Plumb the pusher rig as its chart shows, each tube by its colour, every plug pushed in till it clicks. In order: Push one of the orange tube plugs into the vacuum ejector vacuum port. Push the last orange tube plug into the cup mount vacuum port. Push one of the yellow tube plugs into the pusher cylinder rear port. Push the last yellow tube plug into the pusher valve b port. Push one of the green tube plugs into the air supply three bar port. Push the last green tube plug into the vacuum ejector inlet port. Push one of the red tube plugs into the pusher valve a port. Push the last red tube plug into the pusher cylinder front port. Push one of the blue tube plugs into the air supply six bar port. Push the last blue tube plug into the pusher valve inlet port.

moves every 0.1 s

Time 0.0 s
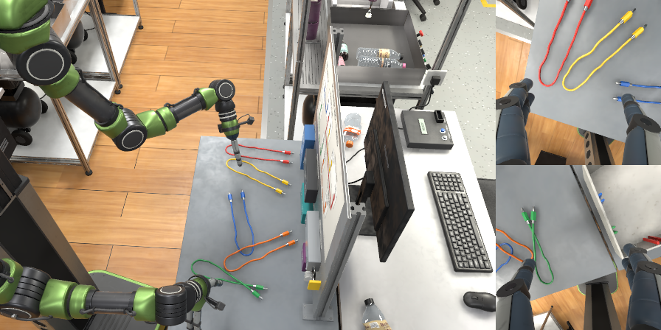C551 R472803364516599505458512410126t500425646i512574647m488574647e369745350 L490803514515599508518505402126t500575645i512426647m488426647e407742477

R499499499 L499499499
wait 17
R498499500500499499500t500501500i500499500m500499500 L498498498500501499500t500499500i500501500m500501500
R498497499499495498500t500509500i500491500m500491500 L498496490502506497500t500491500i500509500m500509500
R498494497498489496500t500512500i500488500m500488500 L498492479505513494500t500488500i500512500m500512500
R498490495496481493500t500511500i500489500m500489500 L498487463509523490500t500489500i500511500m500511500
R498486493495474490500t500510499i500490499m500490499 L498483451512531486500t500489500i500511500m500511500
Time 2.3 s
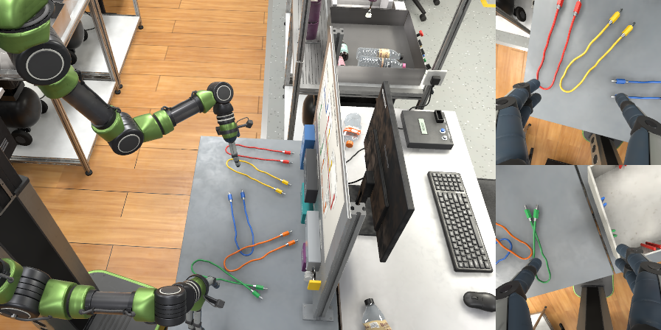C551 R472802364520598505468511406109t500436646i512562647m488562647e369746350 L490801508521597510506509401110t500564646i512437647m488437647e404744473

R498483492494469488500t500511500i500489500m500489500 L497482445514534485500t500489500i500511500m500511500
R498482492493466489500t500511500i500489500m500489500 L497482447515533486500t500489500i500511500m500511500
R498483493493467490500t500512500i500488500m500488500 L498486457513527489500t500489500i500511500m500511500
R499484494493471492500t500511497i500489496m500489496 L499489468510520492500t500489498i500511497m500511497
R499488495494477494500t500511493i500489492m500489492 L499494481506512495500t500489493i500511492m500511492
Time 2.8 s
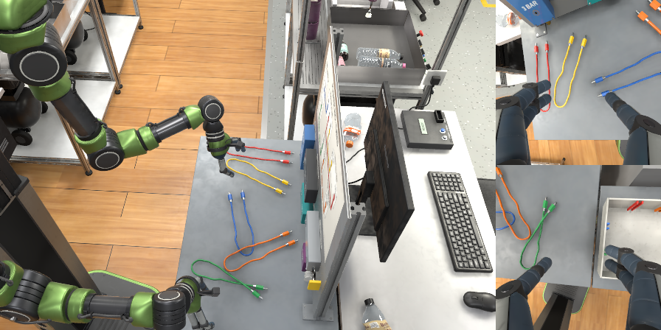C551 R472795361532594508514503401075t500453645i512545646m488545646e370745349 L490795489544589514468530410077t500548646i512454646m488454646e392748462

R499491497496483496500t500512486i500487485m500487485 L499496490t500488488i500512487m500512487
R499495498497490498500t500512486i500488487m500488487 Lt500488486i500512487m500512487
R499497498498495499500t500511491i500489492m500489492 Lt500489490i500511491m500511491
R498498499499498500500t500511496i500490497m500490497 Lt500489495i500511496m500511496
Rt500510499 Lt500490498i500509499m500509499
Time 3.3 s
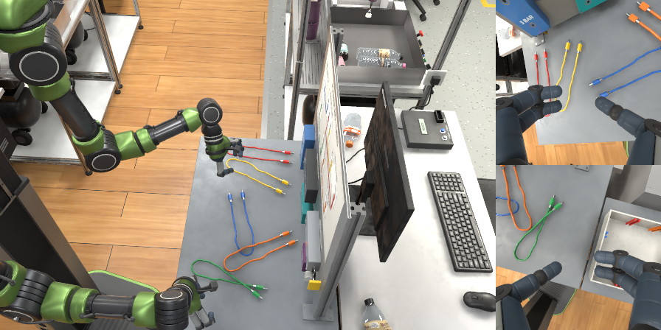C551 R472793360534594508529498404039t500471630i512527631m488527631e372745348 L490794486546588514464533413040t500530630i512472631m488472631e391748461

Rt500506499i500494499m500494499 Lt500494499
Rt500506500i500495500m500495500 Lt500494499i500506499m500506499
Rt500504498i500496499m500496499 Lt500497499i500502499m500502499
Rt500503500i500497500m500497500 Lt500493497i500505498m500505498
Rt500505498i500497499m500497499 Lt500499500i500501500m500501500
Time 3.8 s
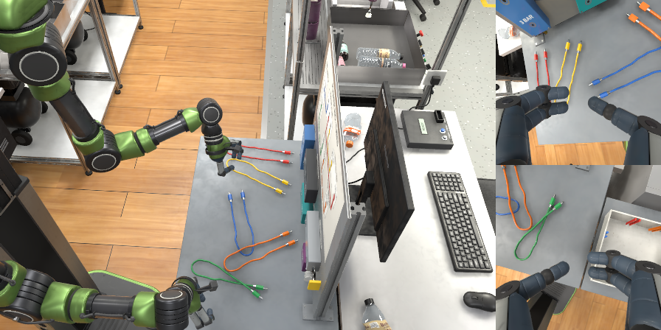C551 R472792360534594509530498405023t500480629i512520630m488520630e372744348 L490794486546588514464533413024t500521629i512480630m488480630e391748461

Rt500500501i500500501m500500501 Lt500495498i500504499m500504499
R498499499 L498499499t500501502i500500501m500500501
Rt500498501 L497498499
hold
hold
Lt500501500
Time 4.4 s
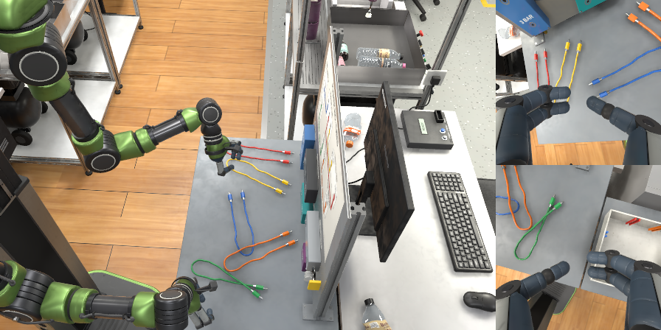C551 R471792360534594509530498404022t500480630i512519631m488519631e372745348 L489794486546588514464533413021t500520630i512482631m488482631e390748461

hold
hold
B503503503
B510510512
B520521526
B530531538
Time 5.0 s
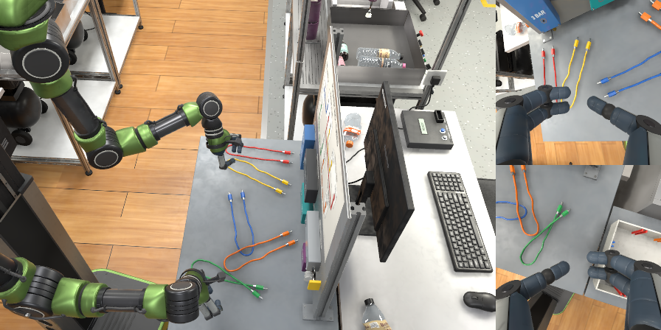C551 R479792369534593511534499406022t500480630i512519631m488519631e379744352 L491792495546587517469534411022t500520630i512482631m488482631e393748465

B538539547
B541543551
B541544552
B538540548
B531533540
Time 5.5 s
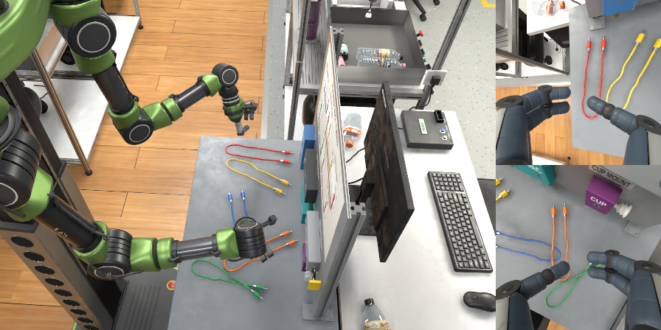C551 R512793410531594516550498413022t500480630i512519631m488519631e414745374 L502795537542588523484532407022t500520630i512482631m488482631e408748488

B522523528
B511512515
hold
hold
hold
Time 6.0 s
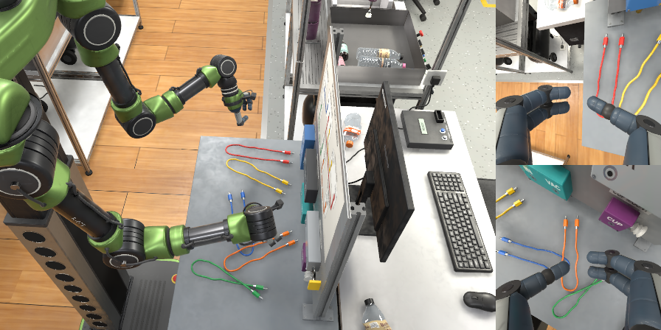C551 R516792418531594517553498415022t500480630i512519631m488519631e423745382 L500793545541587526488533406022t500520630i512482631m488482631e411748495

hold
hold
hold
hold
hold
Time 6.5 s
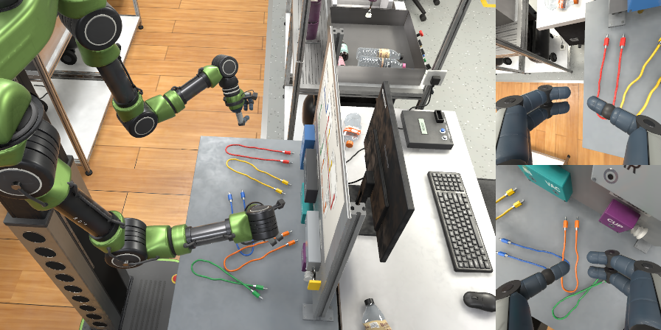C551 R517793419530594517553498415022t500480630i512519631m488519631e423744382 L501794546541588525488533406022t500520630i512482631m488482631e412748496

L497498498
hold
hold
hold
hold
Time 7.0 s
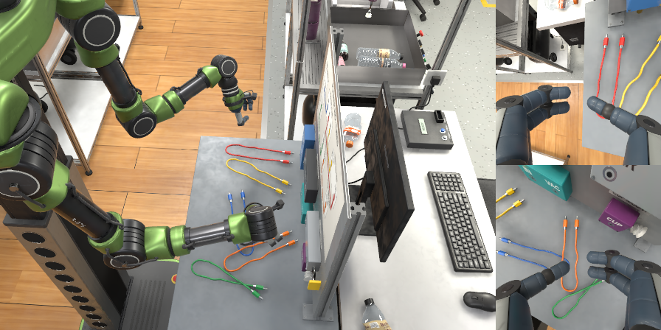C551 R516792419530594517553498415022t500480630i512519631m488519631e423745382 L501794545541588525488533406022t500520630i512482631m488482631e412748496

R499502500 L499502500
R498508499e501509500 L498508499e500509500
R498518499e501518500 L498517499e500518500
R498527499e501526500 L498526499e500526500
R499531499e501528500 L499531499e501528500
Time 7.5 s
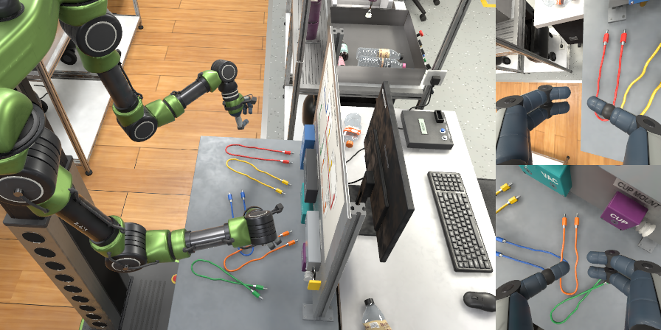C551 R516799419530594517553498415022t500480630i512519631m488519631e423749382 L501800545541588525488533406022t500520630i512482631m488482631e411753496

R500531499e501527500 L500531499e501528500
R500529499e501527500 L500529499e501527500
R499526499e501527500 L499526499e501527500
R498526499e501527500 L498526499e501527500
R498525499e501527500 L498524499e501527500
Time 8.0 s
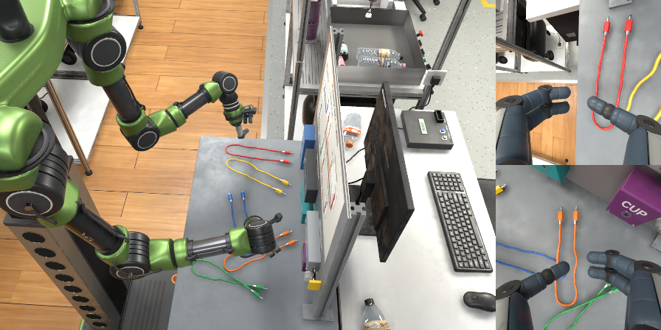C551 R516811419530594517553498415022t500480630i512519631m488519631e423761382 L501813545541588525488533406022t500520630i512482631m488482631e411764495

R499520500e501527500 L499520500e501527501
R499512500e502519500 L499512500e502519501
hold
hold
R499500499 L499499499
hold
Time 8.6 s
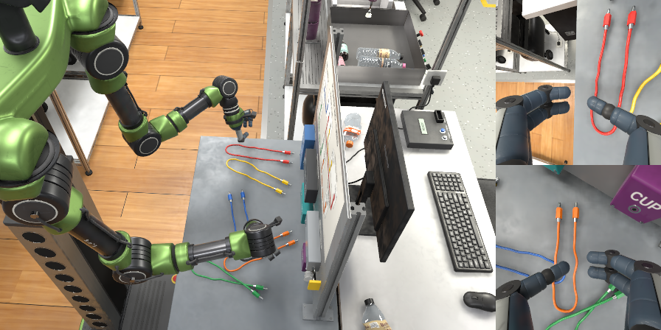C551 R516815419530594517553498415022t500480630i512519631m488519631e423768382 L501817545541588525488533406022t500520630i512482631m488482631e411771496

hold
hold
R499500498498494498500
R499501497496488495500
R500502495492478491500
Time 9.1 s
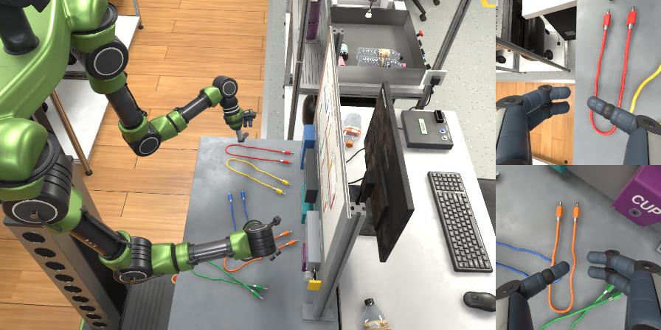C551 R516816418532593517560494420022t500480630i512519631m488519631e423768382 L501817545541588525488533406022t500520630i512482631m488482631e411771496

R500503493489471488500 L499500498500501500500
R500503492486466486500 L501500490502506500500
R500503491485464486500 L505501479505512501500
R501503491483463485500 L509502463509522502500
R501504491482463486500 L513503450511531504500
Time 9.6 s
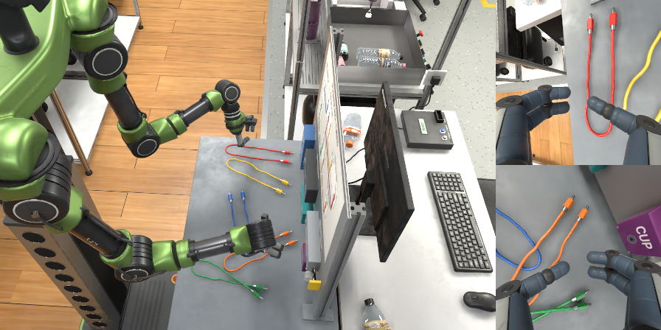C551 R517817415542589517586466461022t500480630i512519631m488519631e424767383 L503817538544587524473538412022t500520630i512482631m488482631e411771494

R501504491481463488500 L516504441512537504500
R501504491481463491500 L517505437513539504500
R501503491481462493500 L517505436513540504500
R501503491482462494500 L517505436513540504500
R501503491483461495500 L517504436513540503500
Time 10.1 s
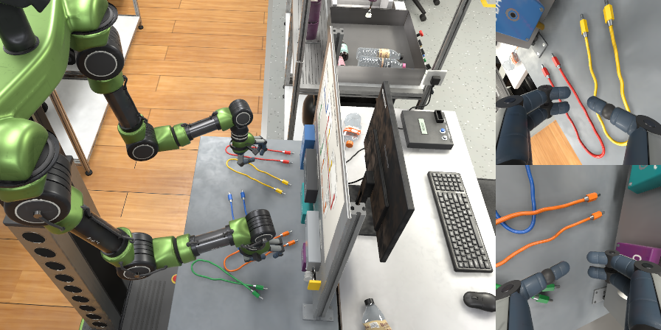C551 R518819411544588518586453521022t500480630i512519631m488519631e425767385 L511820512549586514430549449022t500520630i512482631m488482631e412771491

R502503491484461496500 L517504436514540503500
R502502491486461497500 L518504435515540502500
R502502491488461498500 L518505435516539503500
R502503491490461501500 L518505434517539503500
R503503491492461503500 L518504434518539505500
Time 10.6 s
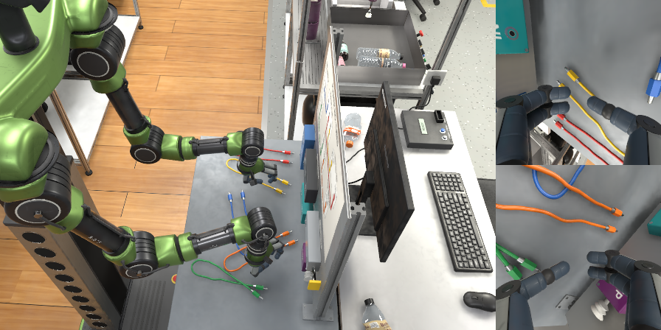C551 R519820408535591524558459571022t500480630i512519631m488519631e426766386 L518822485551586505414551507022t500520630i512482631m488482631e418771487

R503503491494461505500 L518504434519540506500
R503503491497461504500 L519504434519539507500
R503503491499461503500 L518504435519539509500
R502503491502461501500 L518504436520538511500
R502503491504461499500 L517505438519537513500
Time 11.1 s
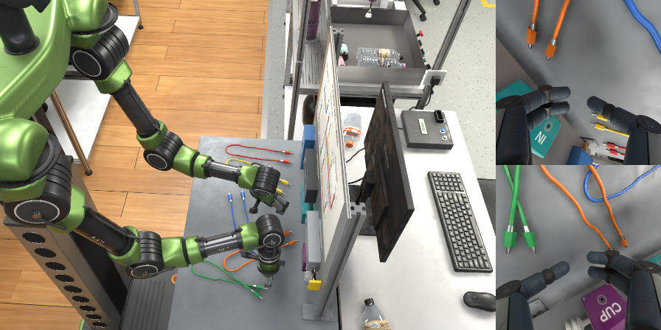C551 R521822405513592536512463592022t500480630i512519631m488519631e430765385 L526824458542591503429530564022t500520630i512482631m488482631e433766477

R502502490506461496500 L516506442518536513500
R502502491507463495500 L514507450515532512500
R501502492508467494500 L511509460512526511500
R501502494507475494500 L507511475509517510500
R500502496506482495500 L503512487506510510500
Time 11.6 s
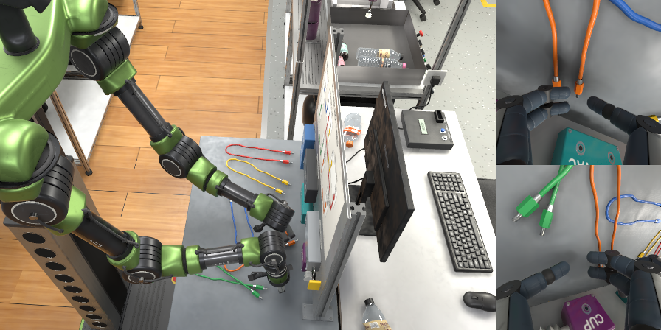C551 R522823401499588548467454583022t500480630i512519631m488519631e430765381 L531829440527596508457505590022t500520630i512482631m488482631e449755462

R500501498503489496500 L501508496504504508500
R499500500502494498500 L499504500
L499501501
hold
R499499500
hold
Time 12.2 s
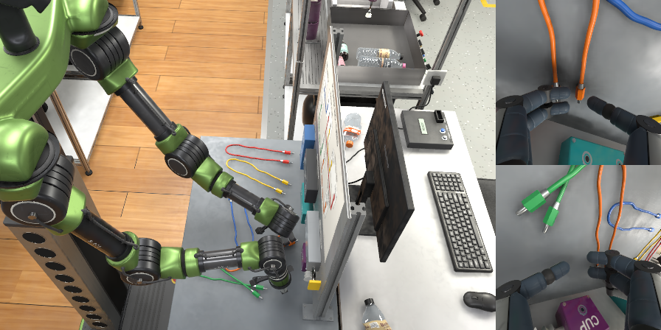C551 R522823401497586550460453579022t500480630i512519631m488519631e429765380 L531831439522597510459500591022t500520630i512482631m488482631e454750458

hold
hold
hold
R499499501 L499499502
R499499502
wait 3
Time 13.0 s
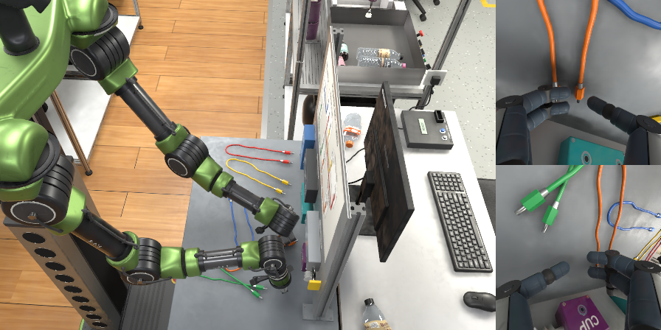C551 R522823401497587550460453579022t500480630i512519631m488519631e430765381 L532831440522597510459500591022t500520630i512482631m488482631e454750458

R499499500 L499506504499499503500
L499512506498499505500
L499516506497499506500
L499515503
L498512502
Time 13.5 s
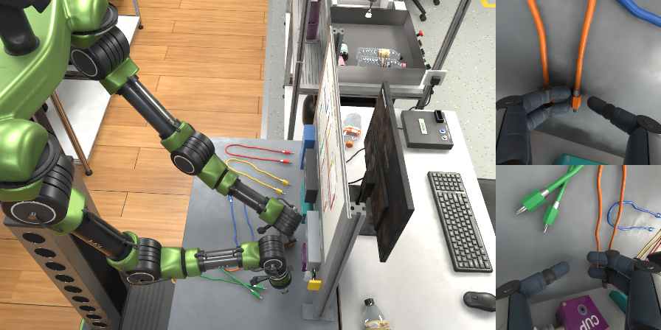C551 R522823401497587550460453579022t500480630i512519631m488519631e430765381 L532836441516598508458500591022t500520630i512482631m488482631e459746458

L498508501499500501500
hold
Li500499501m500499500
hold
Li500498501
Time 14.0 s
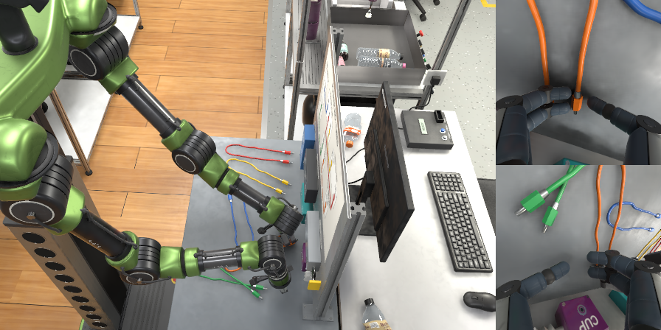C551 R521823401497587550460453579022t500480630i512519631m488519631e430765381 L532837441516598506458502591021t500520630i512482630m488482630e461745457

Lm500498501
hold
L497502502i500497502m500498502
L496500502
L496499502t500495500i500503501m500504501
hold
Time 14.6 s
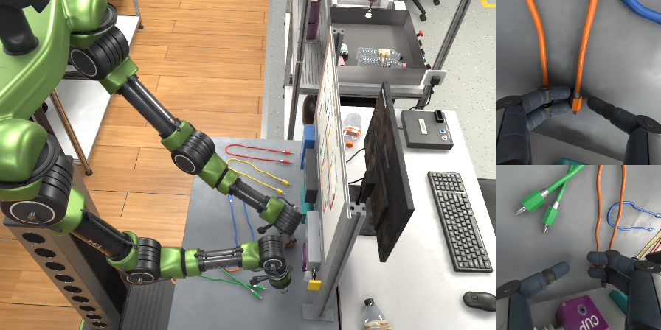C551 R522823401497587550460453579022t500480630i512519631m488519631e430765381 L532836441516599506458502591021t500520630i512481630m488481631e460746458

Lt500495500i500505500m500505500
Lt500495500i500505500m500506499
Lt500495500i500505500m500505500
Lt500495500i500505500m500505500
Lt500495500i500505500m500502500
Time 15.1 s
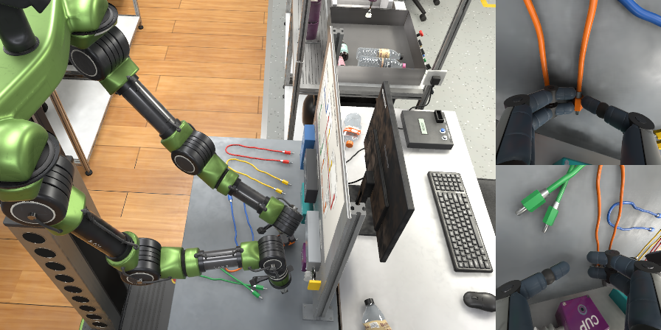C551 R522823401497587550460453579022t500480630i512519631m488519631e429765380 L531836441516598507458501591007t500512630i512489630m488488631e460746458

Lt500500499i500505501m500500499
Lt500496497i500502499m500503498
Lt500495497i500503498m500504498
Lt500494497m500505499
Lt500494497i500503498
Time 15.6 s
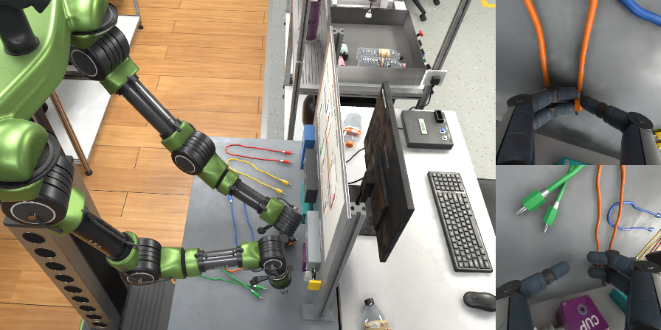C551 R522823401497586550460453579022t500480630i512519631m488519631e430765381 L531836441516598507458500591005t500511629i512490631m488488630e460746458

Li500504498m500505498
Lt500494497m500506498
Li500505497m500506497
Lt500493496m500507497
L498499501
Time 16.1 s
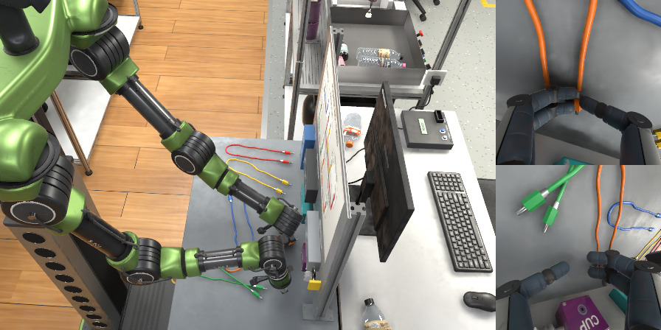C551 R522823401497586550460453579022t500480630i512519631m488519631e430765381 L531836441516598507458500591004t500510629i512490631m488488631e460745458

L498492502498498499500
R500499502499500499500 L497484505496496498500t500492495i500507496m500508496
R502499507496501497500 L492481514490491495500
R504499514492501494500 L487482525484487492500
R508501525485503490500 L481488537477482490500t500491494i500508495m500509495
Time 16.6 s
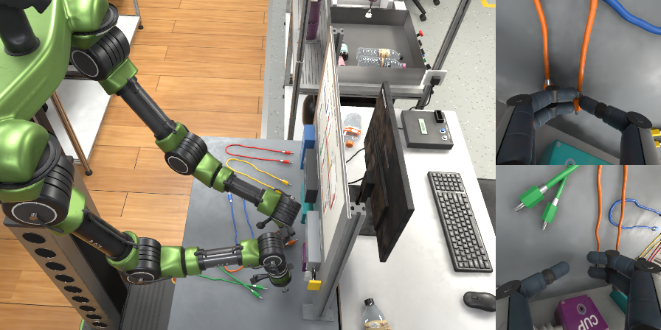C551 R523823403500588547459457580022t500480630i512519631m488519631e429766382 L530831444520598499451510587003t500509628i512490631m488488631e451755465

R514502537478504485500 L478492545471480490500
R521503550475504485500 L477495546469480492500
R526503559475503488500 L479497542469482494500t500490494i500509495m500510495
R527504558480502494500 L484497533474486496500t500489493m500510494
R525506552485501499500 L489498524479490498500i500510494m500511494
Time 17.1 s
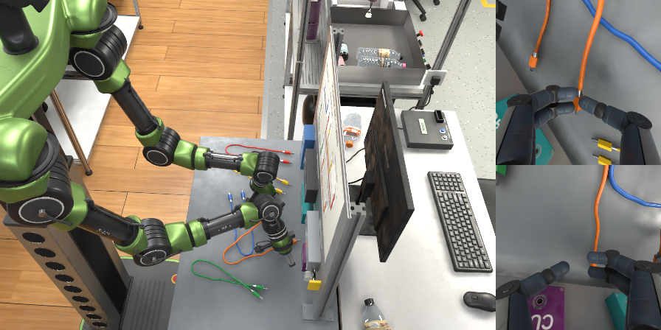C551 R531825422517597517458492591022t500480630i512520631m488520631e435761395 L522829461534588468434547559003t500509628i512490631m488489631e429768483

R517510536491501501500 L493498515487494499500
R509514521494500501500 L495499507492497500500
R502513508
R500509502
hold
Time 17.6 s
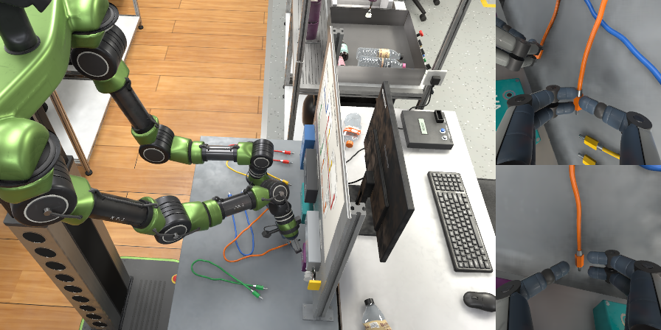C551 R536830431516598507459500591022t500480630i512520631m488520631e446752405 L521829464537583459432555548003t500509628i512490631m488489631e425769486

L499499500
hold
hold
hold
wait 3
R498499499 L499499498
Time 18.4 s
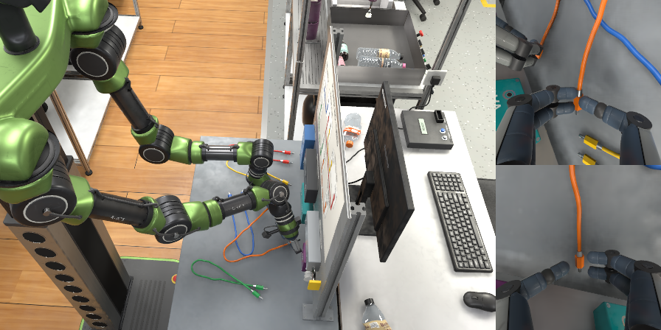C551 R536831431516598507459500591022t500480630i512520631m488520631e446752405 L521829464537583459432554548003t500509628i512490631m488489631e426769486

R498499498
hold
hold
hold
R501505502500504500500
R504511503500508500500
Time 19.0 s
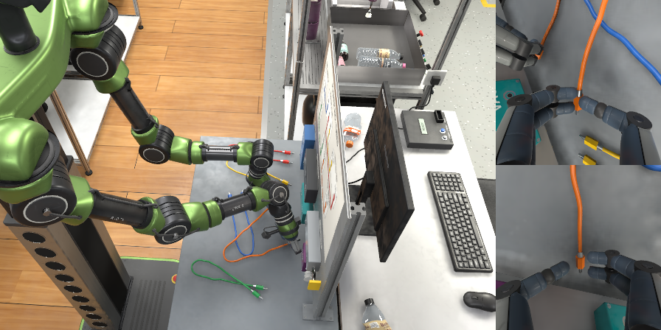C551 R536831431516598507459500591022t500480630i512520631m488520631e446752405 L521829464537583459432554548003t500509628i512490631m488489631e426769486

R504515503
R502515501500505500500
R499512500
R498508500
R498504499 L498499499
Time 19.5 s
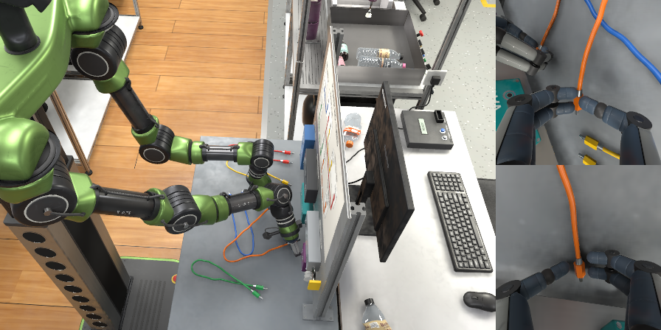C551 R538837432516599506466500594022t500480630i512519631m488520631e453746408 L521829464537583459431554548003t500509628i512490631m488489631e426769486

hold
Rm500500499
hold
hold
R498499499i500500501
R498498499t500504500i500496500m500496500
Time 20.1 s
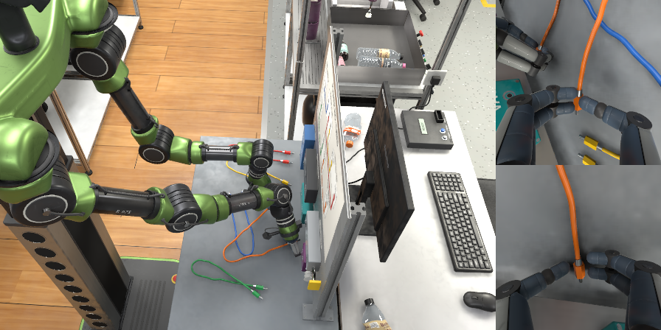C551 R538837432516598506466500594022t500480629i512519630m488519630e453745409 L520829464537583459432554548003t500509628i512490631m488489631e426769486

Rt500505500i500495500
Ri500495500m500496500
Rt500505500i500495500m500495500
Rt500505500i500495500
Rt500505500i500495500m500495500
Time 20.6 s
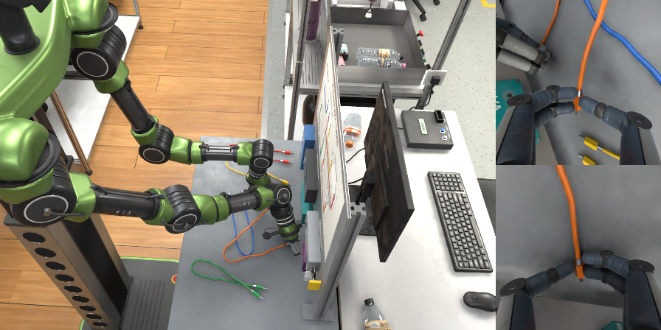C551 R538837432516599506466500594009t500487629i512512630m488514630e453745408 L520829464537583459431554548003t500509628i512490631m488489631e426769486

Rt500502500i500495500m500498500
Rt500503498i500497499m500497499
Rt500511493i500492495m500492495
Rt500517488i500488492m500487492
Rt500517487i500487491m500486491
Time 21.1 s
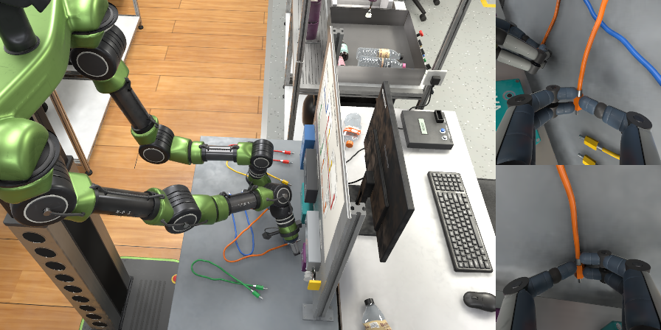C551 R538837432516599506466500594004t500490628i512510631m488512631e453745408 L520829464537583459431554548003t500509628i512490631m488489631e426769486

Rt500515489m500486492 Lt500488492
Ri500486492
hold
hold
R493492499 L499499499501501500500
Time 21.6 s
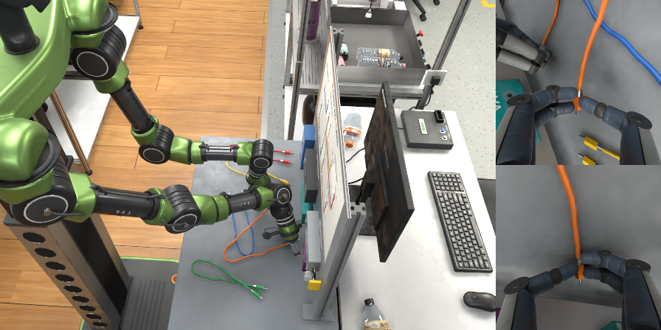C551 R538837432516599506466500594003t500492626i512511631m488512631e453745408 L520829464537583459432554548003t500509628i512490631m488489631e426769486

R487485498501501500500 L500498498503504500500
R482476493504504500500 L502492495507511498500
R481469486508507499500 L504484492511519497500
R483466478512510500500 L506477488514527496500
R486467473514511500500 L508474485516532496500
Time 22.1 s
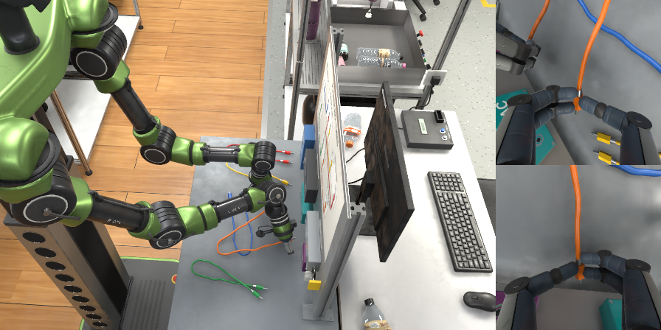C551 R532828429517598512472493596003t500492626i512511631m488512631e441757401 L522825462532586461443550565003t500509628i512490631m488489631e428768484

R488471469515512502500 L510476483517535497500t500486490
R489477467514512504500 L511480482516537498500t500485489i500512493m500513493
R490485465512512507500 L513488480514537500500t500484488i500513492m500514492
R492492465511511509500 L514496480513535501500
R497498469509509509500 L516501482510530502500
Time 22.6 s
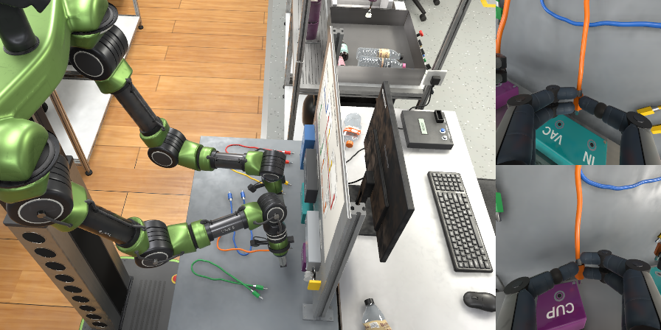C551 R528819416515595528490474596003t500492626i512511631m488512631e435762391 L526818455515594468487534593003t500509628i512490631m488488631e437765478

R504500475507507508500 L518503486508524502500t500487490i500511493m500512493
R511500484504505506500 L520502491505518502500t500488492i500509495m500510495
R515500491503503504500 L520500496503512501500
R513499497 L515499498502507500500
R508499499 L509499500
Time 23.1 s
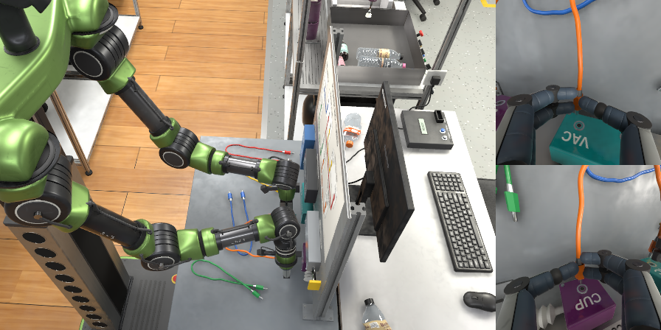C551 R532819409509594534500466594003t500492626i512511631m488512631e442759388 L534819451505596473511526596003t500509628i512490631m488488631e446760474

hold
L500498500
hold
hold
hold
hold
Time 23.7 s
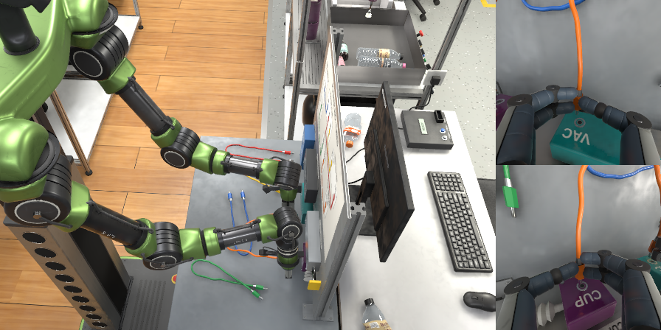C551 R533819409509594534500466594003t500492626i512511631m488512631e443758388 L535819451505596474512525596003t500509628i512490631m488488631e447759474

hold
R499499500
R499499501 L499499501
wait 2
R502501502500501500500 L502498502500497498500
R504502503500502499500 L505497504499494496500
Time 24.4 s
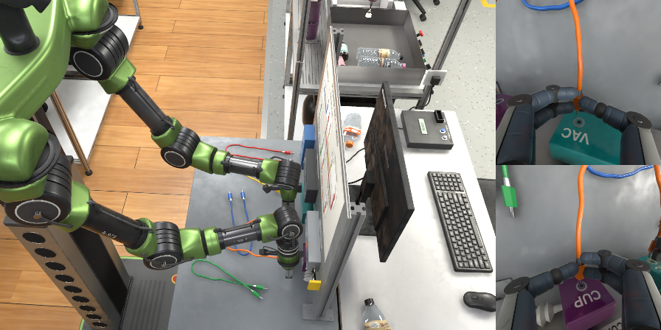C551 R533819409509594534500466594003t500492626i512511631m488512631e443758388 L536819451506596474511525596003t500509628i512490631m488488631e447759474

R505502503 L506497504499494495500
R505500502 L505498502500496497500
R505499500 L504498500
R505499500 L505499499
R506499499 L507499499
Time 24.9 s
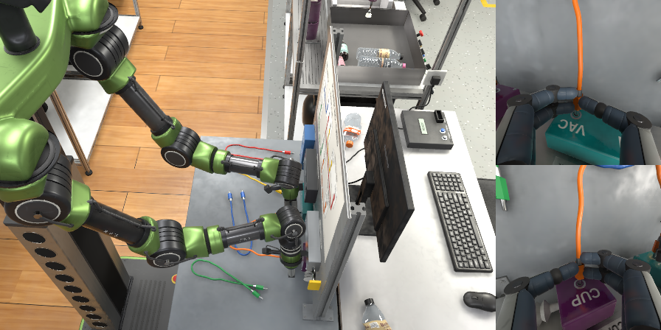C551 R535820410510594534501466594003t500492626i512511631m488512631e445757389 L538819452511596474507525596003t500509628i512490631m488488631e448759474

R507499499 L508499500
R509499499 L508499500i500511493m500511493
R511499500 L510499500t500486490i500512492m500513492
R512499500 L512500500t500485488i500513491m500514491
R513499500 L513499500t500484488i500514491
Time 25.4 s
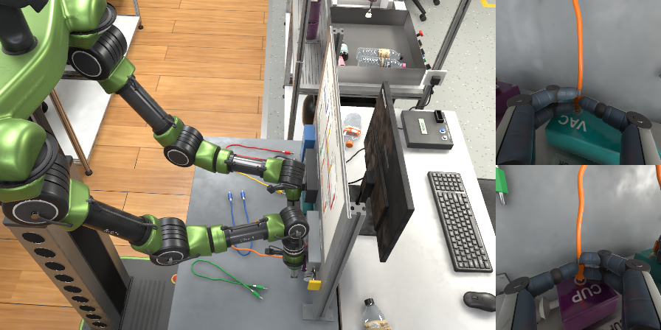C551 R537820410510594534501466594002t500492626i512511631m488512631e448755389 L540819452511596474507525597003t500509628i512490631m488488631e451757473

R513499499 L512500499m500515491
R511499500
R505499500 L506500500
R498499501 L499500500
L497500500
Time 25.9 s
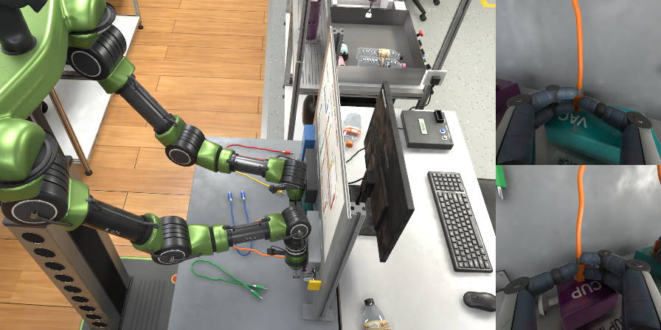C551 R539820410510594534501466594003t500492626i512511631m488512631e449754389 L542818452511596474507525597003t500509628i512490631m488488631e452756473

L497500500
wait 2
Rt500513492 L499500500t500488492i500511494m500511494
Rt500508495i500491494m500491494 Lt500496497i500504498m500504498
R500499500t500497501i500501498m500500498 L500499500t500501500i500499500m500499500
Rt500489503i500507499m500506499 Lt500502500i500498500m500498500
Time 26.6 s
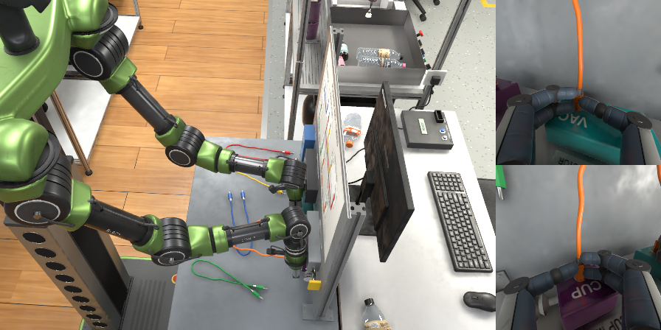C551 R539820410510594534501466594004t500491626i512511631m488513631e448755389 L542818452511596474507525597003t500509628i512490631m488488631e451757473

Rt500488504i500508500m500507500 L499499501t500504500i500496500m500496500
R498498500t500488503i500508500m500507500 L498497501t500505500i500495500m500495500
R492493498499502499500t500495501i500504500m500503500 L492492503500501499500t500509501i500492500m500491500
R485487497498503499500t500499500i500501500m500501500 L486487505501503497500m500492499
R476483497496506496500 L477486512503507492500i500496499m500497499
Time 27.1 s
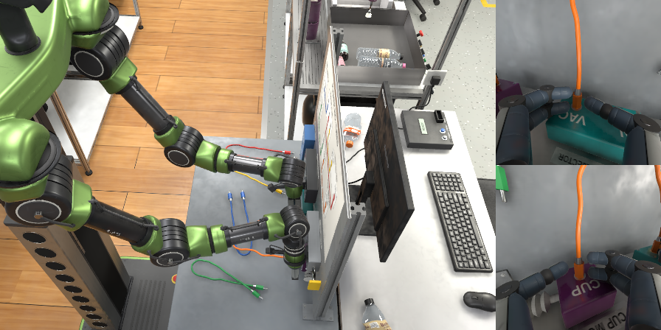C551 R537818409512594533502467594024t500478630i512519630m488519630e446756389 L540817453512596474508525596019t500518629i512482631m488480631e449758474

R468483500493510494500 L471488519506511487500
R463489504491514492500t500501500 L469498528508516483500m500502500
R462495508490516490500 L471507534509519482500
R466500510492515491500 L477512532507518485500
R473502509495513493500 L483511526504515488500
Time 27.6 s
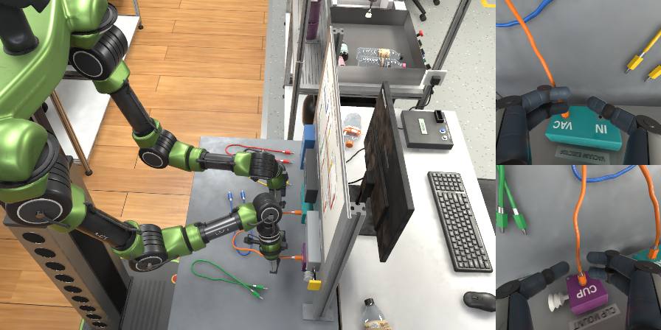C551 R524814411527595518516477596022t500480630i512519630m488519630e430765390 L529816464527594479532512594022t500520629i512481630m488481630e426769481

R483502506498509496500 L490507516502510493500
R490502503 L495505509
L498502503500502498500
hold
hold
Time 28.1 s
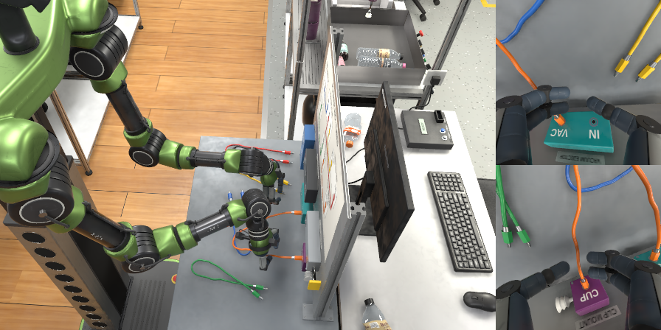C551 R520815412532594514523478595022t500480630i512519630m488519630e425766390 L527819468531593478541508591022t500520629i512481630m488481630e419770484

hold
hold
B500506500
B500515500
B500527500
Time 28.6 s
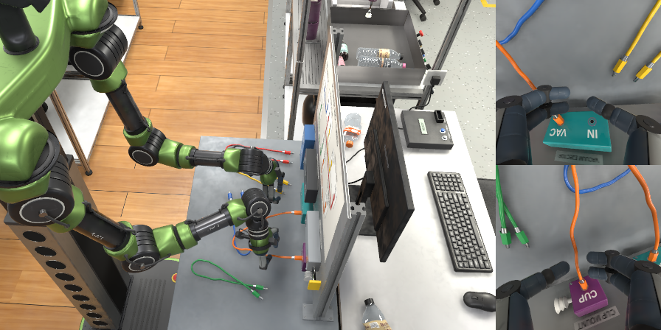C551 R519815414532594515523477595022t500480630i512519630m488519630e426766392 L527818470531593478541507591022t500520629i512481630m488481630e419770487

B500538500
B500548500
B500555500
L499499502 B500560500
B500564500
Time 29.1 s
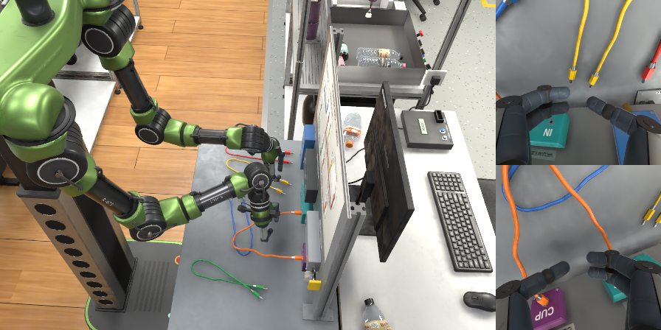C551 R521815440531594514523478595022t500480630i512519630m488519630e427766417 L529819496531592478541508591022t500520629i512481630m488481630e420770511

B500566500
B500565500
B500562500
B500558500
B500551500
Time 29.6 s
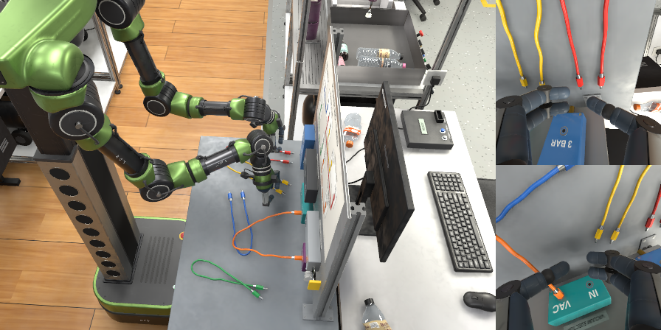C551 R523815473531594514523478595022t500480630i512519630m488519630e429766450 L531818529531592478541508591022t500520629i512481630m488481630e422770544

B500542500
B500533500
B500522499
B500510499
hold
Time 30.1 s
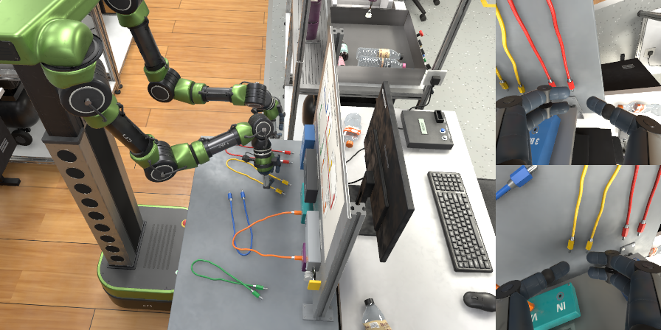C551 R524815488532594514523478595022t500480630i512519630m488519630e430766465 L532818544531592477542508591022t500520629i512481630m488481630e423770559

hold
R501505499499504502500 L494499487501504504500 B500500500
R504510502496508504500 L489499478500508509500
R508518503493514508500 L485499469496512517500
R511524503491518510500 L484499466491514521500
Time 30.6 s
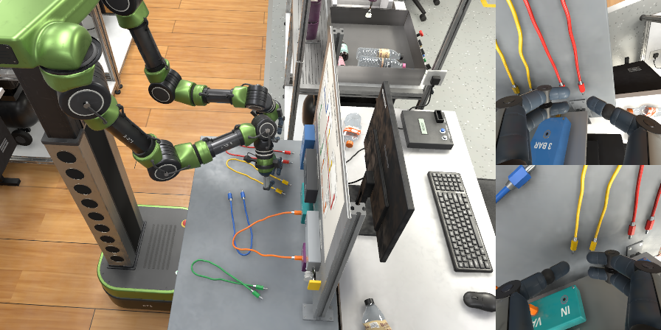C551 R525818487529595509531482593022t500480630i512519630m488519630e434764467 L529818537522595476547512588022t500520629i512481630m488481630e425770558

R510526501491519511500 L486498469489513521500
R508525500491516510500 L489498476490510517500
R504522499493512508500 L493498486493506511500
R501518499495508505500 L495498493
R499513500 L497499498498501502500
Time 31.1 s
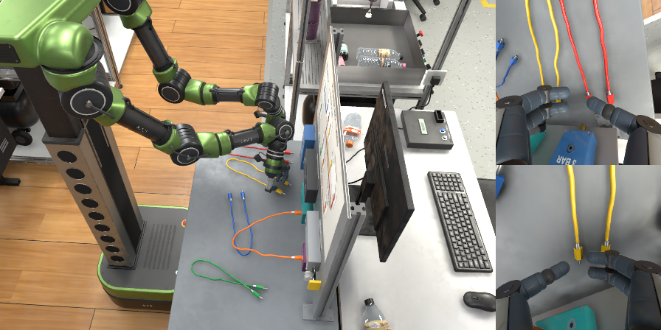C551 R528829487516598493552498585022t500480630i512519630m488519630e450754474 L525818528497593463553533578022t500520629i512481630m488481630e433768556

R498507500499502501500 L498499499
hold
hold
hold
hold
hold
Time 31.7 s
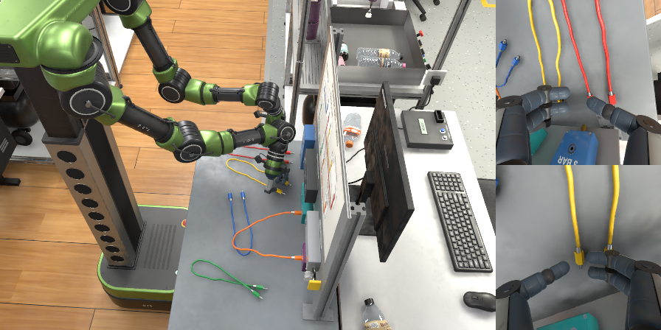C551 R528831487515599491553499585022t500480630i512519630m488519630e452753475 L524818527496593462553534578022t500520629i512481630m488481630e433768556

R499509500
R499517500499500500500
R499520500
R499516499
R499509499
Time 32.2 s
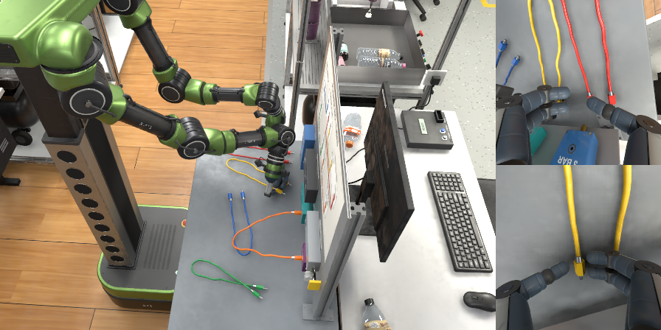C551 R528837487514598490553500585022t500480630i512519630m488519630e455750476 L524818527496593462553534578022t500520629i512481630m488481630e433768556

hold
hold
hold
hold
R497499500
R497498500t500504500i500496500m500496500
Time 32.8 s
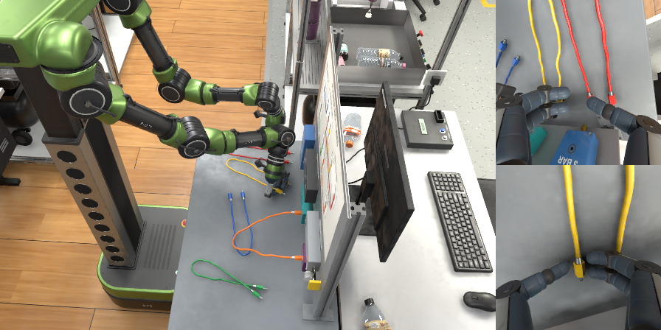C551 R528837487515598491553500585022t500480629i512519630m488519630e455750476 L524818527496593462553534578022t500520629i512481630m488481630e433768556

Rt500505500
Rt500505500i500495500m500496500
Rt500505500i500495500m500496500
Rt500505500i500495500m500496500
Rt500505500i500495500m500496500
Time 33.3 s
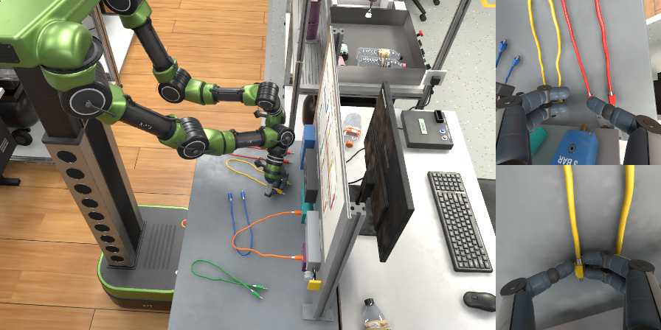C551 R528837487514598490553500585009t500487629i512512630m488514630e455750476 L524818527496593462553534578022t500520629i512481630m488481630e433768556

Rt500505500i500495500m500495500
Rt500504498i500497499m500497499
Rt500511493i500492496m500492496
Rt500517487i500487492m500486492
Rt500518486i500486491m500485491
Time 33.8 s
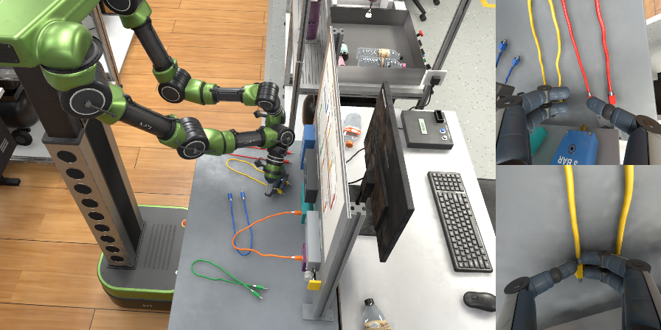C551 R528837487515598490553500585004t500491628i512511631m488513631e455750476 L524818527496593462553534578022t500520629i512481630m488481630e433768556

Rt500516488
Rt500514490
hold
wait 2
R498490498502502498500
R497482496505504496500
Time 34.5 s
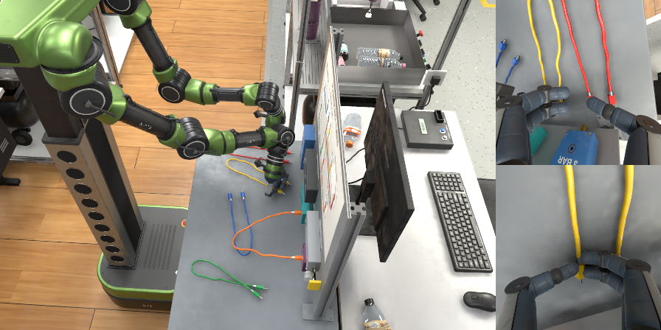C551 R528836487515598491554500584003t500492627i512511631m488513631e454751476 L524818527496593462553534578022t500520629i512481630m488481630e433768556

R490479486511510492500
R482482474518515489500 L499499497501500499500
R475488462524519487500 L502502487505500494500
R472492456529521486500 L506505473510499489500
R472495457530520488500 L512510452516497484500
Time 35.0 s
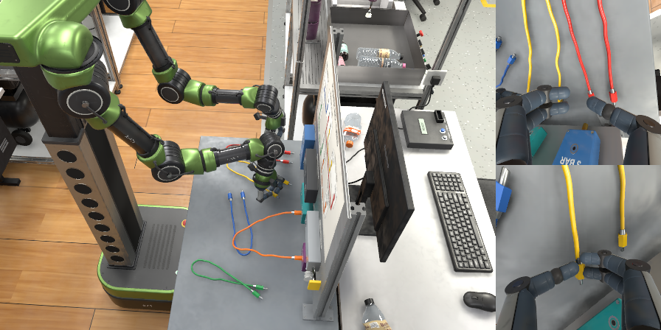C551 R522830477529595511567471568002t500492627i512511631m488512631e434765462 L525819524501594467554528579022t500520629i512481630m488481630e433768555

R475496462529517491500 L518514436519497482500
R481497472524513494500 L521517430518498487500
R487498480518509496500 L520518436514499495500
R493499489511505498500 L515519455508499500500
R496499494506502499500 L508520474505499501500
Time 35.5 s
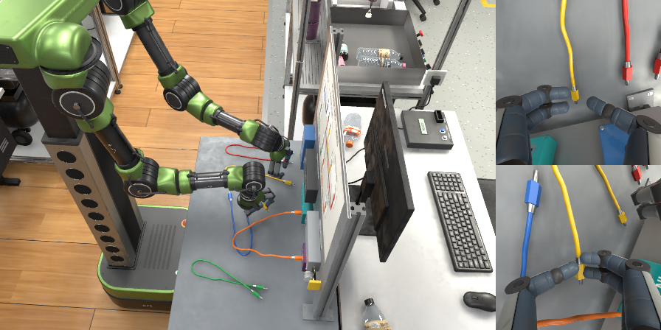C551 R515829466542584534574447541002t500492627i512511631m488513631e418770453 L534826500515598489554501584022t500520629i512481630m488481630e444761538

R497499499503501500500 L502516490
R497499500 L499509497
L499503500
hold
hold
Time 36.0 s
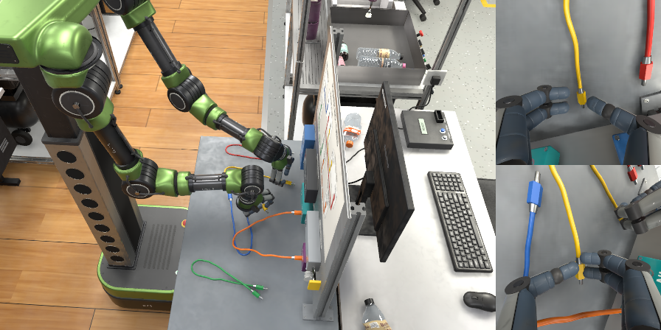C551 R514829465542583536574446539002t500492627i512511631m488513631e417770453 L534830497515598491554500584022t500520629i512481630m488481630e447758535

hold
hold
L502501501499493501500
R499499501 L505505501499486501500
L508510500499482501500
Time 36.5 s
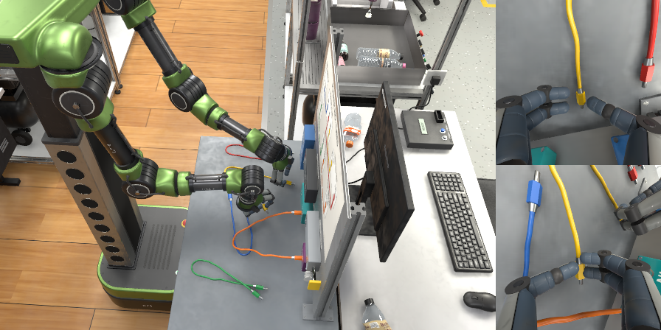C551 R514829465542583536574446539002t500492627i512511631m488513631e417770453 L535831497515599491548501588022t500520629i512481630m488481630e449757534

L507515500500483500500
L504515500501488500500
L501512501
L499507501
hold
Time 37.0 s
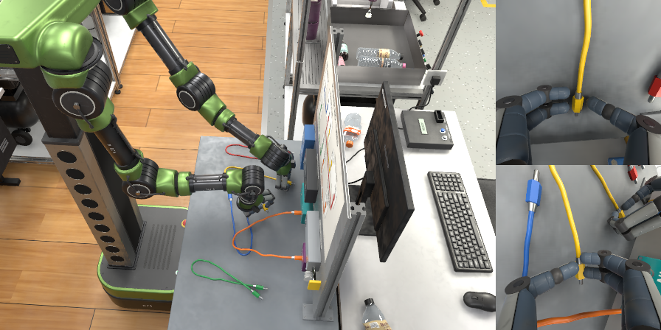C551 R514829465542583536574446539002t500492627i512511631m488513631e417770453 L538837497516599494534500594022t500520629i512481630m488481630e456750529

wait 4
Li500500501
hold
hold
hold
L499499502
Lt500496500i500504500m500504500
Li500505500m500505500
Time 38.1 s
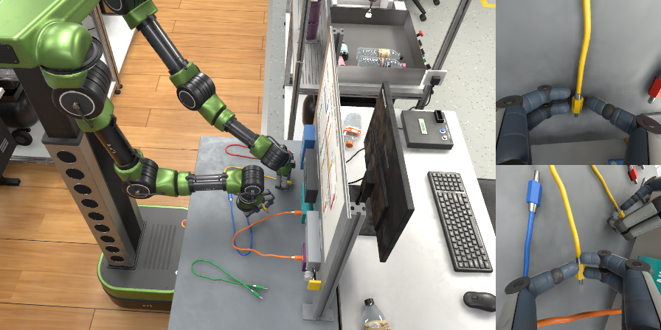C551 R514829465542583536574446539002t500492627i512511631m488513631e417770453 L537837497516599494534500594020t500519629i512482631m488482630e456750529

L499499501t500496500i500505500
Lt500496500i500505500m500505500
Lt500496500i500505500m500505500
Lt500496500i500505500m500505500
Lt500500501i500505500m500501500
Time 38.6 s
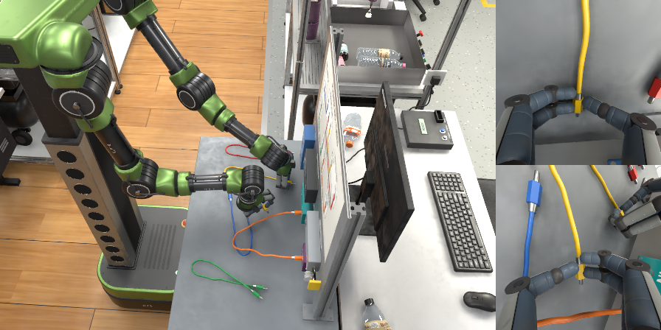C551 R514829465542583536574446539002t500492627i512511631m488513631e417770453 L537837497516599494534500594008t500513629i512489631m488488631e456750529

Lt500496498i500503498m500503498
Li500503498m500503498
hold
Lt500495497m500504498
Li500504498
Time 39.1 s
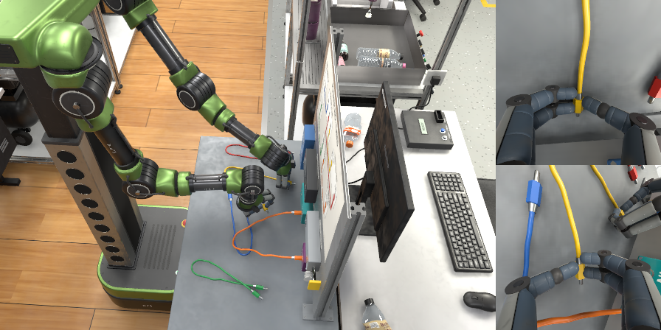C551 R514829465542583536574446539002t500492627i512511631m488513631e417770453 L538837497516599494534500594007t500513629i512490631m488488631e456750529

Lt500494497m500505498
hold
hold
Lt500493496i500505497m500506497
hold
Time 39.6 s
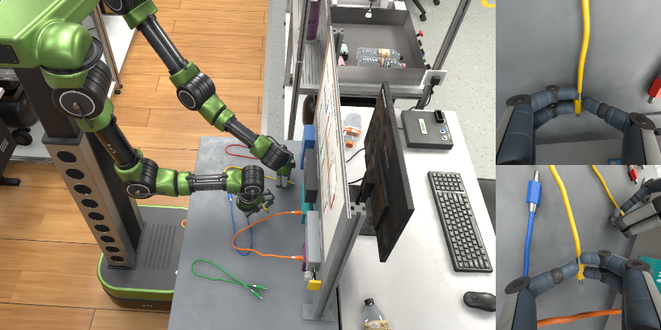C551 R514829465542583536574446539002t500492627i512511631m488513631e417770453 L538837497516599494534500594006t500512629i512490631m488489631e456750529

L499498501
Lt500492496i500507497m500507497
hold
Lt500492495i500507496m500508496
hold
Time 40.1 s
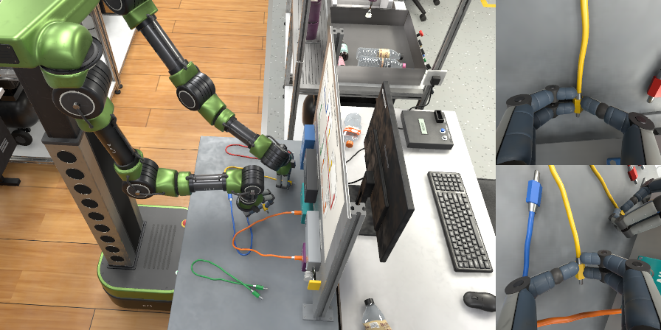C551 R514829465542583536574446539002t500492627i512511631m488513631e417770453 L538837497516599494534500594005t500511628i512489631m488489631e456750529

Lt500491495i500509495m500509495
L498494500
R499497500499498500500 L496485500499499499500t500490494m500509494
R501488495498494500500 L494472496495499499500
R503474488496487499500 L492459490490497497500t500489493i500510494m500510494
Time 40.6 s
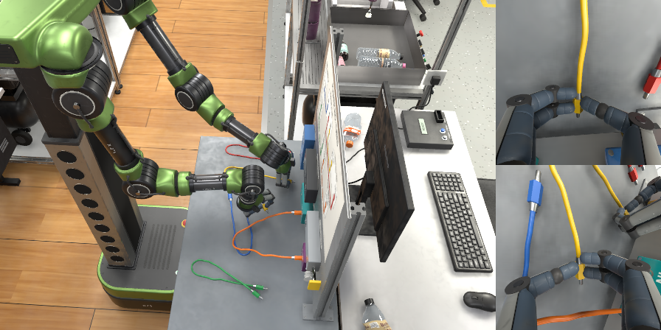C551 R514828465541584536574446541002t500492627i512511631m488513631e418770453 L537833496516598493533501594004t500511628i512490631m488489631e453753531

R507460478494480497500 L492449480485496497500
R509449469492474495500 L491442470482495498500
R513446458491471491500 L492442459481494501500t500488492i500511493m500511493
R515450449490470487500 L491447450481495505500
R517456442490469485500 L491452442483495509500
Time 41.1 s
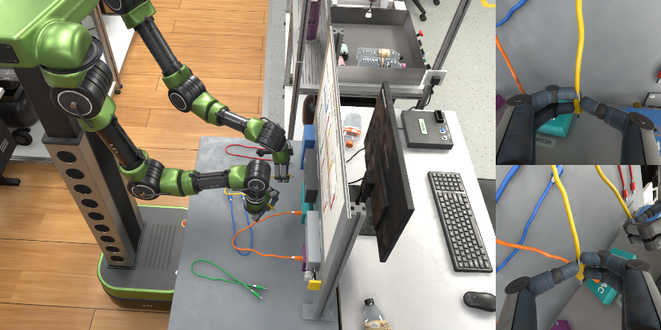C551 R519809451536584541549446568002t500492627i512511631m488513631e423769450 L534811483519594471526523594004t500510627i512490631m488489631e448757533

R517460439490469486500 L490456438485495512500t500487492i500512492m500513492
R517462441492470491500 L491458440486496512500
R517464447494471499500 L492460447488496512500
R517468458497473506500 L496465459490497510500t500487492i500514492
R518473470499477509500 L503472471492497507500
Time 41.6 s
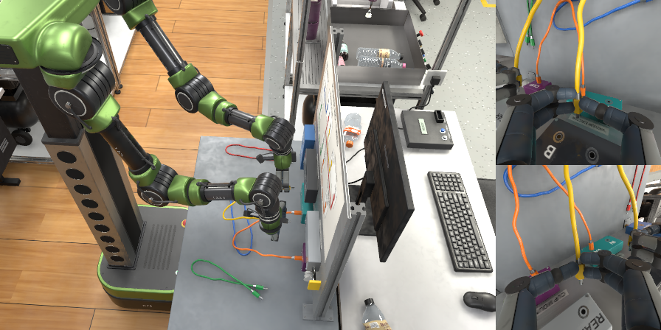C551 R526794428525585547510450586002t500492627i512511631m488513631e435764442 L530794459507589455515544589003t500509627i512490631m488489631e457746522

R519481481500483509500 L509481482494498505500t500486491m500514491
R520488490500490505500 L515489491496499503500
R517494496500495502500 L515494497
R511497500 L511498500
R505498501 L505498501499500500500
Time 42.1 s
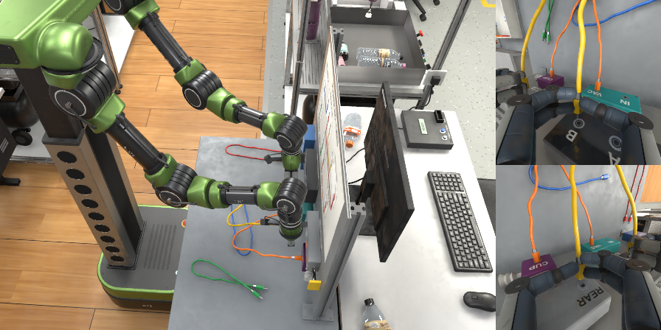C551 R534789423510586550500450587002t500492627i512510631m488513631e449756436 L536789453503587450511549586003t500509626i512490631m488489631e463739519

L501499501
R500499501
hold
hold
hold
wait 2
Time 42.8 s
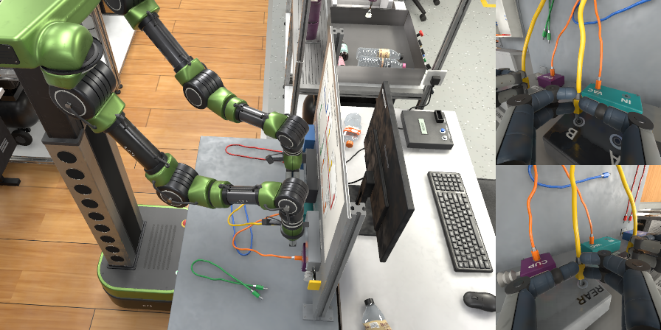C551 R534789423511586550500450587002t500492627i512510631m488513631e449756436 L536789453503586450511550586003t500509626i512490631m488489631e463738519

hold
R498498502
L498498502
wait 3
R501500504500500503500 L500500503500499496500
R503501506500501505500 L502501504499497493500
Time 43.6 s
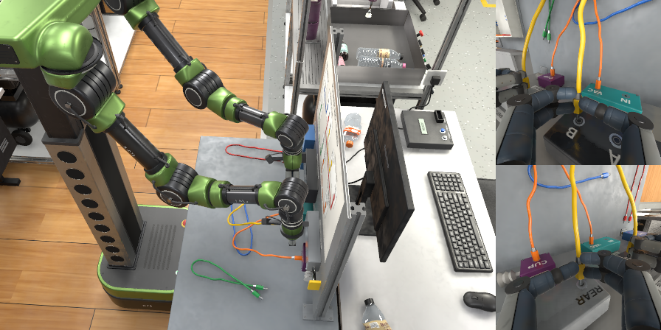C551 R534789423510586550500450587002t500492627i512510631m488513631e449756436 L536789454504586450511550586003t500509626i512490631m488489631e463739519

R503501506500501505500 L502501503499497493500
R502500504
R503499501 L503499501
R504499500 L504499501
R506499500 L506499501
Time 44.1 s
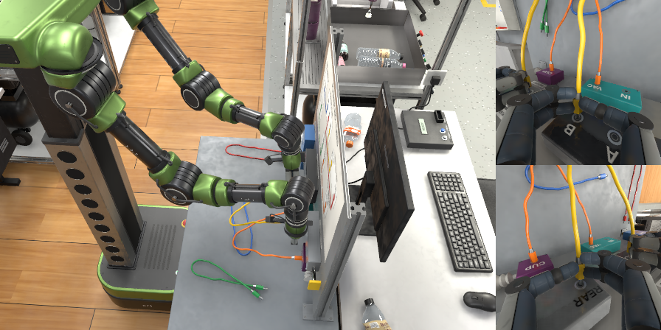C551 R536790424507586550503450587002t500492627i512510631m488513631e452754436 L538790454511585449512550586003t500509626i512489631m488489631e461741520

R507499500 L507499501
R508498501 L508499501
R509498501 L509498501
R511498500 L512498501
R512498500 L512499501
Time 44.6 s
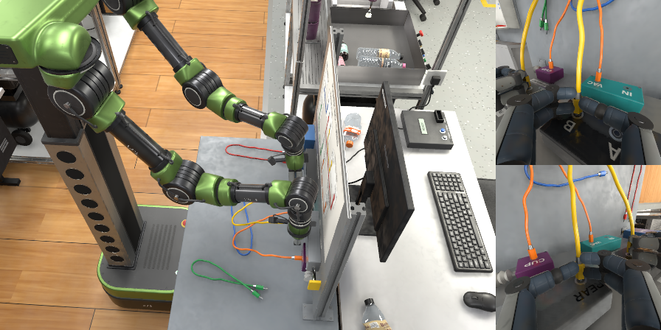C551 R538790424506586550503450586002t500492627i512510631m488513631e455752436 L540790454510586449512550586003t500509626i512489631m488489631e464738519

R512498500
R510498501 L509499501500500499500
R504499501 L505499501
R498499502 L500498501
R497499502 L498499502
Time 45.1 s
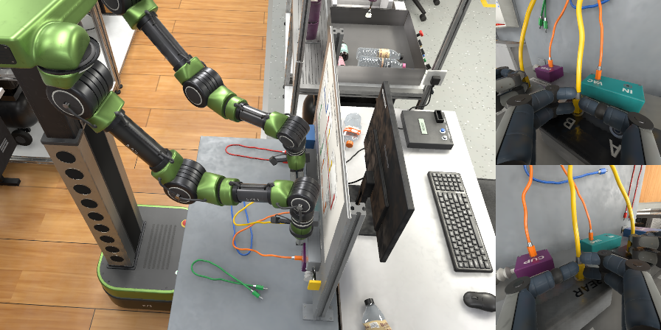C551 R539789423507586550503450586002t500492627i512511631m488513631e456751436 L541790454511586449512549586003t500509626i512489631m488489631e464737519

R497499502
hold
hold
L500498502
L502498502
L506498501
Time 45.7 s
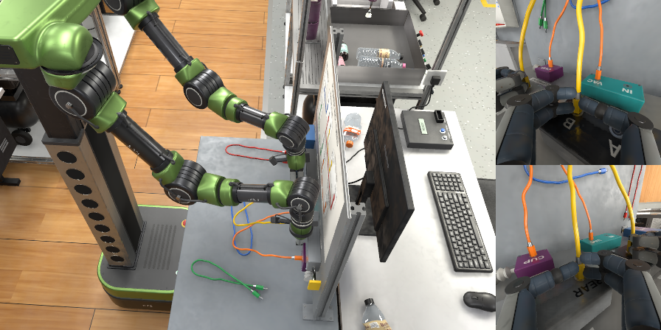C551 R539789423507586550503450587002t500492627i512510631m488512631e455752436 L541790454511586449513549586003t500509626i512489631m488489631e464738519

L510498501
L510498501
hold
L502498502
L497498502
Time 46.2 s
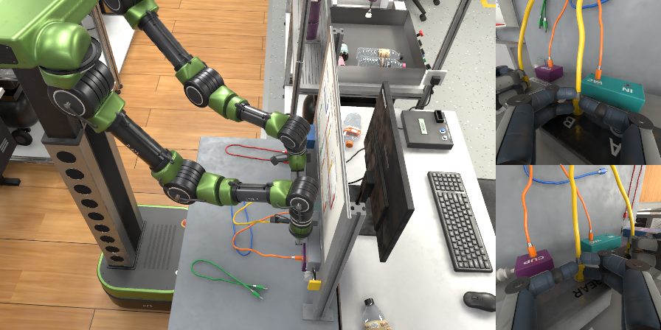C551 R539789424507586550503450587002t500492627i512510631m488512631e455752436 L542790454510586450513549586003t500509626i512489631m488489631e465737519

L496498502
hold
hold
hold
Rt500514491i500486492m500486492 L498499501i500514491
Rt500505501i500495501m500494500 L499499502t500492495i500509494m500510493
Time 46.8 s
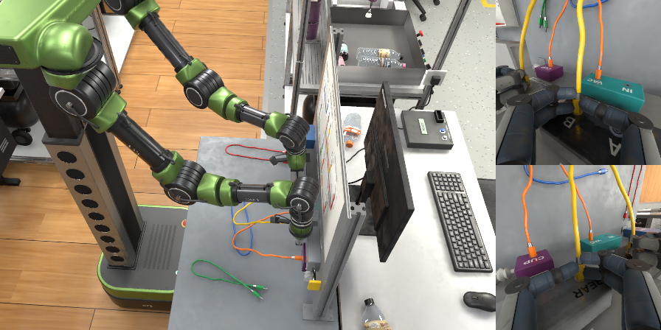C551 R539790424507586550503450587002t500492627i512510631m488512631e455752436 L542790454511586449512549586003t500509626i512489631m488489632e464738519

Rt500483514i500512510m500514511 Lt500502500i500499497m500500497
R499499501t500467517i500530514m500526513 Lt500510503i500492499m500493499
R499500502t500465514i500532511m500533512 Lt500511503i500492499m500492499
R498498501t500473507i500523506m500522506 L497497503t500511503i500492501m500493500
R492491498499500499500t500488502i500511502 L491492506t500505501i500497501m500497500
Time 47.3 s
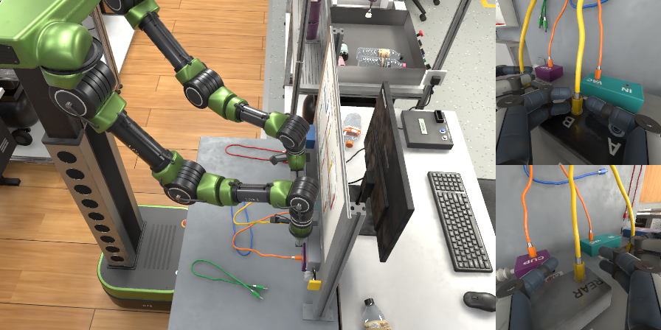C551 R539789424507586550503450587065t500458645i512540645m488542646e455752436 L542790454511586449512549586021t500519629i512482630m488482630e464738520

R483486495497501498500t500496500m500502500 L483487511502500498500t500501500
R472485499490504494500 L475487523506500496500
R463488506482507490500t500501500 L470490537511500493500
R454495518475510485500 L467499553517499490500
R448502527472511481500 L466507565521499487500
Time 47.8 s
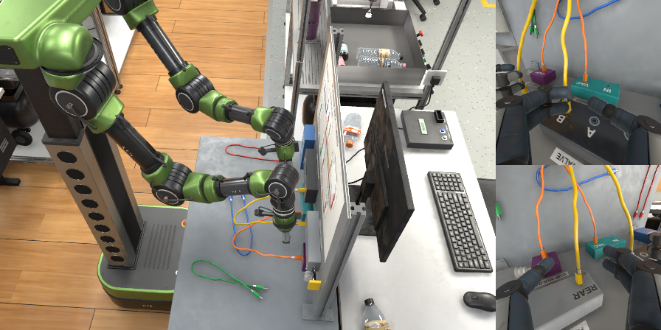C551 R529785424518592534505465593072t500455645i512544646m488544646e442761442 L533786465517589458515539591023t500521629i512481631m488481630e454749525

R444507532478512479500 L466514574520499486500
R444509533487511479500 L466517577515500486500
R452508527495508482500 L467517575508501487500
R463506520500505486500 L470517570502502488500
R478504512501502491500 L476513557499502490500
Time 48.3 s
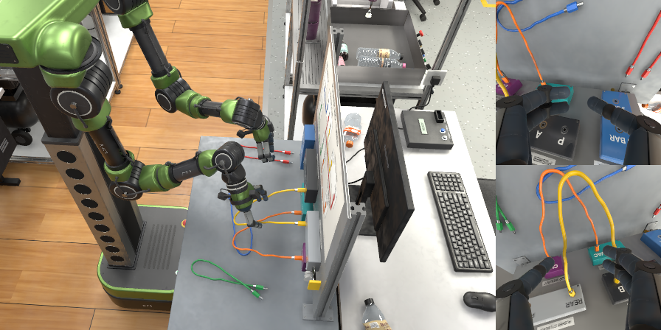C551 R508788435546588511512482598072t500455645i512544646m488544646e406772452 L520792495535590475521519596023t500521629i512481631m488481630e432766543

R489502507502501495500 L482510543498502493500
R496501503 L489506525
L495503513499501498500
L498501505
hold
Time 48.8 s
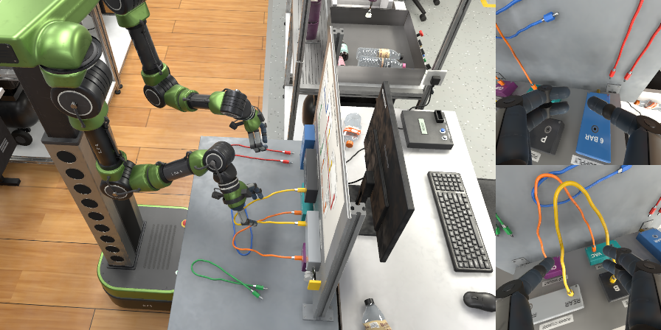C551 R506789436550586512512479597072t500455645i512544646m488544646e401772453 L515795506540587472524519595023t500521629i512481631m488481630e422770552

L498500501
hold
hold
hold
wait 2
R500500500 L500500499
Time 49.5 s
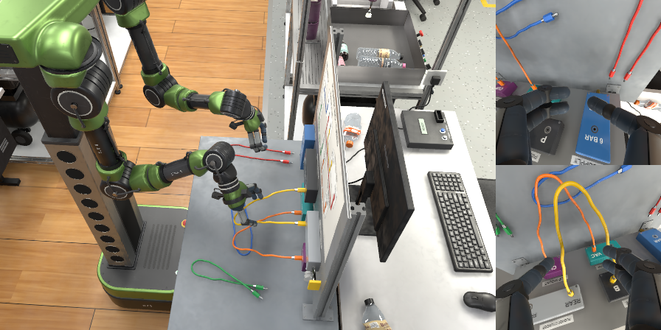C551 R506789436550586512512479597072t500455645i512544646m488544646e401772453 L515795507540587472524519595023t500521629i512481631m488481630e421770552

hold
hold
hold
L499499501
R499494500e501495500 L499494501e500495500
R499486500e501487500 L499486501e500486500
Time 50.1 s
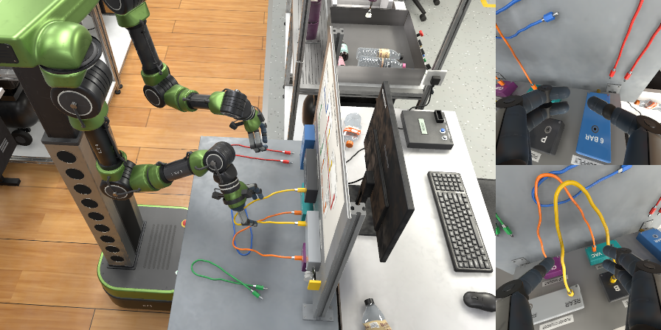C551 R506788436550586512512479597072t500455645i512544646m488544646e401772453 L515794506540587472524519595023t500521629i512481631m488481630e422770552

R499477501e501478500 L499477501e501478500
R499472501e501474500 L499472500e501473499
R498473501e500473500 L499473500e500473500
R499479500e500479500 L499480500e500478500
L499489501
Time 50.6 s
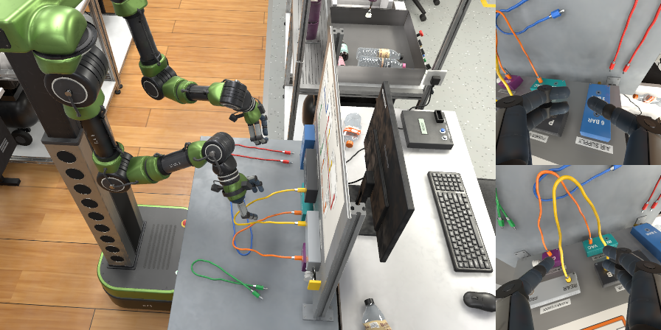C551 R506778436550586512512479597072t500455645i512544646m488544646e401762453 L515785506540587472524519595023t500521629i512481631m488481630e422760552

hold
R499499501
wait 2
B500499500
B500494500
B500485500
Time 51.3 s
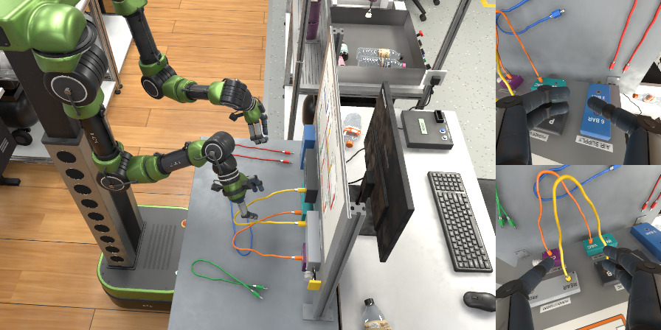C551 R506778436550586512512480597072t500455645i512544646m488544646e401761452 L515784506540587472524520595023t500521629i512481631m488481630e422759551

B500475500
B500466500
B500458500
B500451500
B500445500
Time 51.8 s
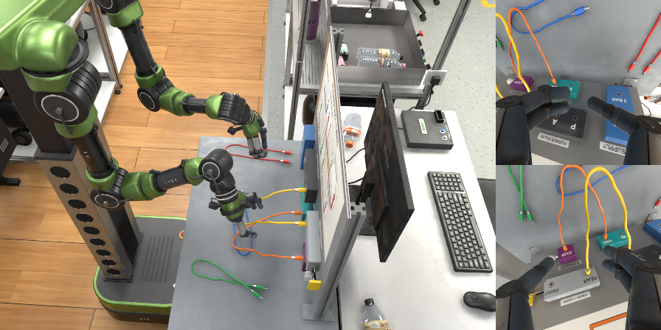C551 R505778417550586512512479597072t500455645i512544646m488544646e400761434 L514784488540587472524519595023t500521629i512481631m488481630e421759533

B501440500
B501436500
B500434500
B500433501
L498499499 B500433501
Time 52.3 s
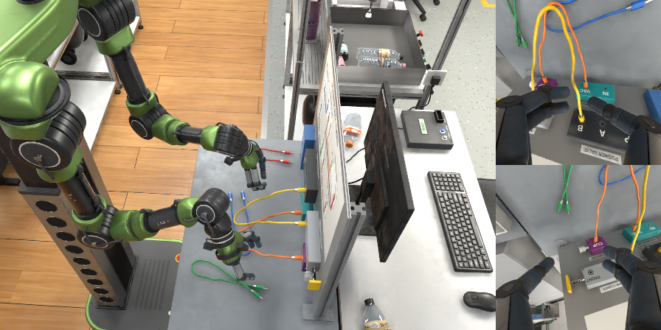C551 R503778385550586512512479597072t500455645i512544646m488544646e398761401 L513784455540587472524519595023t500521629i512481631m488481630e419759500

B501434500
B500437500
B500441500
B500447500
B501453500
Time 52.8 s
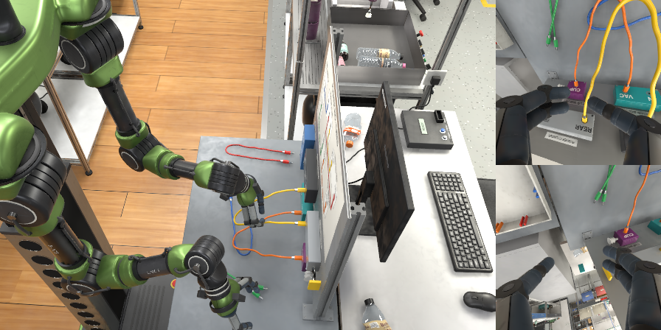C551 R501778352550586512512479597072t500455645i512544646m488544646e396761369 L511784422540587472524519595023t500521629i512481631m488481630e417759469

B500461500
B500469500
B500478500
B500487500
hold
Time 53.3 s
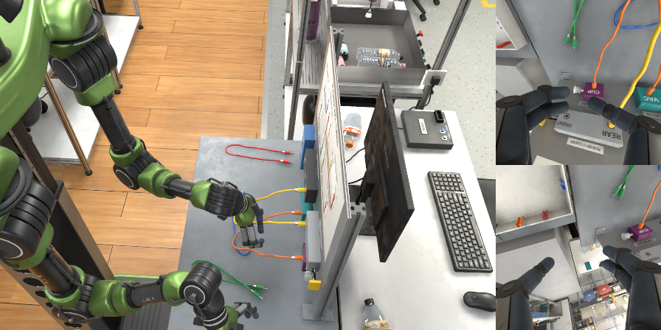C551 R501778338550586512511479597072t500455645i512544646m488544646e396761354 L510784408540587472524519595023t500521629i512481631m488481630e416759454

hold
hold
hold
hold
hold
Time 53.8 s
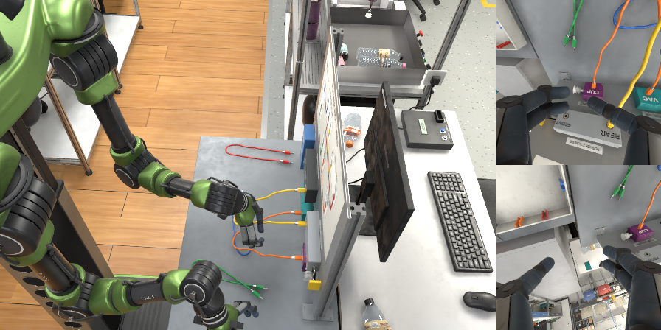C551 R501778339550586512511479597072t500455645i512544646m488544646e396761354 L510784409540587472524519595023t500521629i512481631m488481630e416759454

hold
hold
hold
R500507510500503502500 L495505509502500501500
R501517519500506504500 L490512518504500501500
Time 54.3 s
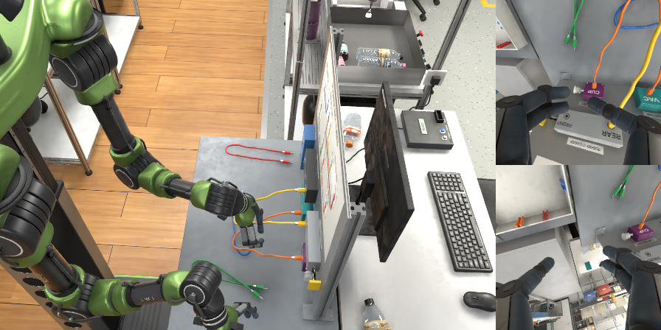C551 R501779338550586512512479597072t500455645i512544646m488544646e396761354 L509784409540588472524519595023t500521629i512481631m488481630e416759454

R504531533500510508500 L483522532506500501500
R505541543500514510500 L478529542506501500500
R506549552500517510500 L475532548504501497500
R506552556499519508500 L475530546501502494500
R506554557498519507500 L479525538498501493500
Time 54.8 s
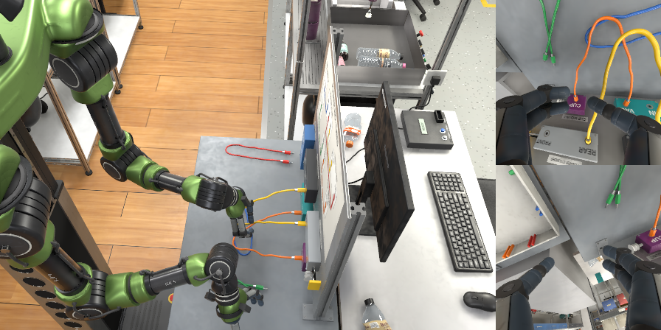C551 R503796355541591503534482592072t500455646i512544646m488544646e403761356 L502796425541589478526512596023t500521629i512481631m488481630e402761464

R505553556497519506500 L484518528497501493500
R505551552497518504500 L490511517
R505548547497517503500 L495506508
R504542538497514502500
R503536528498511502500 L499500500
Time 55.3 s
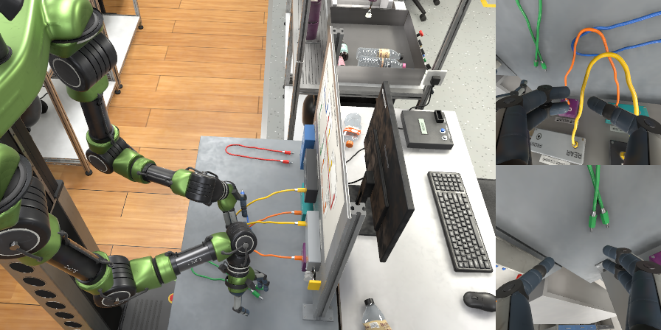C551 R506817376534593488557489581072t500455646i512544646m488544646e417758364 L498801432546585475527513595023t500521629i512481631m488481630e392761469

R501527517499507504500
R500519508499504505500
R499511503499502505500
hold
R499502499
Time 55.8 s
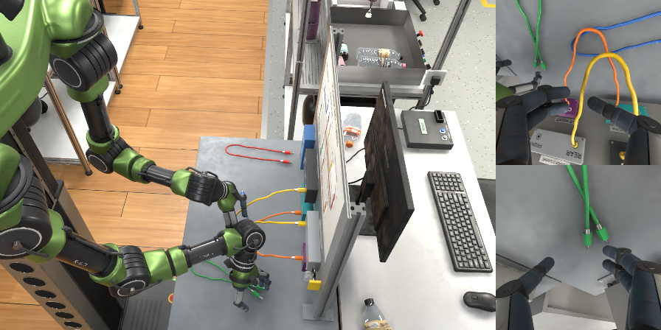C551 R506825381528595484563495578072t500455646i512544646m488544646e424755368 L498801432546585475527513595023t500521629i512481631m488481630e391760470

hold
hold
hold
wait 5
R501501496500500506500
R503503493499500512500
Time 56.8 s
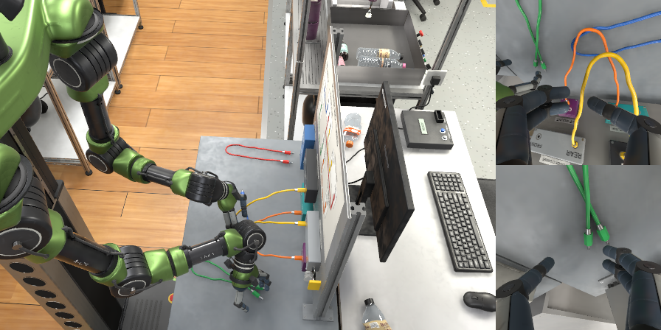C551 R506826380527595484563496578072t500455646i512544646m488544646e425755369 L498801432546585475527513595023t500521629i512481631m488481630e391761470

R506507491499499516500 L499500500
R505510491499499516500
R503512494499499511500
R501512497500500506500
R501509502
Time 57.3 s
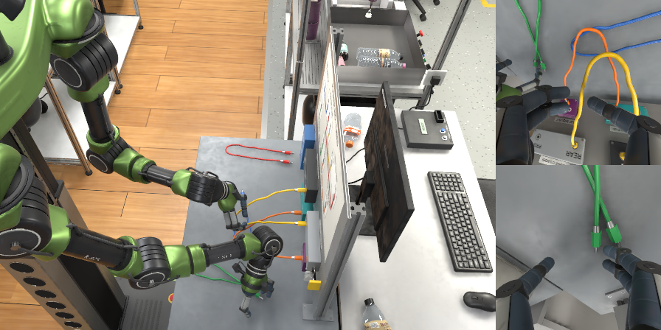C551 R508830377509598483562508578072t500455646i512544646m488544646e437749371 L498801432546585475527513595023t500521629i512481631m488481630e391760470

R503506506
R507502510500500500500
R509501512
R510500513
R508500513
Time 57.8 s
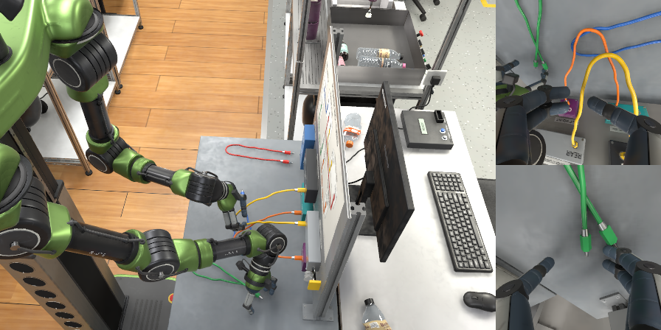C551 R511832381508598483562509578072t500455646i512544646m488544646e444744375 L498801432546585475527513595023t500521629i512481631m488481630e391760470

R503499512
R497499511
R491499510
R487499509
R485499507
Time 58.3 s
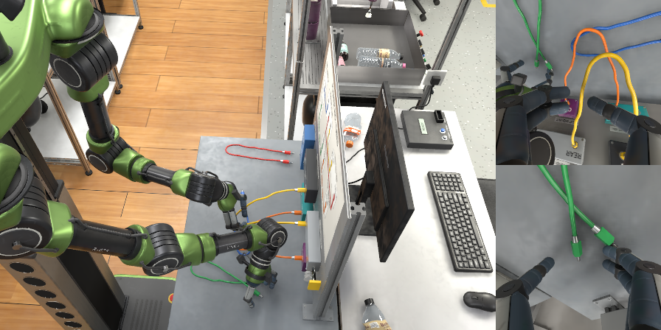C551 R510832386508598483562509578071t500455646i512544646m488544646e444743377 L498801432546585475527513595023t500521629i512481631m488481630e391760470

R484499506
R488499505
R492500503
hold
hold
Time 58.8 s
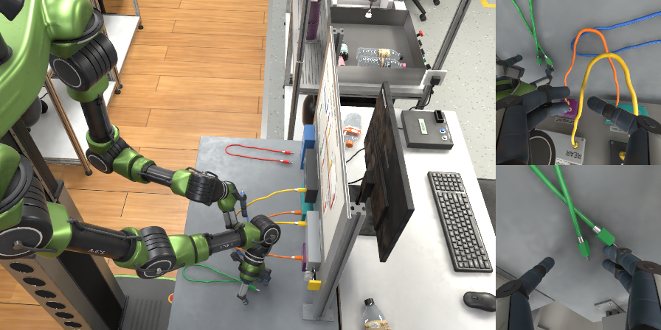C551 R506832388508598483562509578072t500455646i512544646m488544646e440746377 L498801432546585475527513595023t500521629i512481631m488481630e391760470

hold
R498501501500499500500t500502499i500499500m500499500
R497503502501498499500t500506500i500495500m500495500
R496506503501497499500t500516498i500488499m500488499
R495507502502496499500t500518497i500486498m500486498
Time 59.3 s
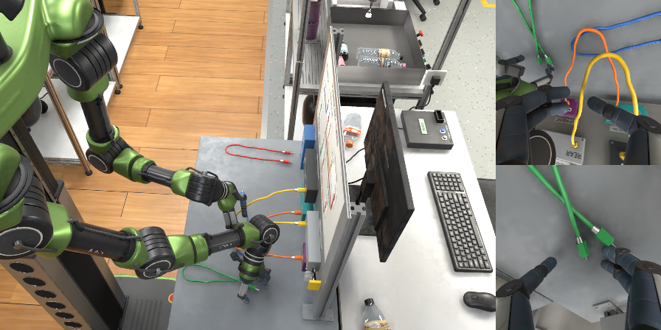C551 R506832389509598484561507579061t500461645i512541646m488539646e439746377 L498801432546585475527513595023t500521629i512481631m488481630e391760470

R494508502501496500500t500521495i500482497m500484497
R494508501501496500500t500515495i500486497m500488497
R495508501501496500500t500509495i500490497m500492496
R495508501501496499500t500503497m500497497
R495507502501496499500t500484498i500503492m500504491
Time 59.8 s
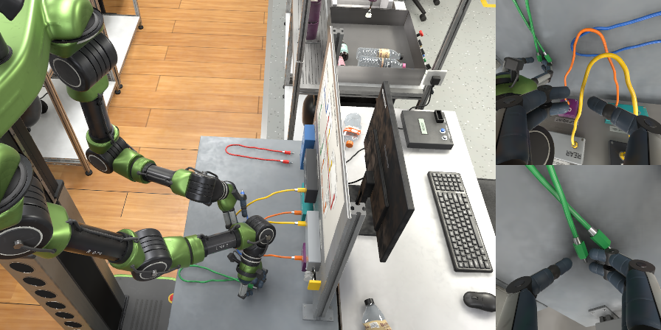C551 R505834390511599487557504582022t500483638i512523640m488522641e437748376 L498801432546585475527513595023t500521629i512481631m488481630e391760470

R494507502501496499500t500491491i500505490
R494505502501495499500t500491492i500510491m500506493
R496502503501496499500t500491497i500502494m500509497
R496500503501496499500t500500498i500499499m500499497
R497500503501496499500t500506497i500498500m500494497
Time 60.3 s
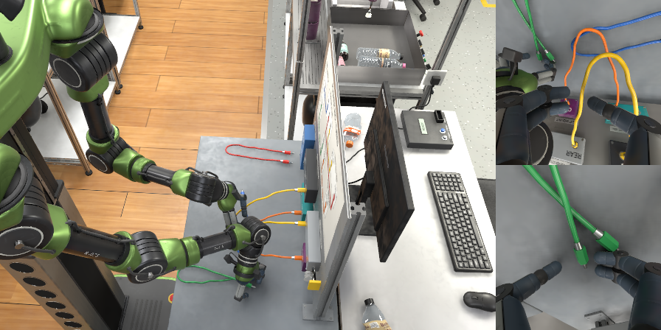C551 R503836391513599489552502586043t500468632i512527629m488530632e434750375 L498801432546585475527513595023t500521629i512481631m488481630e391761470

R496501502501496499500t500515494i500495500m500488496
R497501503501496499500t500515493i500493498m500488496
R497502502501497499500t500515492i500490496m500488495
R497502501501498499500t500513493i500488496m500488496
R498502500t500508497i500491498m500492498
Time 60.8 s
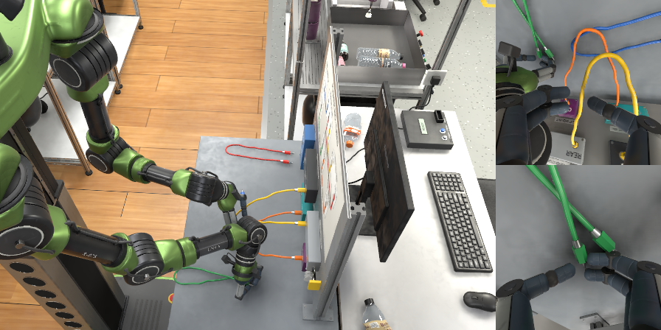C551 R502837393515599491547500588008t500490622i512517626m488513626e431751375 L498801432546585475527513595023t500521629i512481631m488481630e391760470

Rt500490508i500502505m500506505
hold
Ri500506504m500509504
hold
hold
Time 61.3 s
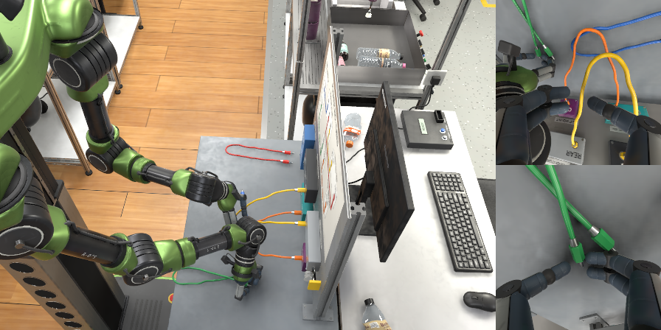C551 R502837393515598492547500588020t500481629i512518630m488518631e431751375 L498801432546585475527513595023t500521629i512481631m488481630e391760470

hold
R497499495i500502501
R494498490t500498501
R490498485500502500500i500502502
R487499482501504500500
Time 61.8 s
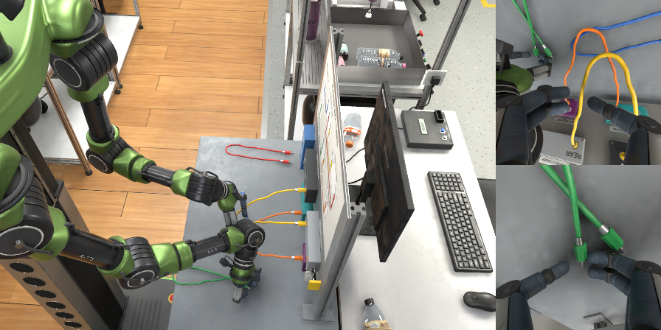C551 R501837390515599492548500588023t500479630i512520631m488519631e429752373 L498801432546585475527513595023t500521629i512481631m488481630e391761470

R484499482501507499500t500501500i500499500
R482499483501509499500i500499499
R483493489501508499500
R484487495501506498500
R484484504502503495500
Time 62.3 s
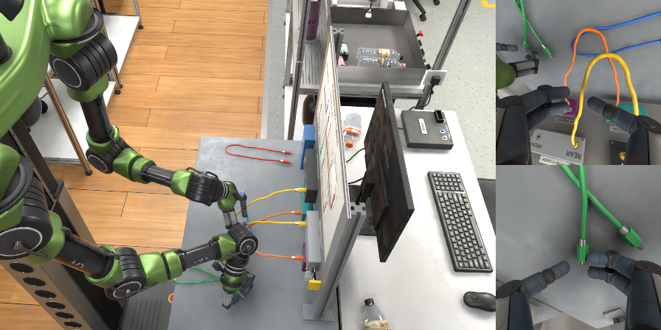C551 R494834385516598492557497582022t500480630i512519631m488519631e421756368 L498801432546585475527513595023t500521629i512481631m488481630e391760470

R483485510502501492500
R486490510501500493500
R491494507501500495500
hold
hold
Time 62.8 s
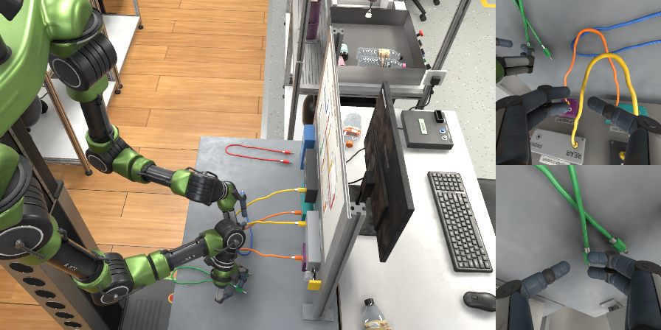C551 R490831388524597494557492582022t500480630i512519631m488519631e413758365 L497801432546585475527513595023t500521629i512481631m488481630e391760470

hold
hold
hold
hold
R509502501499498502500 L495499508
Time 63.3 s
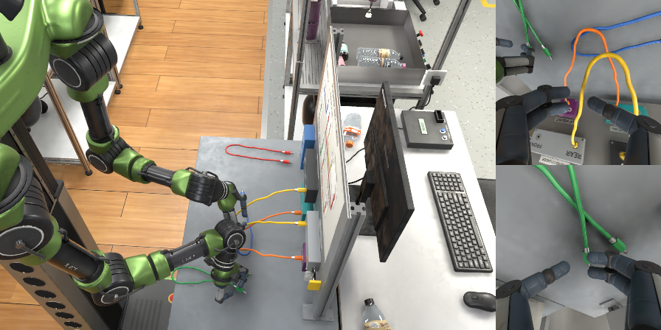C551 R490831388524597494557492582022t500480630i512519631m488519631e413758365 L498801432546585475527513595023t500521629i512481631m488481630e391760470

R518506502497495505500 L492499516
R520509502497493507500 L489499523
R512512502497493508500 L489500525
R504511500498495506500 L490500521
R499510499 L492499515
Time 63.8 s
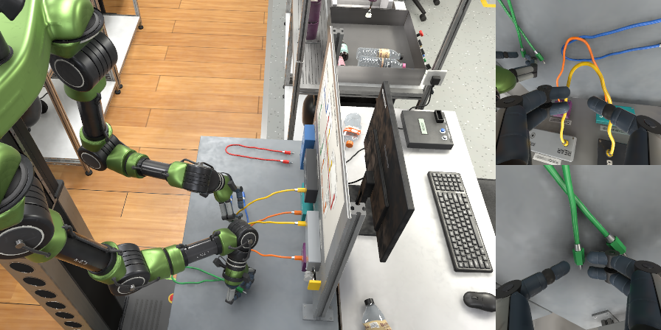C551 R496835389515599492550500587022t500480630i512519631m488519631e423755370 L494801441546585475527514595023t500521629i512481631m488481630e385760471

R496506495499500501500 L494499508
R494503493500502500500 L497499503
R492500491500504499500
R490500491500505500500
R488500494500506500500
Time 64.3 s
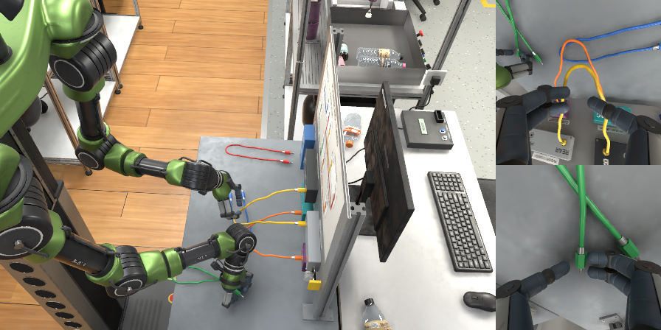C551 R493837386514599491553500584022t500480630i512519631m488519631e421756369 L493801442546585475527513595023t500521629i512481631m488481630e383759472

R487499498500506500500
R488500502
R491500503
hold
hold
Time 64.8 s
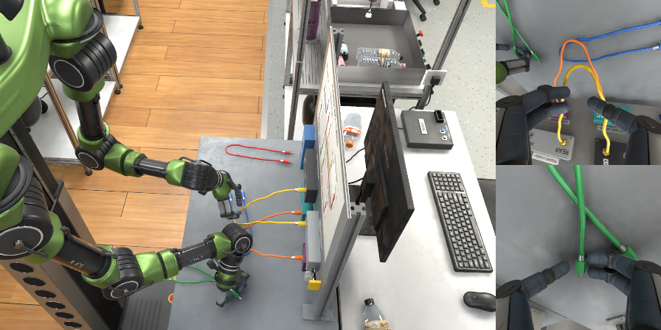C551 R490837386514598490557500582022t500480630i512519631m488519631e419757368 L493801443546585475527513595023t500521629i512481631m488481630e383759472

hold
hold
R499499500
hold
L499499499
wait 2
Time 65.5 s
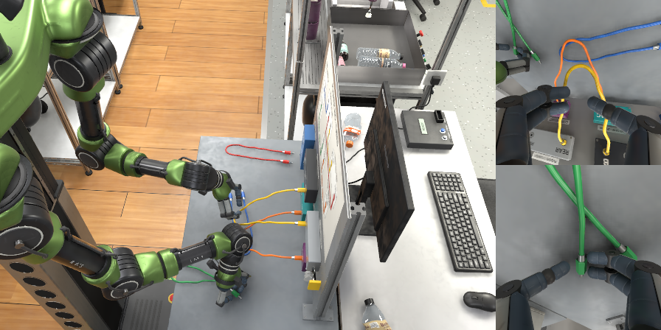C551 R490837386514599490557500582022t500480630i512519631m488519631e419757368 L493801442546585475527513595023t500521629i512481631m488481630e383759472

hold
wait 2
R497500502500503500500
R496500504500506500500
hold
hold
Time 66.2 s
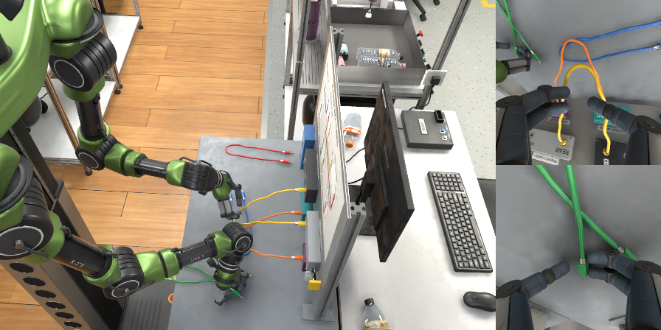C551 R489837387514598489561500579022t500480630i512519631m488519631e420756368 L493801442546585475527513595023t500521629i512481631m488481630e383759472

hold
hold
Rt500505500i500495500m500495500
hold
Rt500505500i500495500m500495500
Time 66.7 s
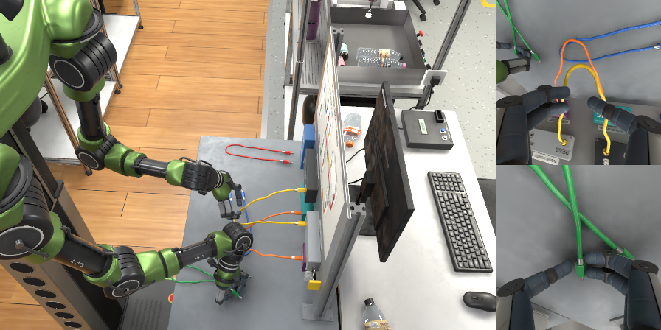C551 R489837387513599489561500579014t500484630i512516631m488516631e420756368 L493801442546585475527513595023t500521629i512481631m488481630e383759472

Rt500505500i500495500m500495500
Rt500505500i500495500m500495500
Rt500505500i500495500m500495500
Rt500503498i500498499m500498499
Rt500511492i500492495m500491495
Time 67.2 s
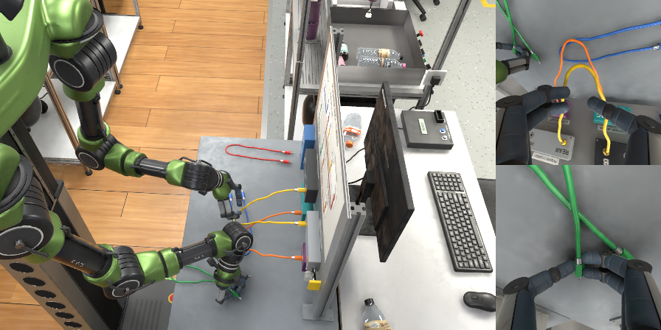C551 R489837388513599489561500579007t500488630i512512631m488512631e420756368 L493801442546585475527513595023t500521629i512481631m488481630e383759472

Rt500517487i500486492m500486492
Rt500519486i500485491m500485491
Rt500517488
hold
hold
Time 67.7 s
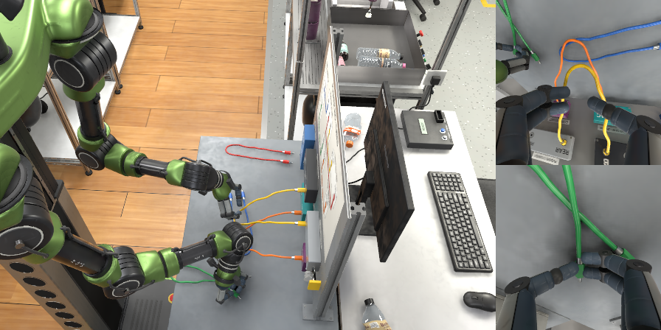C551 R489837387513599489561500579003t500492627i512512631m488512631e420756368 L493801442546585475527513595023t500521629i512481631m488481630e383759472

R498495500502501494500t500514491
R497489498506502489500 L499500498
R492483492511505485500 L499502489501498502500
R486480483516510484500 L499505476502496506500
R476484471522516484500 L501510457503492511500
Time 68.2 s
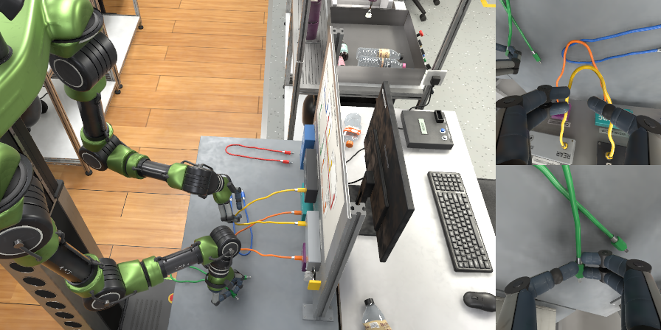C551 R487832385529596500565480573003t500492627i512512631m488512631e408760362 L493802438543587477524513596023t500521629i512481631m488481630e386760471

R470489461528520485500 L502516443504489515500
R467494457531521488500 L503524434506486517500
R469495460531520491500 L502532433507485516500
R475496469525515495500 L501539438507484515500
R482497478518511498500 L501542446507485513500
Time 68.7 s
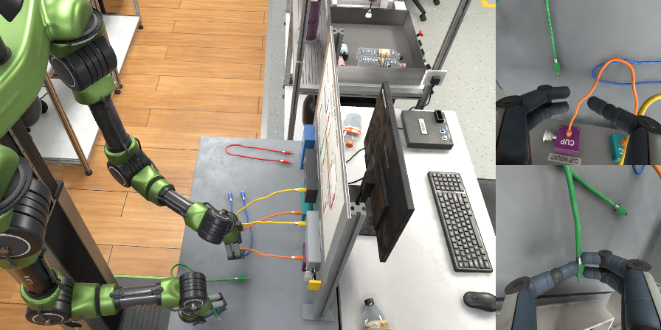C551 R475829370545585527576447538003t500492627i512511631m488512631e380760353 L494815413527596493501507600023t500521629i512481631m488481630e410760457

R489498488511506500500 L501541456506487510500
R494499494 L501537465505489508500
R497500498502501501500 L499532477503492506500
L499525487502495504500
L498517495
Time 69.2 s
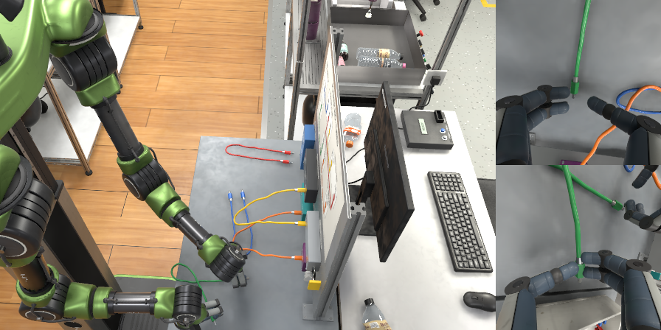C551 R474829367546583532578445531003t500492627i512511631m488512631e376759354 L494829401518598502488500599023t500521629i512481631m488481630e425754441

L499509499
hold
hold
hold
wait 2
R499499501
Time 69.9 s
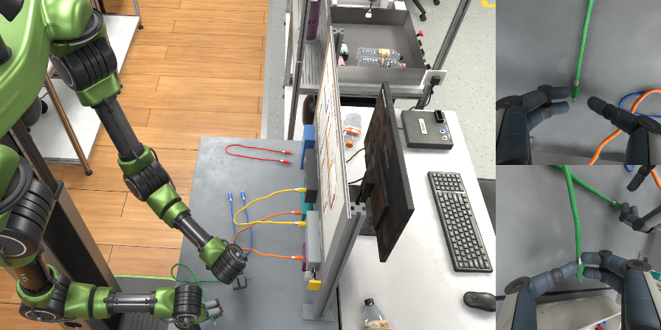C551 R474829367546583532578446531003t500492627i512512631m488512631e376759354 L494831400517598502487500599023t500521629i512481631m488481630e427754440

hold
L499499502
hold
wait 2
L498506498500502500500
L497512497500503500500
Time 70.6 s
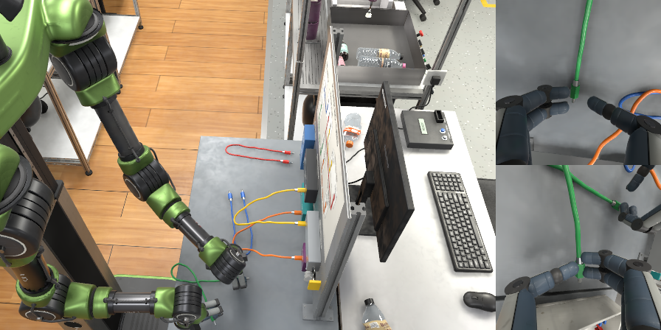C551 R473829367546583532578446531003t500492627i512512631m488512631e376759354 L494831400517598502488500599023t500521629i512481631m488481630e426754440

L496516497500503500500
L497515498500502500500
L498512499
L499509500
hold
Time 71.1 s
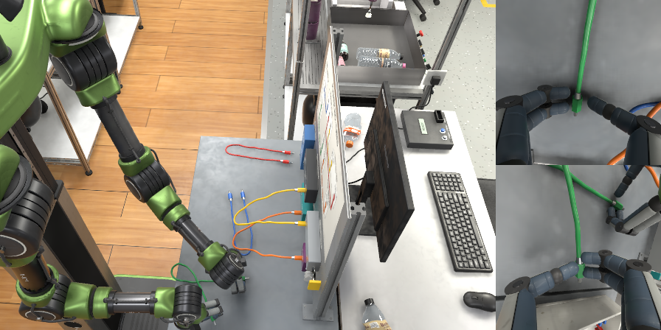C551 R473829367546583532578446531003t500492627i512512631m488512631e376759354 L494837399517599502491500600023t500521629i512481631m488481630e427753438

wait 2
L499499501
Lt500496500i500504500m500504500
L499498501t500495500i500505500m500505500
Li500505500
Lt500495500i500505500m500505500
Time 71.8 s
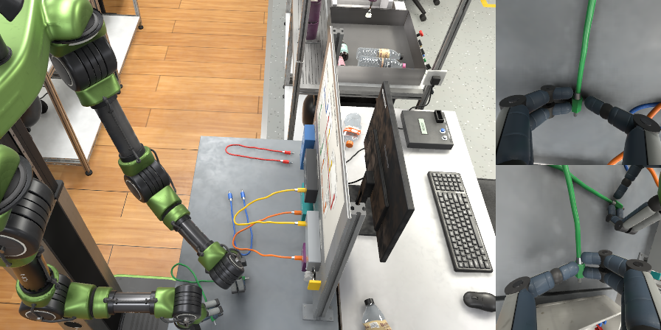C551 R474829367545583532578446531003t500492627i512512631m488512631e376759354 L494837400517599502491500600014t500516629i512485630m488485630e427753438

Lt500495500i500505500m500505500
Lt500495500i500505500m500505500
Lt500501500i500505500m500501500
Lt500496497i500503498m500503498
Lt500495497i500503498m500504498
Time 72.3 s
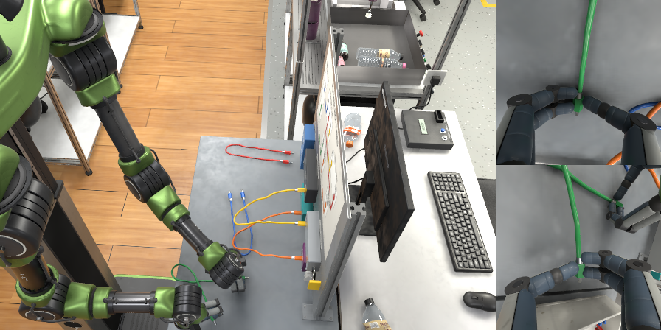C551 R473829367546583532578446531003t500492627i512511631m488512631e376759354 L494837400517599502491500600008t500514630i512490631m488488631e427753438

hold
Lt500495498
Lt500495498i500503498m500504498
hold
L499500500t500497499i500502499
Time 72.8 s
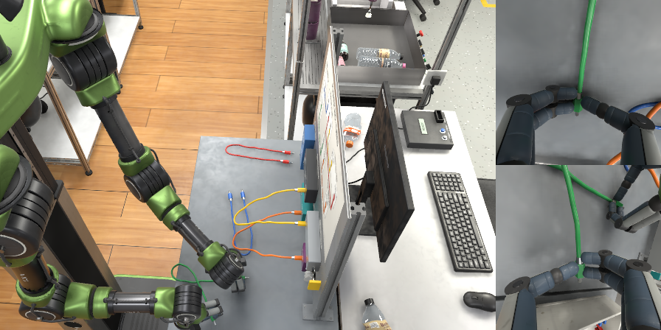C551 R473829367546583532578446531003t500492627i512511631m488512631e376759354 L494837400517599502491500600006t500512629i512490630m488488631e427753438

hold
R499499501 L499494500
R499498501499499500500 L499484501499501499500
R499487501496497498500 L499469501496501497500
R499470501492493496500 L499453502492502495500t500496498i500503498
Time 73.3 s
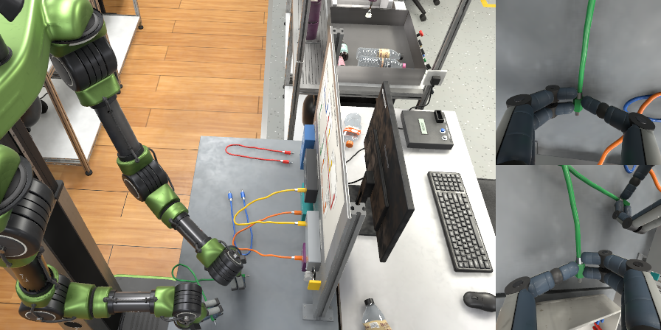C551 R474827367546584530577446534003t500492627i512511631m488512631e376759354 L494831399519598499492503600007t500512629i512490631m488488631e425754440

R501452496487489494500 L499440504487503492500
R505438487483486493500 L501432508483505491500t500494497i500504498m500505498
R512435473481484493500 L504433513482506491500
R519440457480484494500 L508441517484505492500t500494496m500506497
R523448448481485494500 L511450519486505493500
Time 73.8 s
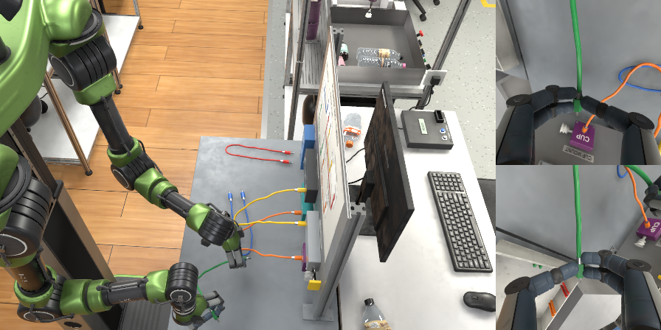C551 R478803358548585520562451561003t500492627i512511631m488512631e376759353 L495805403529593476500525597005t500511628i512490631m488488631e414759453

R524453446483487495500 L511455518488504494500t500497499i500503499m500504498
R519459455485489496500 L509460515489504495500
R513465467488491497500 L505466511491503496500
R507474480491494498500 L503475508494502497500t500496498i500501499m500504498
R503484489494496499500 L501485505496501498500i500502499m500505498
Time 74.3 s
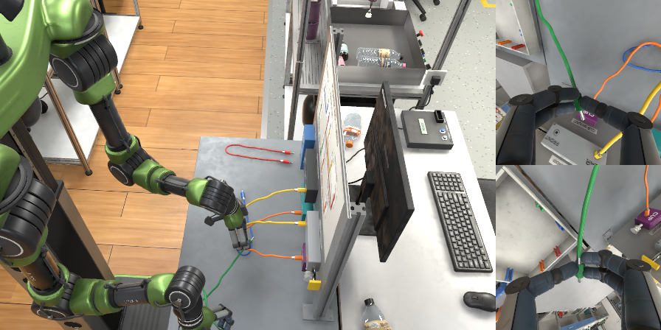C551 R484788342550586512550460577003t500492627i512511631m488512631e383760355 L499791408533587462506538592002t500510629i512493629m488489631e411760458

L500492502t500495497
Li500502499m500506497
Lt500494497i500502499m500507497
Li500502499m500508496
Lt500493496i500502499
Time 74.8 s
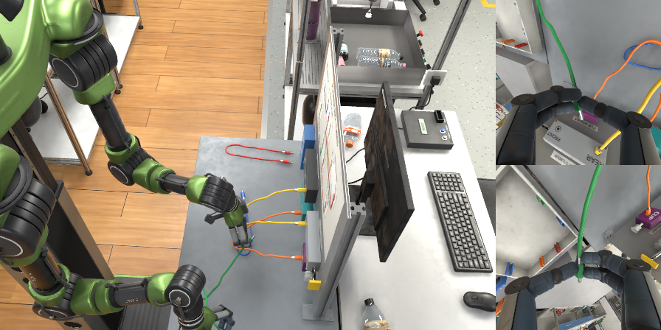C551 R485787341550586511549462579003t500492627i512511631m488512631e384761355 L499789408533586461506539592000t500509628i512496628m488488632e410760458

Li500502499m500510495
Lt500493496i500502499m500510494
B500504500
L499500501t500492495i500502499m500512493 B500512500
B500523500
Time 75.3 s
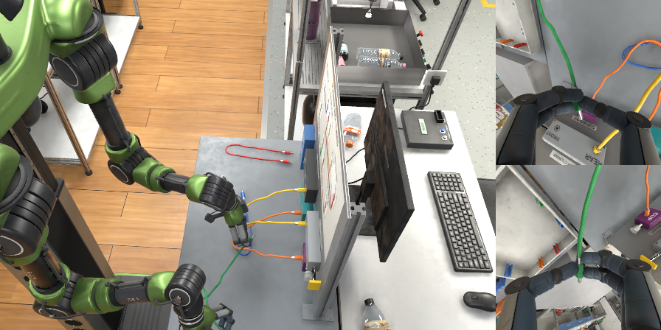C551 R485788343550586511549461578003t500492627i512511631m488512631e384761357 L499789410533586462506539592000t500509628i512498627m488488632e411760460

Lt500491494i500502499m500513492 B500533500
B500543500
Lt500490494i500503499m500514492 B500551500
B500558500
Lt500489493i500503498m500515491 B500563500
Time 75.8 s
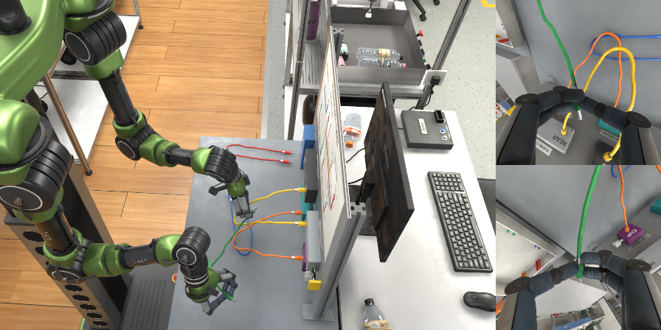C551 R487787369550586511549462579003t500492627i512511631m488512631e386761380 L501790436533586461506539592000t500508628i512499627m488488632e412760483

B500567500
Lt500488493i500503498m500517490 B500569500
B500570500
Lt500488492i500504498m500518488 B500569500
B500566500
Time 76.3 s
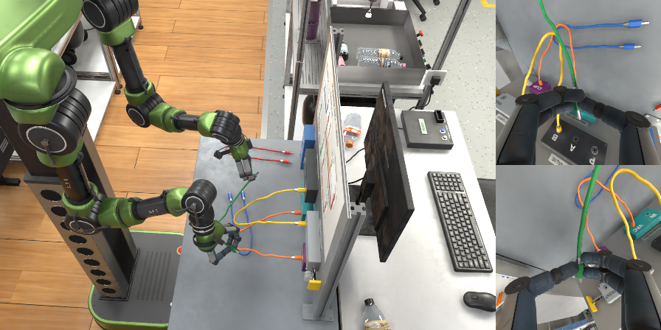C551 R489787405550586511549462579003t500492627i512511631m488512631e388761415 L503790472533586461506539592000t500507628i512499627m488487633e414760518

Lt500487492i500505497m500520486 B500561500
B500555500
Lt500487491i500506496m500521485 B500548500
B500539500
B500529500
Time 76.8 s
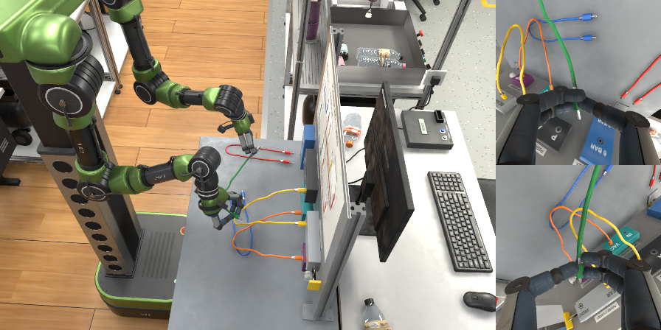C551 R490787431550586510549462579003t500492627i512511631m488512631e389761442 L505790497533586461506539592000t500507628i512500627m488487633e416760545

B500519500
hold
B500502500
Lm500522484 B500501500
B500502500
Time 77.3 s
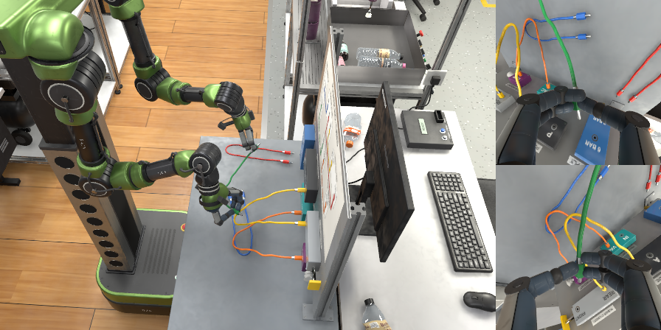C551 R490787433550586511549462578003t500492627i512511631m488512631e390761448 L505790500533586461506539592000t500507628i512500627m488487633e416760551

B500503500
B500504500
B500506500
B500507500
B500507500
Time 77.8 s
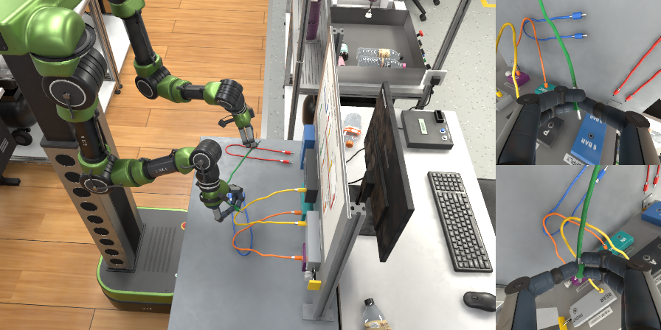C551 R491787436550586511549462579003t500492627i512511631m488512631e390761450 L505790503533586461506539592000t500507628i512500627m488487633e416760553

Lt500487492m500522483 B500507500
B500508500
B500509500
B500509500
B500510500
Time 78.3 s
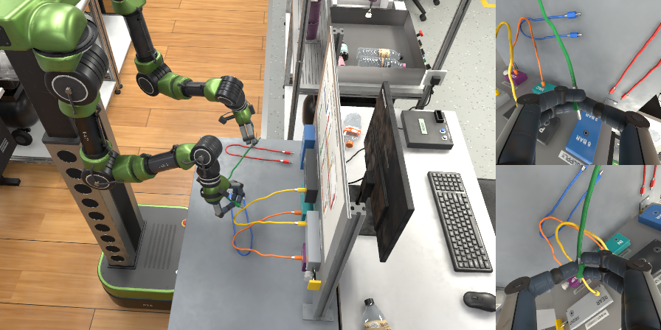C551 R491787440550586511549462579003t500492627i512511631m488512631e390761454 L505790507533586461506539592000t500507628i512500627m488487633e416760557

B500511500
B500511500
B500511500
Lt500487492m500523482 B500511500
B500511500
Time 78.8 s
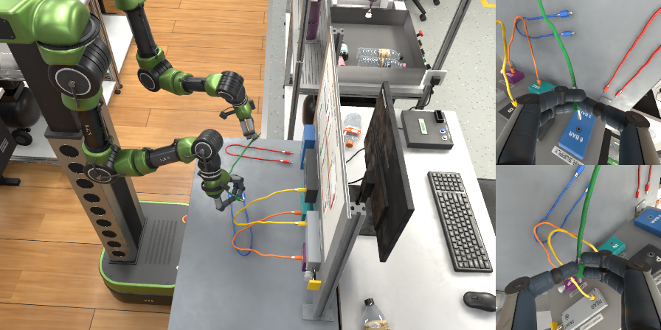C551 R491787446550586511549462579003t500492627i512511631m488512631e390761460 L506790513533586461506539592000t500508629i512500627m488487633e417760563

B500511500
B500511500
B500511500
B500511500
B500511500
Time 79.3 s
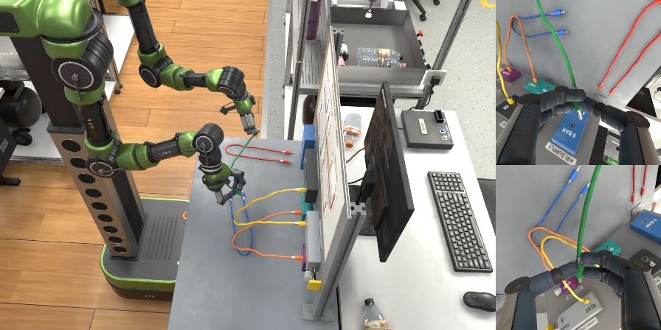C551 R492787452550586511549462579003t500492627i512511631m488512631e391761465 L506790519533586461506539592000t500508629i512501627m488487632e417760569

B500510500
B500510500
B500509500
B500508500
B500507500
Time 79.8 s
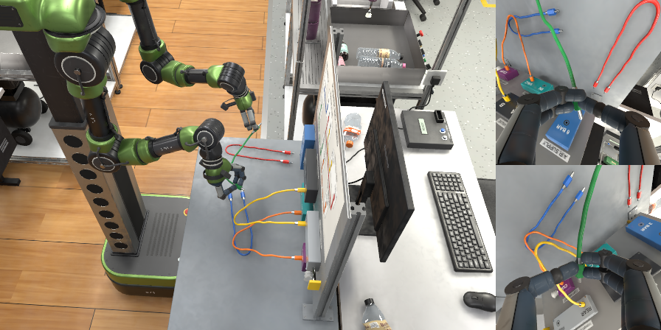C551 R492787457550586511549462579003t500492627i512511631m488512631e391761470 L506790523533586461506539592000t500508629i512501627m488487632e417760573

B500507500
B500506500
B500505500
B500505500
hold
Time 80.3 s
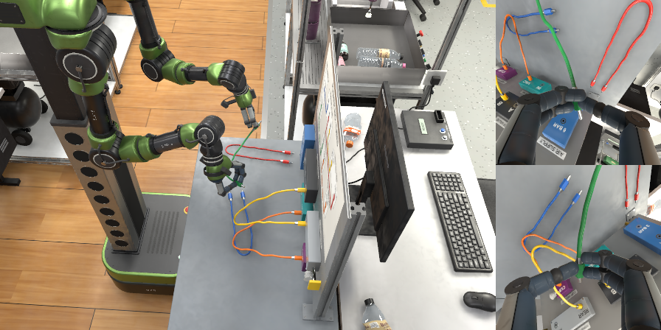C551 R492787460550586511549462579003t500492627i512511631m488512631e391761473 L506790526533586461506539592000t500508629i512501627m488487632e418760576

B500502500
hold
hold
hold
hold
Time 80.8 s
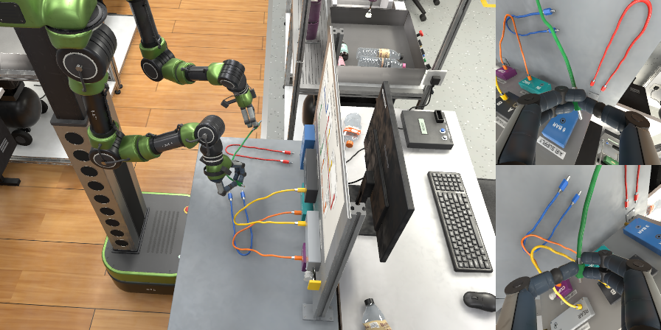C551 R492787460550586511549462579003t500492627i512511631m488512631e391761474 L506790526533586461506539592000t500508629i512501627m488487632e418760577

hold
hold
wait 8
Lt500487493m500523482
hold
hold
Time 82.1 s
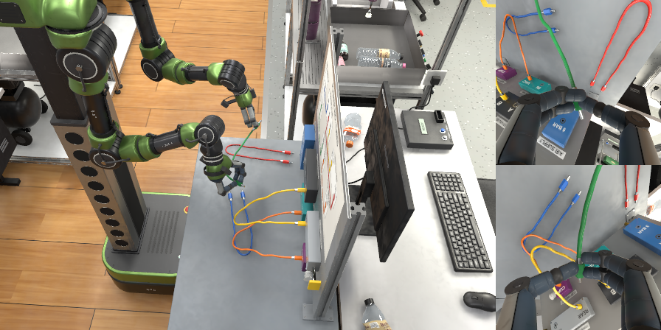C551 R492787460550586511549462579003t500492627i512511631m488512631e391761474 L506790527533586461506539592000t500509631i512501627m488489631e418760577

Lt500484490i500505496
Lt500482484i500506496m500511497
R499505500e501505500 L499505500t500484487m500504503e500505500
R499513500e501514500 L499513500t500485487e500514500
R499522501e500522500 L499523500t500486488i500507497e500522500
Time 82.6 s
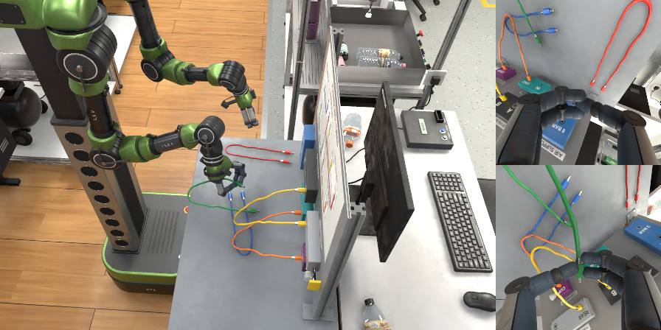C551 R492789460550586511549462579003t500492627i512511631m488512631e391762474 L506791526533586461506539592000t500504629i512501626m488502623e418762577

R499526501e500526500 L499527501t500488490i500505498m500503502e500526500
R499525501e501527500 L499525501e500527500
R499519500e501521500 L499518501t500489492i500504499m500501503e501521500
Lt500493494i500501500m500499504
R499502500 Lt500496497i500498502m500497506
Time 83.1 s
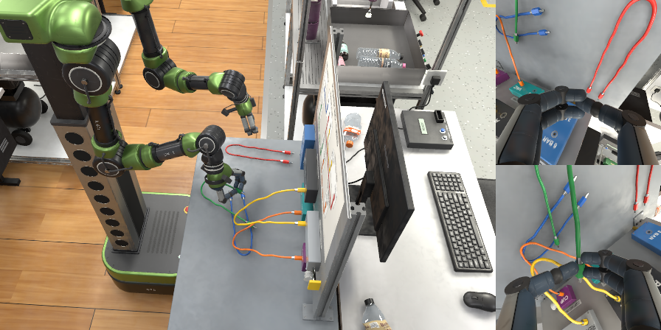C551 R492798460550586511549462579003t500492627i512511631m488512631e391771474 L506800527533586461506539592000t500505629i512501627m488502623e418771577

Lt500499498i500496502m500495506
Lt500500499i500495503m500494507
hold
Lt500499498
hold
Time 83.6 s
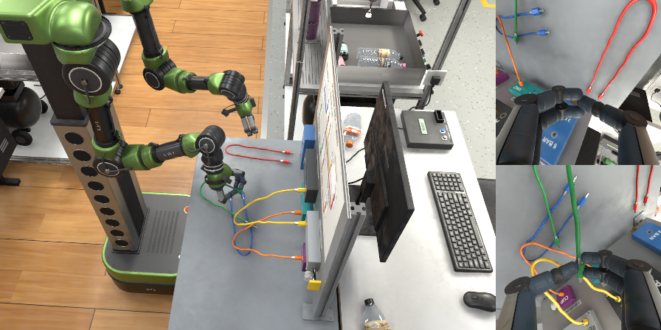C551 R492798460550586511549462579003t500492627i512511631m488512631e391771474 L506800527533586461506539592000t500507630i512497629m488501624e418771577

hold
hold
Li500501500
hold
hold
hold
hold
hold
Li500501500
Lm500494506
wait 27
Lt500499498
hold
hold
Lt500498498
hold
hold
hold
hold
hold
hold
hold
hold
hold
hold
hold
hold
hold
hold
hold
hold
Lt500499498
hold
hold
R503496506497494500500 L501501511504499500500m500493506
R509491512493488500500 L503503524508498500500t500504499i500495500m500489506
R517485521487478500500 L506505544515497500500t500511500i500488501m500482507
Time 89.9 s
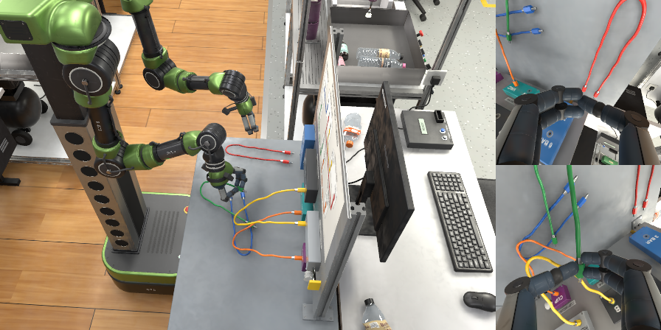C551 R494797462549586511542466584003t500492627i512511631m488512631e392772474 L507801531534588466505534594000t500509629i512495630m488498627e418771577

R523480527482470500500 L509507559519497499500t500515500i500485501m500483506
R526477532480465500500 L510509570520496497500t500511500i500488501m500486502
R528475534479462500500 L510510574518496494500i500493500
R528475535479461500500 L509510573514496491500t500501500
R529474536480460501500 L508509567511497489500
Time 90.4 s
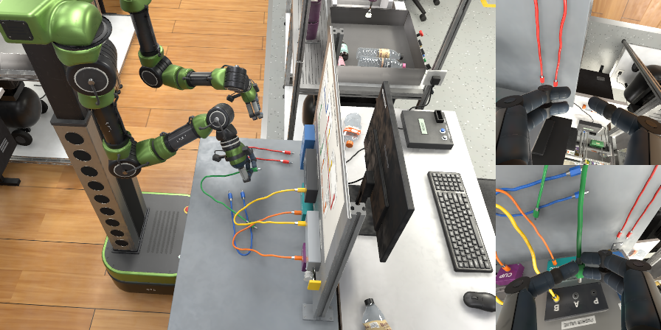C551 R505787475543590509494493600003t500492627i512511631m488512631e402772473 L512805560540591490502511599024t500522629i512481631m488480631e413772581

R529474538481461501500 L506507553507498489500
R530475540483463501500 L504505539505498491500t500499500
R530477542485466501500 L502503523503499494500m500501500
R530478544488470501500 L501501512t500499500
R529480547491476501500 L500500505501500498500
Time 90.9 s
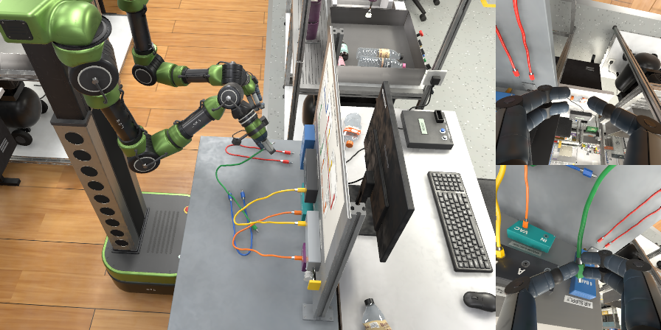C551 R518778492536593508447514584003t500492627i512511631m488512631e415771478 L514807573549587495501505600023t500521629i512481631m488481631e405772584

R527482549494481501500
R525484550497488501500
R523486551499493502500
R522489553502499502500
R521491554504504502500
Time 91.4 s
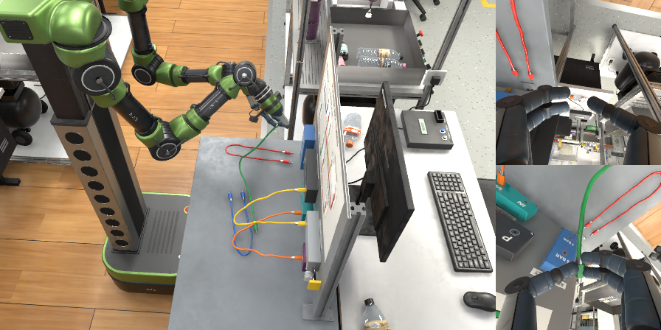C551 R529772513533594509436515575003t500492627i512511631m488512631e430766487 L514807573550587496501505600022t500520629i512481631m488481631e405772584

R520494555507509503500
R519497555508514503500
R518502553510518505500
R517508550512520506500
R513513538512519506500
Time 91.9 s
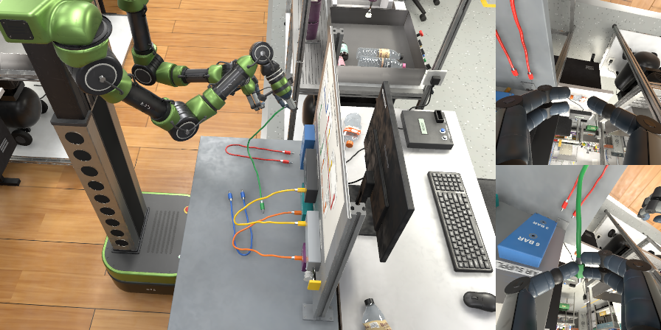C551 R537773536530594515453501588003t500492627i512511631m488512631e444757500 L514807574550587496501505600022t500520629i512481631m488481631e405772584

R509516524510517506500
R504513511507511505500
R501508504504506503500
hold
hold
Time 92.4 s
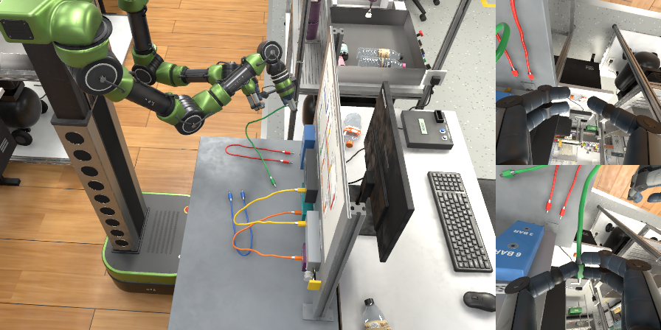C551 R539778541527595518466492593003t500492627i512511631m488512631e449753504 L514807573550587496501505600022t500520629i512481631m488481631e405772584

R499499499
hold
hold
hold
hold
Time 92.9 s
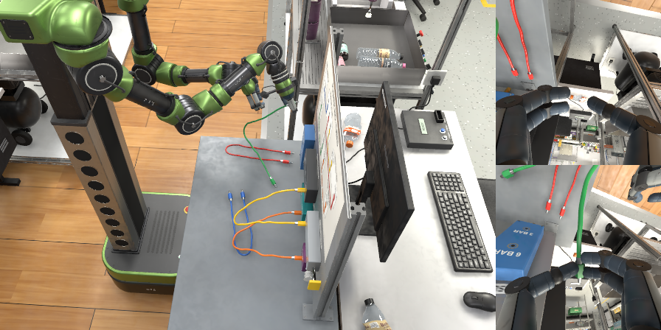C551 R539778541527595519465492593003t500492627i512511631m488512631e449753503 L514807574550587496501505600022t500520629i512481631m488481631e405772584

R499499498 L498499498
hold
R498499498
hold
hold
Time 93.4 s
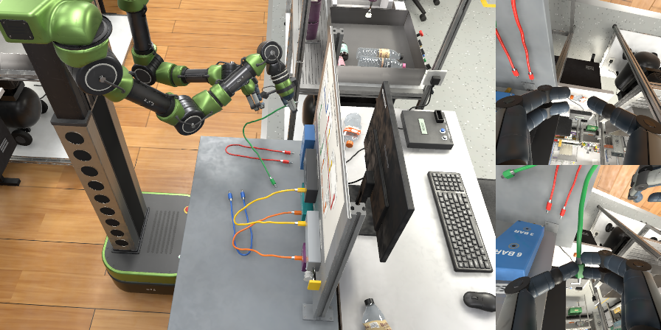C551 R539778540527595519465491593003t500492627i512511631m488512631e449753503 L514807573550587496501505600022t500520629i512481631m488481631e405772584

R499499499
hold
hold
R490501498501501500500
R481506495501503501500
R478520484501507501500
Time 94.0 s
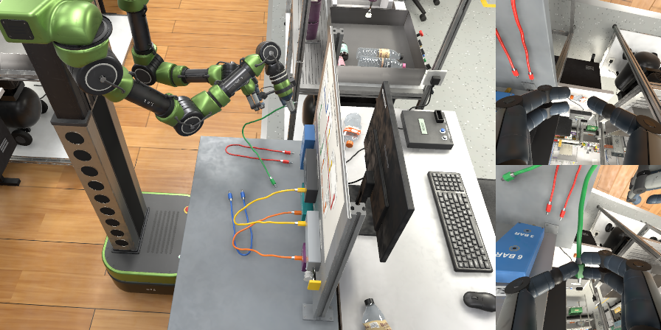C551 R537778540527594519466491594003t500492627i512511631m488512631e447754503 L514807573550587496501505600022t500520629i512481631m488481631e405772584

R483536472501510501500
R491551459503513502500
R496559452505514505500
R500562449510514511500
R502560450513512515500
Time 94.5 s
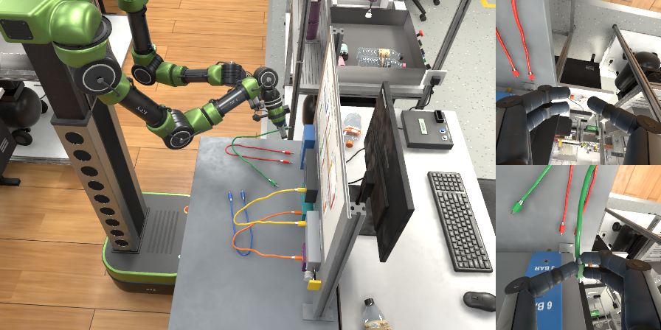C551 R533798525525595519483484597003t500492627i512511631m488512631e440761493 L514807573550587496501505600022t500520629i512481631m488481631e405772584

R506552456515510516500
R510541464513508515500
R515525477509506510500
R518512487505504506500
R515503495
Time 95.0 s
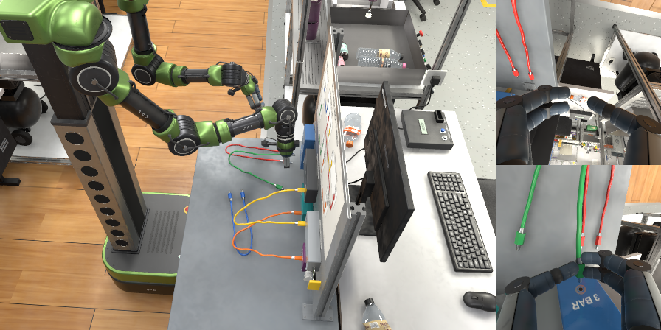C551 R537815511510594533499467594003t500492627i512511631m488512631e448758486 L514807573550587496501505600022t500520629i512481631m488481631e405772584

R509500498
R504499499500500500500
R500499499
hold
hold
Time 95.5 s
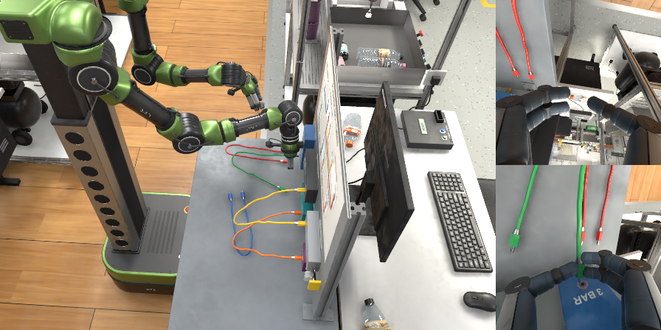C551 R540815511509594534500466594003t500492627i512511631m488512631e451756486 L514807573550587496501505600022t500520629i512481631m488481631e405772584

R501500502500500497500
R504500503500500495500
R504500503500500495500
R503500501
R503500500
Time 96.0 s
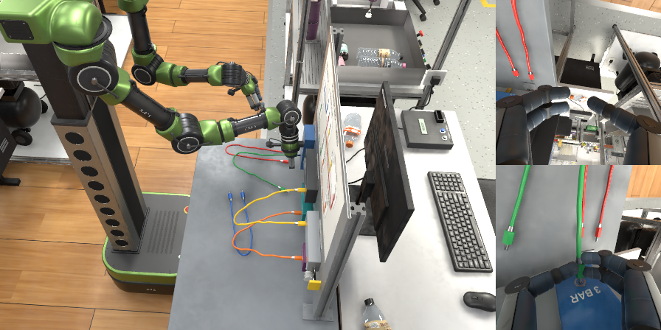C551 R541815512514593534498466594003t500492627i512511631m488512631e450757487 L514807573550587496501505600022t500520629i512481631m488481631e405772584

R505500499
R507499499
R508499499
R509498499
R510498499
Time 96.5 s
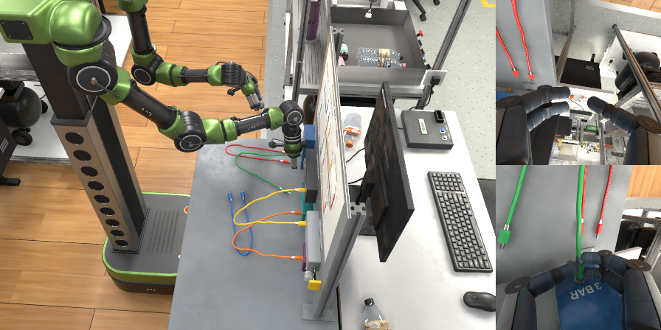C551 R544815512513593534498466594003t500492627i512511631m488512631e453755487 L514807573550587496501505600022t500520629i512481631m488481631e405772584

R511499499
R513499499
R512498499
hold
R503498499
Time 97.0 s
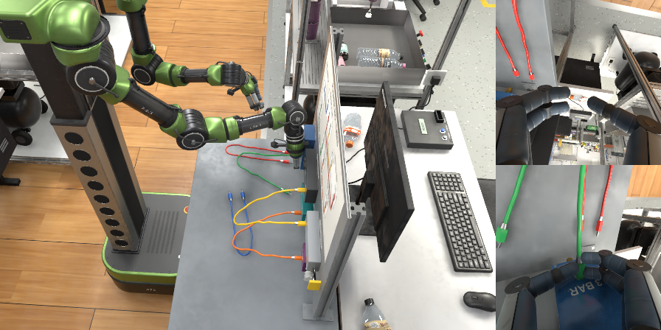C551 R545815512513593534498466594003t500492627i512512631m488512631e455753487 L513807573550587496501505600022t500520629i512481631m488481631e405772584

R499498499
R498499499
hold
hold
hold
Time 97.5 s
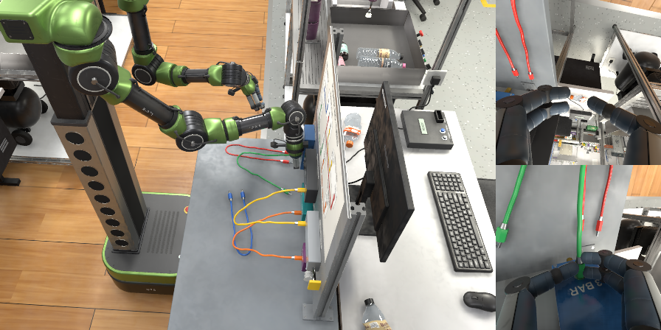C551 R545815512514593534498466594003t500492627i512512631m488512632e454755487 L514807573550587496501505600022t500520629i512481631m488481631e405772584

R500498499
R502498499
R506498499
R510498499
R511498498
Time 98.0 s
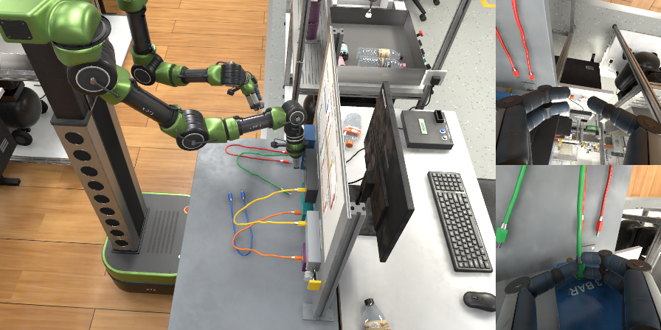C551 R545815512513593534498466594003t500492627i512512631m488512631e455754487 L513807573550587496501505600022t500520629i512481631m488481631e405772584

R510498498
R504498499
R499499499
R498499500
hold
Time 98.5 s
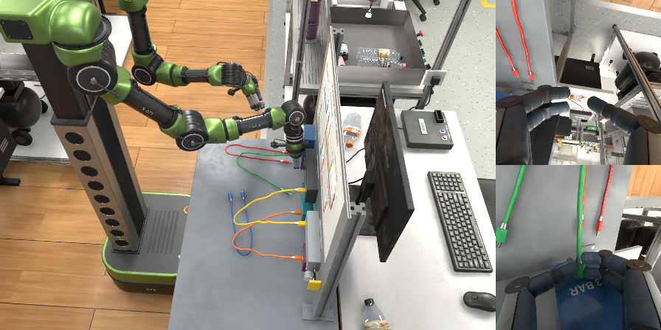C551 R545815512514593534498466594003t500492627i512512631m488512632e454754487 L514807573550587496501505600022t500520629i512481631m488481631e405772584

hold
hold
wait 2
Rt500512492i500487492m500487492
Rt500503497i500495496m500494495
Rt500492502i500504499m500503499
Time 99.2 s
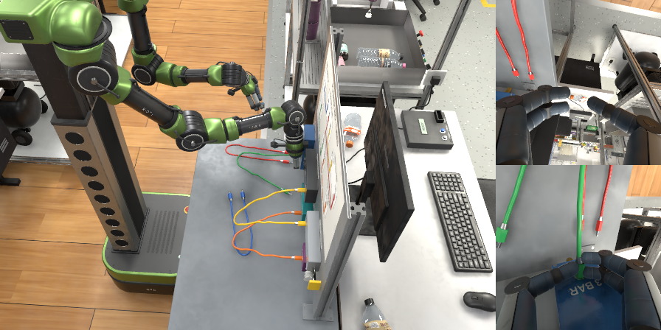C551 R545815512514593534498466594004t500491627i512512631m488512631e454754487 L514807573550587496501505600022t500520629i512481631m488481631e405772584

Rt500488503i500507500m500507499
R499499499t500487503i500508499m500508499
Rt500492502i500506500m500506500
Rt500498500i500502500m500502500
hold
Rt500501500
hold
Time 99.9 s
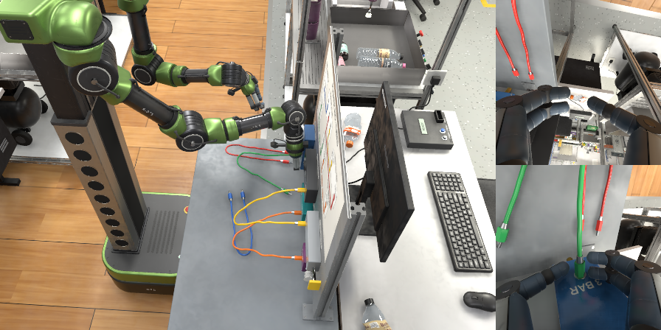C551 R545815512514593534498466594022t500480629i512519630m488519630e454755487 L514807573550587496501505600022t500520629i512481631m488481631e405772584

hold
R498498499
R495495498499501500500
R489490497499502500500
R483485492496505500500
R478482485493510499500
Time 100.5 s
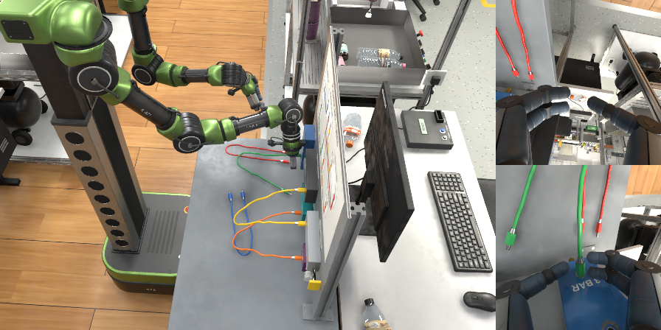C551 R542812510515594531501468595022t500480629i512519630m488519630e451756487 L514807573550587496501505600022t500520629i512481631m488481631e405772584

R478485475489517498500
R480495466485524497500
R484509461483528497500
R488523460483531498500
R490533464485530499500
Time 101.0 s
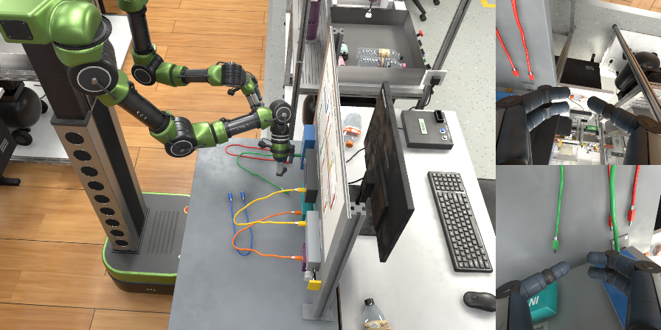C551 R535814495525597504535488593022t500480629i512519630m488519630e445760486 L514807573550587496501505600022t500520629i512481631m488481631e405772584

R492536470488527500500
R494534479491521500500
R496529487494515500500
R497521494496509499500
R498512498
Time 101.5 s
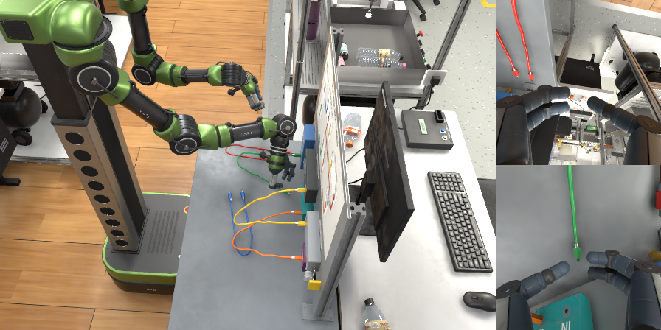C551 R534826488524596487558497582022t500480629i512519630m488519630e448758486 L514807573550587496501505600022t500520629i512481631m488481631e405772584

R498506500
R499501500
hold
hold
R501508499500500501500
R502517498500500503500
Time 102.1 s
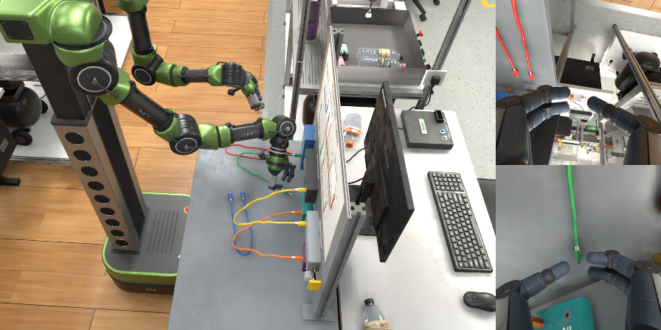C551 R534828488524596486558497581022t500480629i512519630m488519630e449758487 L514807573550587496501505600022t500520629i512481631m488481631e405772584

R502523498
R501523498500500503500
R500518499
R499512499
hold
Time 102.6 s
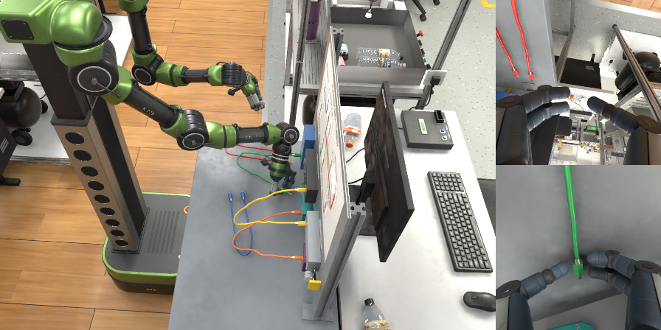C551 R535836487520597486558500581022t500480629i512519630m488519630e455754488 L514807573550587496501505600022t500520629i512481631m488481631e405772584

hold
hold
hold
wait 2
R499498499t500504500i500496500m500496500
Rt500505500m500495500
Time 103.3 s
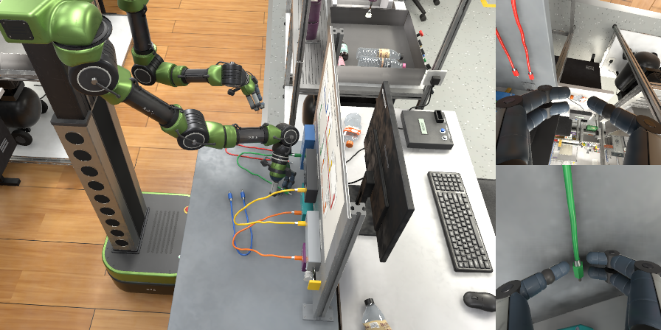C551 R535837487520597486558500581021t500480629i512518630m488519630e455754488 L514807573550587496501505600022t500520629i512481631m488481631e405772584

Rt500505500i500496500
Rt500505500i500495500m500495500
Rt500505500m500495500
Rt500505500i500496500m500495500
Rt500499500i500495500m500501500
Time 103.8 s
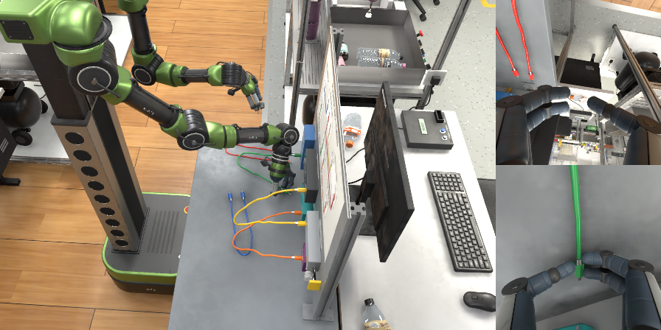C551 R535837487520597486558500581007t500488630i512513630m488512631e455754488 L514807573550587496501505600022t500520629i512481631m488481631e405772584

Rt500503498i500498499m500497499
Rt500505497i500497498m500496498
hold
Rt500506497i500497498m500496498
Ri500496498m500495498
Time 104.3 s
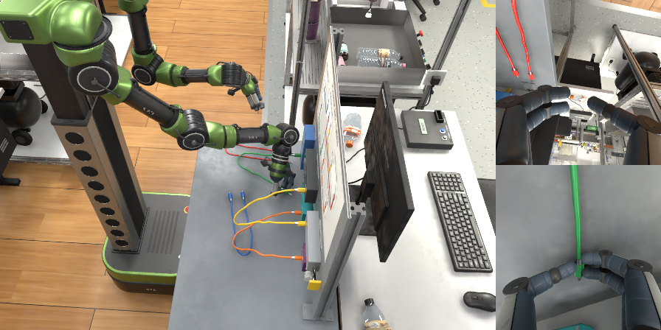C551 R535837487520597486558500581006t500489629i512512631m488512631e455754488 L514807573550587496501505600022t500520629i512481631m488481631e405772584

hold
Rt500506497i500495497m500494497
hold
R498494499500499501500
R498484499499496502500t500507496i500493497m500493496
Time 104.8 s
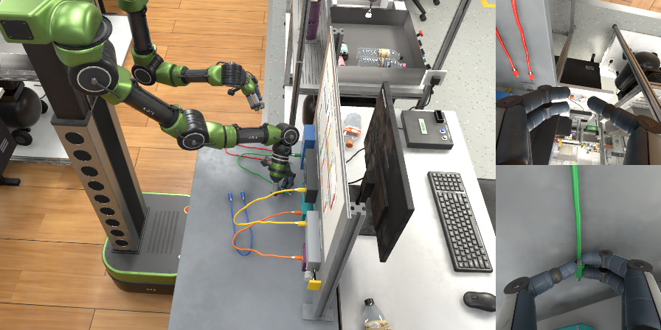C551 R535836487520597486558500582005t500490628i512512631m488512631e454754488 L514807573550587496501505600022t500520629i512481631m488481631e405772584

R497475491499489502500
R495469479499479502500
R491468465497471505500t500508496i500492496m500491495
R489469458494466510500
R492473459491468513500
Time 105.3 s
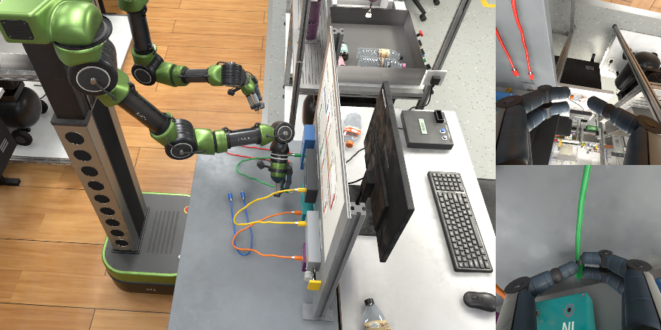C551 R532825478518598489532505595004t500491628i512512631m488512631e444761483 L514807573550587495501505600022t500520629i512481631m488481631e405772584

R500479466490472514500t500509495i500491495m500490495
R508486476492480512500 L500500500
R516492487495487508500t500510493i500490494m500489493
R516496494497493505500
R512498497499496502500
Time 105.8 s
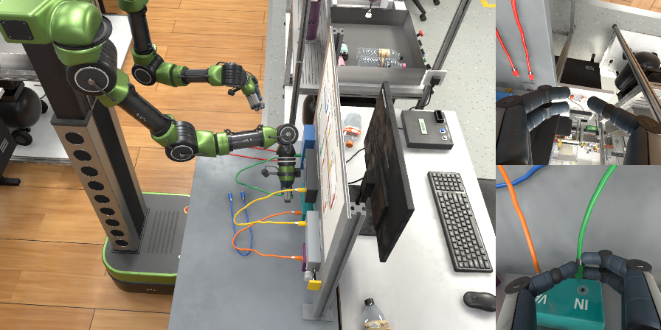C551 R536819468506598483502517599003t500491627i512512631m488512632e447759481 L514807573550587496501505600022t500520629i512481631m488481631e405772584

R505498499t500510494
hold
R499499500
hold
hold
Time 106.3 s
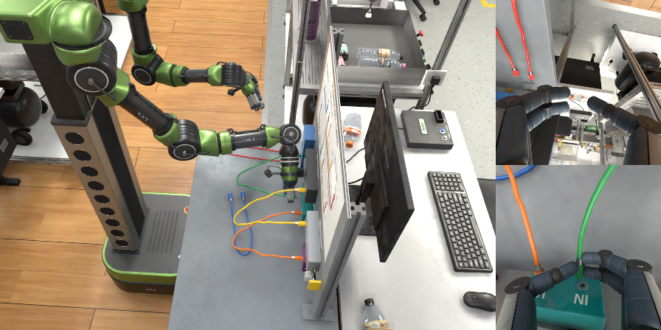C551 R537819468506598483500517599003t500491627i512512631m488512632e449758481 L514807573550587496501505600022t500520629i512481631m488481631e405772584

hold
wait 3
R499499501
hold
hold
hold
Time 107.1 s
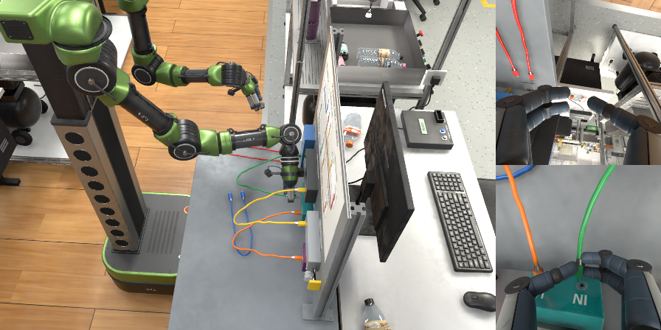C551 R537819468506598483500517599003t500491627i512512631m488512632e449758481 L514807573550587496501505600022t500520629i512481631m488481631e405772584

hold
R500499501499496495500
R501499502499494491500
R501500503499494491500
hold
R503500500
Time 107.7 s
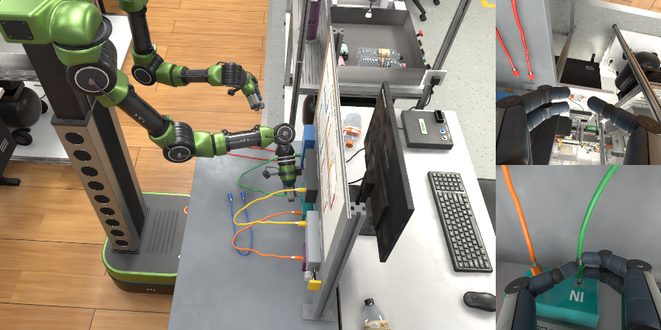C551 R538819469515597483496518598003t500491627i512512631m488512632e444761481 L514807573550587496501505600022t500520629i512481631m488481631e405772584

R505500499
R507500499
R508499499
R508498500t500511493i500489494m500488493
R510498500t500512492i500488493m500487492
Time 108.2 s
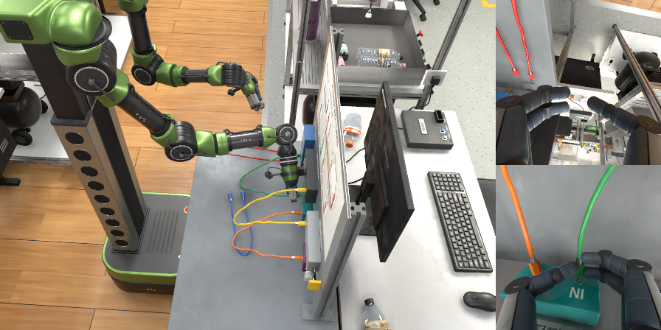C551 R541819469515597483496518598003t500492627i512512631m488512631e447760481 L514807573550587496501505600022t500520629i512481631m488481631e405772584

R511499500t500514490i500486492m500486491
R513498500m500485491
hold
R510498500
R502499500
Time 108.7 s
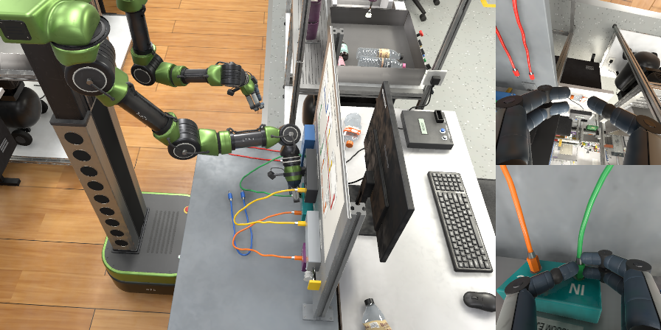C551 R542820469514597482496518598003t500492627i512511631m488512631e450758481 L513807573550587496501505600022t500520629i512481631m488481631e405772584

R498498500
R497498501
hold
hold
R498499501
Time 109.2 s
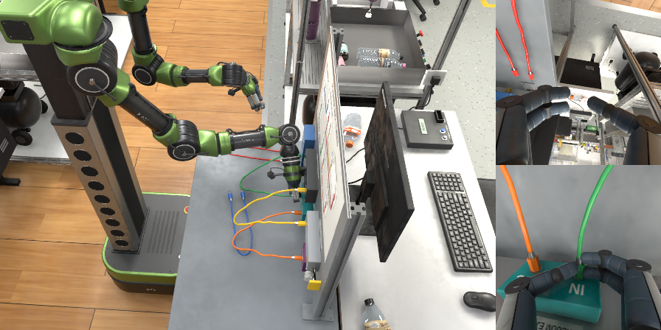C551 R542819469515597483496518598003t500492627i512511631m488512632e448759481 L514807573550587496501505600022t500520629i512481631m488481631e405772584

hold
hold
R499498501
R501498500
R505498500
R509498500
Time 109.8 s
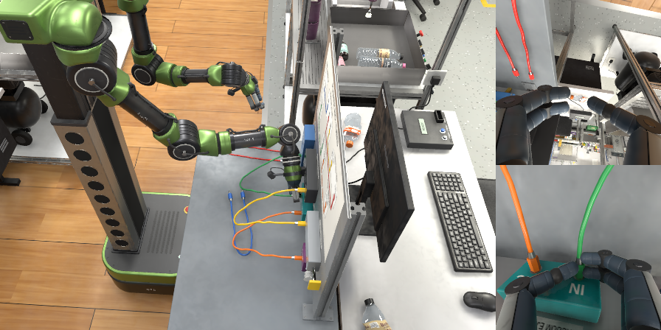C551 R542819469515597483496518598003t500492627i512511631m488512632e449759481 L514807573550587496501505600022t500520629i512481631m488481631e405772584

R510498500
R509498500
R503498500
R498498500
R497499500
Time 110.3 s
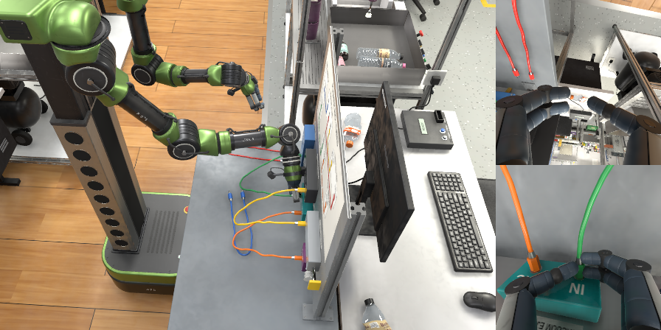C551 R542819469515597483496518598003t500492627i512511631m488512632e449758481 L514807573550587496501505600022t500520629i512481631m488481631e405772584

hold
hold
R498498501
hold
hold
R499499500t500512491i500488493m500487491 L502496493501502503500
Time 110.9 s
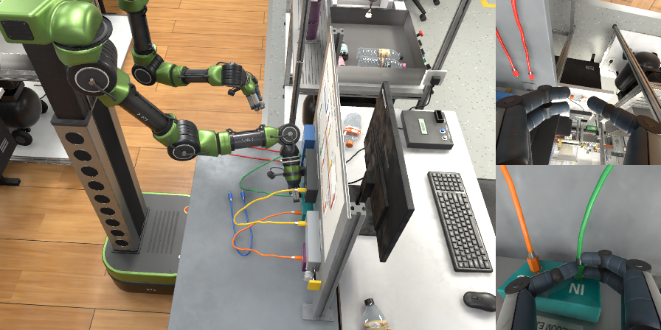C551 R542819469515597483496518598003t500492627i512511631m488512632e448759481 L514807573550587496501505600022t500520629i512481631m488481631e405772584

Rt500503497i500496496m500495495 L506493486502504507500
Rt500493501i500504499m500504498 L511489477503507510500
Rt500489502i500508500m500507499 L514487473503509512500
Rt500488503i500508500m500508499 L513488474503509510500
R497497500m500505500 L510490478502507508500
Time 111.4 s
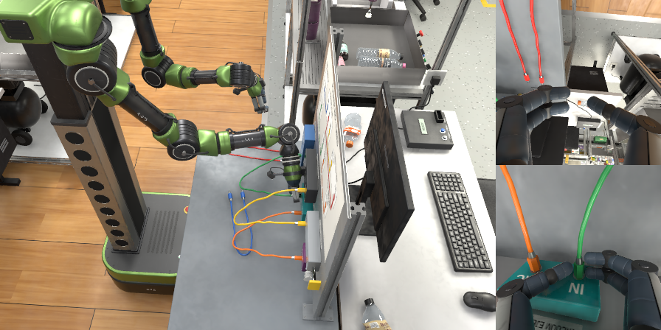C551 R542819469515597483496518598018t500482629i512517630m488517630e448759481 L518803565538592495509502600022t500520629i512481631m488481631e416771580

R491491501502500499500t500497501i500502500m500502500 L505493486501505505500
R484483504503502496500 L502495492
R477473511508504491500t500501500
R473464519513507486500
R475458526518510481500
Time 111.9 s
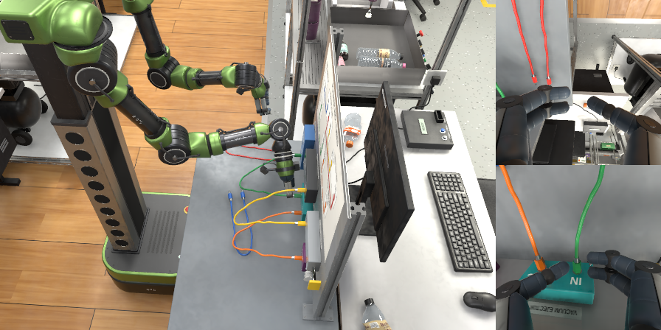C551 R536812472523597489501511599022t500480630i512519630m488519630e438764480 L519802561534594494514501599022t500520629i512481631m488481631e421771578

R479457531521512478500
R484463529520511480500
R489472523516509485500
R493483514510505491500
R496491508506503495500
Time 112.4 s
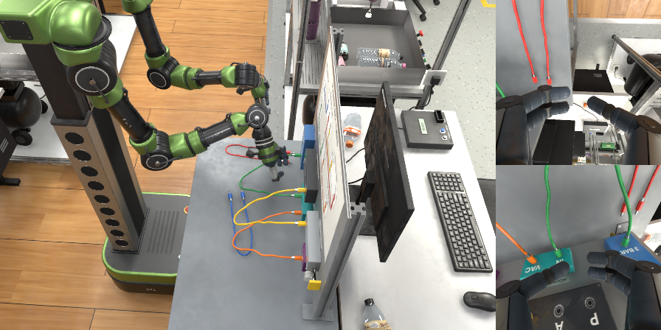C551 R531798483546588507514484598022t500480630i512519630m488519630e426768479 L519802561534594494514501599022t500520629i512481631m488481631e421771578

R498496503
hold
R499499500
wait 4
L499500501
hold
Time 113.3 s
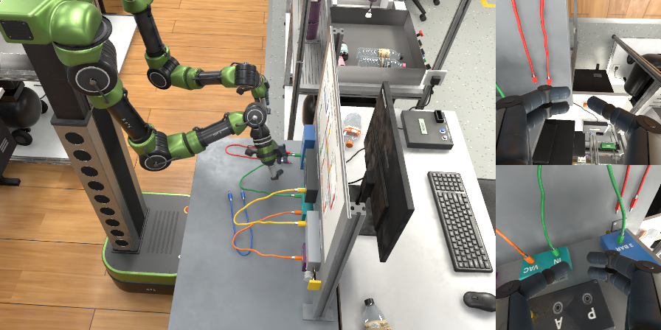C551 R530797484548587509515482597022t500480630i512519630m488519630e425769478 L520802561534594494514501599022t500520629i512481631m488481631e421771578

hold
R499501500 L499501500
R499508500e501508500 L499508500e501509500
R499517500e501517500 L499517500e501518500
R499527500e501525500 L499527500e501525500
R499531500e500527500 L499531500e500527500
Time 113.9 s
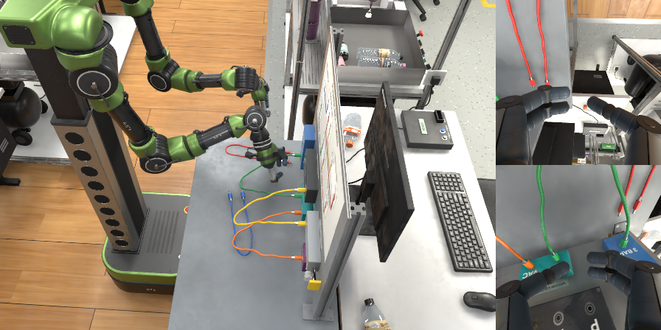C551 R530802484548587509515482597022t500480630i512519630m488519630e425773478 L519807561534594494514501599022t500520629i512481631m488481631e420775578

R499530500e500527500 L499530500e500527500
R499528500e500527500 L499528500e500527500
R499523500e502527500 L499523500e502527499
R499516500e503522501 L499516500e503523499
R499507500 L499507500
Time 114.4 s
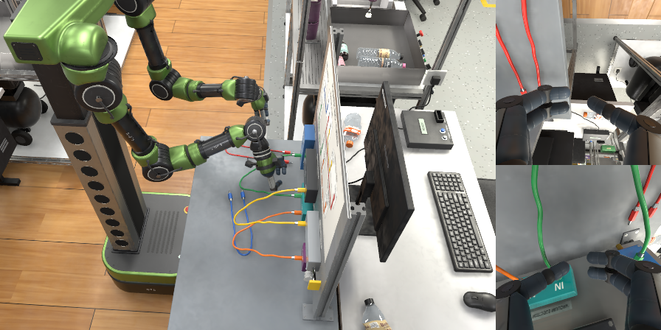C551 R530813484548587509515482597022t500480630i512519630m488519630e425784478 L519818561534594494514501599022t500520629i512481631m488481631e420786578

hold
hold
hold
R498501501501500501500 L500500498
R494505507505502503500 L507503489500501501500
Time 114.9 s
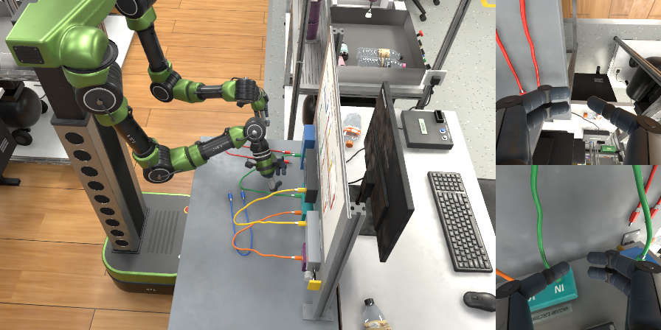C551 R530814484548587509515481597022t500480630i512519630m488519630e425786478 L520819561534594494514501599022t500520629i512481631m488481631e421788578

R489509513511503506500 L516506476500502502500
R486512516515504507500 L529511458500503505500
R487511515516503506500 L538514444501503507500
R490508510512503504500 L541515440502504510500
R494504505 L538516444503504511500
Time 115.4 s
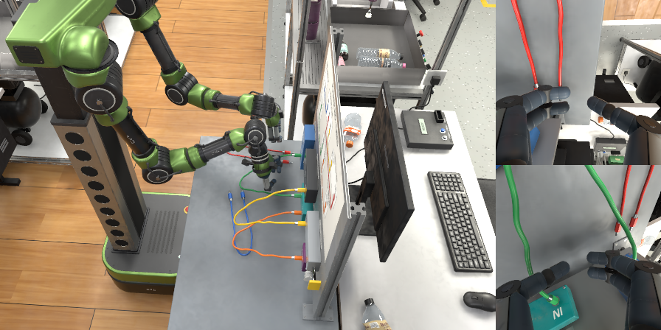C551 R526818490542588523522466591022t500480630i512519630m488519630e424786478 L533824542524597495518501598022t500520629i512481631m488481631e437783569

L527518460503503509500
R498500501501500500500 L516519476502502506500
L505515490501501503500
L501509497
hold
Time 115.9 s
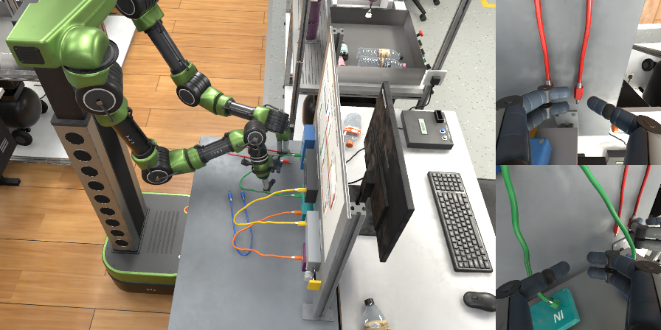C551 R525818490542588524522464591022t500480630i512519630m488519630e424786477 L538831534517599497520500598022t500520629i512481631m488481631e450776560

hold
hold
hold
L500509502500499500500
L500517503
L500520503
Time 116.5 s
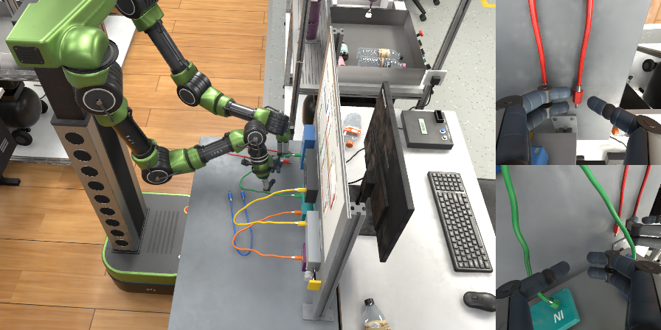C551 R525818490542588524522464591022t500480630i512519630m488519630e424786477 L539834534517599497519500598022t500520629i512481631m488481631e450775560

L500516502
L499509501
hold
hold
L499500501
L499499501t500496500i500504500m500504500
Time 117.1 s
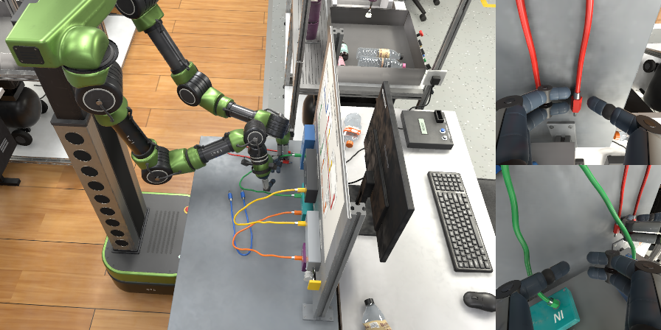C551 R525818490542588524522464591022t500480630i512519630m488519630e424786477 L539837534517599497519500598022t500520629i512481630m488481631e450775560

L499499501500499500500t500495500m500505500
Lt500495500i500504500m500505500
Lt500495500i500504500m500505500
Lt500495500i500504500m500505500
Lt500495500i500504500m500505500
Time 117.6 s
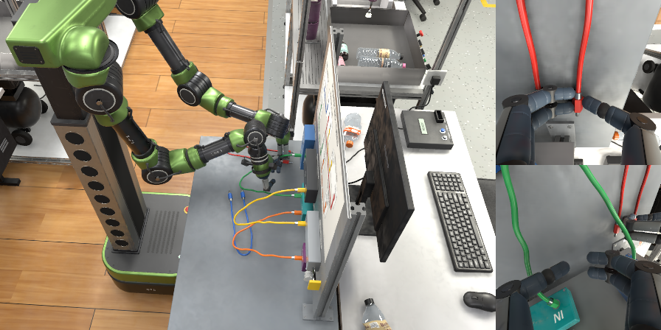C551 R525818490542588524522464591022t500480630i512519630m488519630e424786477 L539837534517599497518500598009t500513630i512487630m488488631e450775560

Lt500501500i500505500m500500499
Lt500497498i500502499m500503498
Lt500495497i500502499m500504498
hold
Li500502499
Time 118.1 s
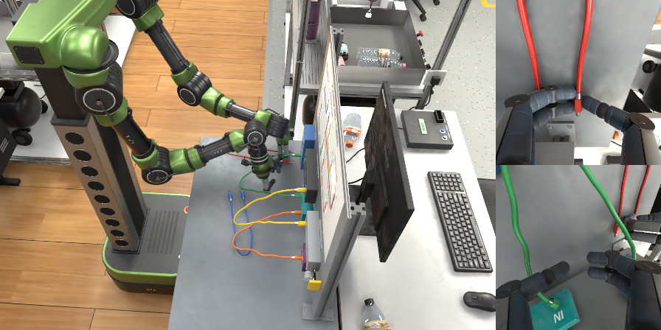C551 R525818490542588524522464591022t500480630i512519630m488519630e424786477 L539837534517599497518500598007t500512629i512488631m488488631e450775560

Lt500495497i500503498m500505498
Lt500494497
Li500504498
hold
Lt500493497i500505498m500506497
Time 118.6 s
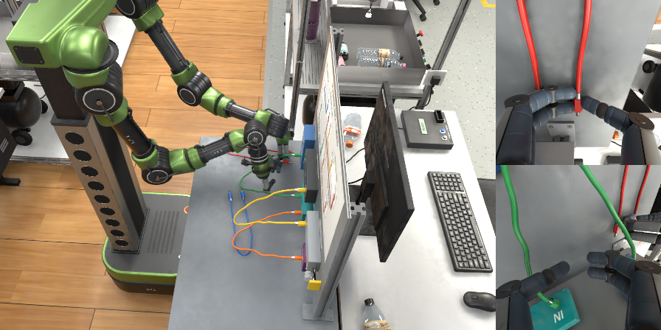C551 R525818490542588524522464591022t500480630i512519630m488519630e424786477 L539837534517599497518500598006t500512629i512488630m488488631e450775560

L499498500
Lt500492495i500506497m500507496
hold
hold
L496490503498497499500t500492495i500507496m500509495
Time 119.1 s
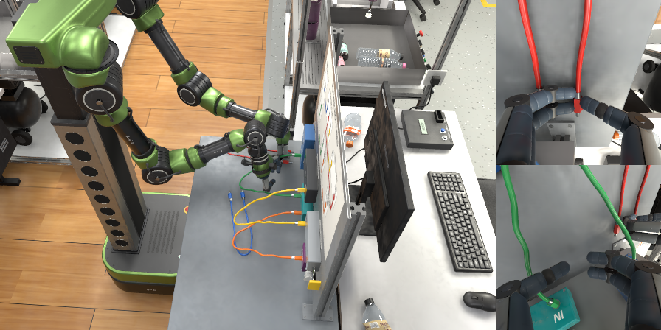C551 R525818490542588524522464591022t500480630i512519630m488519630e424786477 L539837534517599497518500598005t500510628i512488631m488488631e450775560

R499498502500500499500 L493482509495493497500
R500494508500500496500 L487479524490484494500t500491495i500508496
R502488517499501493500 L482483540485476492500
R506478533497502492500 L477489553479470492500t500490493i500509495m500510494
R510469547495502492500 L476492558475469493500
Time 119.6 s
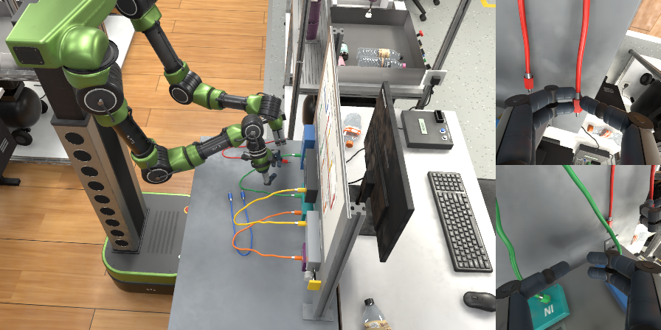C551 R527814496548585522521464591022t500480630i512519630m488519630e423786479 L533830547528595485491518598005t500510628i512488631m488488631e441782569

R514469561494502494500 L477494556472471496500
R516477568494502497500 L480495549471475498500t500489494i500510495m500511494
R518494570494502502500 L484496538475481500500
R517510568493501506500 L489497527481487500500t500489493i500511494m500512493
R515526556493501509500 L493498516489492501500
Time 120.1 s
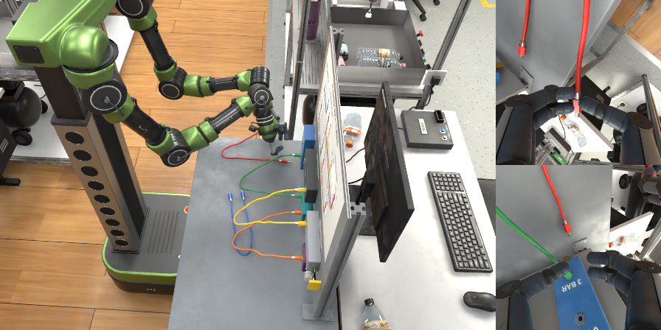C551 R534810524548587513523474594022t500480630i512519630m488519630e436780492 L527828564538585463464551578004t500509627i512488631m488488631e427787581

R512534541493501510500 L496499508t500488492i500512493m500513492
R507535520494501511500
R503532502494501510500
R501527490495500509500 L499499499500500500500t500487491i500513492m500514491
R499523483495500508500
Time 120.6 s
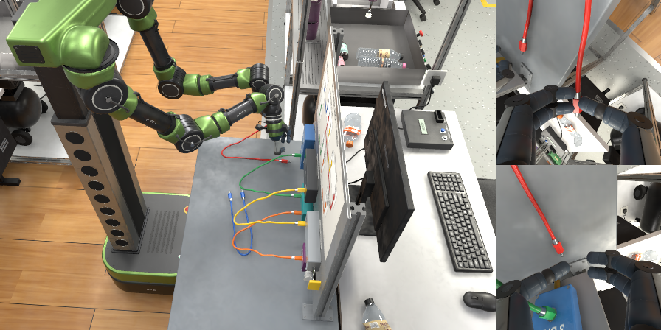C551 R537824529535593504527486595022t500480630i512519630m488519630e447772500 L526828565539584461462553576003t500509627i512488631m488488631e426787582

R499519482495501509500
R499517483494501512500
R500513486494501513500
R500511489495501512500
R499506493497500509500
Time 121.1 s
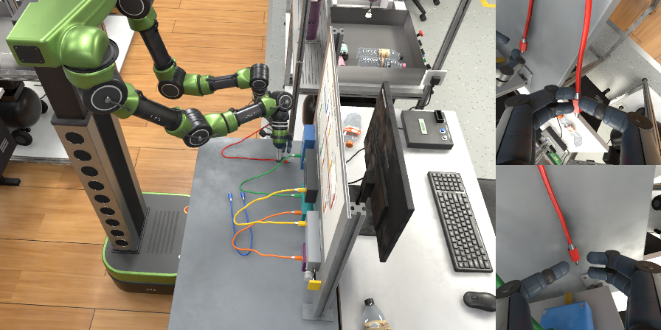C551 R537830524520598495530499595022t500480630i512519630m488519630e454767502 L526828566539584461462553576003t500509626i512488631m488488631e426787582

R499503495
R498501497500500502500
hold
hold
hold
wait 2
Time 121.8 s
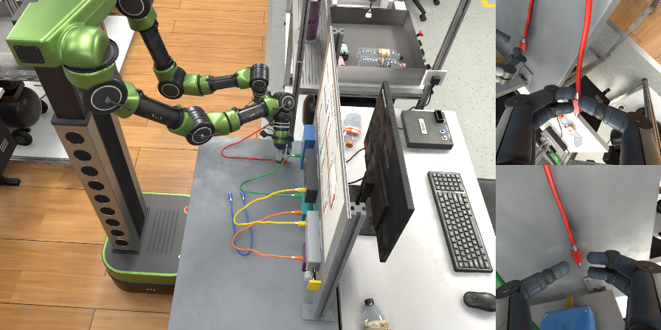C551 R536831523517598494530501595022t500480630i512519630m488519630e456765503 L526828566539584461462553576003t500509626i512488631m488488631e426787582

hold
hold
hold
R497503498500495500500
R495506498500490500500
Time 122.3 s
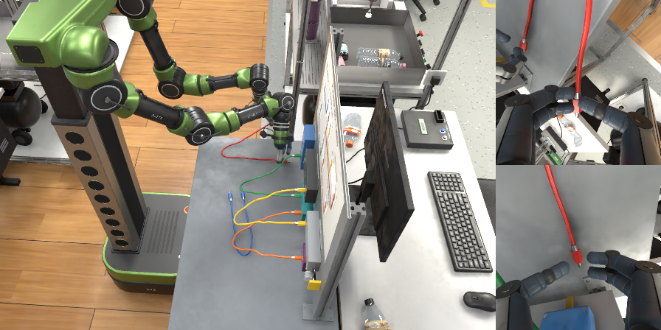C551 R536831523517598494528501596022t500480630i512519630m488519630e456765503 L526828566539584461462553576003t500509626i512488631m488488631e426787582

R494512498500488500500
R495516498501490500500 L499499498
R497516498501493500500t500499500
R498513499
hold
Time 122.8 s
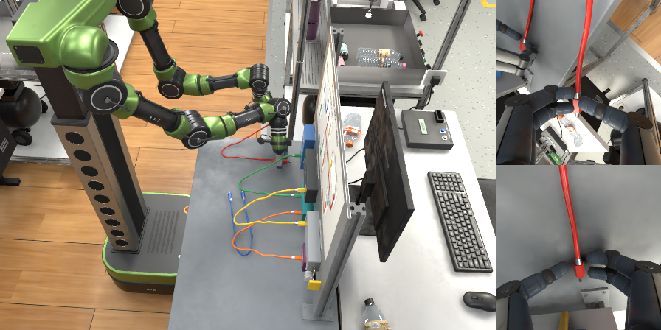C551 R535837522517599496516501599023t500479629i512519630m488519630e453768501 L526828565539584461462553576003t500509626i512488631m488488631e426787582

R499502500
L499499500
Ri500500501
Rt500501500
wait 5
Rt500500501i500501502
R499499499t500504500i500497501m500496500
Rt500505500i500496500
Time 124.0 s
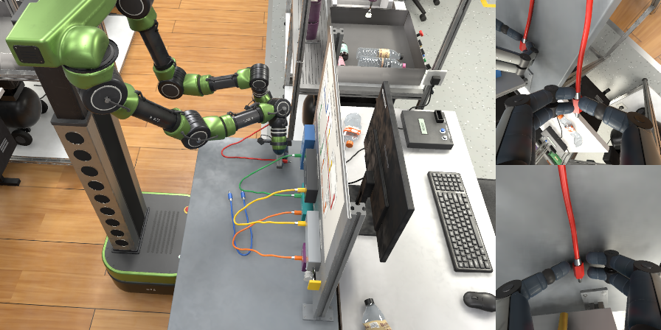C551 R535837522517599497516500599019t500482629i512518631m488518630e453768501 L526828565539584461462553576003t500509626i512488631m488488631e426787582

R499499499t500505500i500495500m500495500
Rt500505500i500495500m500495500
Rt500505500i500495500m500495500
Rt500505500i500495500m500495500
Rt500499500i500495500m500501500
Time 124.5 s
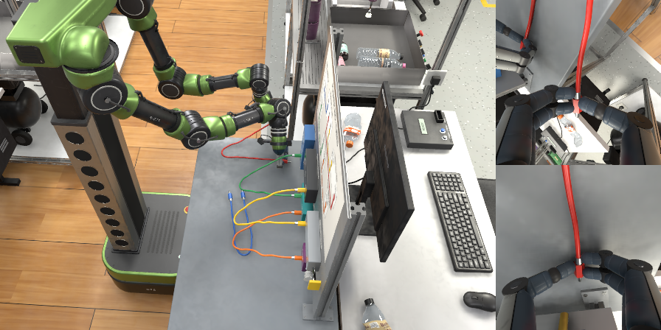C551 R535837522517599497516500599007t500488630i512512631m488513631e453768501 L526828565539584461462553576003t500509626i512488631m488488631e426787582

Rt500504497i500497498m500497498
Rt500505497i500497498m500496498
hold
R499499500t500505498
Rt500505497i500496498
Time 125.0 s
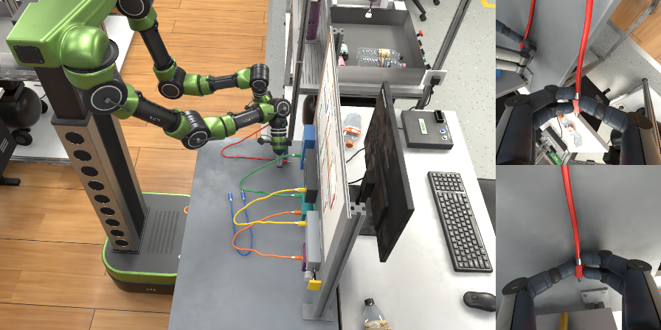C551 R535837522517599497516500599006t500488629i512511631m488512631e453768501 L526828565539584461462553576003t500509626i512488631m488488631e426787582

Rt500506497m500495498
hold
hold
Rt500507496i500495497m500494497
R499499499
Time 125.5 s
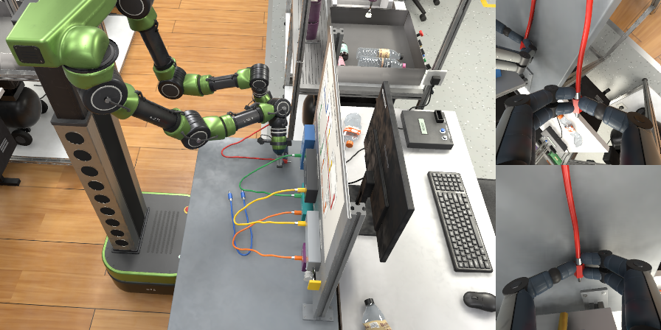C551 R535837523517599497516500599006t500489629i512511631m488512631e453768501 L526828565539584461462553576003t500509626i512488631m488488631e426787582

hold
Rt500508495i500493496m500493496
hold
hold
R498494504502500495500t500509495i500492496m500491496
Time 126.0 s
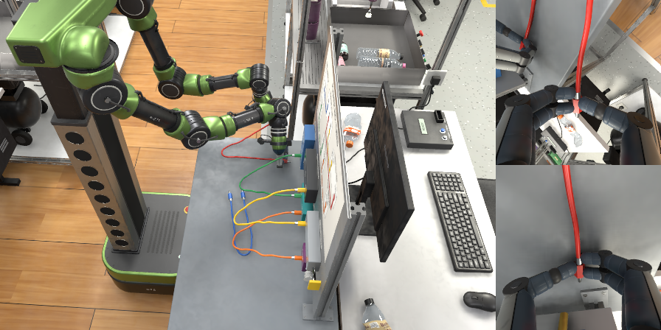C551 R535837523517599497516500599005t500489628i512511631m488512631e453768501 L526828565539584461462553576003t500509626i512488631m488488631e426787582

R498488509504500490500 L499498499500500499500
R497479514505500488500t500510494i500491495m500491495 L497494500499500496500
R496469517505499488500 L495486501498500493500
R492454515505499487500 L492468503498500490500
R489442509506498486500t500511494i500490495m500490494 L490451503498501489500
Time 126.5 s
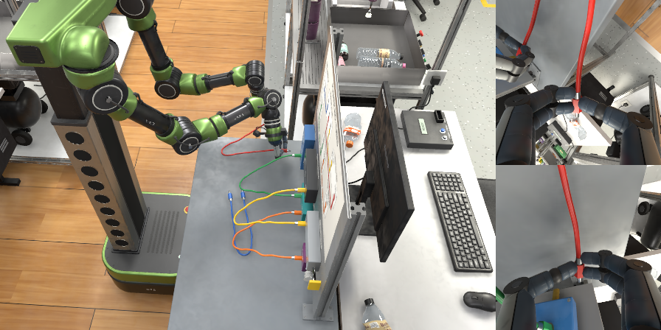C551 R534825529533594504514491599004t500490628i512511631m488512631e445774499 L525822566545580460466557575003t500509626i512488631m488488631e423788582

R486436490504499486500 L488441497498502489500
R484438469501499487500t500512493i500489494m500489494 L487441488498504489500
R485448448497499490500 L489450478497505490500
R486458435494499492500t500512492i500488493m500488493 L491459472497506491500
R488465428492500495500 L492465469496507492500
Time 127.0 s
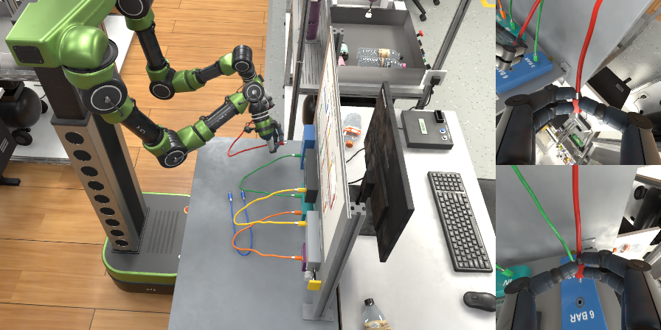C551 R529802513548588504511490599004t500491627i512512631m488512631e433781491 L521801559554571454479563575003t500509626i512488631m488488631e418788582

R488468425491501497500t500513491i500487492m500487492 L493468468496507493500
R488468425490501500500 L493469468496507493500
R488469425490501502500 L493470468496507493500
R489469425490500505500t500514490i500486491m500486491 L493471466496507493500
R490471424491500507500 L495473464495508493500
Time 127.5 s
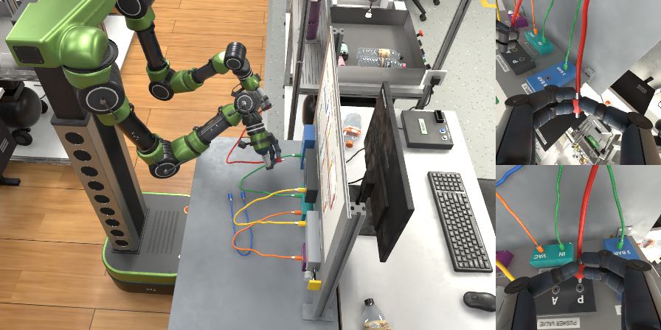C551 R524789482547588493511502599003t500492627i512512631m488512631e429784482 L518788546555563445493569572003t500509626i512488631m488488631e418788581

R491474423492500509500 L497475460495508494500
R492477422493500511500 L499478456495509496500
R494481421494500512500 L500482451495510498500
R496484420495500512500 L502486446496511499500
R498489420496499512500 L505491440497511501500
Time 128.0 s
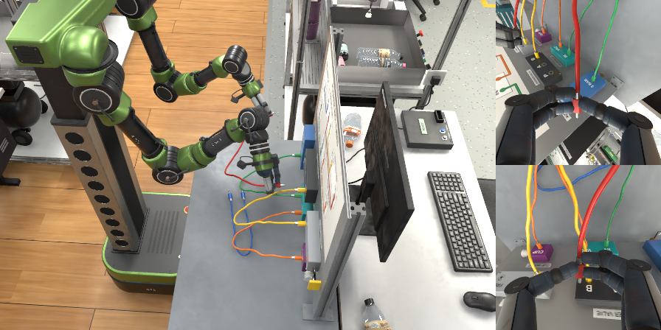C551 R522781449532594486509512599003t500492626i512512631m488512631e435783475 L519780526550557434506573568003t500508626i512488631m488488631e424787577

R499494420497499511500 L508495435498512502500
R501501421498499511500 L511502429500513506500
R504506424498498510500 L514507426502513509500
R505511430499498509500 L515511426504513511500
R506513436498498509500 L516513430506513511500
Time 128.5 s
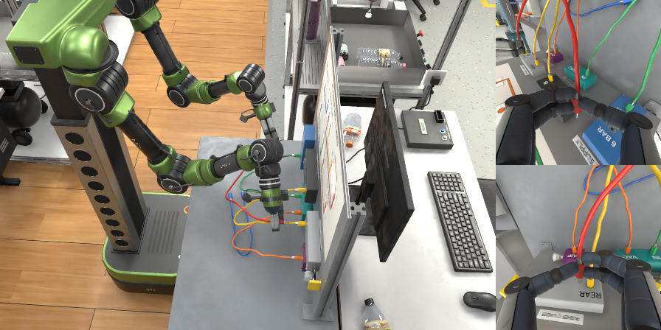C551 R523783417517597485504515599003t500492626i512512631m488512631e443778463 L524783496531562428510573568003t500508626i512488631m488488631e440781564

R507513442498499508500 L516514435506512510500
R508512448498499507500 L516513440506511509500
R508511454499499506500 L516511447505509508500
R510509460499499505500 L516509454505508507500
R513507469499499504500 L518507464504507506500
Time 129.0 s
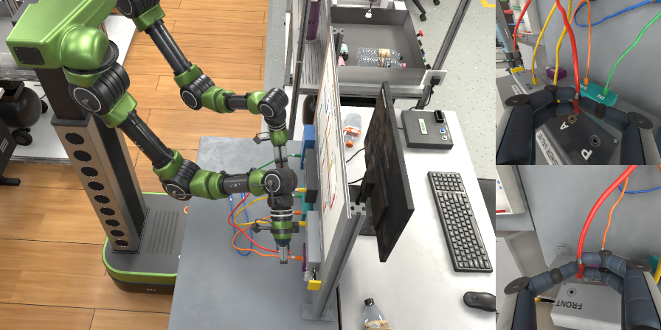C551 R527789396507598484501516599003t500492626i512512631m488512631e449773454 L531788472513571431512568572003t500508626i512488631m488488631e455768548

R516504478499499503500 L520505475504506505500
R515502488 L518503486505504505500
R513499495 L514500495505503505500
R508499500 L508499500504502504500
R504498501 L504498502503501503500
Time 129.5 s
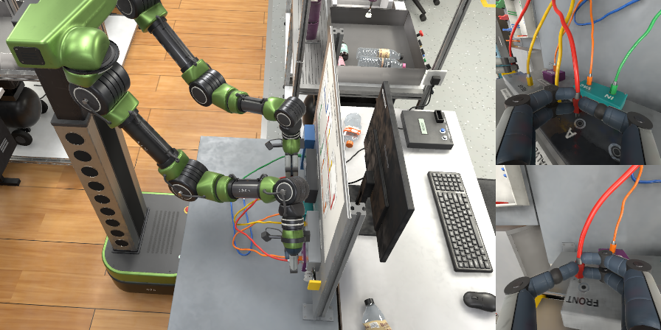C551 R532790392505598483500517599003t500492626i512512631m488512631e455769450 L537789466504576435511565575003t500508626i512488631m488488631e465756540

hold
hold
hold
L499499501
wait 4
R499498502 L498499503
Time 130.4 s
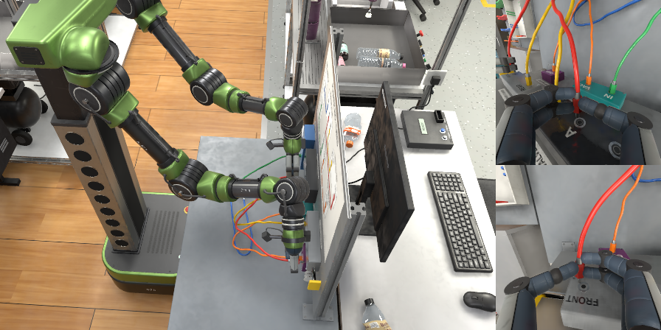C551 R533790392506598483500517599003t500492626i512512631m488512631e455768450 L537789466503576436510564576003t500508626i512488631m488488631e466754540

hold
hold
hold
hold
R500499504499497497500 L501500504499500496500
R502499505499495494500 L503500506499500493500
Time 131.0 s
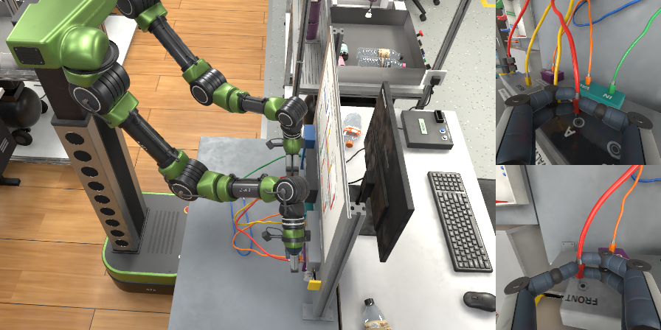C551 R533789392506598483500517599003t500492626i512512631m488512631e455769451 L537789467503576435511564576003t500508626i512488631m488488631e465755540

R502499506 L503500506
R502498503500498496500 L502499504
R503498502 L503499502
R505499501 L505500501
R507499500 L507499500
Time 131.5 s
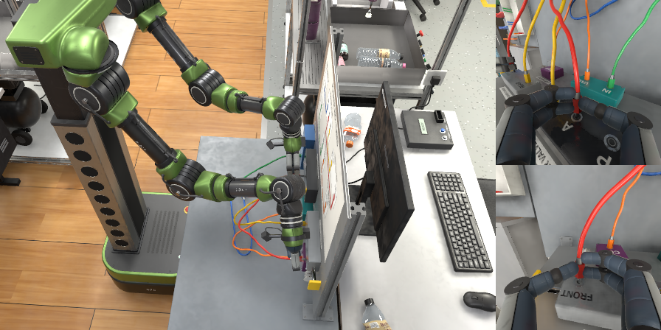C551 R535789393512598483497517598003t500492626i512512631m488512631e453770451 L539790468507576435514564576003t500508626i512488631m488488631e465757541

R507499500 L507499501
R508498501 L508499501500499499500
R510498501 L510499502
R512498501 L512499501
R512498501 L512499501
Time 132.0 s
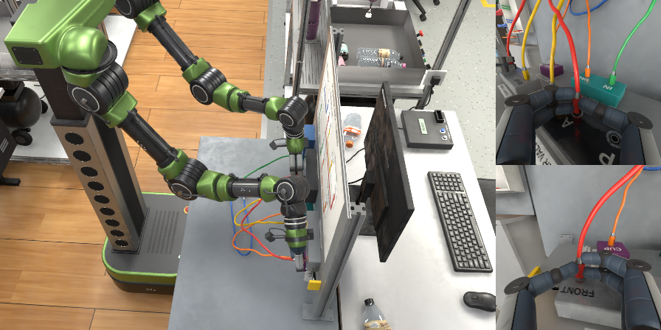C551 R537790393512598483497517598003t500492626i512511631m488512631e455768451 L541790468508576435514564576003t500508626i512488631m488488631e466754540

R511498501 L511499501
R509499501 L509499501
R504499501 L504499502
R497499502 L497499502500500500500
L496499502
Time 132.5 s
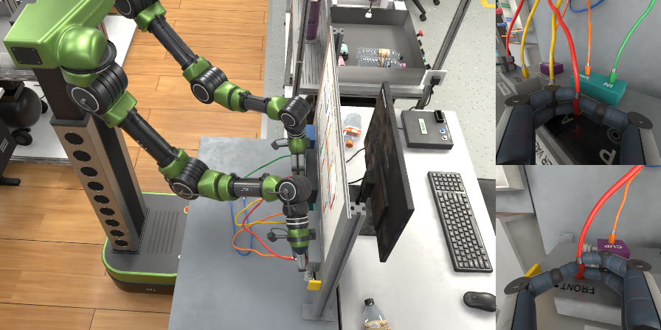C551 R538790393512598483497517598003t500492626i512511631m488512631e456768451 L543790468508576435514564576003t500508626i512488631m488488631e467753540

R497499502
hold
hold
R499499502t500513491i500486492 L499499502m500515491
R500499501t500508495i500491495m500490494 Lt500492495i500509494m500510493
Rt500497500i500500498m500500497 L500499502t500503500i500500498m500501497
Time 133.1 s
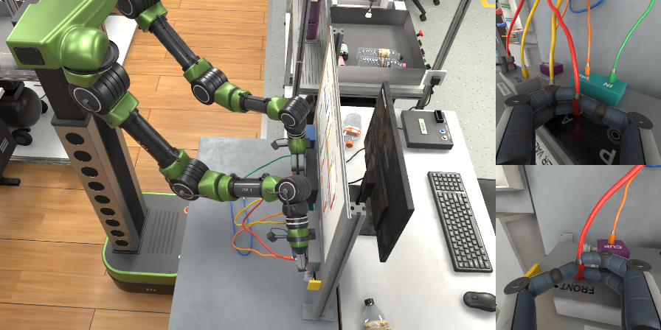C551 R538790393512598483497517598003t500491626i512512631m488512631e456768451 L543790468508576435514563576004t500508626i512488631m488488631e467754540

Rt500489503i500507500m500506499 Lt500511503i500494500m500494499
R499498501t500488503i500508500m500507499 L499498502t500512504i500493500m500493500
R497497501t500488503i500507500m500507500 L498498503499500499500t500511503i500493500m500493500
R491491503500499500500t500495501i500503500m500504500 L494495505496498497500t500504501i500496500m500496500
R484484506500497500500t500499500m500501500 L489494508493496494500i500499500m500499500
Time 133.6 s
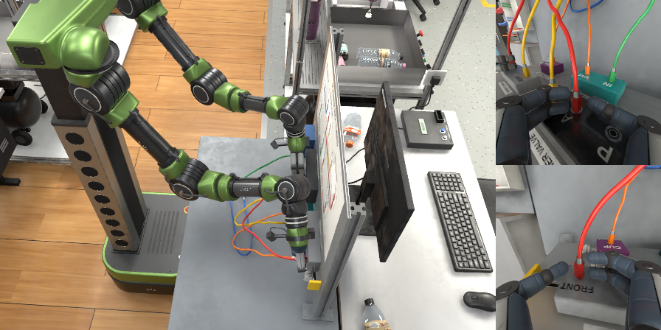C551 R537788393512598483497517598024t500478629i512519630m488519630e455768451 L542789468510574434514565575024t500521630i512480631m488480630e466755541

R478480517500493499500 L480491513492493493500
R475480530500490498500t500501500 L471492518493490494500
R474482545500485497500t500501500 L460498522493485497500
R474484556499482496500 L453506524494480500500
R474486565499478496500 L445515526492476502500
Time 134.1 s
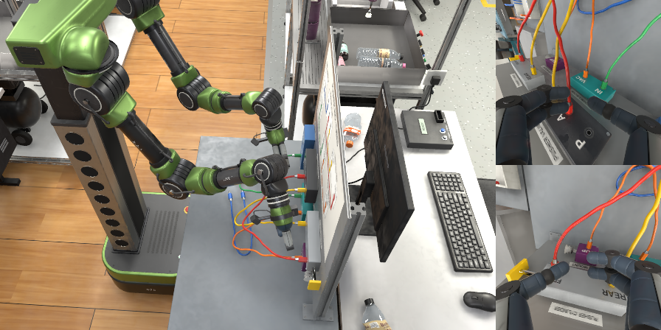C551 R527781408519597485479519596022t500480629i512519630m488519630e446776457 L529788476528567431504571570023t500521630i512481631m488481631e452771550

R474488571498476495500 L439519527491474503500
R475492577498474495500 L434524529489472505500
R477496581498473495500 L431525531488472508500
R480502582498473496500 L430527532488472512500
R485508583499473497500 L430527532488474517500
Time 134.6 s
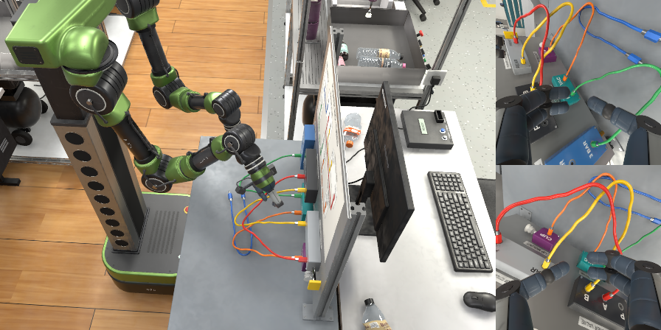C551 R518779440530595491447524582022t500480629i512519630m488519630e428785468 L502798488549560437471580553023t500521630i512481631m488481631e426786567

R491516582499472498500 L431528532488475521500
R495522581499472498500 L431527531488476524500
R499528580499473499500 L431527531488477527500
R502532578500474499500 L431527531488478529500
R504533573500475499500 L432527531490478531500
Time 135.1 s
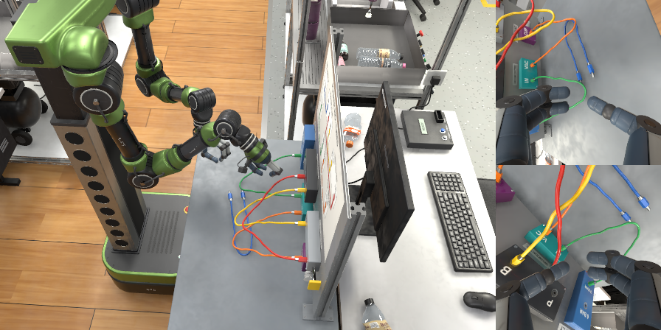C551 R517789473533594501421527555022t500480629i512519630m488519630e414788474 L473810501547567443430568523023t500521630i512481631m488481631e405789586

R504531566501477499500 L434526530493478533500
R503525554501481499500 L442522526499479531500
R502519540501486499500 L451518521504481528500
R501512524 L466513513507486522500
R501506512500495499500 L478509508508491516500
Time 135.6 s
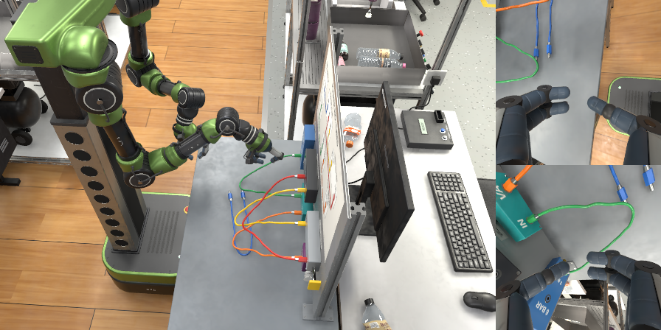C551 R518798492533594508411528537022t500480629i512519630m488519630e409788475 L452818511532583455406535500023t500521630i512481631m488481631e394787598

L488505504506495510500
R500501501500499500500
R499500501
hold
hold
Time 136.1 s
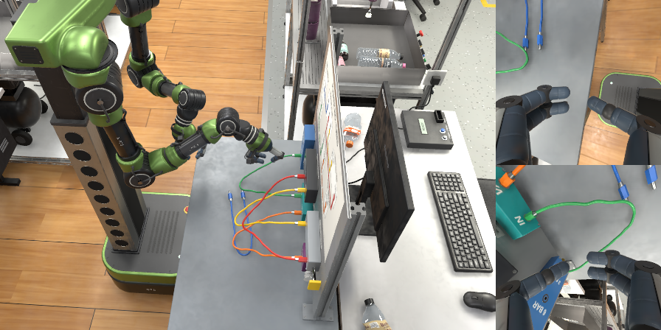C551 R519798493533594509411528536022t500480629i512519630m488519630e409788475 L450819512527587459404529498023t500521630i512481631m488481631e396787597

R499499500
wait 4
R499500499 L499500499
hold
hold
hold
R499499500
R499495500e500496500 L499496500e501496499
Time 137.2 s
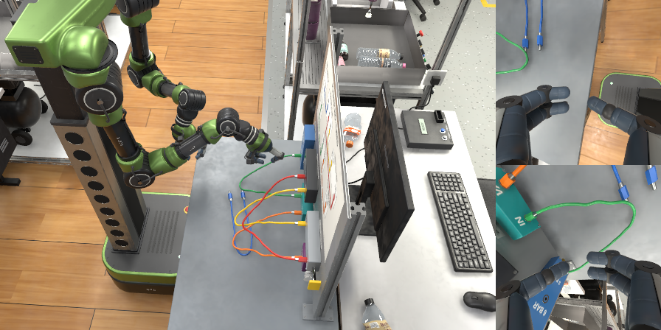C551 R519798492533594509411528536022t500480629i512519630m488519630e409788475 L450819512527587459404529498023t500521630i512481631m488481631e396787597

R499488500e500489500 L499489500e501489499
R499479500e500481500 L499480500e501481499
R499471500e502475500 L499472500e501476499
R499467500e503473501 L499467500e502474498
R499468500e502473500 L499468500e502474498
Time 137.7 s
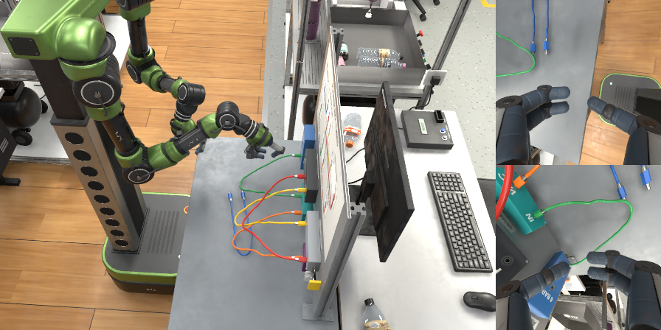C551 R519790492533594509411528536022t500480629i512519630m488519630e410781475 L450811512527587459404529498023t500521630i512481631m488481631e396780596

R499471500e501473500 L499471500e501474499
R499474500e500473500 L499474500e500473500
R499474500e499473500 L499474500e500473500
R499473500e500473500 L499473500e500473500
R499473500e500473500 L499473501e500473500
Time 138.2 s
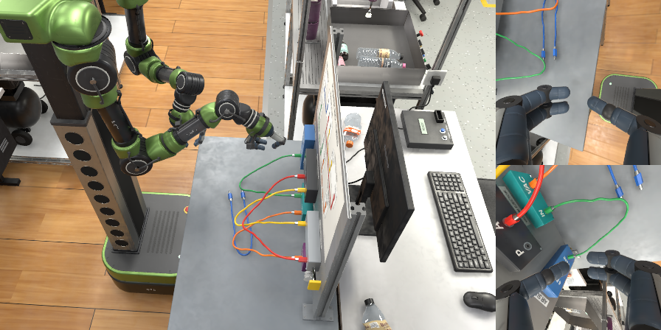C551 R519778492533594509411528536022t500480629i512519630m488519630e410770475 L450799512527587459404529498023t500521630i512481631m488481631e396769596

R499474500e499473500 L499474501e500473500
R499478500e497473499 L499479500e499473501
R499486500e497480499 L499486500e499480501
hold
hold
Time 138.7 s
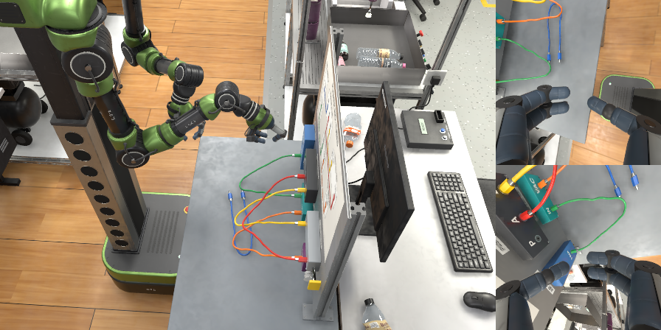C551 R519771492533594509411528536022t500480629i512519630m488519630e409761475 L450792512527587459404529498023t500521630i512481631m488481631e396759597

L499499500
hold
hold
hold
B500498500
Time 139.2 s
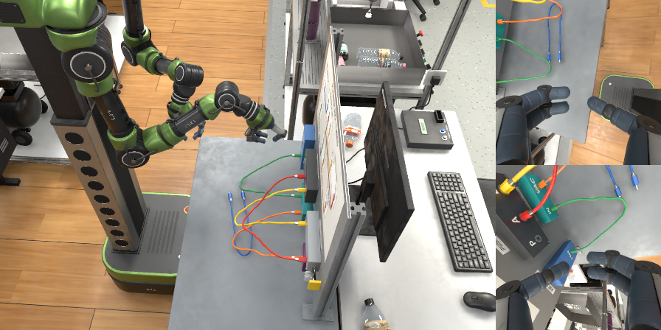C551 R519771492533594509411528536022t500480629i512519630m488519630e409761475 L450792512527587459404529498023t500521630i512481631m488481631e396759597

B499489500
B499475500
L498500497501500500500 B498461500
B498451500
B497445499
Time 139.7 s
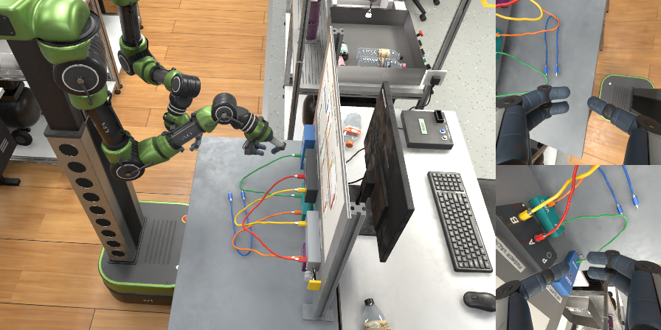C551 R517771475533594508411528536022t500480629i512519630m488519630e407761461 L448792495527587459404529499023t500521630i512481631m488481631e395759582

R498499497 B497446499
B498453500
B499465500
B499480500
hold
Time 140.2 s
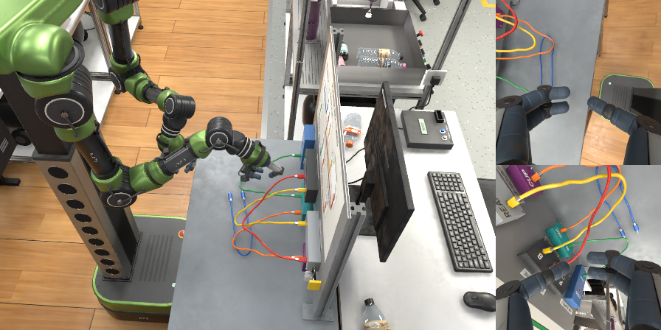C551 R515771455533594509411528536022t500480629i512519630m488519630e405761440 L446792475527588460404529499023t500521630i512481631m488481631e392759561

L500499505
hold
hold
hold
hold
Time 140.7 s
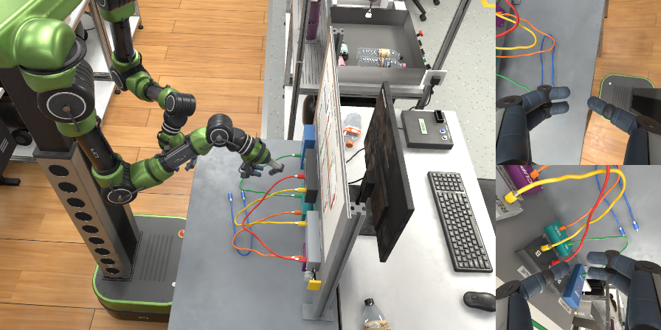C551 R515770457533594509411528536022t500480629i512519630m488519630e405761440 L446792477527587460404529499023t500521630i512481631m488481631e392759561

hold
hold
hold
R501503512499497500500 L509508502500499500500
R504508522498493501500 L520518502501497500500
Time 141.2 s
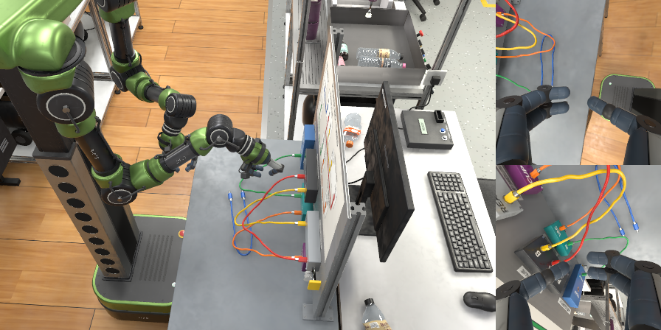C551 R515771458533594509410528534022t500480629i512519630m488519630e405761440 L447793476527587460404529498023t500521630i512481631m488481631e392759561

R508515538497487503500 L536532501504495502500
R511521551496483505500 L548542502507493504500
R514525560497479512500 L557549502512491506500
R516526564498478520500 L561552503516491507500
R516523560499478528500 L560552503520490508500
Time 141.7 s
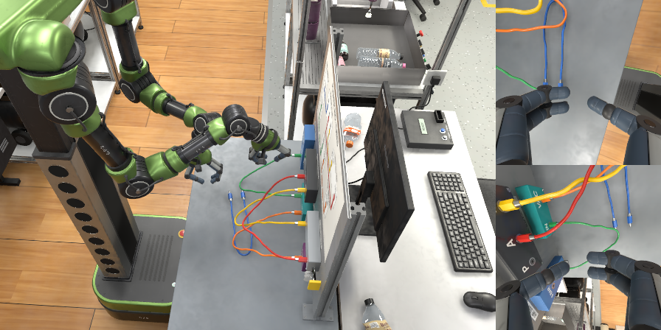C551 R520781480515598511401514509022t500480629i512519630m488519630e416759445 L469812477524594476403523492023t500521630i512481631m488481631e403761549

R515520553500480532500 L556549502523491510500
R512516544502483532500 L545542501522492510500
R509512537503486530500 L533536501519494510500
R506508528503489524500 L519527500515496509500
R503505520503492517500 L508519500512497509500
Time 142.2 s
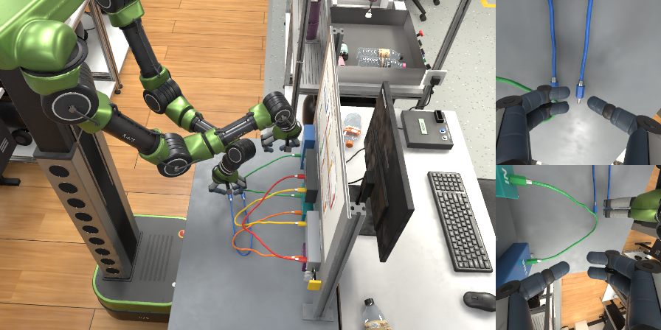C551 R524787497470595511405472486022t500480629i512519630m488519630e443747456 L485829478511599505401511487023t500521630i512481631m488481631e426757531

R501503512502495510500 L501510499508499507500
L499505500505499504500
L499501500502500502500
R499500501 L499500500
hold
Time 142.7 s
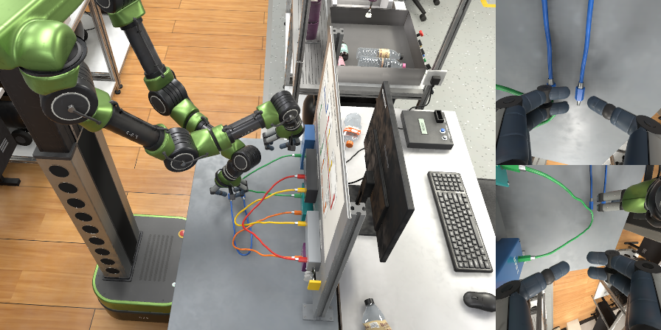C551 R524788499464593511407466483022t500480629i512519630m488519630e448743458 L485830478505599510401507487023t500521630i512481631m488481631e432754526

hold
hold
R499499500 L497505499503500502500
L496512499505500505500
L496516498506500506500
L498515499505500505500
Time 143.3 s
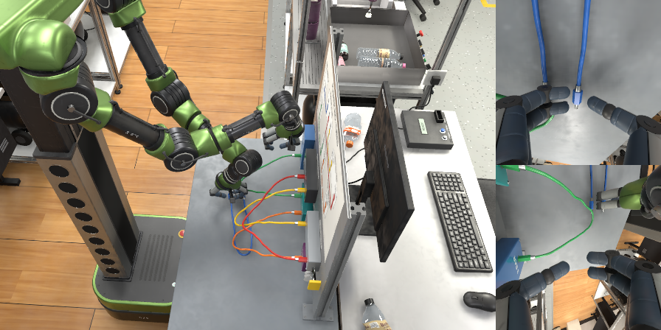C551 R524788499464593511407466483022t500480629i512519630m488519630e448743458 L484834478501599515401503487023t500521630i512481631m488481631e436752523

L498512499503500503500
L499509500
hold
hold
hold
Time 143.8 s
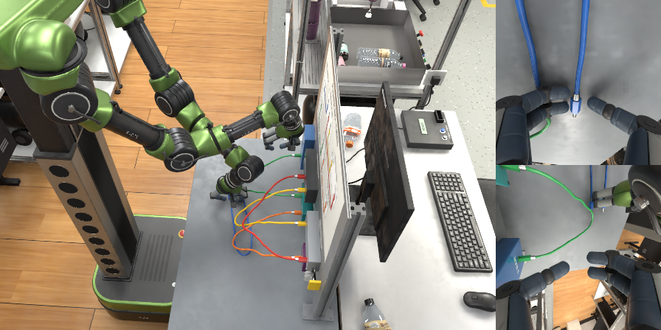C551 R524788499464593511407466483022t500480629i512519630m488519630e448743458 L484837478499598517401501487022t500520629i512481630m488481631e439750520

L499501501
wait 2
L499499501
Lt500496501i500504501m500504500
L499498501i500505500m500505500
Lt500495500m500505500
Lt500495500i500505500m500505500
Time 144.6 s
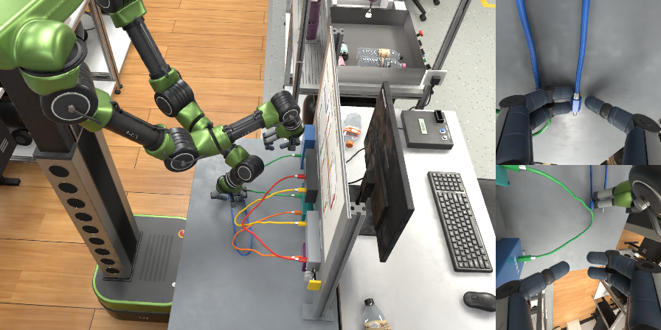C551 R524788499464593511407466483022t500480629i512519630m488519630e448743458 L484837478499599517401501487015t500517630i512485631m488485631e439750521

Lt500494500i500505500m500505500
Lt500495500i500505500m500505500
Lt500499500i500505500m500502500
Lt500495497i500503498m500504498
Lt500488492i500508495m500509495
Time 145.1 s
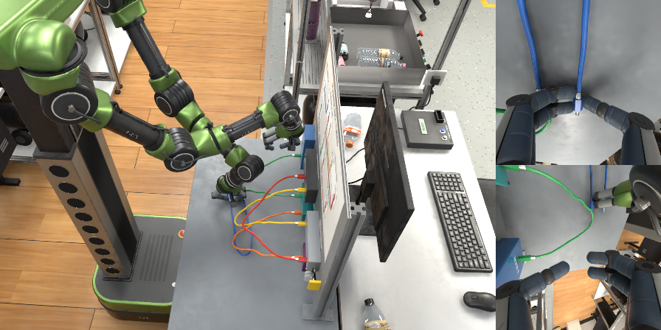C551 R524788499464593511407466483022t500480629i512519630m488519630e448743458 L484837478499599517401501487007t500513630i512489631m488488631e439750521

Lt500482487i500513492m500514492
Lt500482487i500514492m500515491
Lt500484489
Lt500486490
hold
Li500514491
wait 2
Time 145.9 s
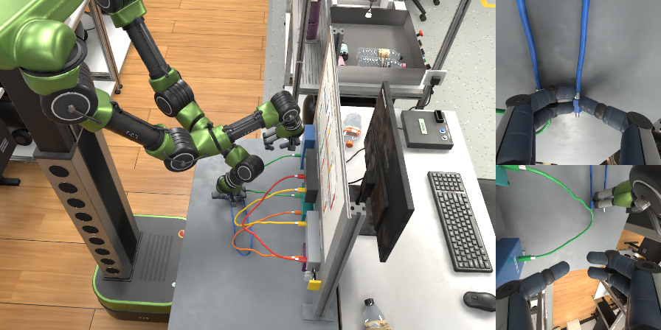C551 R524788499464593511407466483022t500480629i512519630m488519630e448743458 L484837478499599517401501487003t500509627i512489631m488488631e439750521

L497490500498499499500
L492482498495499496500
R497502497500501495500 L477479494487499491500
R494505493500502488500 L461482489479499485500
R489511487500504478500 L442487483473499479500
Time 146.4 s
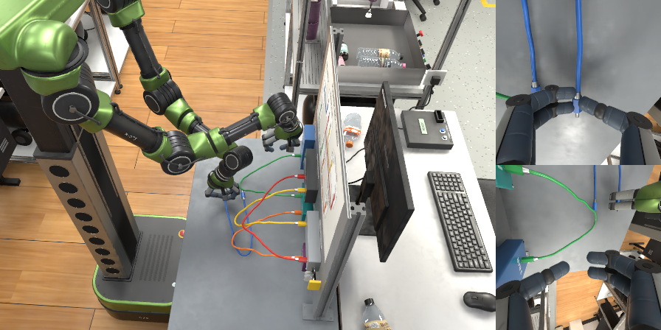C551 R524789498471595512405473484022t500480629i512519630m488519630e445745457 L477831475509600502402510485003t500508627i512489631m488488631e427756529

R484516481500506470500 L429491478471498474500
R477525474500509465500 L425493476475497472500
R469534468501511465500 L428494477481497471500
R460543467502512474500 L441495480487497474500
R454549468504512487500 L455496484491497479500
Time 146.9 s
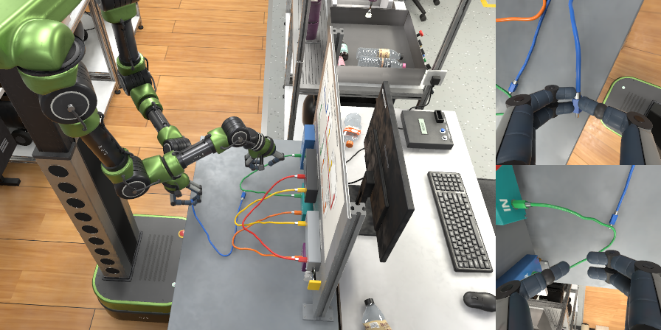C551 R514802487516598514401516498022t500480629i512519630m488519630e413759445 L450828466547585476412541475003t500508627i512489631m488488631e399761556

R452551472504511500500 L472498489494498487500
R453551476504511508500 L484499494
R458546481504509511500 L493500497498500497500
R463541484503508511500
R473535489502506508500
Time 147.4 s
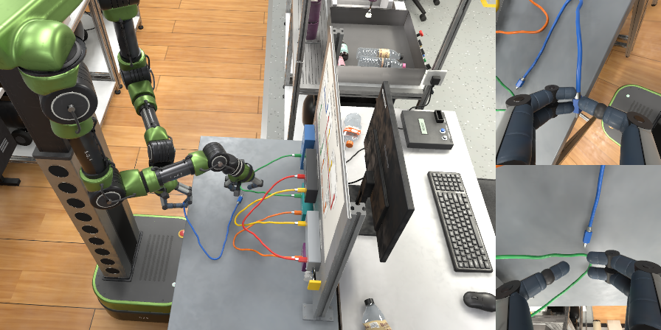C551 R496822478508598518401506512022t500480629i512519630m488519630e396761437 L445828464554580474417547472003t500508627i512489631m488488631e398760562

R483529493501504505500
R491520497
R496511499
hold
R499501500
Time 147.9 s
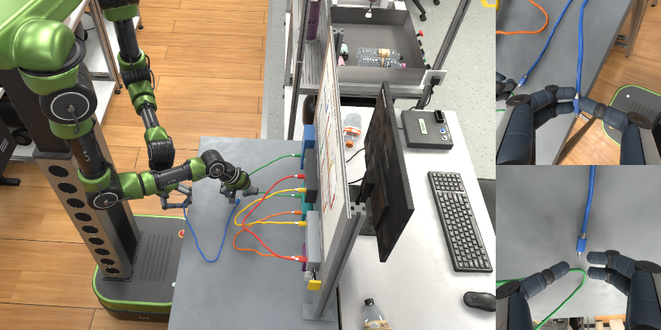C551 R493828477505598518401502515022t500480629i512519630m488519630e394761437 L445828464554580474417547472003t500508627i512489631m488488631e398760562

hold
hold
hold
hold
R497503496500505500500
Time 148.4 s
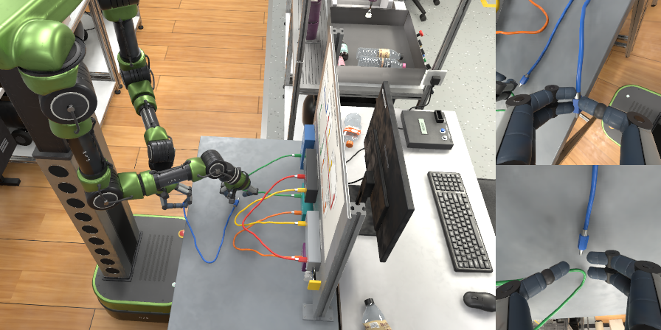C551 R493829477505598518401502515022t500480629i512519630m488519630e394761437 L445828464554580474417547472003t500508627i512489631m488488631e398760562

R495506492500510501500
R492512488500516502500
R491514486500518502500
R492517488500515502500
R494517493499509501500
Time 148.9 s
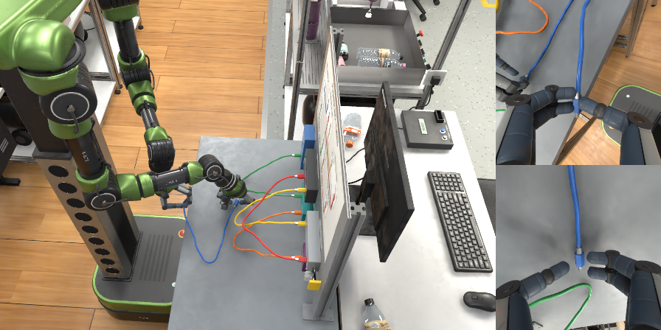C551 R490834472506598517406500535022t500480629i512519630m488519630e392761436 L445828464554580474417547472003t500508627i512489631m488488631e398760562

R497514497
R499510499
R499505500
hold
hold
R498500500500501500500i500500501
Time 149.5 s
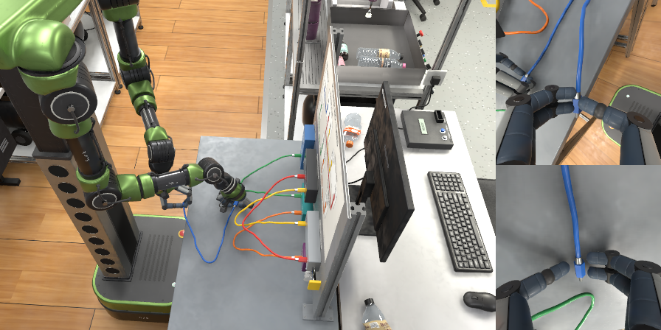C551 R490837472507598516407500537022t500480629i512519630m488519630e393761436 L445828464554580474417547472003t500508627i512489631m488488631e398760562

R498499499t500504501i500497501m500497501
Ri500496501m500496501
Rt500505500i500495500m500495500
Rt500505500i500495500m500495500
R499499500t500505500i500495500m500495500
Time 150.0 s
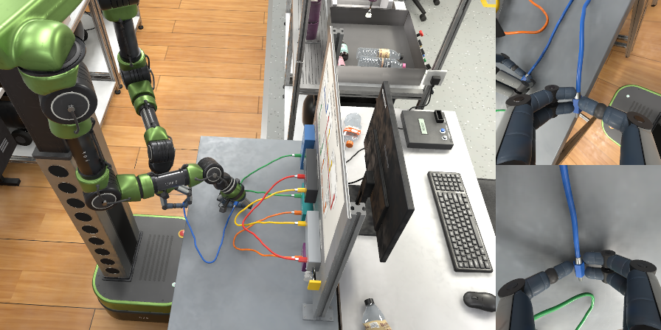C551 R490837471507598516407500538012t500485630i512514631m488514631e393761436 L445828464554580474417547472003t500508627i512489631m488488631e398760562

Rt500505500i500495500m500495500
Rt500500499i500495500m500500499
Rt500504497i500498498m500497498
Rt500512492i500492495m500491495
Rt500518488i500488492m500486493
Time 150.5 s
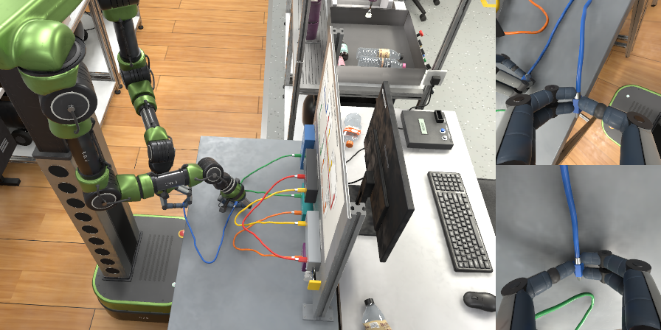C551 R490837471507598516407500537006t500488629i512511631m488512630e393761436 L445828464554580474417547472003t500508627i512489631m488488631e398760562

Rt500518488i500486492m500486492
Rt500516489
hold
Rt500513491
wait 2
R499489500500501499500 L499498502500502500500
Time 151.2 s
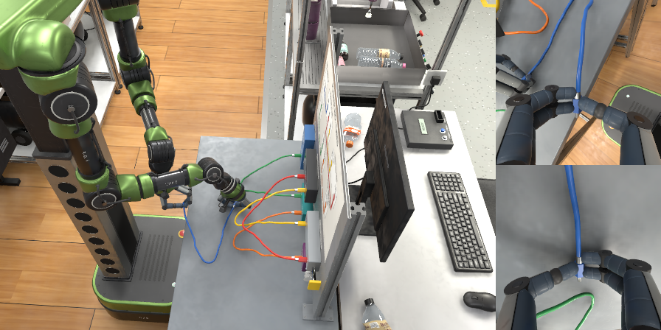C551 R490837471507598516407500537003t500492626i512512631m488512631e393761436 L445828464554580474417547472003t500508627i512489631m488488631e398760562

R499477501501503498500 L499496506501505500500
R500462505504509492500 L501486522502513500500
R502453508507516486500 L506475538503523499500
R508450509508522486500 L522466549503531497500
R513450507507524490500 L538462551503536495500
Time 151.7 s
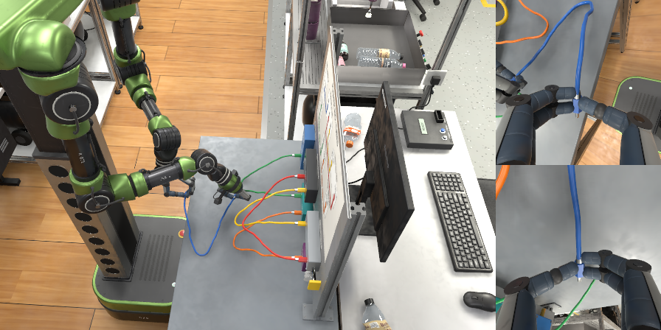C551 R491823473521596520414508551003t500492626i512512631m488512631e387760433 L447821473548580464413549492003t500508627i512489631m488488631e392758568

R519452504506524495500 L553462549502536493500
R523455502505524499500 L561463546500536491500
R525457501504524502500 L566464544499534488500
R525459501503523503500 L568465543498534486500
R526461502503523504500 L569467542498533484500
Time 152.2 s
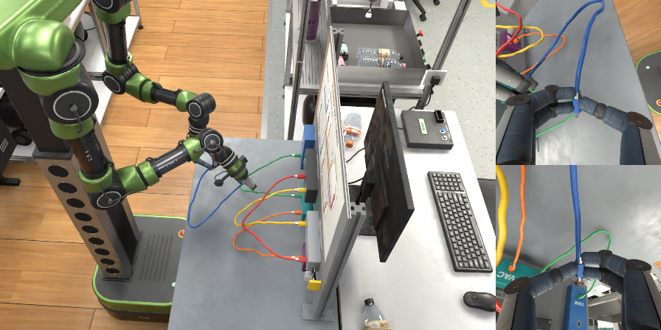C551 R500804474530594518437505578003t500492626i512512631m488512631e397761438 L471806492534574442427560533003t500508627i512489631m488488631e387759556

R527463503503523505500 L571470540498533483500
R531466505502524507500 L574474537497532482500
R534471506501524509500 L578478534496532481500
R539478509500524511500 L581485528495531482500
R542485511498524513500 L582491523494530482500
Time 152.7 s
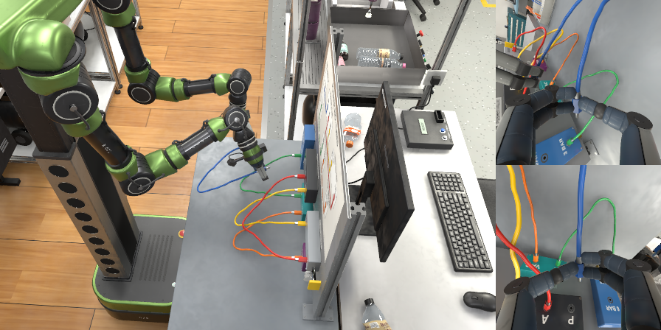C551 R514791476526596511467498594003t500492626i512512631m488512631e419758449 L502795506519563424466577555003t500508627i512489631m488488631e412761547

R543492513497522514500 L578497516494527483500
R542496513496520514500 L572501511493524484500
R538498510497517512500 L562502507494519486500
R533498507497514509500 L552502504494515488500
R528498503498509505500 L540500501496509491500
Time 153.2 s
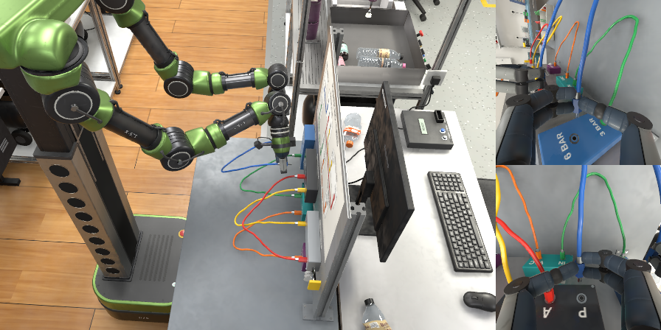C551 R531790481509600501495499600003t500492626i512512631m488512631e446744461 L531795511504552415502585552003t500508627i512489631m488488631e441753548

R524498500499506502500 L530499499498505494500
R516498498 L519499498499502496500
R509498498 L510499498500501498500
hold
L501499499
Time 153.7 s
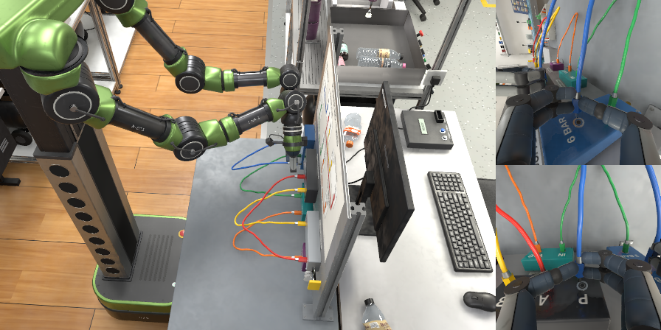C551 R538789481507600500500500600003t500492626i512512631m488512631e454737464 L539795511502550413509586549003t500508627i512489631m488488631e450749549

hold
hold
R499500499
hold
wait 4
R498499498 L498498499
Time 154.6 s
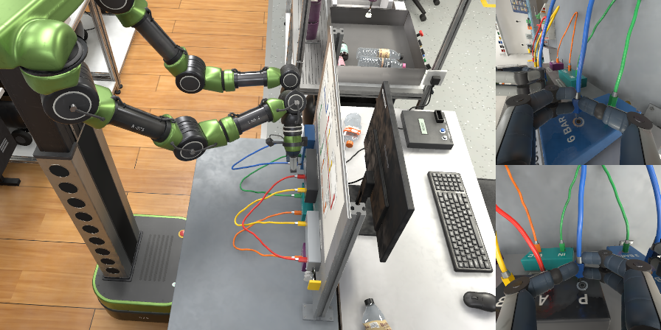C551 R538789481507600500500500600003t500492626i512512631m488512631e454737463 L540795511502550413509586550003t500508627i512489631m488488631e450749549

L498498498
hold
hold
hold
R501500501500499497500 L501501501500500499500
R504501502500497494500 L503502502500499498500
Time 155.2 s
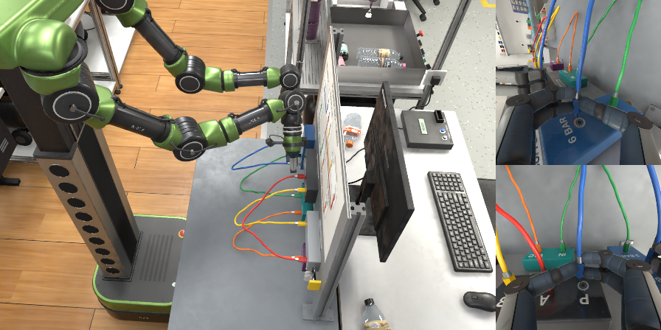C551 R538789481508600500500500600003t500492626i512512631m488512631e454737463 L539795510502550413509586550003t500508627i512489631m488488631e450749549

R504501502
R504500501 L502500501
R504499500 L503499499
R505499499 L505499499
R507499498 L507499499
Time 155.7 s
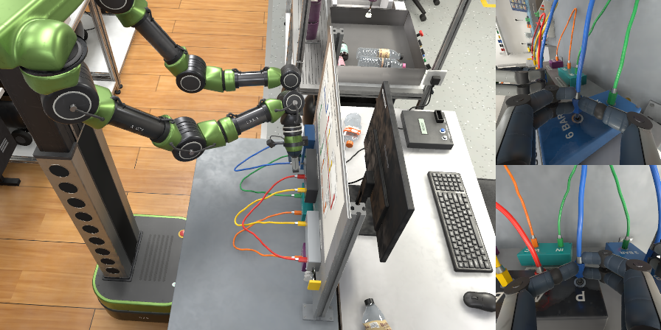C551 R540790482512599500498500600003t500492626i512512632m488512631e454737464 L541796511504550413510586550003t500508627i512489631m488488631e451748549

R507499498 L508499499
R508499498 L508499499
R509499498500500499500 L509498498
R511499498 L511498498
R512499498 L512498498
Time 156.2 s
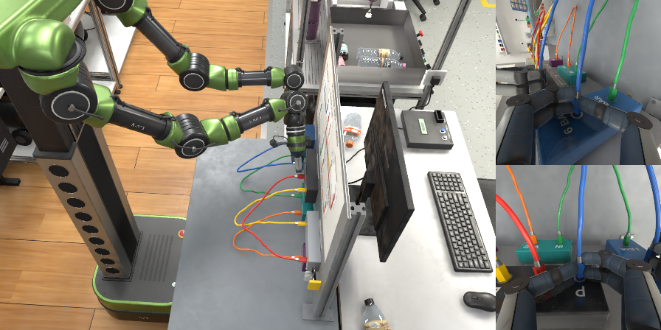C551 R543790481512599500498500600003t500492626i512512632m488512631e456735464 L544796511503550413510586550003t500508627i512489631m488488631e454746549

R511499498
hold
R504499498 L505499498
R498499499 L500498499
R497499499
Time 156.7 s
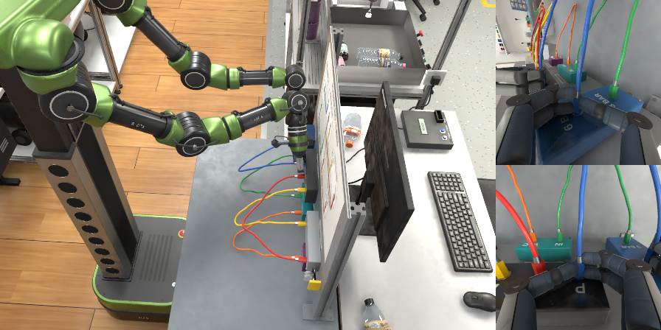C551 R544790481513599500498500600003t500492626i512512632m488512631e457734464 L545796511504550413510586550003t500508627i512489630m488488631e455746549

L497498499
hold
hold
hold
L500498499
L501498499
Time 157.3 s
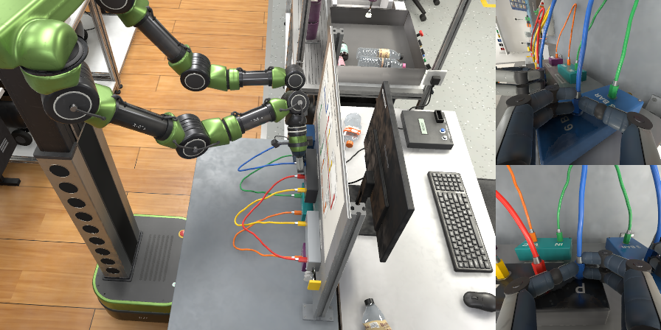C551 R544790481513599500498500600003t500492626i512512632m488512631e456735464 L545796511504550413510586550003t500508627i512489630m488488631e454747549

L505498499
L509498498
L510498498
L508498498
L502498499
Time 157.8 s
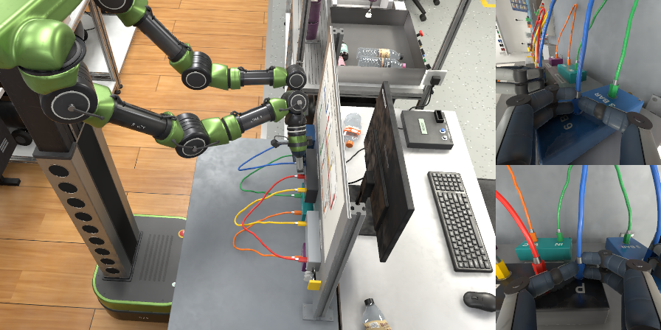C551 R544790481513599500498500600003t500492626i512512632m488512631e457735464 L545796511503550413510586550003t500508627i512489630m488488631e456745549

R498500499 L497498499
L496498499
hold
hold
hold
Ri500486491 L498499499i500513492m500514491
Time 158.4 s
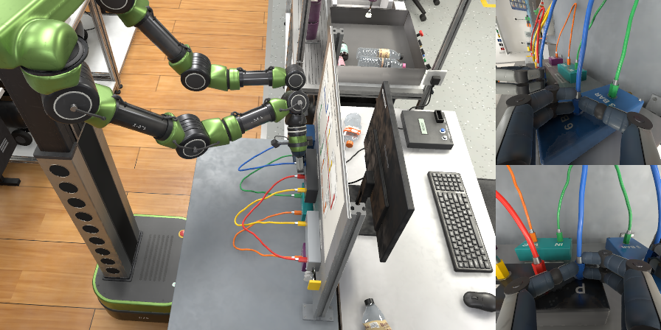C551 R544790481513599500498500600003t500492626i512512632m488512631e456735464 L545796511504550413510586550003t500509627i512489630m488488632e454746549

R499499499t500506496i500493494m500492494 Lt500494495i500506495m500508494
Rt500491501i500506498m500505498 L499499499t500508501i500493499m500494498
Rt500484503i500512499m500512499 Lt500516502i500484500m500488499
R498498499t500482504i500514500m500514500 L499499500t500518504i500482501m500486500
R497497499t500484503i500513501m500513501 L497498502t500516502i500487501m500487500
R492492499t500492501i500507500 L492495507503499499500t500508501i500494500m500493500
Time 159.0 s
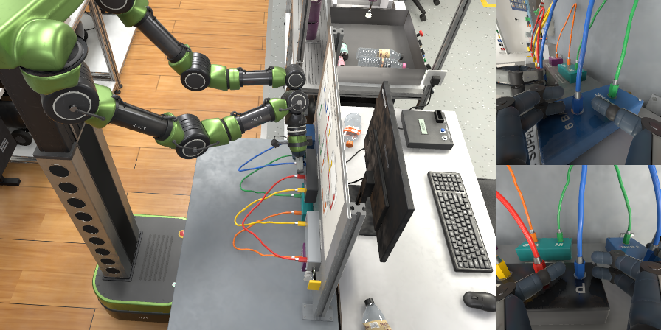C551 R543789481513599500498500600037t500472630i512526631m488526631e456735464 L545796511504550413510586550037t500528629i512472631m488474630e454746549

R486486498500500499500m500503500 L486492511507498498500
R478481492501500497500 L479488513515497496500
R471479483502500494500 L475486512522497494500
R466482467503500491500 L472484506530495492500
R463485452503500488500 L472484499535494491500
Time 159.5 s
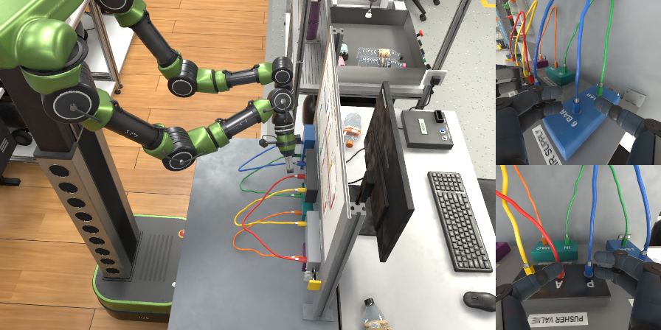C551 R534782475520598502498498600040t500471630i512528630m488528631e446744459 L537792517512571430513569572040t500529629i512472630m488472630e443752547

R461488441503500487500 L472484494538493490500
R461490438502500489500 L471484492539493490500
R464491441500500492500 L469484492537493490500
R469492448498500495500 L468483492533494491500
R476494460 L471485494526495492500
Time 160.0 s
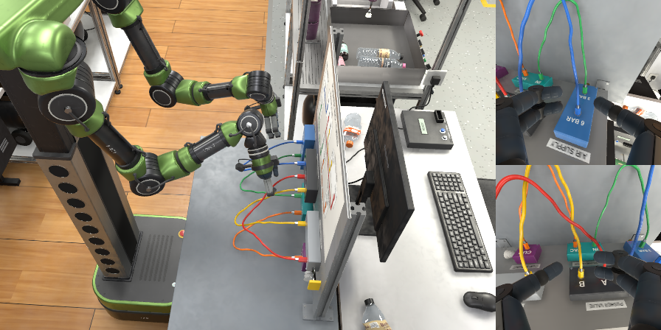C551 R520778451533594504497497600040t500471630i512528630m488528631e425756446 L525785515529593476511522597040t500529629i512472630m488472630e430757539

R482495471498501498500 L477488495519497494500
R489497483 L484493497512498497500
R494498491
R497499496499500500500
L498499500501500500500
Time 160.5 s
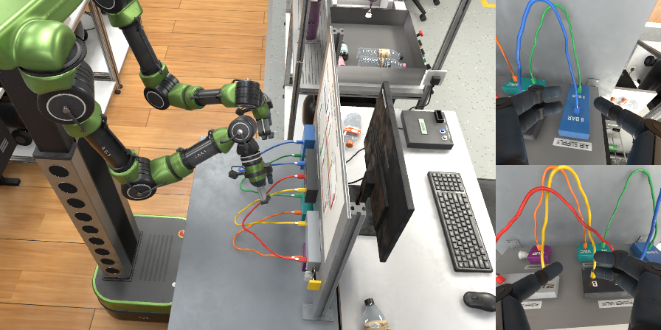C551 R516777445534594502498498600040t500471630i512528630m488528631e419758443 L520783514533594490509508599040t500529629i512472630m488472630e426758537

hold
hold
hold
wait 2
R500500501 L500500501
hold
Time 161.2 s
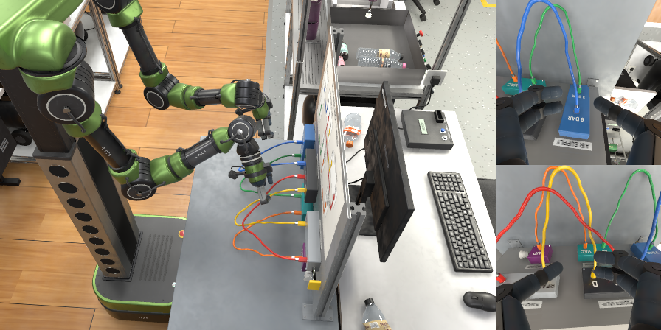C551 R516777445534594502498499600040t500471630i512528630m488528631e419758443 L520783514533594490509507599040t500529629i512472630m488472630e426758537

hold
hold
hold
hold
hold
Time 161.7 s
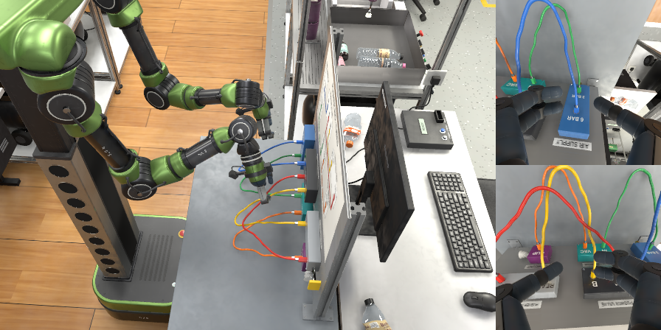C551 R516777445534594502497499600040t500471630i512528630m488528631e419758443 L520783514533594490509507599040t500529629i512472630m488472630e426758537

hold
hold
hold
hold
hold
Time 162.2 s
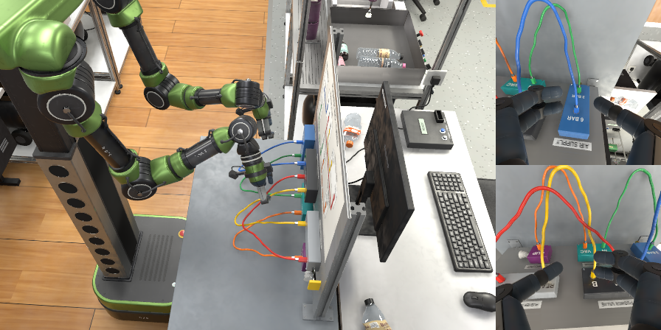C551 R516777445534594502497499600040t500471630i512528630m488528631e419758443 L520783514533594490509507599040t500529629i512472630m488472630e426758537

done
